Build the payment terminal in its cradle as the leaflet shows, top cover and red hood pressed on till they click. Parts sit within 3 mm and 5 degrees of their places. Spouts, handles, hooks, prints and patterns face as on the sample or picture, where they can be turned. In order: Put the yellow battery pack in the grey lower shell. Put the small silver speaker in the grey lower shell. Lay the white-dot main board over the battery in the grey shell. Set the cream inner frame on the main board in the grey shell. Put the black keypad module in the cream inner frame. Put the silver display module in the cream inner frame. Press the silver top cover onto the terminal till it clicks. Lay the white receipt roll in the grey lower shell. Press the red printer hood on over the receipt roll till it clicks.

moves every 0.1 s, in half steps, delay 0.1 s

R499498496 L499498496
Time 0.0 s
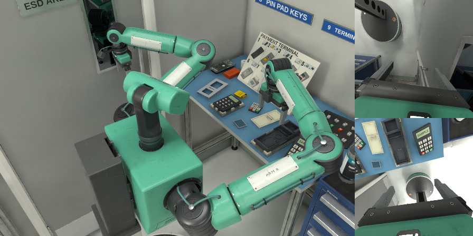C541 R582719503500600500549500413110e594678411 L429711571500600501451499587110e516675551

R499496496 L499496496
R499488498e500492503 L499488496e503494497
R499476498e500480503 L499476498e503482497
R497466497e500470503 L499466498e504472499
R499458496e501464502 L497458497e504466499
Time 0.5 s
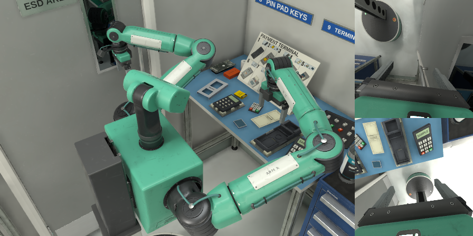C541 R582717503500600500549500413110e594676411 L429709571499600500451499587110e516673550

R499450496e500456503 L499448496e505458496
R500444497e500454503 L499444496e503454495
R499446496e500454503 L499446496e505456496
R497450497e500456503 L499450498e503458497
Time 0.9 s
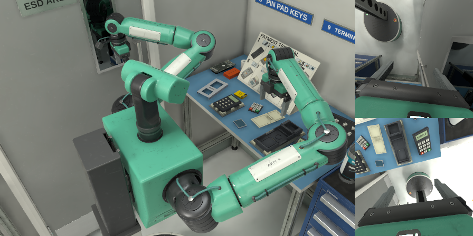C541 R582705503500600500549500413110e594664411 L429697570500600501451499587110e516661550

R497454497e500458503 L499452498e503460497
R499456498e500460503 L500456497e505462496
R500456497e500460503 L499456496e506462498
R500454497e501458502 L499454496e504462499
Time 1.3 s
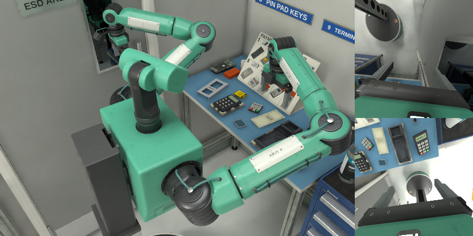C541 R582696503500600500549500413110e594655411 L429688571500600500451499587110e516651550

R499452496e501456502 L497452497e504460499
R499452496e501456502 L497452497e505458496
R499454496e500458503 L499454496e505460496
R499454496e500458503 L499454496e505462496
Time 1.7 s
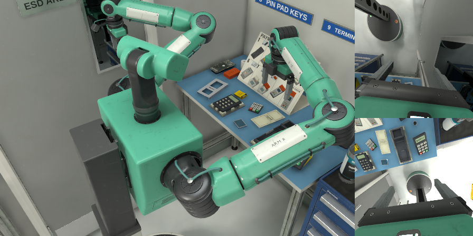C541 R582687503500600500549500413110e594647411 L429679571499600500451499587110e516644550

R499458496e500460503 L500456497e506464498
R497456497e500460503 L499454498e505462496
R499460498e500464503 L497458497e505464496
R499460498e500464503 L499460496e506466498
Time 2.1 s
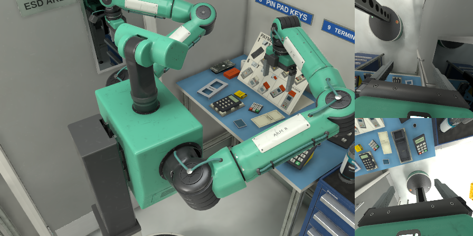C541 R582679503500600500549500413110e594638411 L429670571499600500451499587110e516635550

R499458496e501462502 L499458496e506464498
R499454496e501460502 L499456496e506462498
R499454496e501460502 L499454496e505462496
R499458496e500462503 L499458496e506464498
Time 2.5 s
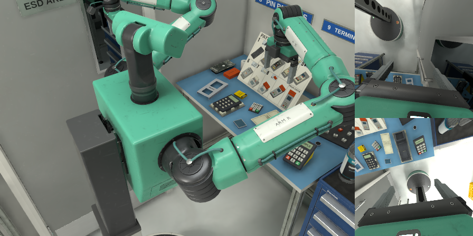C541 R582669503500600500549500413110e594627411 L429661571500600500451499587110e516624550

R499466496e501464502 L497466497e506468498
R499478496e501474502 L497478497e507478499
L499488496
R499496498
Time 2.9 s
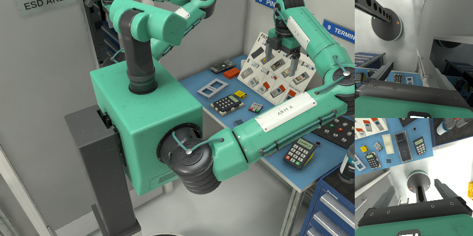C541 R582663502500600500548500413110e594621411 L429655571500600501451499587110e516618551

hold
hold
hold
R500502490500502500500 L499512493498500501500e510496484
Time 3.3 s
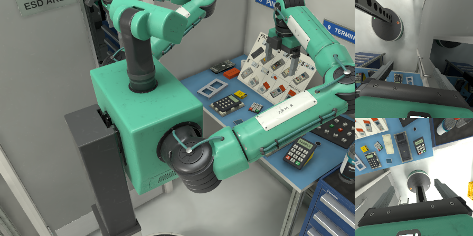C541 R582663503500600500549500413110e594622411 L429655571499600500451499587110e516619551

R502508483500504500500 L506532488497502503500e516492472
R506520469500510500500 L512560480494506505500e528520474
R510530458500514500500 L516584472489508506500e534554485
R512538451500520500500 L515602467486508509500e540580488
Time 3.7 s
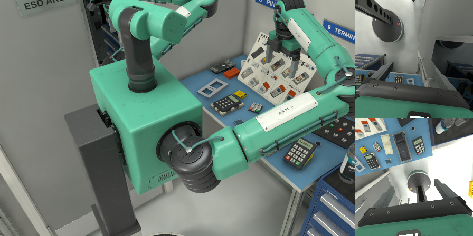C541 R583666499500600500544500410110e596623406 L431664568497600497454501589110e521622547

R514542450500524500500 L512606467485510510500e540588486
R514544447500526500500 L506604467483510511500e536590484
R511544444500528500500 L502602465482512510500e530588483
R510542446502530499500 L497598464482512510500e525586483
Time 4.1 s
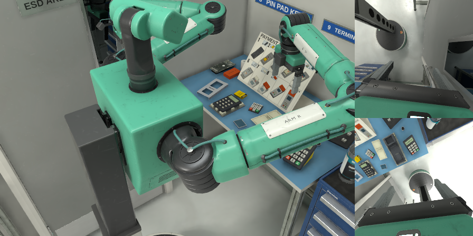C541 R586675489500600500528500404110e599627395 L433687562489598485459509591110e527640545

R511542447500532500500 L494596464482512512500e524590475
R512542449500534500500 L491594464482512512500
R514542450500534500500 L489592465479512512500
R512542451500534500500 L484590464479512512500
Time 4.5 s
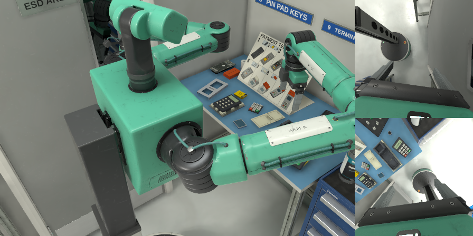C541 R588683480500600500508500400110e601630387 L432705555480595475466518592110e530654542

R511540450500536500500 L481586464480512514500
R511540450500536500500 L477584465482514512500
R511540450500536500500 L474582465479514512500
R511538453500538500500 L468580464479514512500
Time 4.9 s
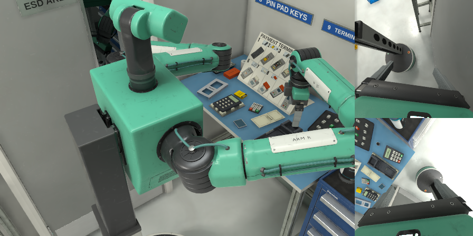C541 R592694468500600500479500402110e602635374 L428726547467586462473530591110e530677535

R511540453500538500500 L465580464480514514500
R509540454500538500500 L463578463480512514500
R511538453500538500500 L460574463479512512500
R511538453500538500500 L455570464479514512500
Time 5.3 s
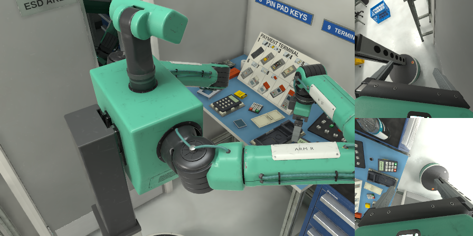C541 R594702459500600501452500412110e601640365 L421743539455576452477542588110e527694528

R511538453500538500500e493514459 L451570465479514512500
R509540454500538500500 L448568465479514515500
R512538454500538500460 L444566463479514515500
R512540454500538500460 L441564463480514514500
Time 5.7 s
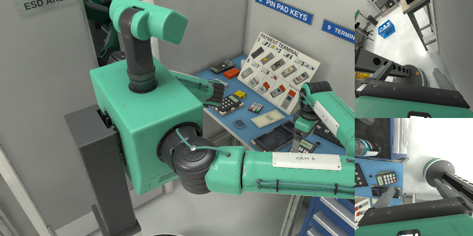C541 R597711449500600501430500429110e599643355 L411758532443562446481554582110e521710520

R511540453500538500460 L440562464479514512500
R509540454500538500469 L435560465479514512500
R509540454500536500500 L433558465480514514500
R511540453500536500500 L430554464480514514500
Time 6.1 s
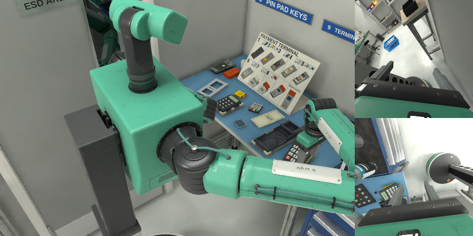C541 R600720440500600501413500451053e597648347 L398771524432547444483564574110e511724512

R511540453499536498500 L427552464480514514500
R511540453499536498500 L424552464480512514500
R511542453500534500500e485512469 L421550464482512512500
R512542451500532500500 L417548464480512511500e435548471
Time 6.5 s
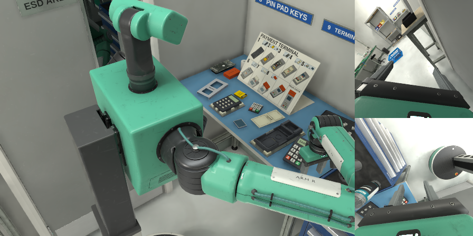C541 R603729430500600500403500475053e593651338 L383782516423531444482573566110e499737504

R512542451500532500500 L414546464480512511500
R512542451500532500500 L410544465482512512500
R511544450500530500500 L408544464483512511500
R511542450500528500500 L404542465483512511500
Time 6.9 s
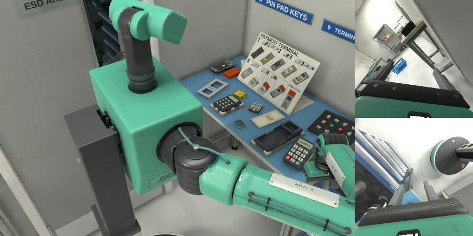C541 R606738419500600501400500498053e589654331 L365791509417516447480580556110e482746497

R512544449499526498500 L401540464485512510500
R511540453499522498500 L401538464486510509500
R508534460500516500500 L408534466488508507500
R506524472500510500500 L429526476491506505500
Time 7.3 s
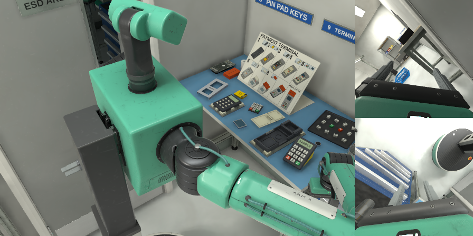C541 R609747409500600500401500515053e585657325 L345800501412504453478585548110e462752491

R502514483500506500500 L453516484496504501500
R502504493 L478508495
L493504498500502500500
R498498501
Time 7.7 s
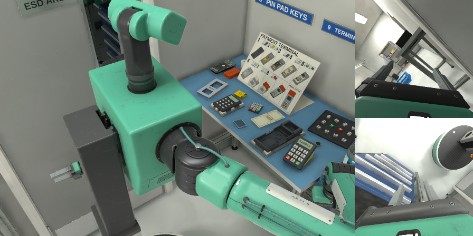C541 R609750406500600501402500519053e584658324 L336802497411501454477586546110e456753490

hold
hold
L498500501
R496496501
R494496502
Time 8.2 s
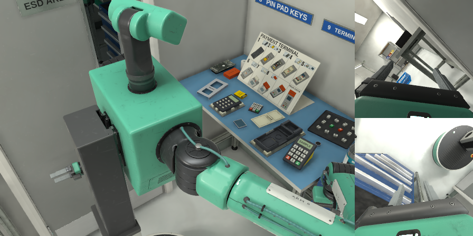C541 R610750406500600501402500519053e584658324 L336802497411501455478586546110e456753489

hold
hold
hold
B501501502
B505503508
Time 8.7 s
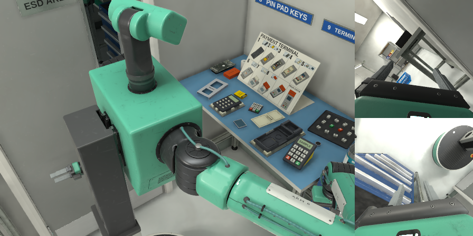C541 R609750406500600501402500519053e585658324 L336802497411501455478586546110e456753489

B511506518
B518511530
B523515540
R499498506 B529519549
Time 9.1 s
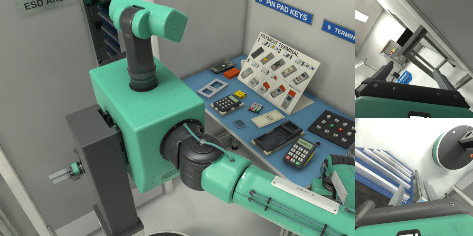C541 R613750421500600501401500513053e596658342 L335802494414501449475586545110e455753496

B533522557
B537525565
B540527572
B544529576
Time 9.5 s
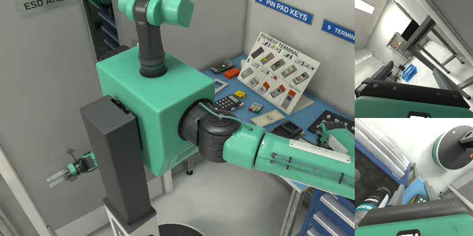C541 R620750463499600501400500496053e617658384 L333802488424501435467586540110e450753510

B546531580
B547533583
B547533584
B547533583
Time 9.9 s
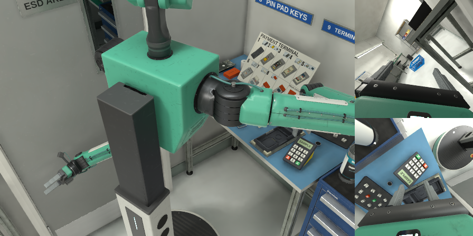C541 R617750521499600500404499472053e633658445 L333802479441501419459586531110e441753528

B545532580
B543530577
B541527572
B538525566
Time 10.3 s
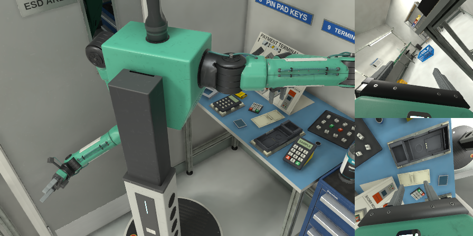C541 R600750576499600500413499451053e634658504 L333802470461501408453586521110e428753542

B534522558
B529519551
B524515541
B518512531
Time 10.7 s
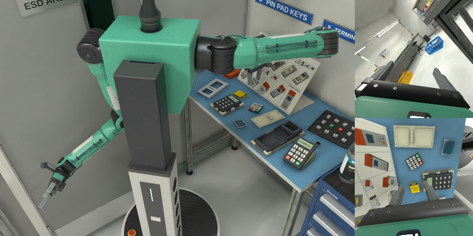C541 R582750612499600500422499437053e628658543 L335802463476501403450586513110e418753549

B512508520
B505503510
hold
hold
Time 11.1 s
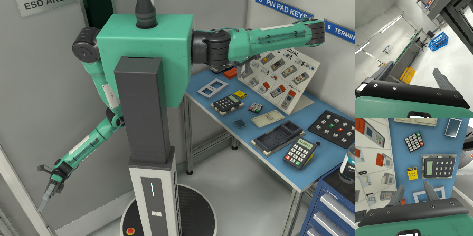C541 R574750623500600500425500434053e625658553 L336803461481501402450586510110e415753551

hold
hold
hold
hold
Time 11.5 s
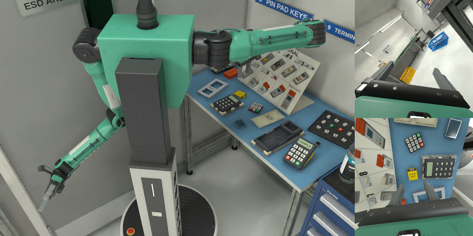C541 R575750622499600500425500434053e625658553 L336802461481501402450586510110e416753551

hold
hold
E495502
E475508
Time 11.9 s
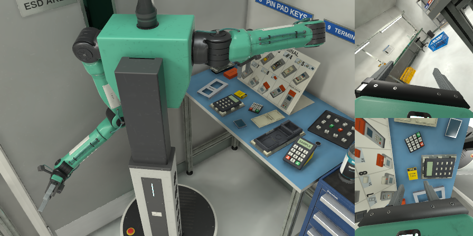C541 R575750622499600500425500434053e625658553 L336802461481501402450586510110e416753551

E443518
E409529
E383538
E372542
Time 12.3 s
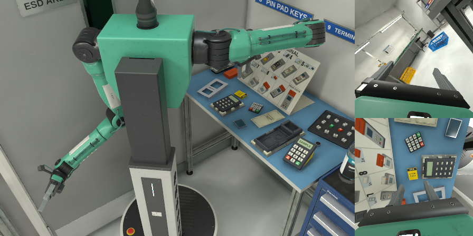C541 R575750622499600500425500434053e625658553 L336802461481501402450586510110e416753551

E378540
E401532
R497498499 E436521
hold
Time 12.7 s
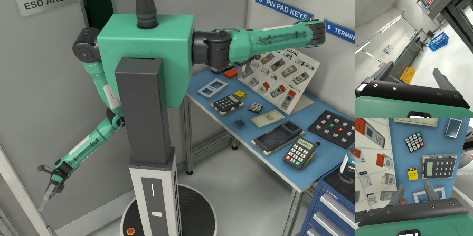C541 R575750622499600500425500434053e625658553 L336802461481501402450586510110e416753551

hold
hold
hold
hold
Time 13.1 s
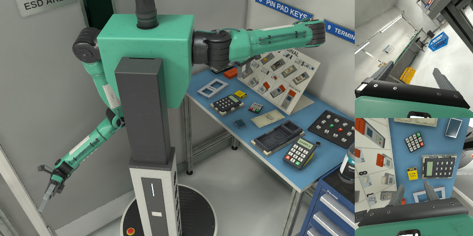C541 R575750622499600500425500434053e625658553 L336802461481501402450586510110e416753551

hold
R499508498
R501524497
R503548498
R504568500500502500500
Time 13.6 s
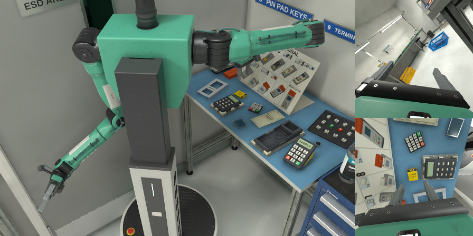C541 R575754622499600500425500434053e625659553 L336802461481501402450586510110e416753551

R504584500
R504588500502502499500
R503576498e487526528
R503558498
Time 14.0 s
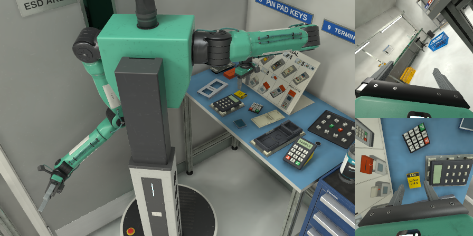C541 R577771623500600500424500435053e623665558 L336802461481501402450586510110e416753551

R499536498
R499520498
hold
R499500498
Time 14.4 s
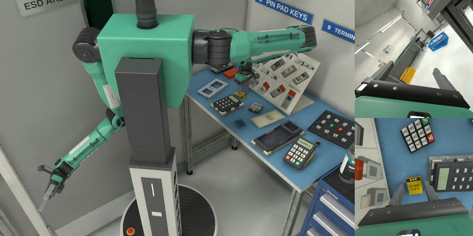C541 R577779623500600500424500435053e621669561 L336802461481501402450586510110e416753551

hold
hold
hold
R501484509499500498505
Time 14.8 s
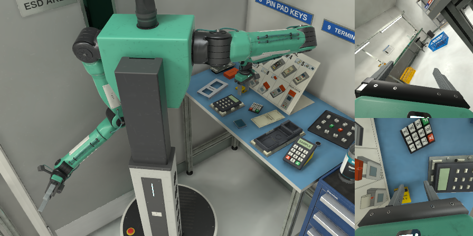C541 R577779623500600501424500435053e621669561 L336802461481501402450586510110e416753551

R504476517
R504482521
R503500515
R500510507
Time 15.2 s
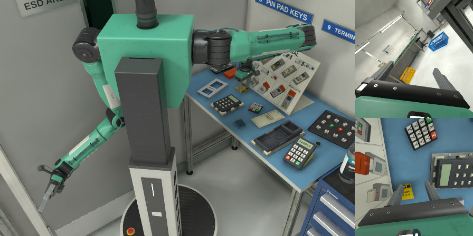C541 R578776626500600500424500435058e620668563 L336802461481501402450586510110e416753551

R500516500
hold
R499502498
hold
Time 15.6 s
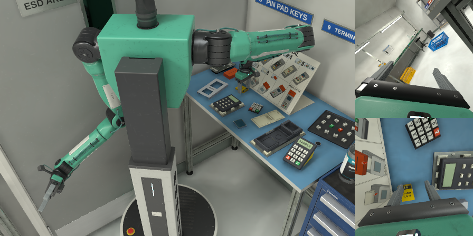C541 R578779627500600500424500435058e620669564 L336802461481501402450586510110e416753551

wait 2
R497486502500500500495
R495474510
R492466536500498500500
R488468560
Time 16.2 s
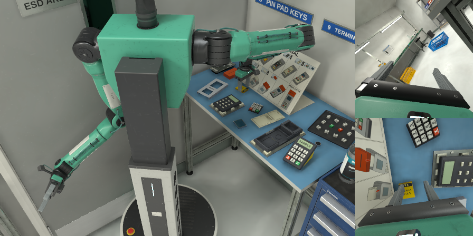C541 R578775630500600500425500434053e619668565 L336802461481501402450586510110e416753551

R485478569500498500500
R486496559e473504551
R490516537e479508535
R497530514e485514521
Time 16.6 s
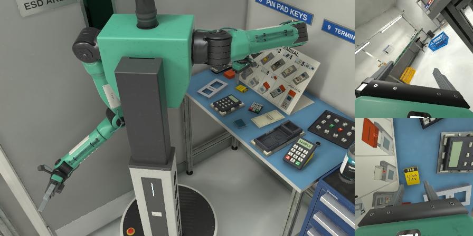C541 R575773642500600500425500434053e616668572 L336802461481501402450586510110e416753551

R500528500
R500518496
R499508498
hold
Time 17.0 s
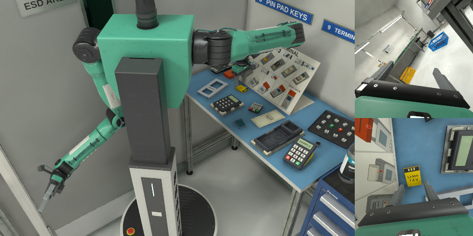C541 R575779642500600500425500434053e613671575 L336802461481501402450586510110e416753551

hold
hold
hold
R498514497
R496528498
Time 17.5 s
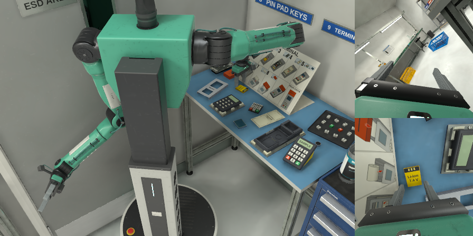C541 R575779642500600500425500434053e613672576 L336802461481501402450586510110e416753551

R496532498
R499524498
R499514498
hold
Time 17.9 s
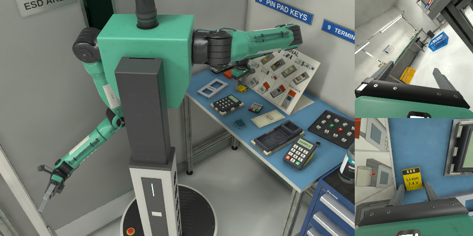C541 R575785642500600500425500434053e612675577 L336802461481501402450586510110e416753551

hold
R499496498500500500489
hold
hold
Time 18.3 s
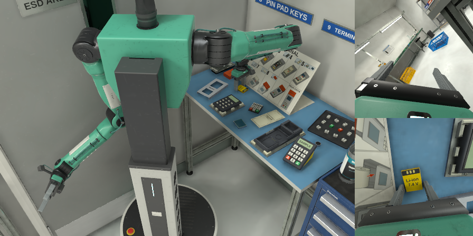C541 R575785642500600500425500434045e612675577 L336802461481501402450586510110e416753551

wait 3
R499494498
R498486497500498500500
R498472489500494500500
R500460478500492500500
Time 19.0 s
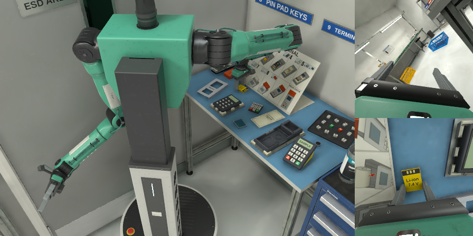C541 R575784642500600500426500433045e613673576 L336802461481501402450586510110e416753551

R506462451502486499500
R510472422500480500500
R513484401500474500500e536476434
R512486397500470500500
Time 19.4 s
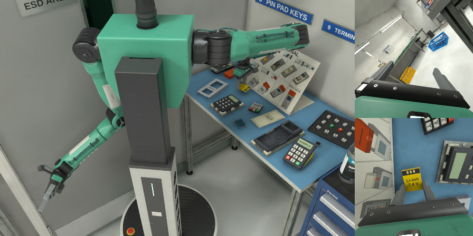C541 R577778630500600500434500425045e620668564 L336802461481501402450586510110e416753551

R511488395500468500500
R510490396498466501500
R511490398498462501500
R512488400500462500500
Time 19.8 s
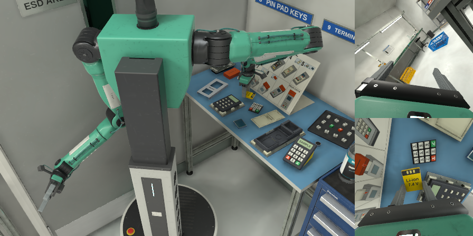C541 R579776612500600500451500413045e625666552 L336802461481501402450586510110e416753551

R511488398500462500500
R511490398500460500500
R511490398497460499500
R512490400497460499500
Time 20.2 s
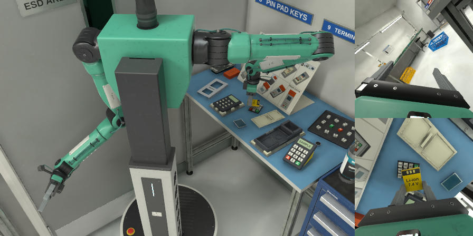C541 R582774591500600501478501403045e628662533 L336802461481501402450586510110e416753551

R510488401500460500500
R510488401500460500500
R511490398500462500500
R511490398500462500500
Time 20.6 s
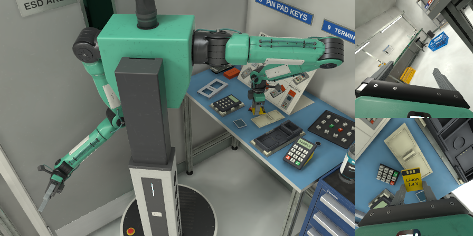C541 R585772570500600500507500400045e628658513 L336802461481501402450586510110e416753551

R511490398500462500500
R511488398499464498500
R511490395499468498500e469458411
R512492397500470500500
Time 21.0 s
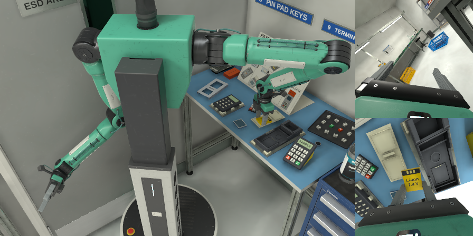C541 R588771549500600500534500406045e624650494 L336802461481501402450586510110e416753551

R510498405500476500500
R509506418498480501500
R505524449498486501500
R502536477499490498500
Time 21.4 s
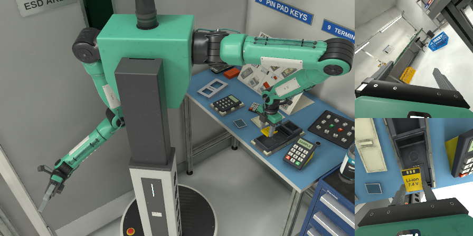C541 R591771527499600500552500414045e618641481 L336803461481501402450586510110e416753551

R500532496
R500518500
hold
R497500499500500500500
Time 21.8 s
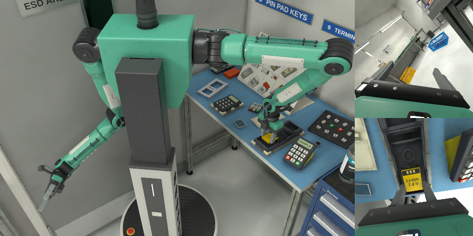C541 R591777526500600500554500416045e620644485 L337802461481501402449586510110e416753551

R497498499
hold
hold
hold
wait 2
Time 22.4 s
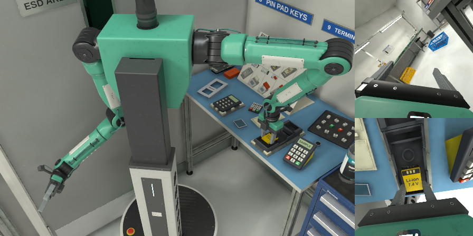C541 R591777526500600500554500416045e621644485 L336802461481501402450586510110e416753551

hold
R498498501
hold
R498498501
R498498501
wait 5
R497500499
R497504499
R498508501500502500500
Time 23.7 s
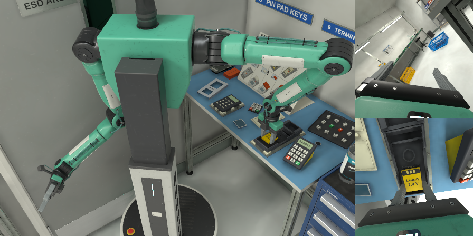C541 R591778526500600500554500416045e621645486 L336802461481501402450586510110e416753551

R500510500
R497510499
R497510499
R497508499
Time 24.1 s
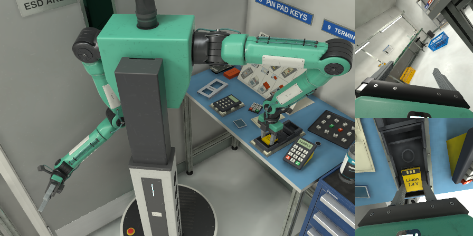C541 R591780526500600500554500416045e622646487 L336802461481501402449586510110e416753551

R497510499e509504521
R497510499e509506525
R497510499e507508522
R500506500e504504514
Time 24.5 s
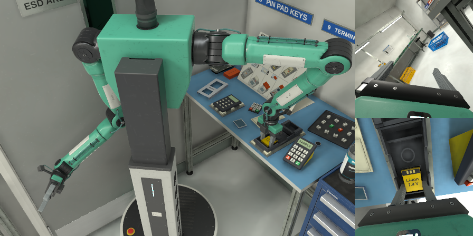C541 R591783526500600500554500416045e624648492 L336802461481501402450586510110e416753551

hold
R497500499500500500505
hold
hold
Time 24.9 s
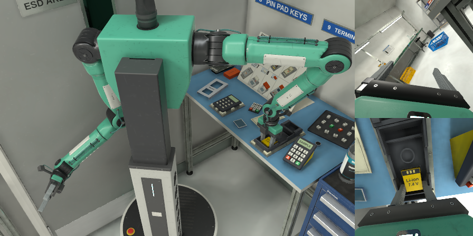C541 R591784526500600500554500416050e624649493 L336802461481501402450586510110e416753551

hold
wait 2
R497482499
R497464499500502500500
R497438499500516500500
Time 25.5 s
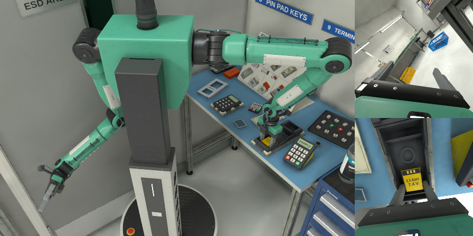C541 R591782527500600500554500416050e623646490 L337802461481501402450586510110e416753551

R502422499500532500500e463446428
R515422497500546500500
R532436498501554497488
R551458498499560498500
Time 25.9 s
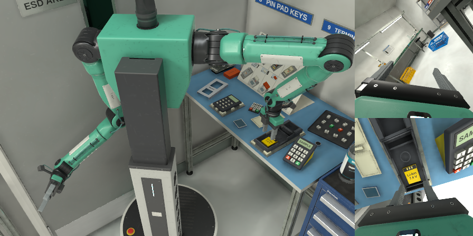C541 R592768526499600500536500407050e617637479 L336802461481501402450586510110e416753551

R565474498500564500500e474478467
R572486497500566500500e479490471
R572492497500568500500e485500476
R569494496499568498500e491506482
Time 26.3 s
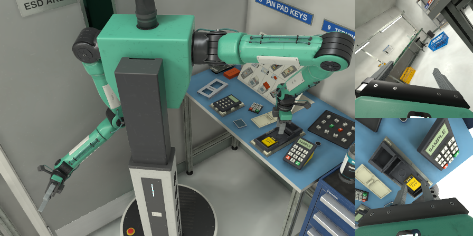C541 R607762526499600500485499401038e611632471 L336802461481501402450586510110e416753551

R569496496501570497500e492510484
R567498497501570497500e495512489
R567500497500570500500e500516496
R567498497500570500500e502516499 L498500501
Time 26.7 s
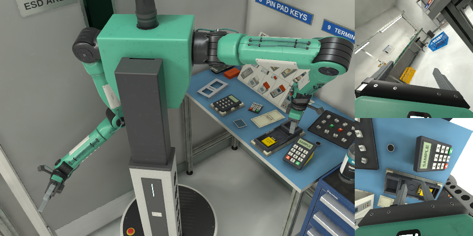C541 R621762525500600500438500421038e610634468 L336802461481501402450586510110e416753551

R569500496499570498500e502516496
R569502496499568498500
R569504496499568498500
R572510497500566500500
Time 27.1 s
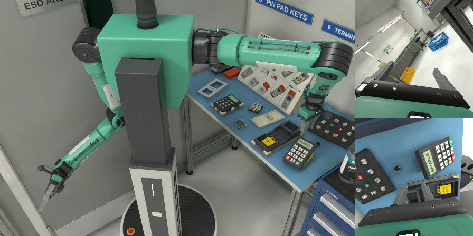C541 R636762524499600499408499461038e611638469 L336802461481501402450586510110e416753551

R569520496500562500500e516528518
R553538497499556498500
R534554497499550498500
R514560500501540497500
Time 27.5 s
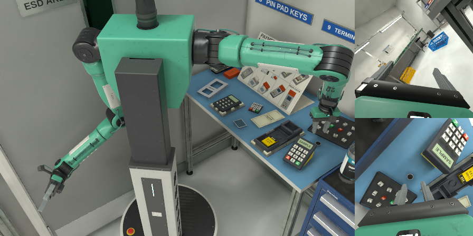C541 R649768524499600500400499504038e616644475 L336802461481501402450586510110e416753551

R503554501501528497500
R497536499500514500500
R499518498500504500500
R499506498
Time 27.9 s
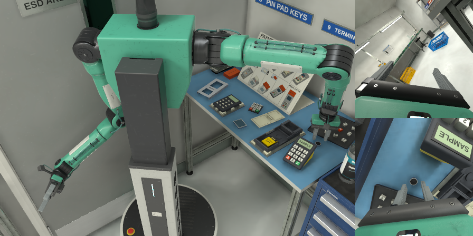C541 R650778524499600500402499522038e619647481 L336802461481501402450586510110e416753551

R497500499
hold
hold
hold
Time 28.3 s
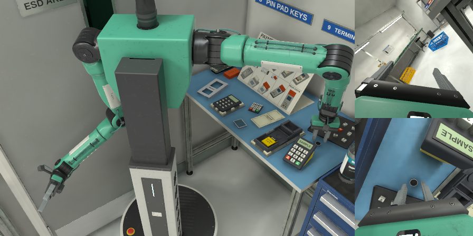C541 R650779524499600500402499522038e619647482 L336802461481501402450586510110e415753551

R498512501
R499526503e517508537
R500530504e519506545
R501524502e515504538
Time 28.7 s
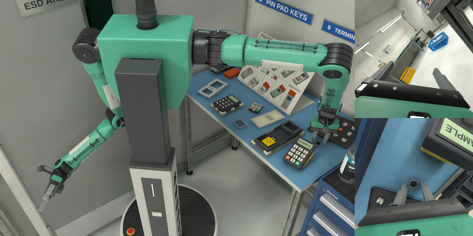C541 R650783524499600500402499521038e621648485 L336803461481501402450586510110e416753551

R500512500e509506521
hold
hold
R497498499499500498485
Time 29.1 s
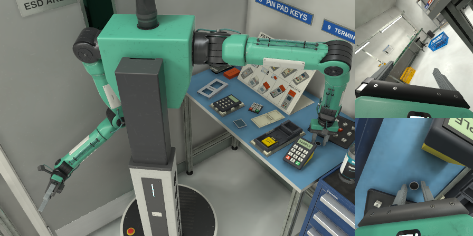C541 R651786524499600500402499522038e623649490 L336802461481501402450586510110e416753551

hold
R498498501500500500500
R497498499
hold
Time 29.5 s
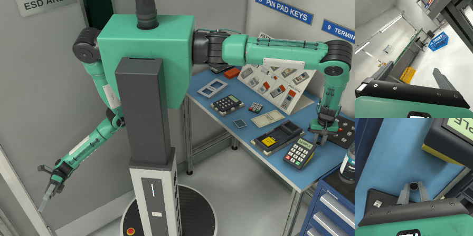C541 R651786524499600500402499522025e623649490 L336802461481501402450586510110e416753551

hold
hold
R497492499
R496482500
R488470503
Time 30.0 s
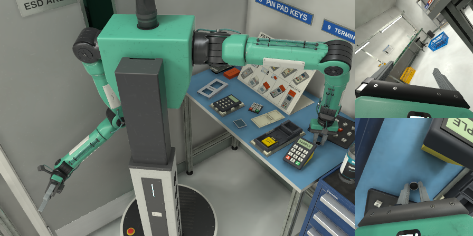C541 R651785524499600500402499521025e623648490 L336802461481501402450586510110e416753551

R475462506
R446462516
R416466525e488478477
R396470531e488480477
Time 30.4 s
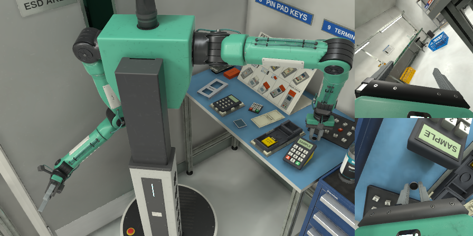C541 R640777527499600499402499521025e620643484 L336802461481501402450586510110e416753551

R390474533e492486488
R387480532e497494495
R392482531e499502498
R407490529e503512505
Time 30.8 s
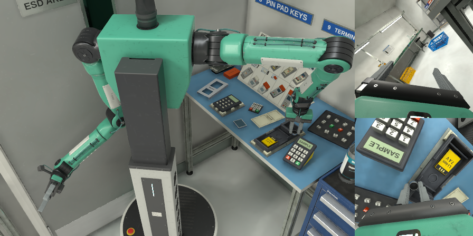C541 R618773534500600500402500521025e619641482 L336802461481501402450586510110e416753551

R424502523
R455524512
R482542505
R497538499
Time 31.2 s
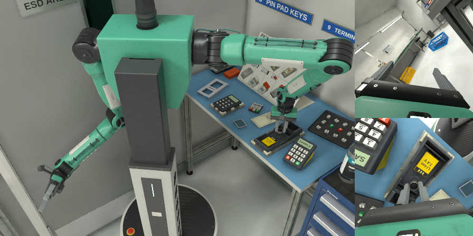C541 R608777537499600499402500521025e621645487 L336803461481501402450586510110e416753551

R497522499
R497508499
hold
hold
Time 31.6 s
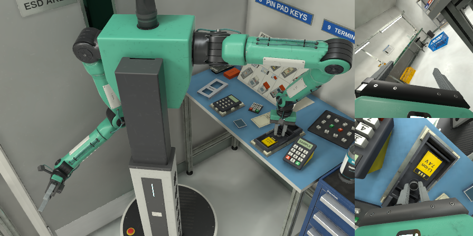C541 R607780537499600500402499522025e623647490 L336802461481501402450586510110e416753551

hold
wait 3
R499500498
R499506498
R498510501
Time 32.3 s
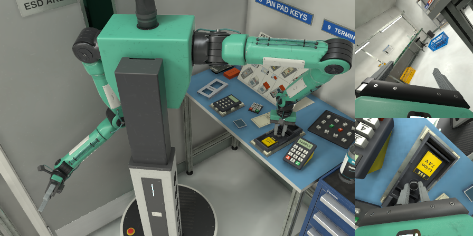C541 R608780537499600500402499522025e623647490 L336802461481501402450586510110e416753551

R498510501e507504522
R498508501e507502522
R499506498
R498500501500500500506
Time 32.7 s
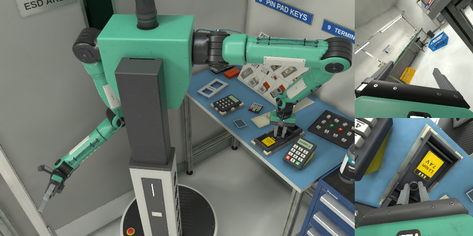C541 R608783537499600499402499521025e624648493 L336802461481501402450586510110e416753551

R497498499
hold
hold
hold
R499482498
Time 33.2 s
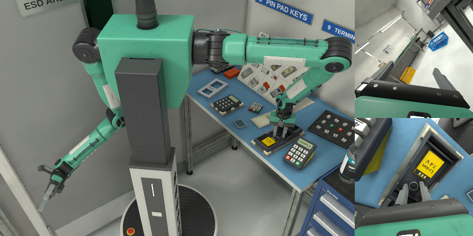C541 R608783537499600499402499521031e624648494 L336802461481501402450586510110e416753551

R498464501
R495450508500494500500
R491446523500488500500
R483458551500480500500
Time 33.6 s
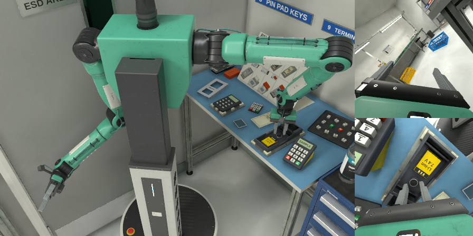C541 R607776538499600499402499519031e622643488 L336802461481501402450586510110e416753551

R476476577500476500540
R471490592500472500540
R470494598500468500540
R468494599500464500536
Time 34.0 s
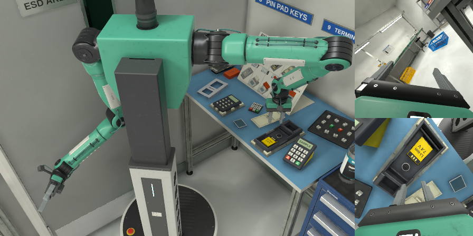C541 R603771552499600499400499504052e624647494 L336802461481501402450586510110e416753551

R467494597502462499500
R467494597502460499500
R469496596500458500500
R470496593500458500500
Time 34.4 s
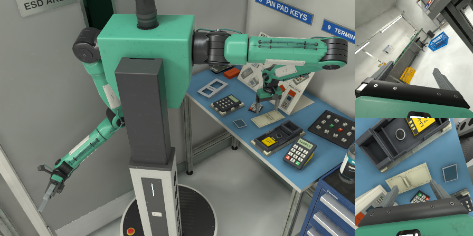C541 R596770575500600499404499473088e628657513 L336802461481501402450586510110e416753551

R471496592502458499500
R470494593502456499500e499530584
R471494592500454500500e495524589
R471494592500454500500
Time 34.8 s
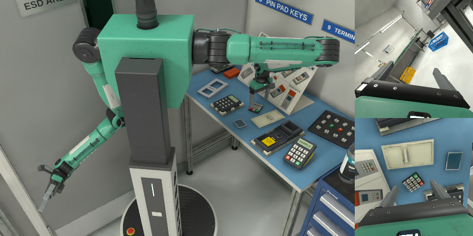C541 R590770595500600499417500444088e628664530 L336802461481501402450586510110e416753551

R470496590500454500500
R470494590502454499500
R470494590503454501500
R470494590501454502500
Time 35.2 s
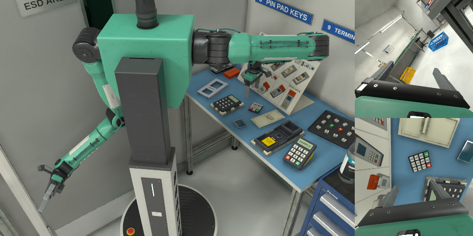C541 R584769614500600499440500420088e625669547 L336802461481501402450586510110e416753551

R470494590500454500500
R470496590502452499500e468510587
R470496590502452499500
R470494590500454500500
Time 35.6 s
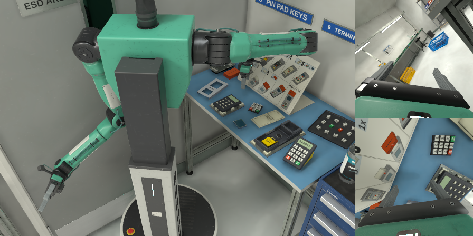C541 R579769633500600500471500404088e619671564 L336802461481501402450586510110e416753551

R470494590500456500500
R470494593502456499500
R470494593502458499500
R470494593500458500500
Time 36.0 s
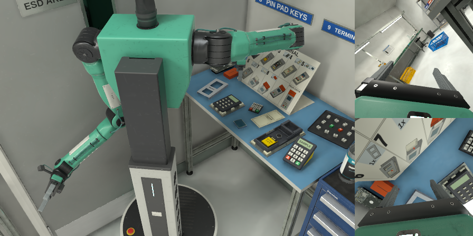C541 R573768653500600500503500400088e610674580 L336802461481501402450586510110e416753551

R470494593500460500500
R469494596503462501500
R469494596503464501500
R469496596502466499500
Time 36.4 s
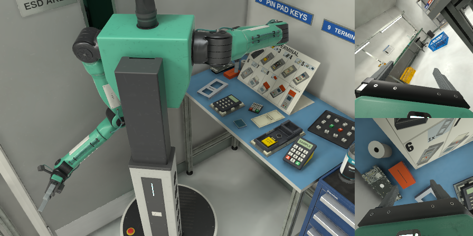C541 R566767673500600500531500405088e596677595 L336802461481501402450586510110e416753551

R469498596502468499500
R472506587500472500500
R479516571500478500500
R486530537502486499500
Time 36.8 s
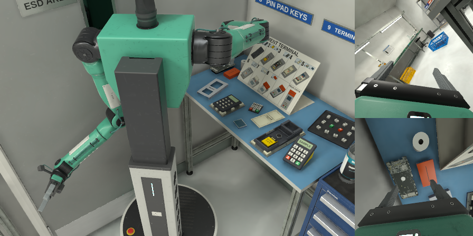C541 R560768693499600499551500414088e576681608 L336802461481501402450586510110e416753551

R497538509502492499500
R503528498502496499500
R502514496
hold
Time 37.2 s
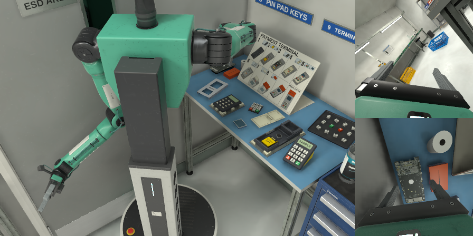C541 R559775696500600500556500417088e571685610 L336802461481501402450586510110e416753551

hold
hold
hold
hold
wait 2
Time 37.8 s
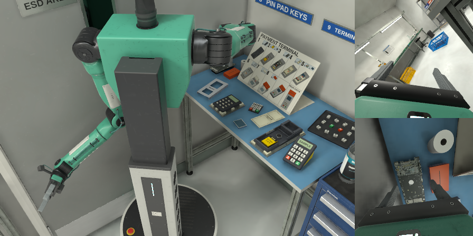C541 R559775696500600500556500417088e571685610 L336803461481501402450586510110e416753551

R502496496
hold
hold
R498498497
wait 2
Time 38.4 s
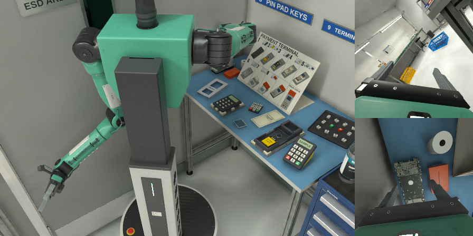C541 R560775696500600500556500417088e571685610 L336803461481501402450586510110e416753551

R496504500
R493514504
R492526505
R492532505
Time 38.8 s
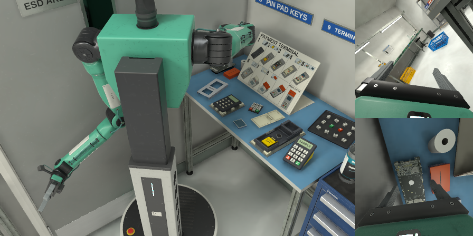C541 R559777697500600500556500417088e567687611 L336802461481501402450586510110e416753551

R494528502
R497516499
hold
hold
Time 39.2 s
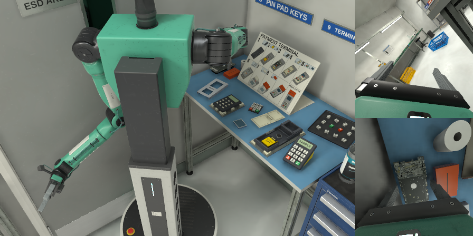C541 R558782697500600500556500417088e562690612 L336803461481501402450586510110e416753551

R501498497
R499498498500502500481
hold
hold
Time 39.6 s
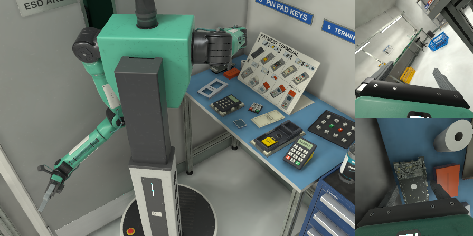C541 R558783698500600500555500416074e561690612 L336803461481501402450586510110e416753551

hold
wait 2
R501494497
R501488497
R501476497
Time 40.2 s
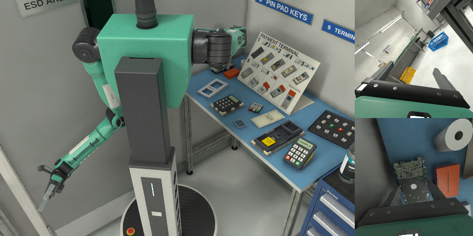C541 R558782698500600500555500416074e561690612 L336803461481501402450586510110e416753551

R500460496
R498428497
R501404494
R506396477
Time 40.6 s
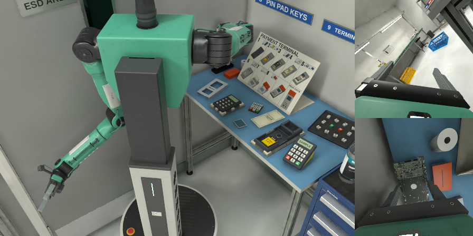C541 R558772698500600500555500416074e568685611 L336802461481501402450586510110e416753551

R512404452
R521428425e599442451
R527454402e602456432
R529478389
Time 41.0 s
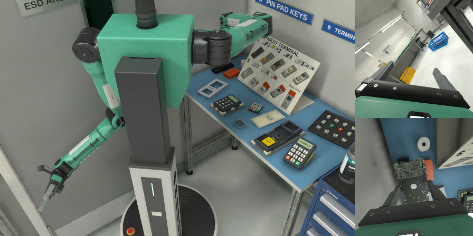C541 R562754684500600501555500417074e592670600 L336802461481501402450586510110e416753551

R529490386
R529498386
R529498386
R529500386
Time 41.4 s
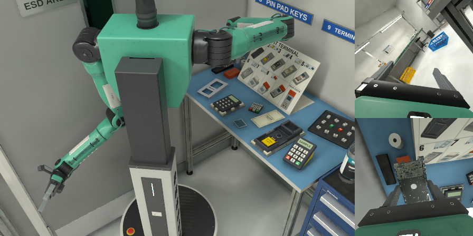C541 R568753661500600500555500417074e609667582 L336802461481501402450586510110e416753551

R529500386
R528500385
R529498386e546484409
R529498386e540482407
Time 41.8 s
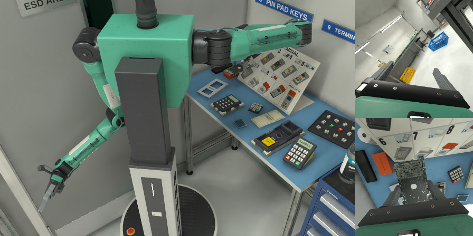C541 R575753637500600500555500416074e621665563 L336802461481501402450586510110e416753551

R529498386
R527498387498502501500
R527498387
R529498389
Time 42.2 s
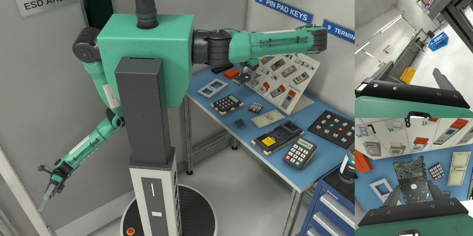C541 R581753614500600500554500416074e627662542 L336802461481501402450586510110e416753551

R527498387
R527498387
R529496389
R527496387
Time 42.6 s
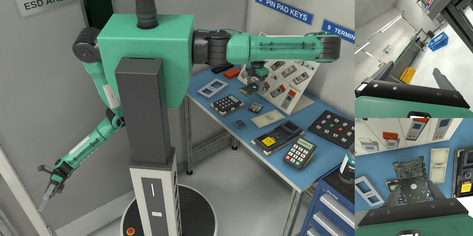C541 R587753594500600500554500416074e629659524 L336802461481501402450586510110e416753551

R527498387
R527498387e478472381
R529498389e468472380
R527498390
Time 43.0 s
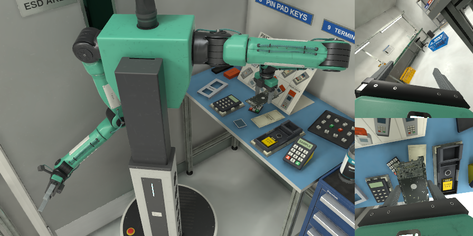C541 R594753568500600500554500416074e624651493 L336802461481501402450586510110e416753551

R527498387
R527504387
R528512392e449458414
R524532404e462474441
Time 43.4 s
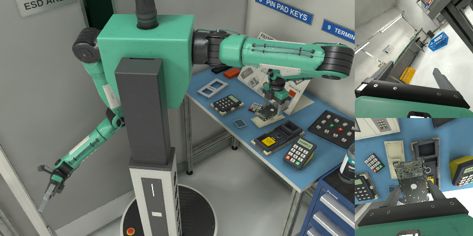C541 R600754544500600500554500416074e614642473 L336802461481501402450586510110e416753551

R520554423e484490475
R511578455e515514519
R505590482e539528561
R502574499e543522570
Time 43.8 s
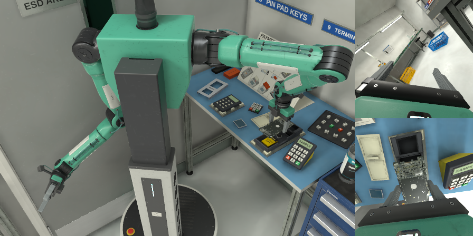C541 R603767534500600500554500416074e613642471 L336803461481501402450586511110e416753551

R498550501e534510564
R496524500e521502544
R496510500e511498521
R497500499e503498505
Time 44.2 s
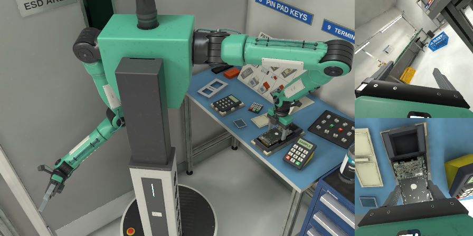C541 R603777534500600500554500416074e621645485 L336802461481501402450586510110e416753551

Re502496503
hold
hold
hold
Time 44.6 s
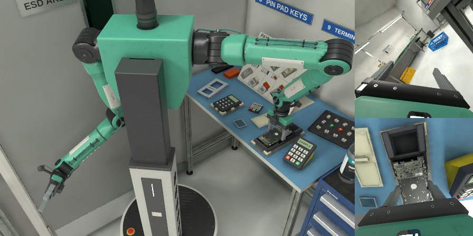C541 R603777534500600500554500416074e621645486 L336802461481501402450586510110e416753551

hold
hold
hold
hold
R498498501
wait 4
R497498499
hold
hold
R497500499
R493502497
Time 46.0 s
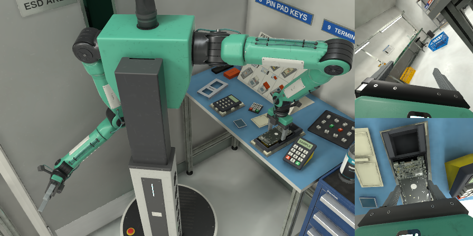C541 R603777534500600500554500416074e621645486 L336802461481501402450586510110e416753551

R490504495
R491506497500502500500e506500513
R496508498e507500519
R499510498
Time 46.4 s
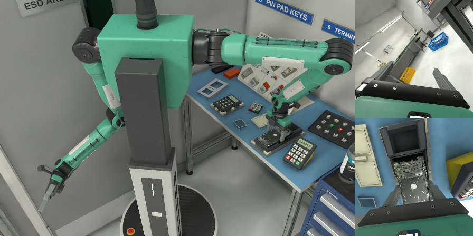C541 R602779533500600500554500416074e622645488 L336802461481501402450586510110e416753551

R497510499
R497510499
R497510499e506506517
Re505502516
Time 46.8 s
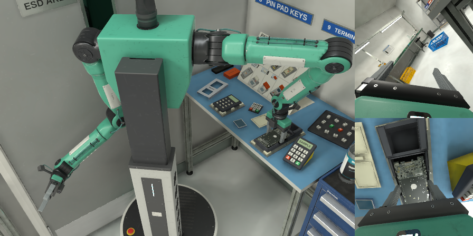C541 R602781533500600499554500416074e623646490 L336802461481501402450586510110e416753551

R497496499e498502497
hold
hold
R497496499498500501500
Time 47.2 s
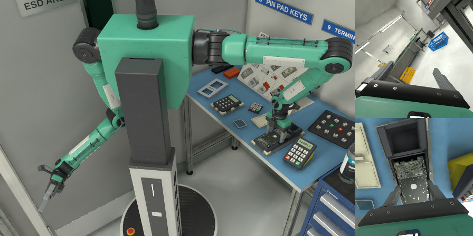C541 R602781533500600500554500416074e623646490 L337802461481501402450586510110e416753551

R497496499
hold
R499498498
hold
R499494498
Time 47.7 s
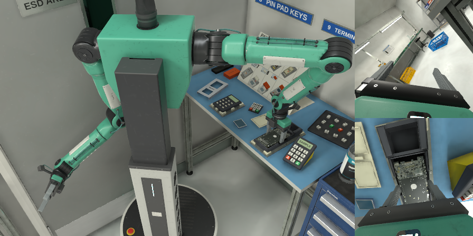C541 R602781533499600499554500416074e623646490 L336802461481501402450586510110e416753551

R497488499
R497484499
R497482499
R497486499
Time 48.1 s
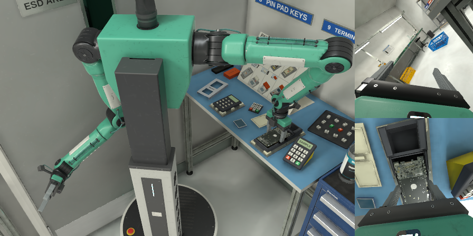C541 R602779533499600499554500416074e622645488 L336802461481501402450586510110e416753551

hold
hold
R500498500
hold
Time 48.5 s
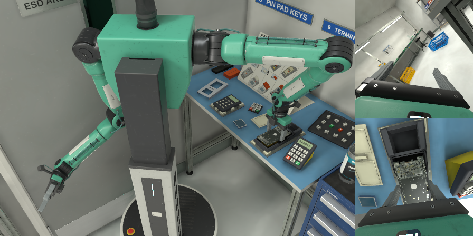C541 R602778533499600499554500416074e622644488 L336802461481501402450586510110e416753551

hold
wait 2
R497500499502500496500
R497502499505500492500
R498504501506500491500
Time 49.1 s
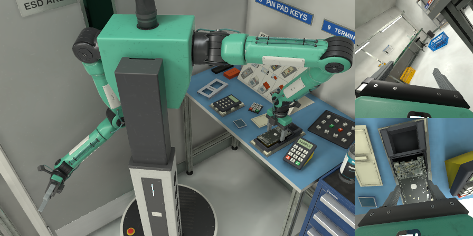C541 R602778533500600499554500416074e622644488 L336802461481501402450586510110e416753551

R498506501506500494500
R497510499
R498510501
R500510500502500499500
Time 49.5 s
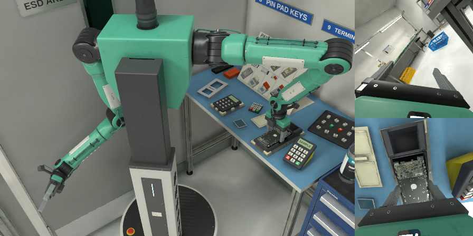C541 R602780534504600503554500416074e622646489 L336802461481501402450586510110e416753551

R499510498
R499506498
R497498499500500500500
hold
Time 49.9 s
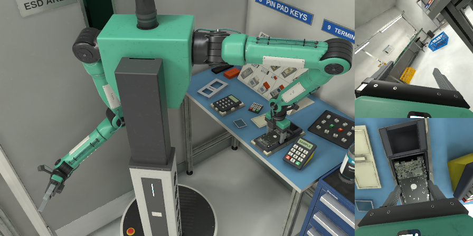C541 R602781534505600503554500416074e622647489 L336803461481501402450586510110e416753551

hold
hold
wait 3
R497496499
R497490499
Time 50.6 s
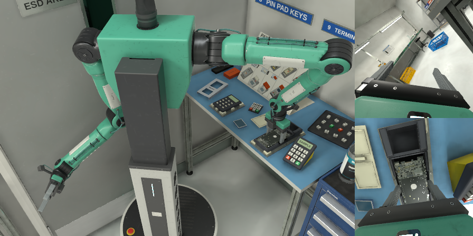C541 R602781534504600503554500416074e622647489 L336802461481501402450586510110e416753551

R499484498
R499482498
R499482498
hold
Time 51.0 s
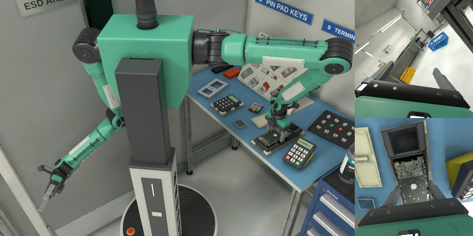C541 R602778533504600503554500416074e622645487 L336802461481501402450586510110e416753551

hold
hold
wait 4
R499498503502500499500
R503500505504500495500
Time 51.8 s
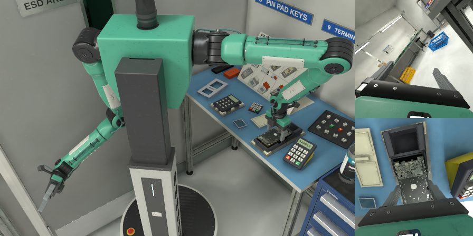C541 R602778533504600503554500416074e621645487 L336802461481501402450586510110e416753551

R506502506505500492500
R505506504
R501508502502500496500
R500508500
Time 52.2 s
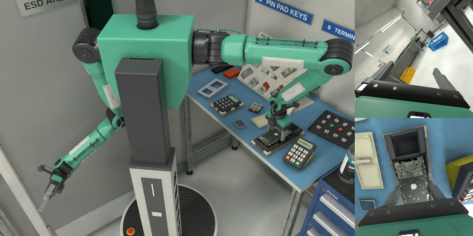C541 R603779534508600505554500416074e621646487 L336802461481501402450586510110e416753551

R500508500
R498510501
R497510499
R497508499
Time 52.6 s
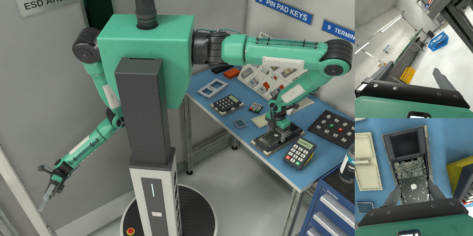C541 R603781535510599506554500416074e622647488 L336803461481501402450586510110e416753551

R500498500500500500510
R500498500500500500507
hold
hold
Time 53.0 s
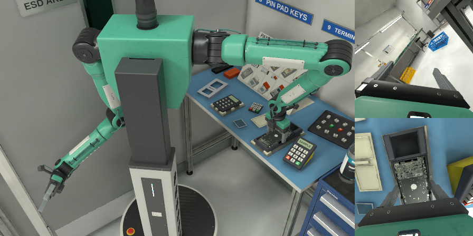C541 R604781535510599507553500415081e622647488 L336802461481501402450586510110e416753551

hold
R497498499
R497498499500500500488
hold
hold
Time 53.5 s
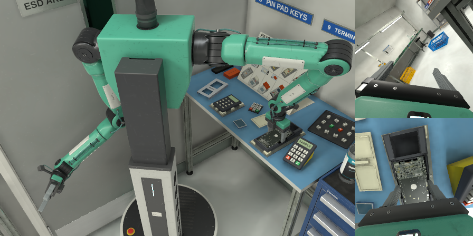C541 R604781535510599506554500416074e622647488 L336802461481501402450586510110e416753551

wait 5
R497498499
R493496497
R493498497498500501500
R496500498497500502500
R497502499496500505500
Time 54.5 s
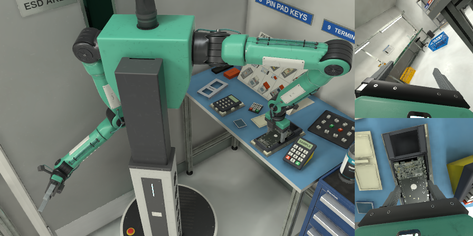C541 R603781534509599506554500416074e622647489 L336802461481501402450586510110e416753551

R498502501497500507500
R497502499
R499502498498500501500
R497500499498500501500
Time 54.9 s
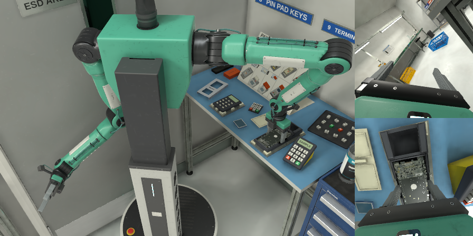C541 R603782534506600504554500416074e623647490 L336802461481501402450586510110e416753551

hold
R497498499500500500510
R499498498500500500507
hold
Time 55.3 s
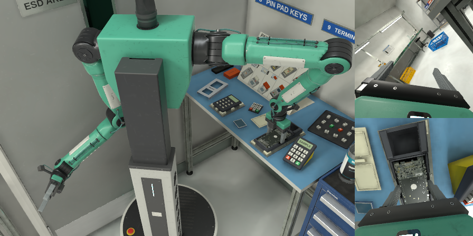C541 R603782534505600503554500416084e623647491 L336802461481501402450586510110e416753551

hold
R498498501
hold
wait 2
R497484499
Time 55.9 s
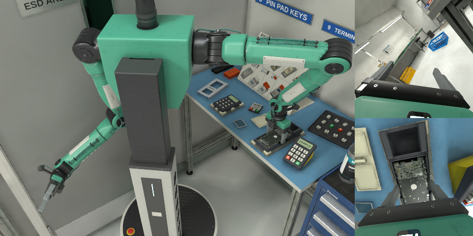C541 R603782534505600503554500416081e623647491 L336802461481501402450586510110e416753551

R497468499
R497456502
R499454513500502500500
R498464542498504501500
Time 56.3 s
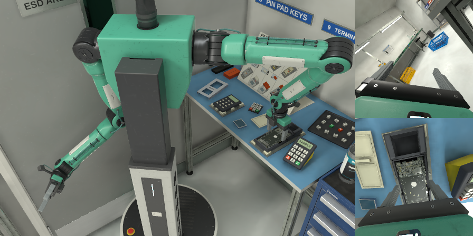C541 R603777534505600503553500416081e621644487 L336802461481501402450586510110e416753551

R499478569499506503508
R501486590499508503500e517532537
R502490599498508504500
R499492603498508504500
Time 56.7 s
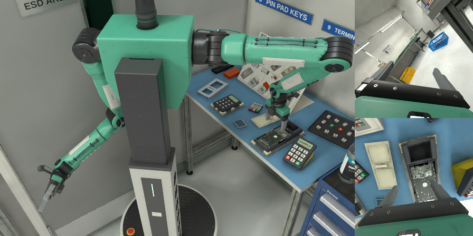C541 R603771547504600502550500413089e622645490 L336802461481501402450586510110e416753551

R497496599498508504500
R498502589499508503500
R499510572498506501500
R499524543500504500500
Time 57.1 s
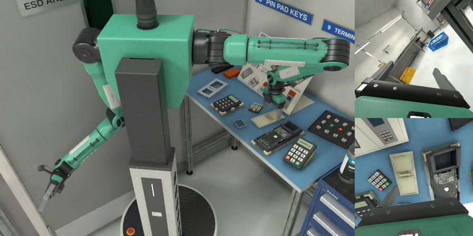C541 R603771569500600500544500410089e627654506 L336802461481501402450586510110e416753551

R497534518
R498530501
R499518498500500500500
R499508498
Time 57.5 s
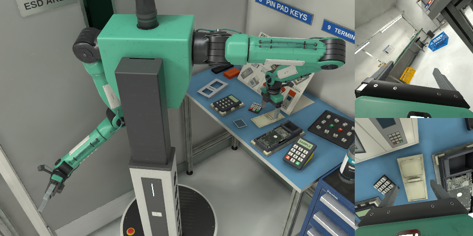C541 R603777574500600500543500410089e628657512 L336802461481501402450586510110e416753551

hold
hold
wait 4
R498496497
hold
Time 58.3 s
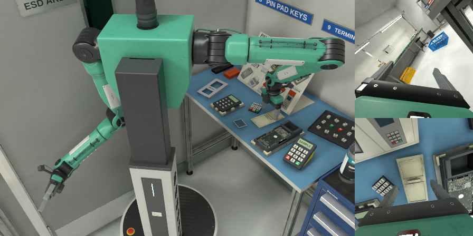C541 R603778573500600500543500410089e628658512 L336802461481501402450586510110e416753551

hold
hold
R499508498
R499518498
R499530498
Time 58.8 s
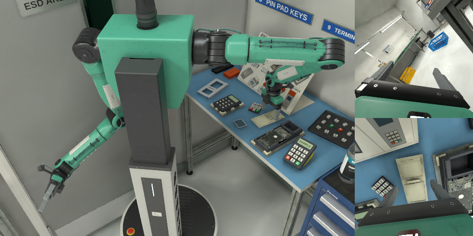C541 R603780573500600500543500410089e628658514 L336802461481501402450586510110e416753551

R498534497
R498528497
R497516499
R499506498
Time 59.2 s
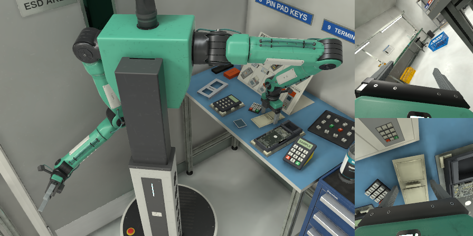C541 R603786573500600500543500410089e629661518 L336802461481501402450586510110e416753551

hold
hold
R497498499502500499482
hold
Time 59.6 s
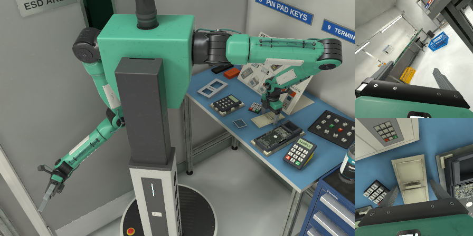C541 R603786573500600500543500410075e629661518 L336802461481501402450586510110e416753551

hold
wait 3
R499492498
R499482498
R498466497
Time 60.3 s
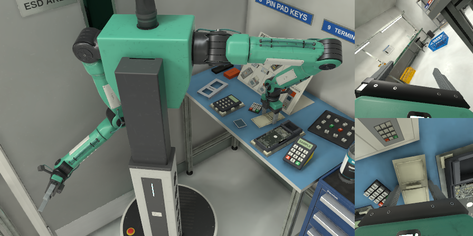C541 R603786573501600500543500410075e629661517 L336802461481501402450586510110e416753551

R497452488500498500500
R497450462500496500500
R494456432500494500500
R494464409501492502500e484458415
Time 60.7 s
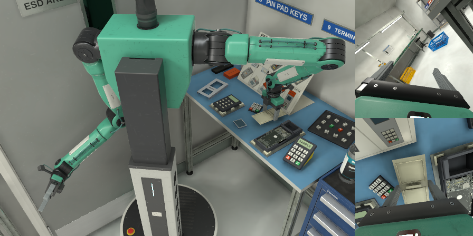C541 R603777568501600500545500411075e627654506 L336802461481501402450586510110e416753551

R493472397499492503500e477456413
R494476394500492500500e472456416
R494482394500490500500e470456427
R495488408500492500500e473458439
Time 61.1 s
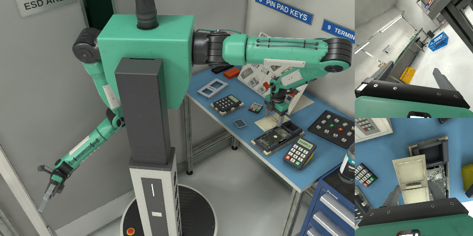C541 R603772550500600501549501413075e623647492 L336802461481501402450586510110e416753551

R496498424498494501500
R497518454
R497534481
R498532497500498500500
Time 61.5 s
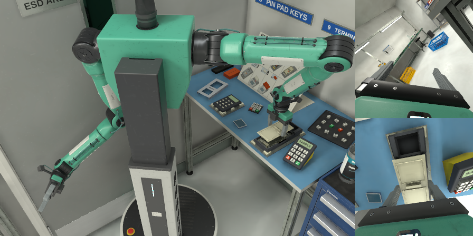C541 R602772534500600501553501415075e620641484 L336803461481501402450586510110e416753551

R500518500
R498506501
hold
hold
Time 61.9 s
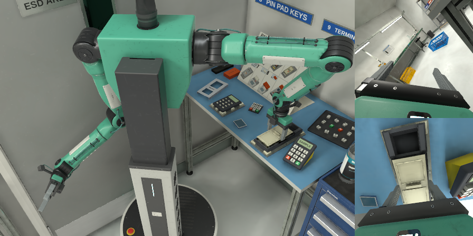C541 R602777534499600501554501416075e622644488 L336802461481501402450586510110e416753551

hold
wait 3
R499500498
R499504498499500498500
R499508498
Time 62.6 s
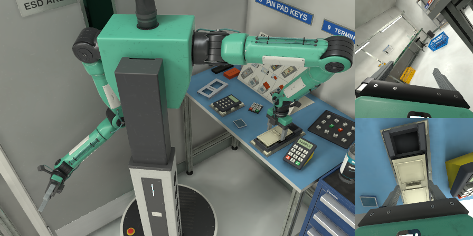C541 R602777534500600501554501416075e622644488 L336802461481501402450586510110e416753551

R498510501
R498510501
R497508499
hold
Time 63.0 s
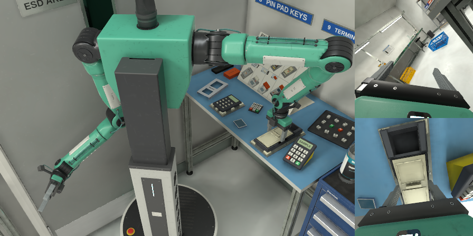C541 R602780534500600500554500416075e623646490 L336802461481501402450586510110e416753551

R497500499499500498510
R499498498499500498508
hold
hold
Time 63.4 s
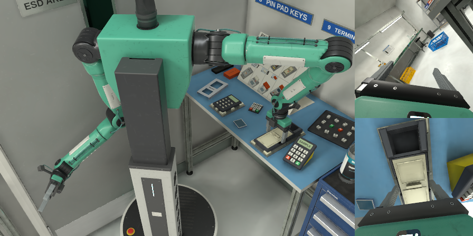C541 R602780534501600500554499416083e623646490 L336802461481501402450586510110e416753551

hold
hold
R498484501
R498470501
R496458505500496500500
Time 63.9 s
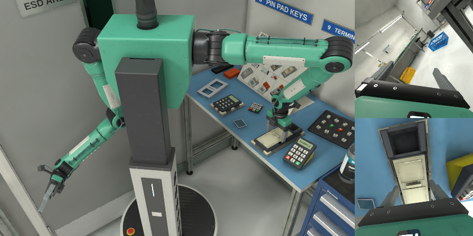C541 R603777534501600500554499416083e622644488 L336802461481501402450586510110e416753551

R494454516502494499500e485482469
R489464543500492500500
R486480571501490502482
R480492591500484500500
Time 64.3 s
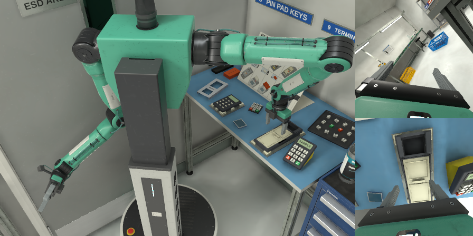C541 R601770542500600500559500419074e621643488 L336803461481501402450586510110e416753551

R479494601500482500500
R479496604500480500500
R479496601500480500500
R477498601500478500500
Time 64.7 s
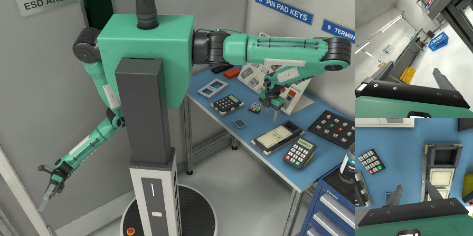C541 R597770563500600500570500428065e627652502 L336802461481501402450586510110e416753551

R478498599500480500500
R479498601502480499500
R478500599502482499500
R481506588500484500500
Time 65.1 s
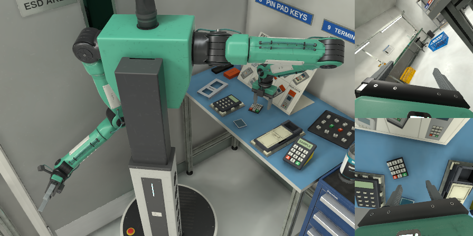C541 R593770582500600500578500438065e628658514 L336802461481501402450586510110e416753551

R484512575500488500500e500524571
R490526544500492500500
R495536518
R497532499500498500500
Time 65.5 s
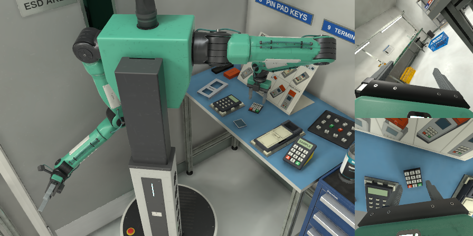C541 R591775595500600499583499444065e628665531 L336802462481501402450586510110e416753551

R498518497
hold
hold
hold
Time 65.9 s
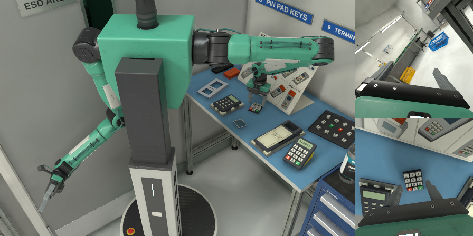C541 R590778595500600500583500445065e628666532 L336802461481501402450586510110e416753551

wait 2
R497514499
R497530499502502499500
R497534499
R497528499
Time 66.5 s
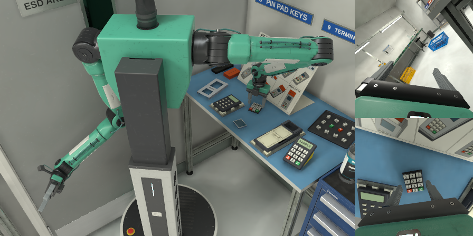C541 R590781595500600500583500444065e628668533 L336802461481501402450586510110e416753551

R498514497
hold
R499498498
R497498499500500500481
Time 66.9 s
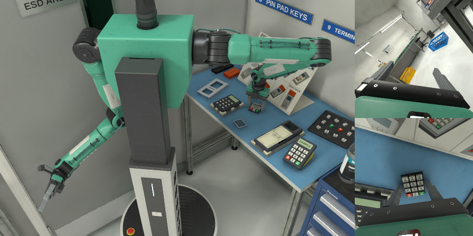C541 R590785595500600500583500444065e627669535 L336802461481501402450586510110e416753551

hold
hold
hold
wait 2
R499492498
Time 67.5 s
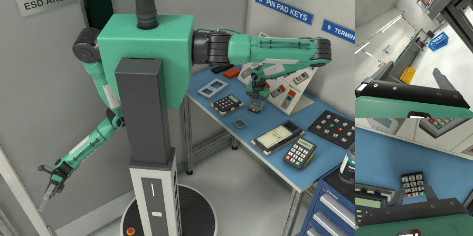C541 R590785595500600500583500444050e627669535 L336802461481501402450586510110e416753551

R498484497
R498470489500502500500
R499462477500504500500
R501462447500508500500
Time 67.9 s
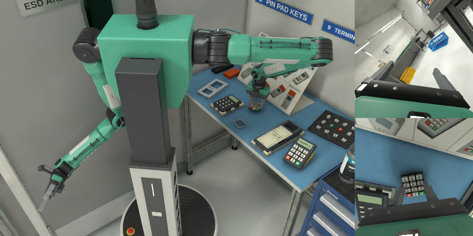C541 R590780593500600500582500443050e628667531 L336802461481501402450586510110e416753551

R500466419500512500500
R501472397501516502500
R502476392500518500500
R502480389500520500500
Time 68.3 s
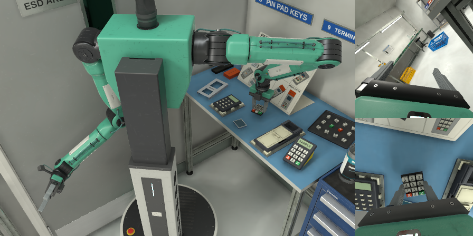C541 R591775577500600501577500436050e629661519 L336802461481501402450586510110e416753551

R501480390500520500500
R501480390500522500500e483452414
R502480392500522500500
R502482392500520500500
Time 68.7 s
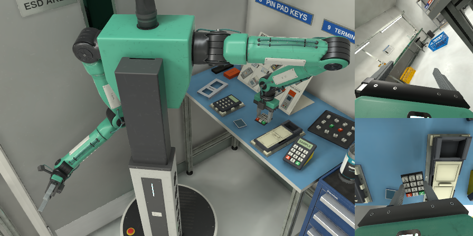C541 R592771551500600501564501424050e625648496 L336802461481501402450586510110e416753551

R502484389498518501500
R501488402498514501500e468456432
R501498416500512500500e474466448
R500518448500508500500e492494484
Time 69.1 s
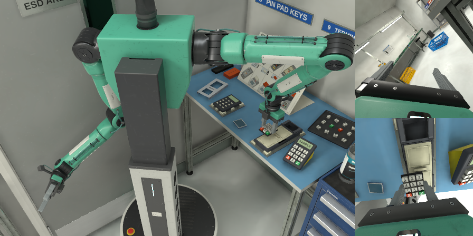C541 R593769531500600501556501417050e619639483 L336802461481501402450586510110e416753551

R498534475
R498532497500502500500
R501520502
R498506501
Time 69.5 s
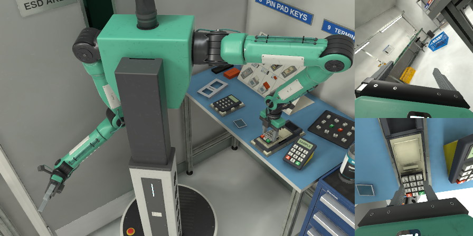C541 R593775528500600501554501416050e620641485 L337802461481501402449586510110e416753551

hold
R497498499
hold
hold
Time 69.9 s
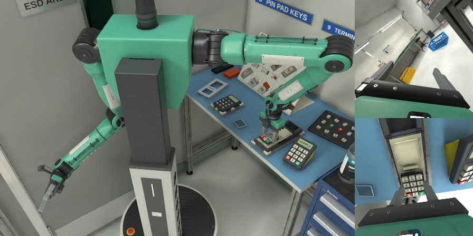C541 R593775528500600501554501416050e621642486 L336802461481501402450586510110e416753551

hold
hold
hold
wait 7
R498502501
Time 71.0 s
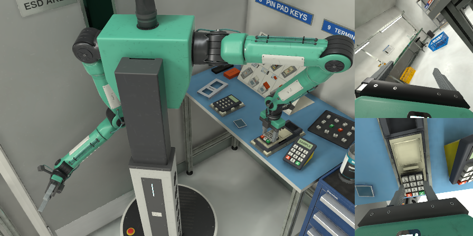C541 R593776528500600501554501416050e621642486 L336802461481501402450586510110e416753551

R498506501
R498510501
R498510501
R498508501
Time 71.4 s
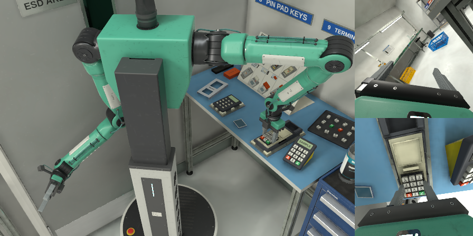C541 R593778528500600501554501416050e621644487 L336802461481501402450586510110e416753551

R497506499
R497498499
hold
hold
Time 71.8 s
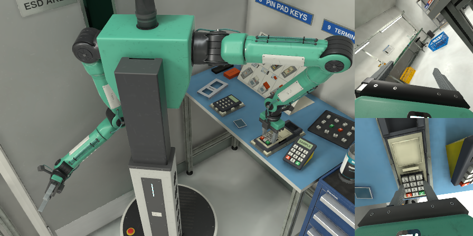C541 R593778528500600501554501416050e622644488 L336802461481501402450586510110e416753551

hold
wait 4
R497492499
R497486499
hold
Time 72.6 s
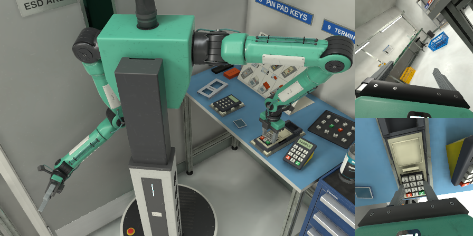C541 R593777528500600501554501416050e621644487 L336802461481501402450586510110e416753551

hold
R500498500
hold
hold
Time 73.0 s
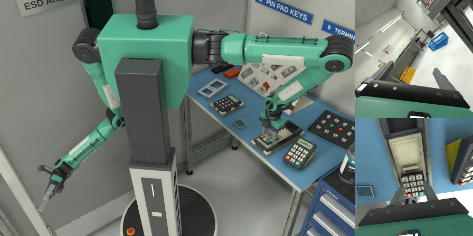C541 R593776528500600501554501416050e621643487 L336802461481501402450586510110e416753551

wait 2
R498500501
R500504500500502500500
R500508500
R500508500
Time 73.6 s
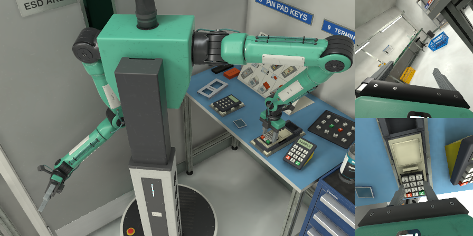C541 R593777528500600501553501415050e621643487 L336802461481501402450586510110e416753551

R498506501
hold
R498502501500500500510
R498502501502500499508
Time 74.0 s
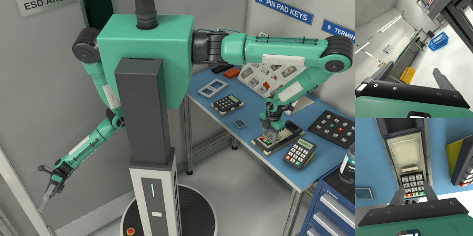C541 R593778528500600500553500415056e622644488 L336803461481501402450586510110e416753551

hold
hold
hold
hold
R499484498
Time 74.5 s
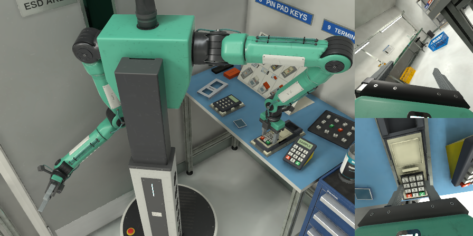C541 R593778528500600501553501415058e622644488 L336802461481501402450586510110e416753551

R497468499500502500500
R489462509
R477468524500504500513
R460478549500506500500
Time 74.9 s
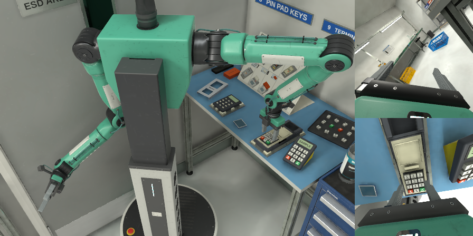C541 R591772530500600501552501414058e620641485 L336803461481501402450586510110e416753551

R447488572500510500500
R435496584498512501500
R433498588498512501500
R433502588500512500500
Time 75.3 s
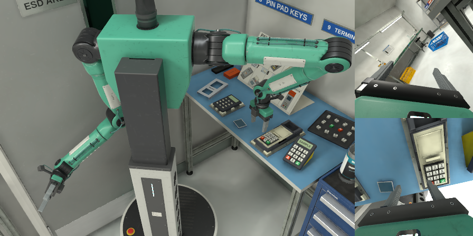C541 R581771544500600500546500411071e624648493 L336802461481501402450586510110e416753551

R432504586500512500500
R437508576500510500500
R447514565500508500500
R467528538500506500500
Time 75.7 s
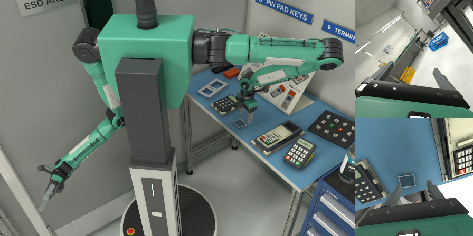C541 R567773563500600500538500407071e629663521 L336802461481501402450586510110e416753551

R484538515e498524556
R496532500502502499500
R500518500
R499508498
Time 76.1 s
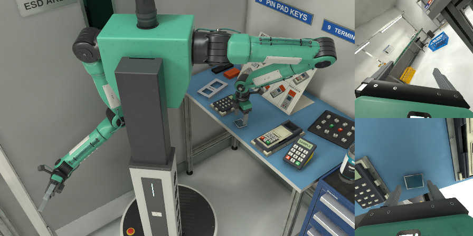C541 R565779565500600500536500407071e628666529 L336802461481501402450586510110e416753551

hold
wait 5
R498498497
hold
hold
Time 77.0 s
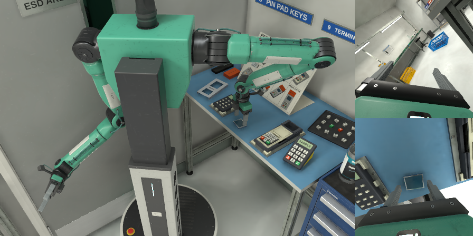C541 R565780565500600500536500407071e628667529 L336802461481501402450586510110e416753551

R499498498
hold
R499500498
R496512498
R496526498500502500500
R496528498
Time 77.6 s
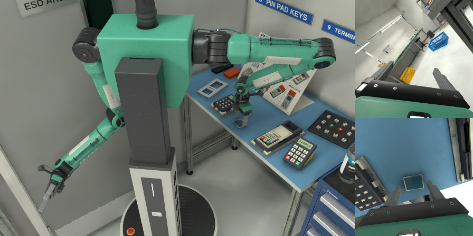C541 R565782565500600500536500407071e628668531 L336802461481501402450586510110e416753551

R496522498e498518504
R498512497
hold
R499498498
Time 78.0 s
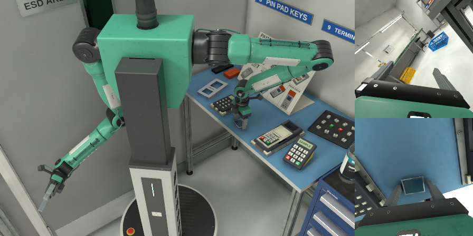C541 R565786565500600500535500406071e627671531 L336802461481501402450586510110e416753551

R497498499500500500482
hold
hold
hold
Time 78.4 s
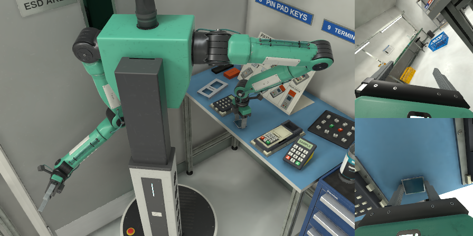C541 R565786565500600500535500406057e627671532 L336802461481501402450586510110e416753551

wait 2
R499494498
R499486498
R504472495500498500500
R513462491500496500500
R538460478500496500500
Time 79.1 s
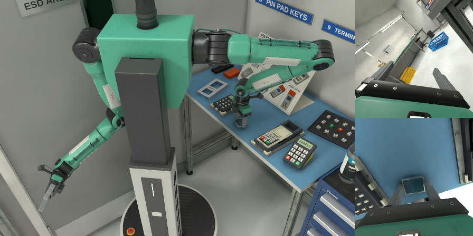C541 R565783564500600500536500407057e628669530 L336802461481501402450586510110e416753551

R563464462500494500500
R582468450500490500500
R589472445502488499500
R591474446502488499500
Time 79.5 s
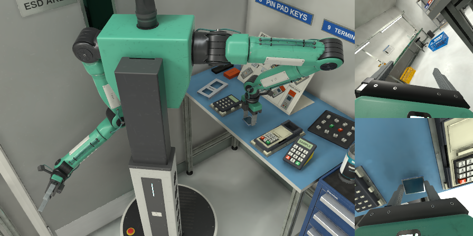C541 R577776558500600500540500409057e628658512 L336802461481501402450586510110e416753551

R591476446500488500500e473446403
R592476448500488500500
R591478449500488500500
R580486454499490498500
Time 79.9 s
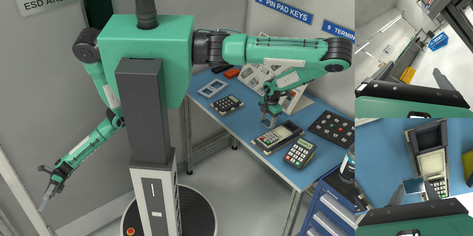C541 R600770546499600501549501413057e622643488 L336802461481501402450586510110e416753551

R563498464499492498500
R536518479
R513532491500496500500
R501530497e509520513
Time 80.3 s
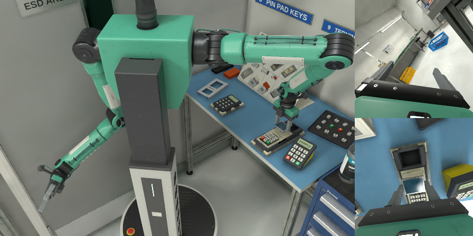C541 R611772539500600500553500415057e621641488 L336802461481501402450586510110e416753551

R497518499
R497506499
hold
hold
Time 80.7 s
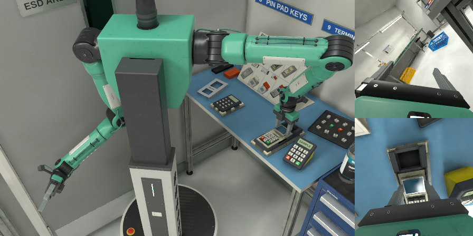C541 R611776539500600500554501416057e622643489 L336802461481501402450586510110e416753551

hold
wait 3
R498500501
R497504502
R497508502
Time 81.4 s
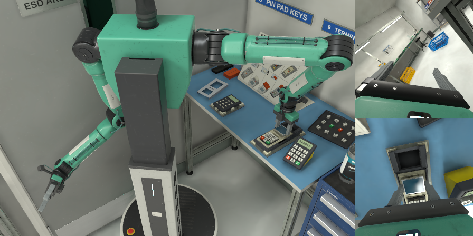C541 R611776539499600500554501416057e622643489 L336802461481501402450586510110e416753551

R498510501
R499508498
hold
R499498498500500500510
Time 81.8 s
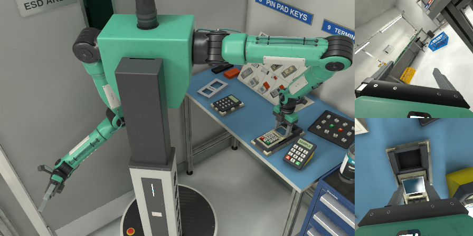C541 R611778539500600500554500416057e623645491 L336802461481501402450586510110e416753551

R499498498500500500508
hold
hold
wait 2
R497482499500504500500
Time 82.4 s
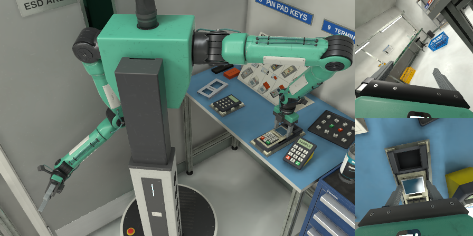C541 R611778539499600500554500416065e623644491 L336802461481501402450586510110e416753551

R495468503500510500500
R482466521500518500500
R466472543500526500540
R455482562500536500500
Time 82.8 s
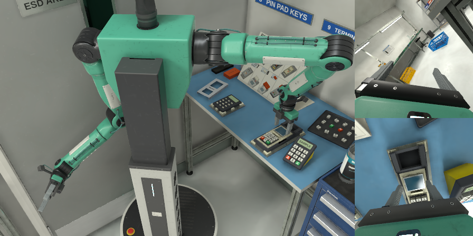C541 R610773541499600500548501412065e622643488 L336802461481501402450586510110e416753551

R446488575502544499500
R443494577500550500500
R443496574500554500500
R444496572500556500500
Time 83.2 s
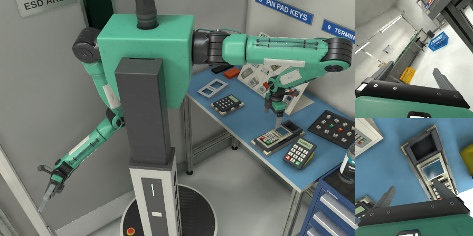C541 R598771557499600500515500401105e626651499 L336802461481501402450586510110e416753551

R447496572502560499500
R447498570500562500500
R447498570500562500500
R448496567500562500500
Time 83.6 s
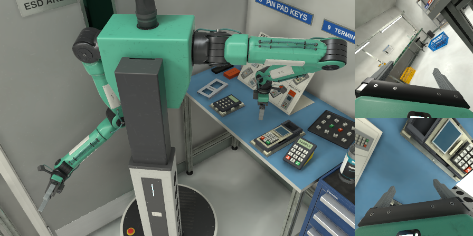C541 R588770570500600500477500403105e628656510 L336802461481501402450586510110e416753551

R448496567502564499500
R450496566500564500500e498528582
R450496566500564500500
R451496567502564499500
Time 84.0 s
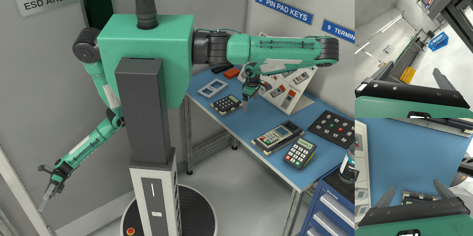C541 R578770584500600500437500423105e629663527 L336802461481501402450586510110e416753551

R448498564502566499500
R448496564500564500500
R448496564500564500500
R451496567500564500500e478524576
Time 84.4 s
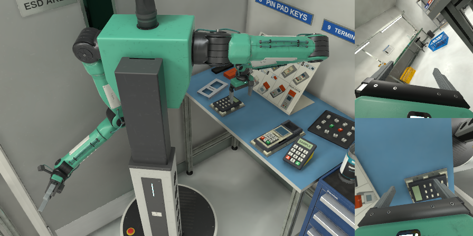C541 R566770600500600500407500464105e625671547 L336802461481501402450586510110e416753551

R448496567500564500500e473524577
R447496570502562499500e471524573
R446498568502560499500e465528572
R447498570502558499500e464524570
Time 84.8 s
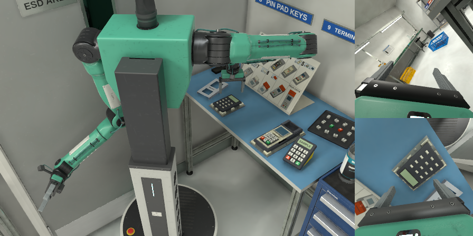C541 R556770615500600500400500509105e619676562 L336802461481501402450586510110e416753551

R446496571500558500500
R443496574500554500500
R443500574502550499500
R447504572502544499500
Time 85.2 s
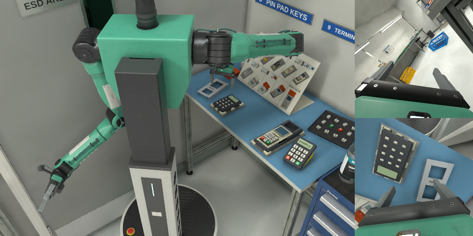C541 R545769630500600499412500548105e610681577 L336802461481501402450586510110e416753551

R452510562503538501500
R468526539501528502500
R486540516500520500500
R497534502
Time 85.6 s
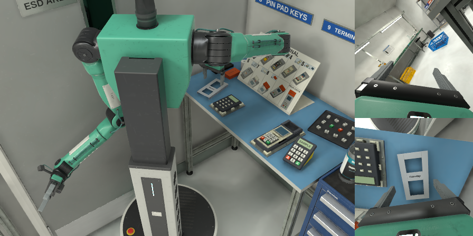C541 R536774641500600499427500568105e602687584 L336803462481501402450586510110e416753551

R500518500
hold
R499500498
hold
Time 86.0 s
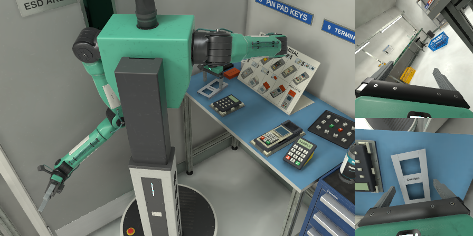C541 R536777642500600500429500570105e601689585 L336802461481501402450586510110e416753551

hold
hold
R501506497
R501518497
R499530498
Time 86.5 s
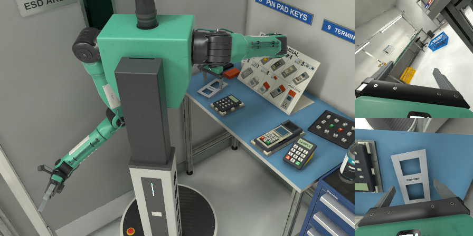C541 R536779642500600500429500570105e601689584 L336802461481501402450586510110e416753551

R499536498
R499530498e491510504
R501518497e493504504
R499506498
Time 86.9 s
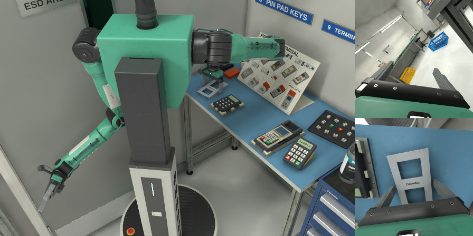C541 R536785642500600500429500570105e599692585 L336802461481501402450586510110e416753551

hold
hold
R499498498502500499477
hold
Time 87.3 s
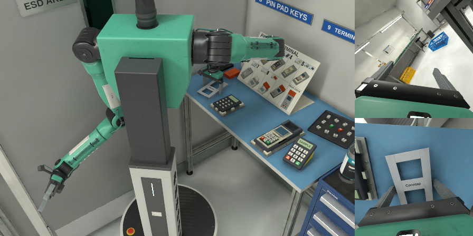C541 R536786642500600500429500570099e599692585 L336802461481501402450586510110e416753551

R499498498500500500500
hold
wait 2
R501494497
R501488497
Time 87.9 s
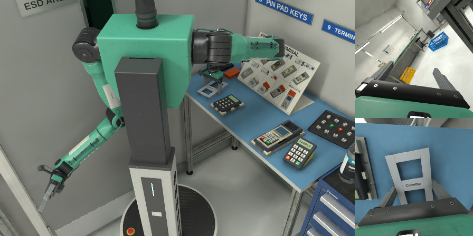C541 R536786642500600500429500570091e599692585 L336802461481501402450586510110e416753551

R501470497500492500500
R503454491500484500500
R517452470500474500500
R531462444500466500500
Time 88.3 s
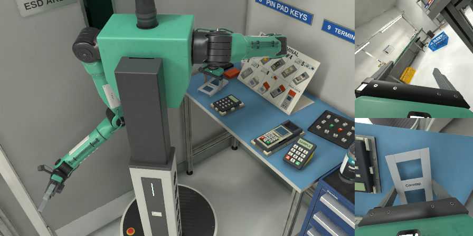C541 R538778639500600500421500562091e603688583 L336803462481501402450586510110e416753551

R541474426500460500500
R546484420500454500500
R547490418498448501500
R546492420498446501500e543466441
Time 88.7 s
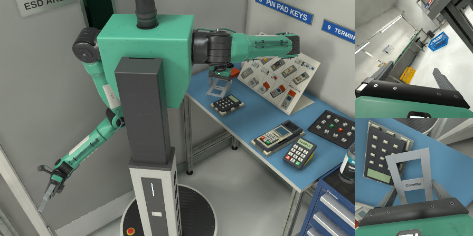C541 R546775626500600501407500538091e611683574 L336802461481501402450586510110e416753551

R543492423500444500500
R541492424499442498500
R541492424499440498500
R541492426500440500500
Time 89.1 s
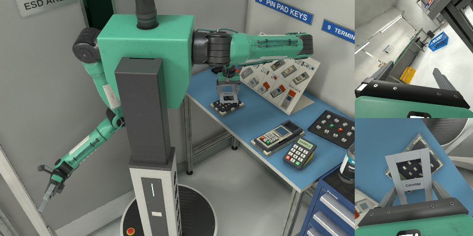C541 R555774610500600500400500497091e620677561 L336802461481501402450586510110e416753551

R541492426500440500500
R541492426498438501500
R541492426497436499500
R540492429500438500500
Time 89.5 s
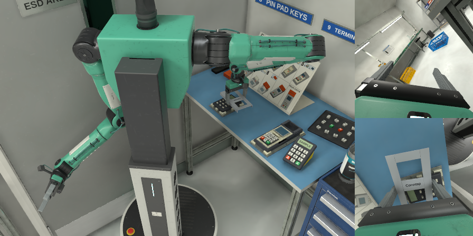C541 R564772595500600500411500454091e625671546 L336802461481501402450586510110e416753551

R540492429500438500500
R539492427500438500500
R539492427499438498500
R539492427500438500500
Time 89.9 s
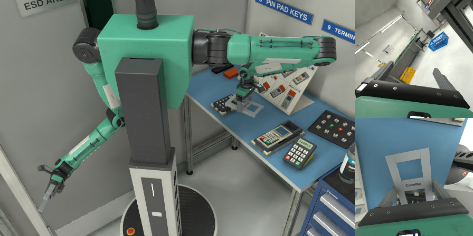C541 R574771578500600500445500417091e629663525 L336802461481501402450586510110e416753551

R539492427500438500500
R541492426500440500500
R541492424499440498500
R543492423499440498500e487462413
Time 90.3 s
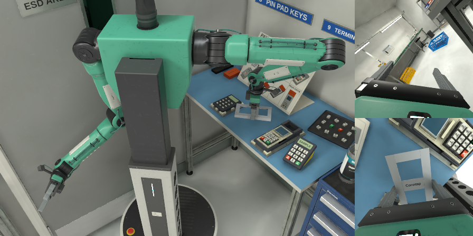C541 R583770563500600501486501401091e628655507 L336802461481501402450586510110e416753551

R543492423500444500500e478462414
R543492423500446500500e476456418
R544494420498448501500e474454426
R544494420498450501500
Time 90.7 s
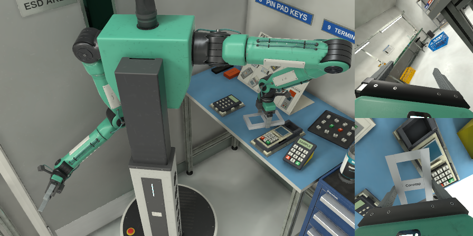C541 R593769547500600500525501403091e623647490 L336802461481501402450586510110e416753551

R543498423500456500500
R538506433500464500500
R525524458499474498500
R510538482499482498500
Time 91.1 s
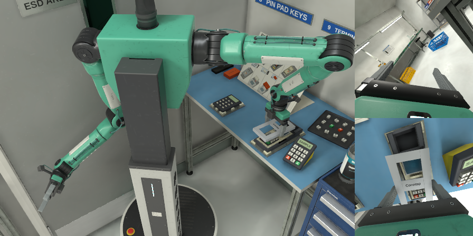C541 R600771533500600500550501413091e619639484 L336803461481501402450586510110e416753551

R501532497
R498518501
R497504499500500500500
hold
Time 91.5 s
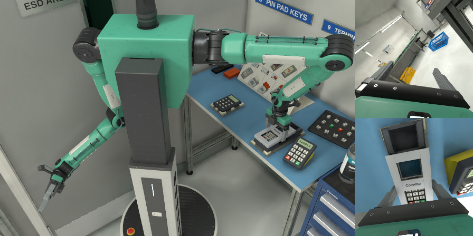C541 R601776533500600500553500415091e621642488 L337802461481501402450586510110e416753551

hold
hold
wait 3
R498502501500498500500
R501508502498498501500
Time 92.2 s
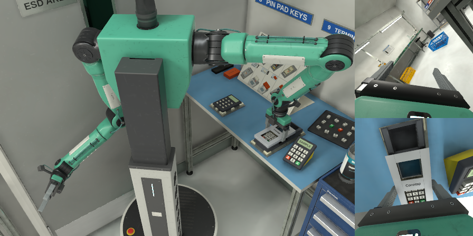C541 R601776533500600500553500415091e621642488 L336802461481501402450586510110e416753551

R501510502
R498510501
R497510499
R497510499
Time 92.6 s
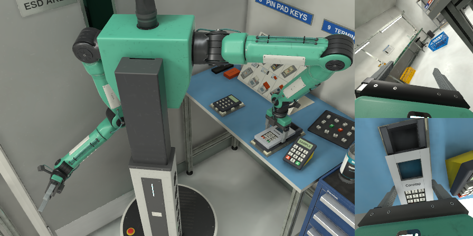C541 R601778533500600500554500416091e622644490 L336802461481501402450586510110e416753551

R499516498
R499522498
R500518500
R500514500
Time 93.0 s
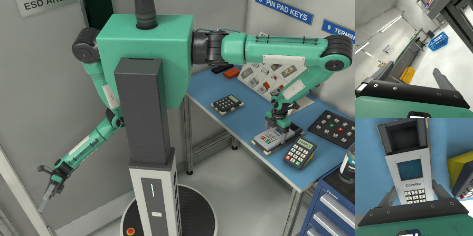C541 R601780533499600500554501416091e623645491 L336803461481501402450586510110e416753551

hold
hold
R500506500
R500500500497500499510
R500498500497500499508
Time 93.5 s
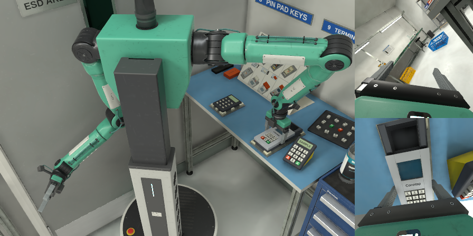C541 R601780533499600500554501416091e623645491 L336803461481501402450586510110e416753551

hold
R497496499500500500500
R497494499
R497480499e493488481
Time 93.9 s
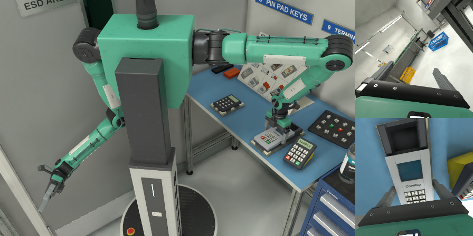C541 R601780533499600499554500416099e623645492 L337802461481501402450586510110e416753551

R497462499e485478465
R498432501502502496500
R499408503504504495500
R496404519505504492500
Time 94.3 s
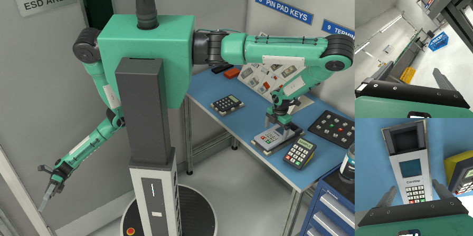C541 R601772533500600500554500416099e620640485 L337802461481501402450586510110e416753551

R493416545505504492467e475476461
R489442576505506492500
R489466597506506491500
R486486609505506490500
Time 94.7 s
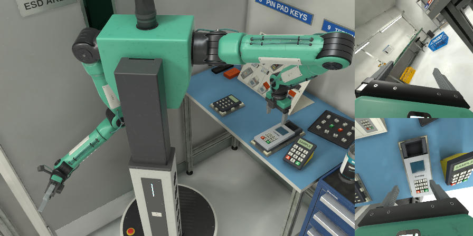C541 R600754544506600504550500414066e617637480 L336803461481501402450586510110e416753551

R486494611507506488500
R485496610507508488500
R483496606506508487500
R484498605507508486500
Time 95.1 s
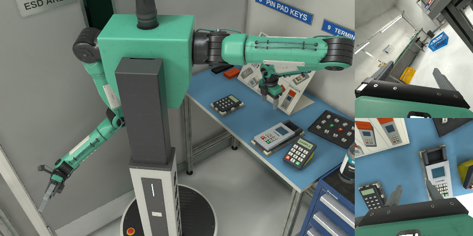C541 R597753567514599507546500411066e625648497 L337802461481501402450586510110e416753551

R486498604507508486500
R486498604507508486500
R486496604507508486500
R485496602507508486500
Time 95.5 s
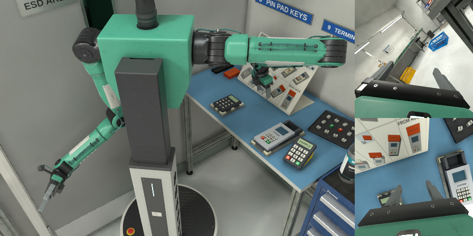C541 R595753589524596510540500408066e629659518 L336802461481501402450586510110e416753551

R484496601507508486500e497536606
R484496601506508484500
R487494601506508484500
R486496600505508485500
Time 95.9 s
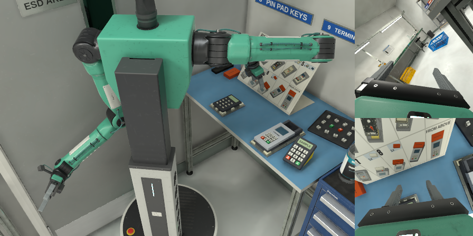C541 R592753611535593513535500406066e627667541 L336802461481501402450586510110e416754551

R487496601505506485500
R486496600505506485500
R486496600506508484500
R484496601506508484500
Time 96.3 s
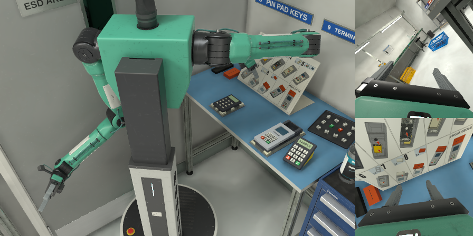C541 R589752632545588513529499404066e620672561 L336802461481501402450586510110e416754551

R484494601505508485500e452514592
R485494602506508487500e447510591
R485494602506508487500
R485496602503506486500
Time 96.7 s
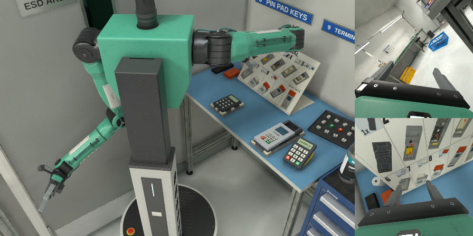C541 R587752654555583513523500403066e609675580 L336802461481501402450586510110e416753551

R485494602503506486500
R486498604503506486500
R485502602504506488500
R486516600504504488500
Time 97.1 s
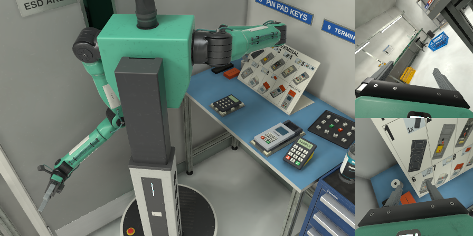C541 R584752676563577511518499402066e593678597 L336802461481501402450586510110e416753551

R486532590502504489500
R490558559502504492500
R497574528503502493500
R502572506503500493500
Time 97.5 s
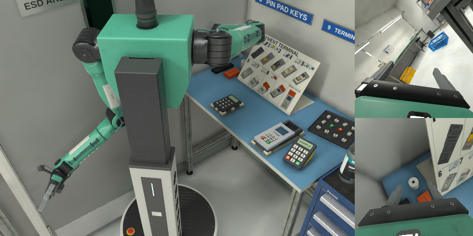C541 R581761692568572509514499401066e575686607 L336803462481501402450586510110e416753551

R503554498
R502532496
R501514497
R498506497
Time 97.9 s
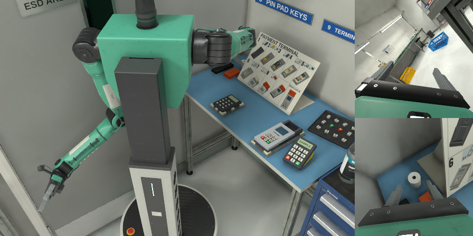C541 R582771693570571510514500401066e570690608 L336803461481501402450586510110e416753551

hold
R501498497
hold
hold
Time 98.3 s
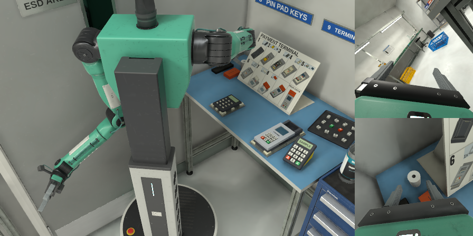C541 R581771693570571510514500401066e570691608 L336803461481501402450586510110e416753551

hold
R509506496
R522518498
R536534501
R543542503
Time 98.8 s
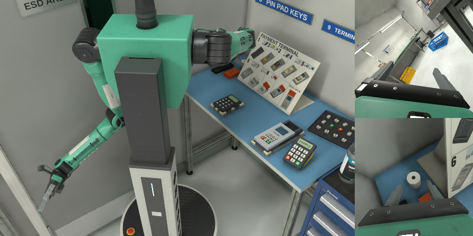C541 R584773692570571510514500401066e570692608 L336803461481501402450586510110e416753551

R536534501
R522520500
R509506499
hold
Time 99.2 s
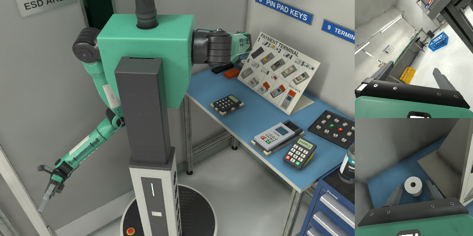C541 R591781693570571510514500401066e566696608 L336802461481501402450586510110e416753551

hold
R501498497500500500468
hold
hold
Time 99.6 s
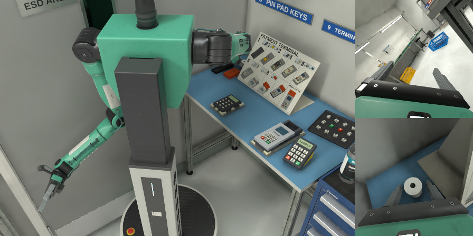C541 R591781693570571510514500401052e566696607 L336803461481501402450586510110e416753551

hold
hold
hold
R499492498
R496486498
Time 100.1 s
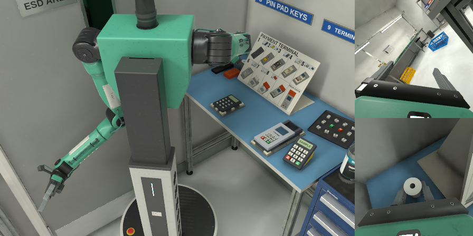C541 R591781693570571510514500401039e566696607 L336803461481501402450586510110e416753551

R485468491
R468454483
R442452473500498504500
R422464464498494508500
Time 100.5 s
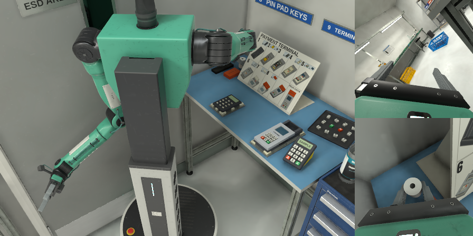C541 R585773691569571511515501401039e573691606 L336802461481501402450586510110e416753551

R410476460496488517500
R405486456494482523500
R410494446492478529500
R420498435492476531500
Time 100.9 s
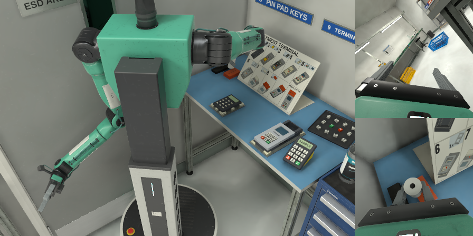C541 R568770683559579515525500403039e580688604 L336803461481501402450586510110e416753551

R442500421488474534500
R464502407485472536500
R490504399482470538500
R512506397479468537500
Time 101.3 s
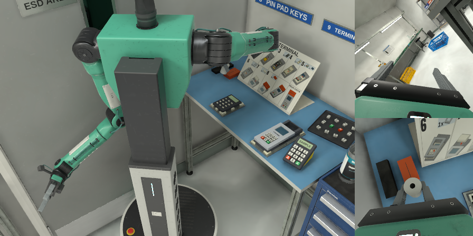C541 R558770664531594516546500411039e598685590 L336803461481501402450586510110e416753551

R526504400476466537500
R533506400474466538500
R534506402472466537500
R537506402468466535500
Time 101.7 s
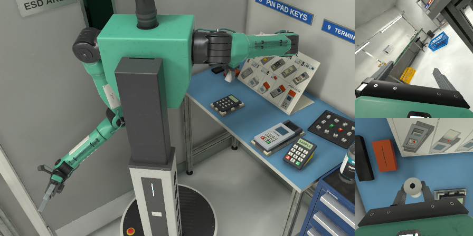C541 R564772643504600503566500425039e613681572 L336802461481501402450586510110e416753551

R537504402466464532500
R539504401465466530500
R536504401465466527500
R536502401464468525500
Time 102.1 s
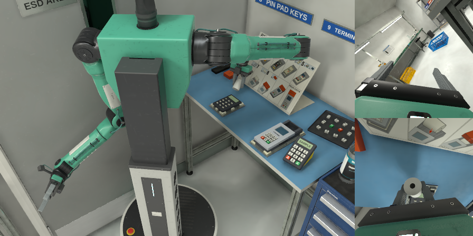C541 R572773623485596478582500443039e619679561 L336802461481501402450586510110e416753551

R538502400464468521500
R539502401464470518500
R537506402466472514500
R535510404467474512500
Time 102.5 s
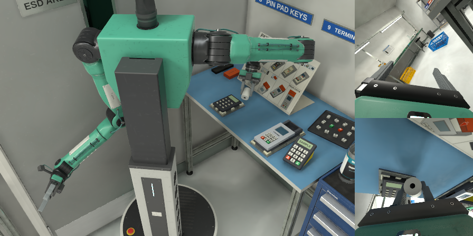C541 R579774605479586454592501460039e620679557 L336802461481501402450586510110e416753551

R536522408470476509500
R532534417474480507500
R521538444481484503500
R509534473487488501500
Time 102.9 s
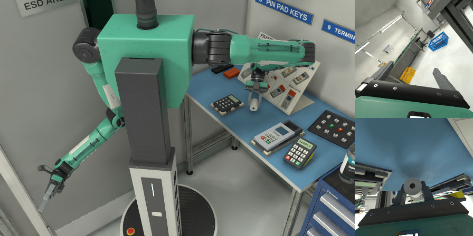C541 R587781586484572433597500477039e620683554 L336802461481501402450586510110e416753551

R502522492
R498512497
R499504498
hold
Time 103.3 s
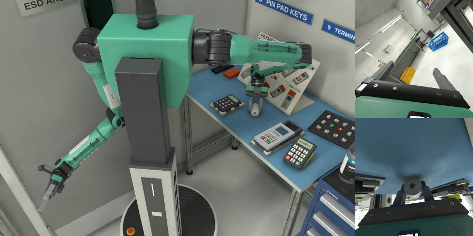C541 R587784585485571431598500479039e619685556 L336802461481501402450586510110e416753551

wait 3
R497500499
R498502497
R499498498
hold
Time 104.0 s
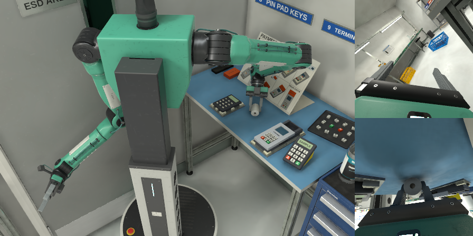C541 R587784586485571431598500479039e619685556 L336802461481501402450586510110e416753551

hold
hold
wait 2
R496498498500500500519
hold
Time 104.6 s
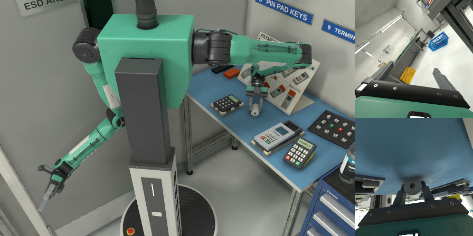C541 R587784586485571431598500479039e619685556 L336802461481501402450586510110e416753551

hold
hold
R499496498
R497490499502504499500
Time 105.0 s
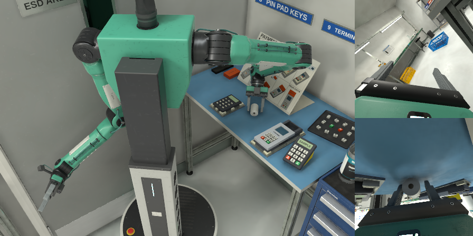C541 R587784585485571431598500479058e619685556 L336802461481501402450586510110e416753551

R497484499504508500500
R496482500508518497500
R495482503514526496500
R495482503516532495500
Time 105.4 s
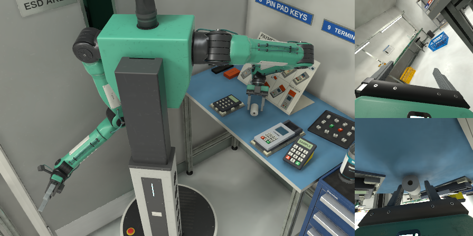C541 R587782586481573434596500473058e620683553 L336802461481501402450586510110e416753551

R495484503516534495500
R493486504515534493500
R493486504515534490500
R496486505515534490500
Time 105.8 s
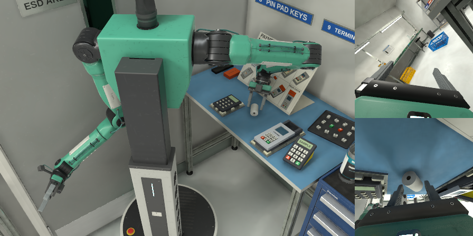C541 R586779587470581450586500448058e625677542 L336802461481501402450586510110e416753551

R498486504515534490500
R497488502512534490500
R497488502511532488500
R498488504511532488500
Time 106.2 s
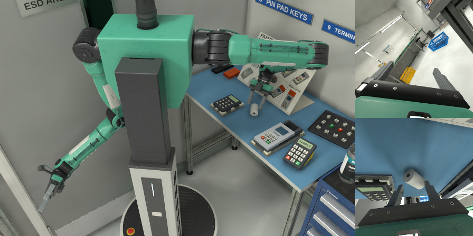C541 R586777588466587464573500431058e627673536 L336802461481501402450586510110e416753551

R498488504511534488500
R498488501510534486500
R498488501510534486512
R500486500509534485500
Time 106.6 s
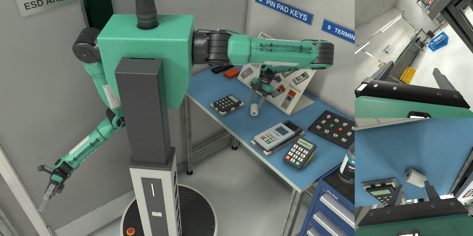C541 R586775589468592479554500416058e628669529 L336802461481501402450586510110e416753551

R500488500507534486500
R500488500506532484500
R501488497505532482500
R501486497504534483500
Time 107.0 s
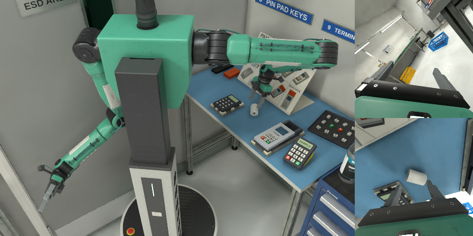C541 R586772589475596492532500405070e628665524 L336802461481501402450586510110e416753551

R500486496504534483500
R500486493504534483500
R500486493501534483500
R501484490501534483500
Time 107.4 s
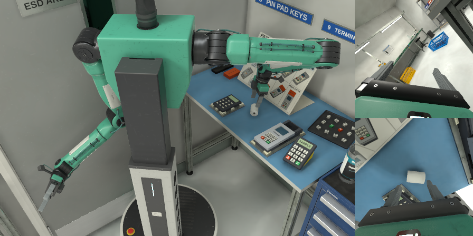C541 R587770588487599500505500400070e629662520 L336802461481501402450586510110e416753551

R501486490499532484500
R499496491499528487500
R498508494497524488500
R500514496499514491500
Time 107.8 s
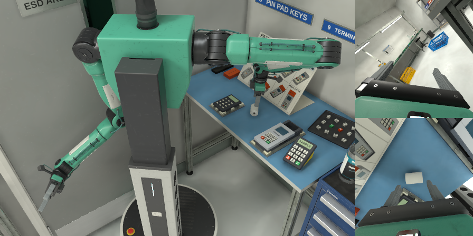C541 R587769587497600500483500401070e629663520 L336802461481501402450586510110e416753551

R499514498
R497508499
hold
hold
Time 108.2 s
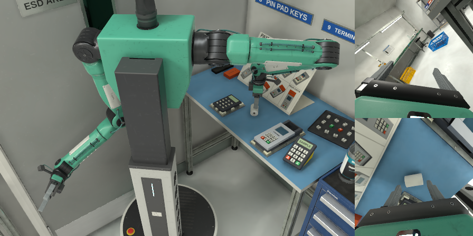C541 R588771587500600500479500402070e628664521 L336802461481501402450586510110e416753551

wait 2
R496506498
R494516499
R493528500
R494534499
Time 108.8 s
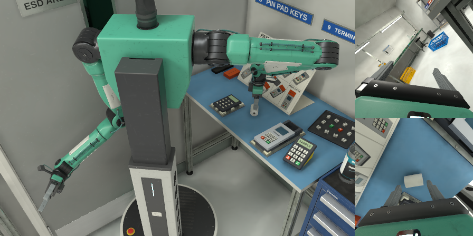C541 R587774587500600500479500402070e628666523 L336802461481501402450586510110e416753551

R494528499
R498516497
R496504498
hold
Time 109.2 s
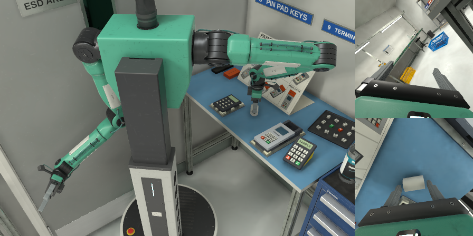C541 R587779587500600500479500402070e628668525 L336802461481501402450586510110e416753551

R497498499
R497498499500500500482
hold
hold
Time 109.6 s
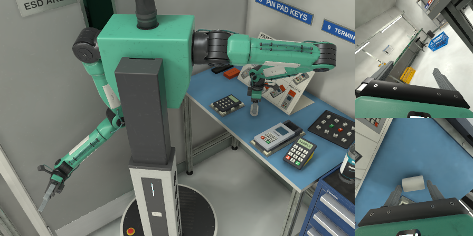C541 R587779587500600500479500402058e628668525 L336802461481501402450586510110e416753551

hold
hold
R499498498500500500495
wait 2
R499492498
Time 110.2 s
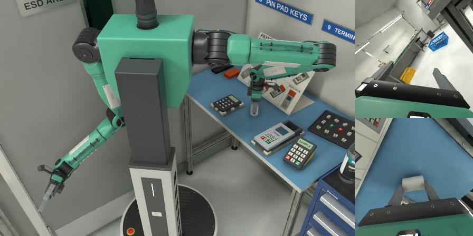C541 R587779587500600500479500402056e628668525 L336802461481501402450586510110e416753551

R499486498
R501472494500496500500
R509462487500490500500
R527460468500482500500
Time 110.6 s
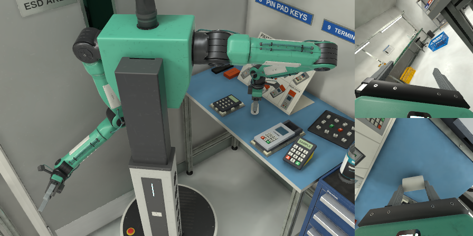C541 R588774586500600500482500402056e628665522 L336802461481501402450586510110e416753551

R544464450500476500500
R557470437501470502500
R564474433501464502500
R567476431500460500500e489444431
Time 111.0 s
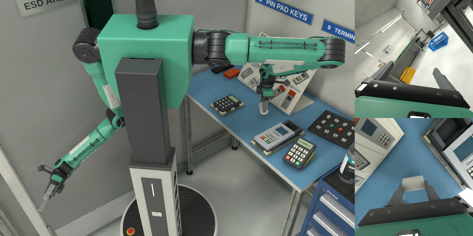C541 R599768574499600501503501400056e628653509 L336802461481501402450586510110e416753551

R566476432499458498500e485452432
R564476433500458500500e482450438
R564478430500460500500e479450442
R566480429500462500500e479452452
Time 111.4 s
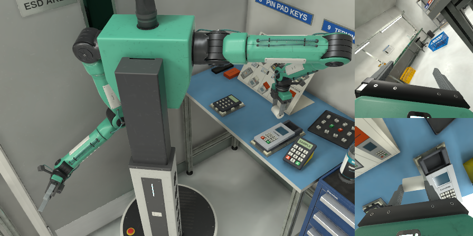C541 R613764560499600500533501405056e624643495 L336802461481501402450586510110e416753551

R564484433500464500500
R552494448500472500500
R534510464499482498500
R517530482499490498500
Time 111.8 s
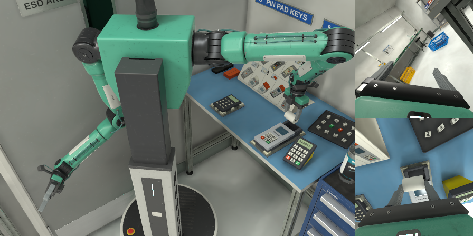C541 R624763550499600501550501413056e621637490 L336802461481501402450586510110e416753551

R505542492500492500500
R497536499
R498518501
hold
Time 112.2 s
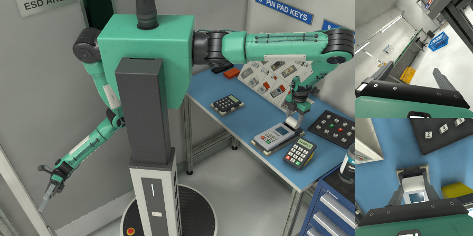C541 R625771548499600500554501416056e623640494 L337802461481501402449586510110e416753551

R496498498
R496498498
hold
hold
hold
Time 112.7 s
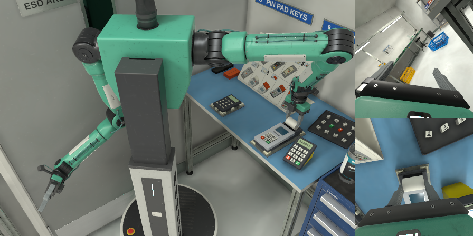C541 R625771548499600500554501416056e623640494 L336802461481501402450586510110e416753551

hold
R497500499
R497504499
R497508499
R498510501
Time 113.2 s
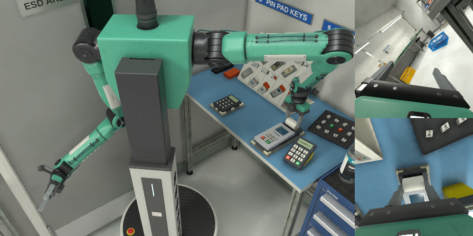C541 R625772548499600500554501416056e624641495 L336802461481501402450586510110e416753551

R498510501
R499510498
R499510498
R497508499
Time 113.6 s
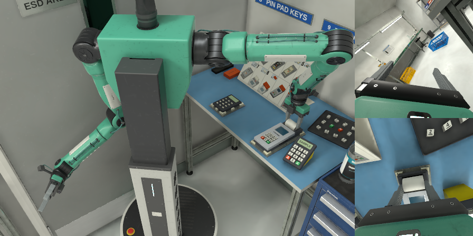C541 R625775548499600500554501416056e624642496 L336802461481501402450586510110e416753551

R497508499
R497510499
R497510499
hold
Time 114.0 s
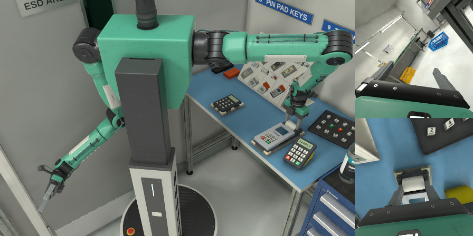C541 R625777549499600500554501416056e625644498 L336802461481501402450586510110e416753551

R499498498500500500510
R499498498500500500508
hold
hold
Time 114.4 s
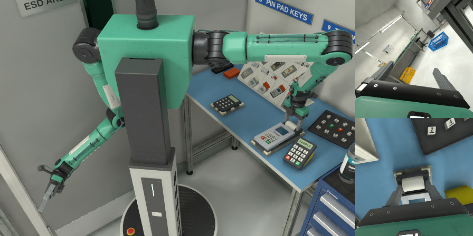C541 R625777548499600500554501416064e625644498 L336802461481501402450586510110e416753551

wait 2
R499482498500504500500
R499462498500510500500
R498436501500526500500e483468459
R493418507502540499540e478464450
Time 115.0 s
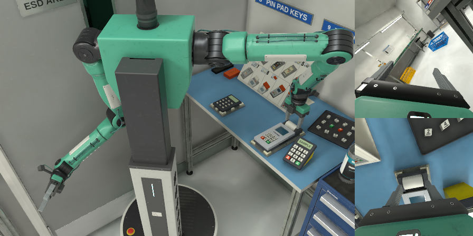C541 R625772548499600500549501413064e624642496 L336802461481501402450586510110e416753551

R486420526502550499540e482474461
R476434548500556500526e493496485
R469458567498558501500
R466476577500560500500
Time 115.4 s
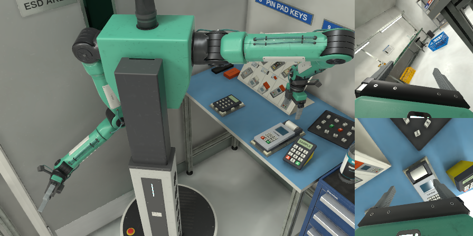C541 R621756557499600501509501400104e621638489 L336803461481501402450586510110e416754551

R465488579500564500500
R464494578500566500500
R465498575500568500500
R465498572502568499500
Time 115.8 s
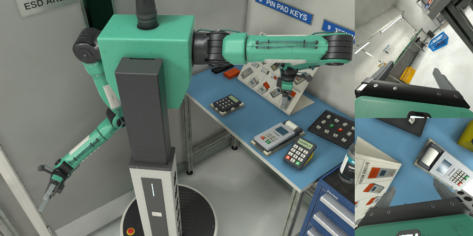C541 R614755574499600500463500407104e625646499 L336802461481501402450586510110e416754551

R465498572501570497500
R466498572500570500500
R467498571500572500500
R469498570502572499500
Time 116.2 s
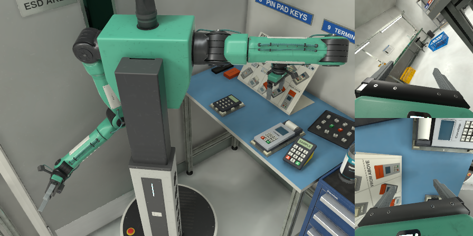C541 R608755589500600500422500437104e628654510 L336802461481501402450586510110e416754551

R468498568502572499500
R467498567500572500500
R468498565500574500500
R468498565500574500500e499526565
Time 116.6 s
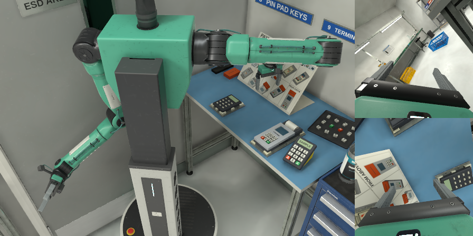C541 R601755603500600500401500485104e629662523 L336802461481501402450586510110e416754551

R469498567501574497500e496526567
R468496568501574497500
R467500564500574500500
R468498565500574500500
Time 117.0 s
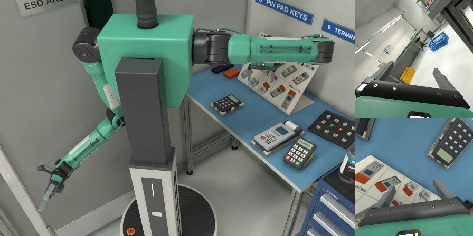C541 R595755617500600500407500537104e627668536 L336802461481501402450586510110e416753551

R468496568502572499500
R467498567502572499500
R468498568502572499500
R468498568500572500500e478518566
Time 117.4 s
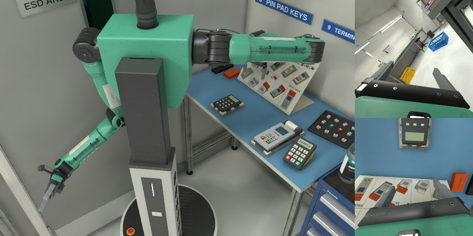C541 R589755632500600500439500579104e624675550 L336802461481501402450586510110e416753551

R468496568500572500500e475518568
R468496568502572499500
R466498569502570499500
R465498572502570499500
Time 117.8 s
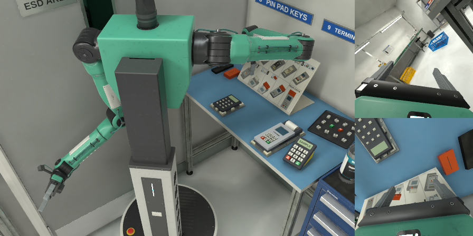C541 R582755647500600500486500599104e618679563 L336802461481501402450586510110e416754551

R464498573500568500500
R465498575500566500500
R465500575502564499500
R464504578502564499500
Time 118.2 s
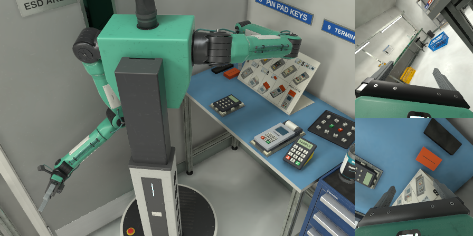C541 R575755663499600500534501594104e609684577 L336802461481501402450586510110e416754551

R465516575502560499500
R467532571502558499500
R476556548502554499500
R487574525502548499500
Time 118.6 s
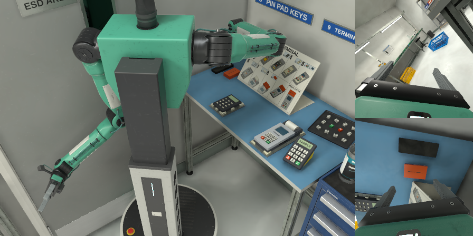C541 R569762677500600500570501572104e596689590 L336802461481501402450586510110e416754551

R496572505502534499500
R499556498502522499500
R501534497
R499516498
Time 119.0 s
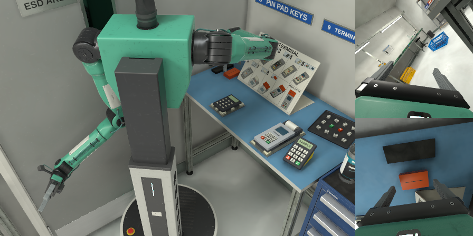C541 R569775678500600500582500558104e591695591 L336802461481501402450586510110e416754551

R499502498500500500500
R499498498
hold
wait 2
R501506497
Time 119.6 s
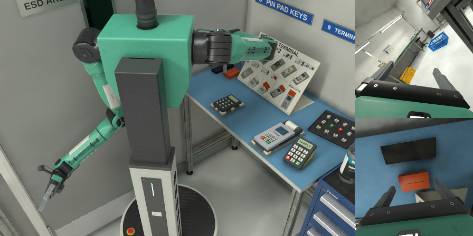C541 R568776678500600500582500558104e591695591 L336802461481501402450586510110e416754551

R501518497
R501534497
R501540497
R501532497
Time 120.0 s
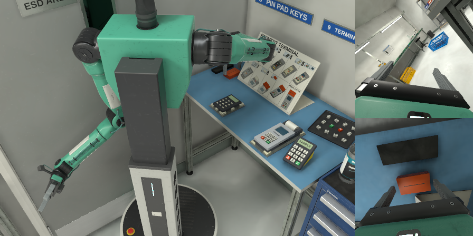C541 R569782678500600500582500558104e589698592 L336802461481501402450586510110e416754551

R499518498
R499506498
hold
hold
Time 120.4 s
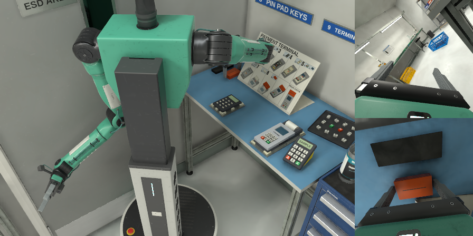C541 R569785678500600500582500558104e588699592 L336802461481501402450586510110e416754551

R499498498500500500477
hold
hold
hold
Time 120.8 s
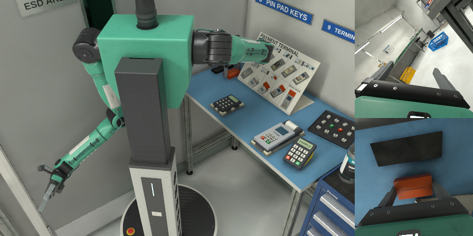C541 R569785678500600500582500558091e588699592 L336802461481501402450586510110e416754551

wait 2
R499494498
R499490498
R499474498500494500500
R499456498500486500500
R499428498500472500500e525462498
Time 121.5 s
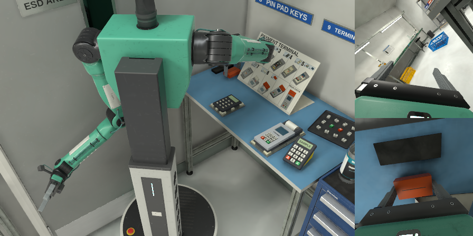C541 R569780678500600500579500561091e590697592 L336802461481501402450586510110e416754551

R499410498500460500500
R501400497500452500500
R502402492498448501500
R508408478498446501500
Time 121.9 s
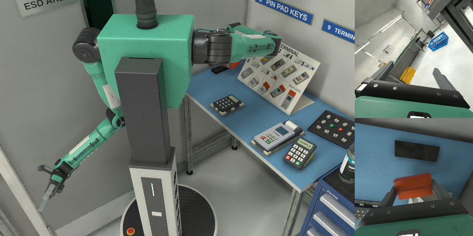C541 R569761678500600500555500584091e596688590 L336802461481501402450586510110e416753551

R514418463500444500500
R523436443500440500500
R528452429498438501500
R532470425498438501500
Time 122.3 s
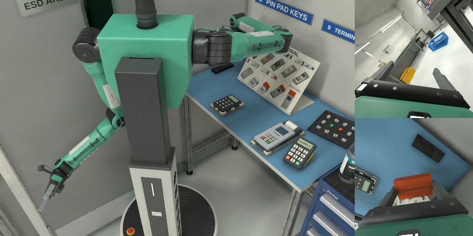C541 R574747667500600500515500599091e607680581 L336802461481501402450586510110e416753551

R531484423498436501500
R532494420498434501500
R532496420500434500500
R531498423500434500500
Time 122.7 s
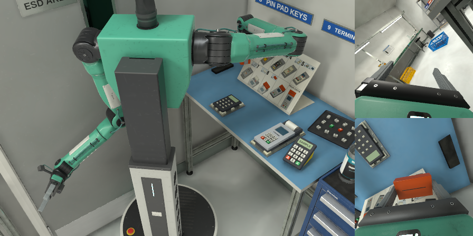C541 R581745651500600500468500595091e617677566 L336802461481501402450586510110e416753551

R531498423500432500500
R530498424498432501500
R530498424498430501500
R530498424500430500500e525470432
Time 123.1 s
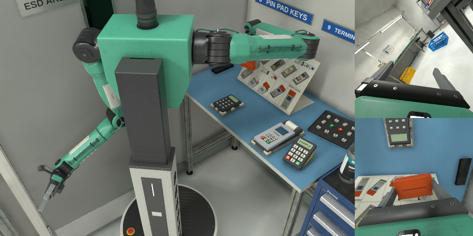C541 R587745636500600500427500568091e624672552 L336802461481501402450586510110e416753551

R530498424500430500500
R531496426500430500500
R529496427499430498500
R529498427499430498500
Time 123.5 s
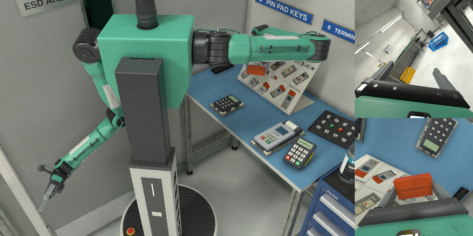C541 R594745620500600500403500524091e628666537 L336802461481501402450586510110e416753551

R528498425498430501500
R530498424498430501500
R530498424500430500500
R530496424500430500500
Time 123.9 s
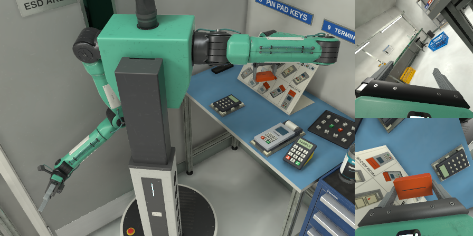C541 R601746605500600500404500473091e629660521 L336802461481501402450586510110e416753551

R530496424500430500500
R530498424500432500500
R530498424500432500500
R530498424498432501500
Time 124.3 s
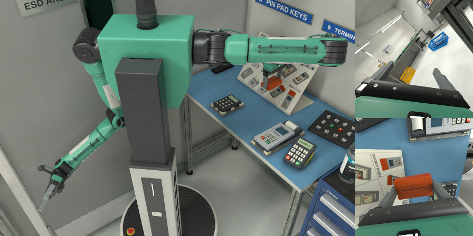C541 R607746591500600501424501435091e628654510 L336802461481501402450586510110e416753551

R531496423498432501500e484462434
R532496420500434500500e479464430
R532496420500436500500
R532500417500436500500
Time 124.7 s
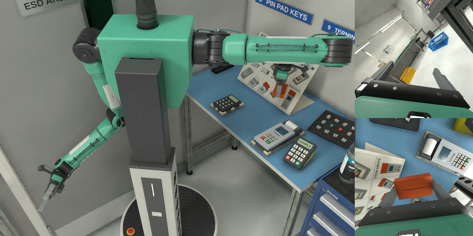C541 R614745575500600501463501407091e625646496 L336802461481501402450586510110e416753551

R532502417500436500500
R532510417500440500500
R532520420500442500500
R528542429500444500500
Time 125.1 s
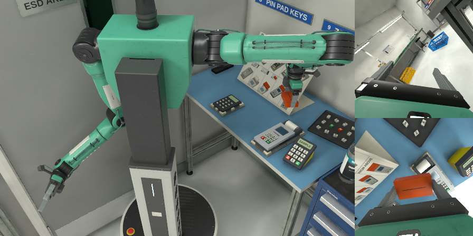C541 R622748556500600501512501401091e618635483 L336802461481501402450586510110e416753551

R522562445500446500500e502502503
R511582469499450498500e518524529
R504588488499456498500e526536545
R499576498500468500500
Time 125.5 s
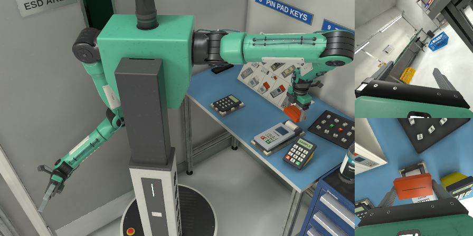C541 R625764548500600501546501411091e621638488 L337802461481501402450586510110e416753551

R497554499500480500500
R497528499
R496510500
hold
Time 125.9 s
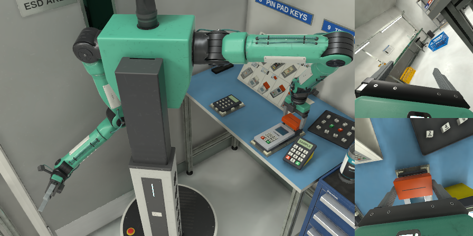C541 R625772549499600501554501416091e623642493 L336802461481501402450586510110e416753551

hold
R499498498
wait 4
R497504499500498500500
R499512498
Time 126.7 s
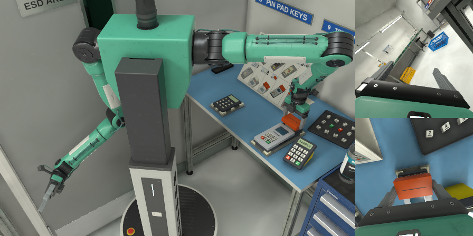C541 R625773548499600501554501416091e623642493 L336802461481501402450586510110e416753551

R499516498
R499514498
R497512499
R497510499
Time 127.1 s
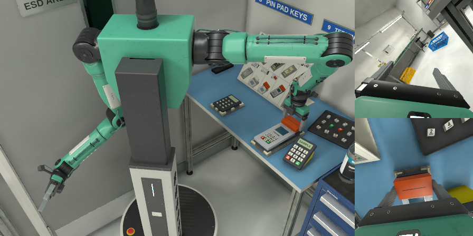C541 R625776548499600501554501416091e624644496 L336802461481501402450586510110e416753551

R497510499
R497512499
R497512499
hold
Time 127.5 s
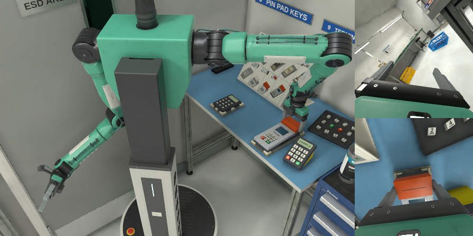C541 R625777548500600500554500416091e625645497 L336803461481501402450586510110e416753551

hold
R500504500
R500500500503500501510
R500498500503500501508
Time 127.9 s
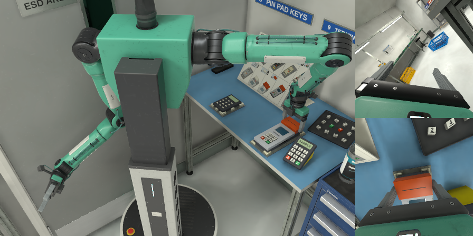C541 R625777548499600500554501416101e625645497 L336803461481501402450586510110e416753551

hold
hold
R496494500
R497480499
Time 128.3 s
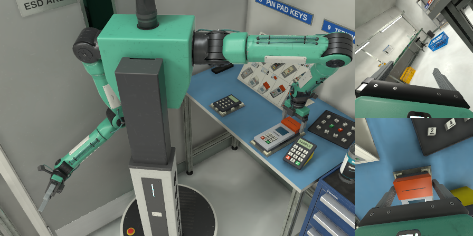C541 R625777548499600501554501416099e625645496 L336802461481501402450586510110e416753551

R497462499500500500511
R499436498
R497416499e475462447
R497424499e476468451
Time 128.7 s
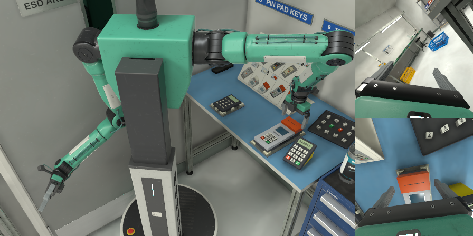C541 R625768548499600501554501416110e623641492 L336802461481501402449586510110e416753551

R497448499e483480466
R499474498e492490488
Re498496497
hold
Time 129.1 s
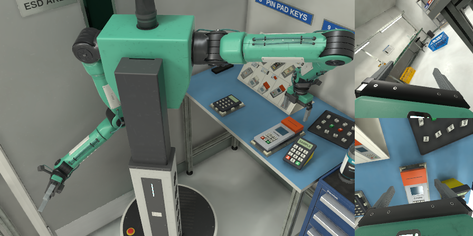C541 R625758548499600501554501416110e619635485 L336802461481501402450586510110e416753551

hold
hold
hold
R496498500
hold
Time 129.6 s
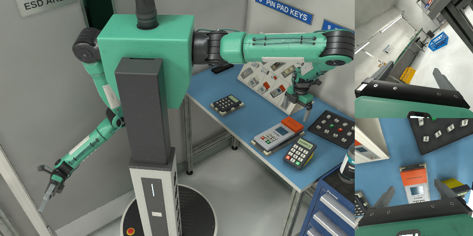C541 R625758548499600501554501416110e619636485 L336802461481501402450586510110e416753551

hold
hold
hold
hold
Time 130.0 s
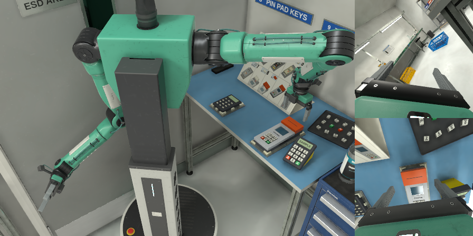C541 R625758549499600501554501416110e619636485 L336802461481501402450586510110e416753551

hold
hold
hold
hold
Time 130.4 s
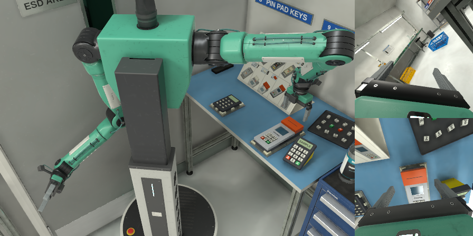C541 R625758549499600501554501416110e619636485 L336802461481501402450586510110e416753551

done
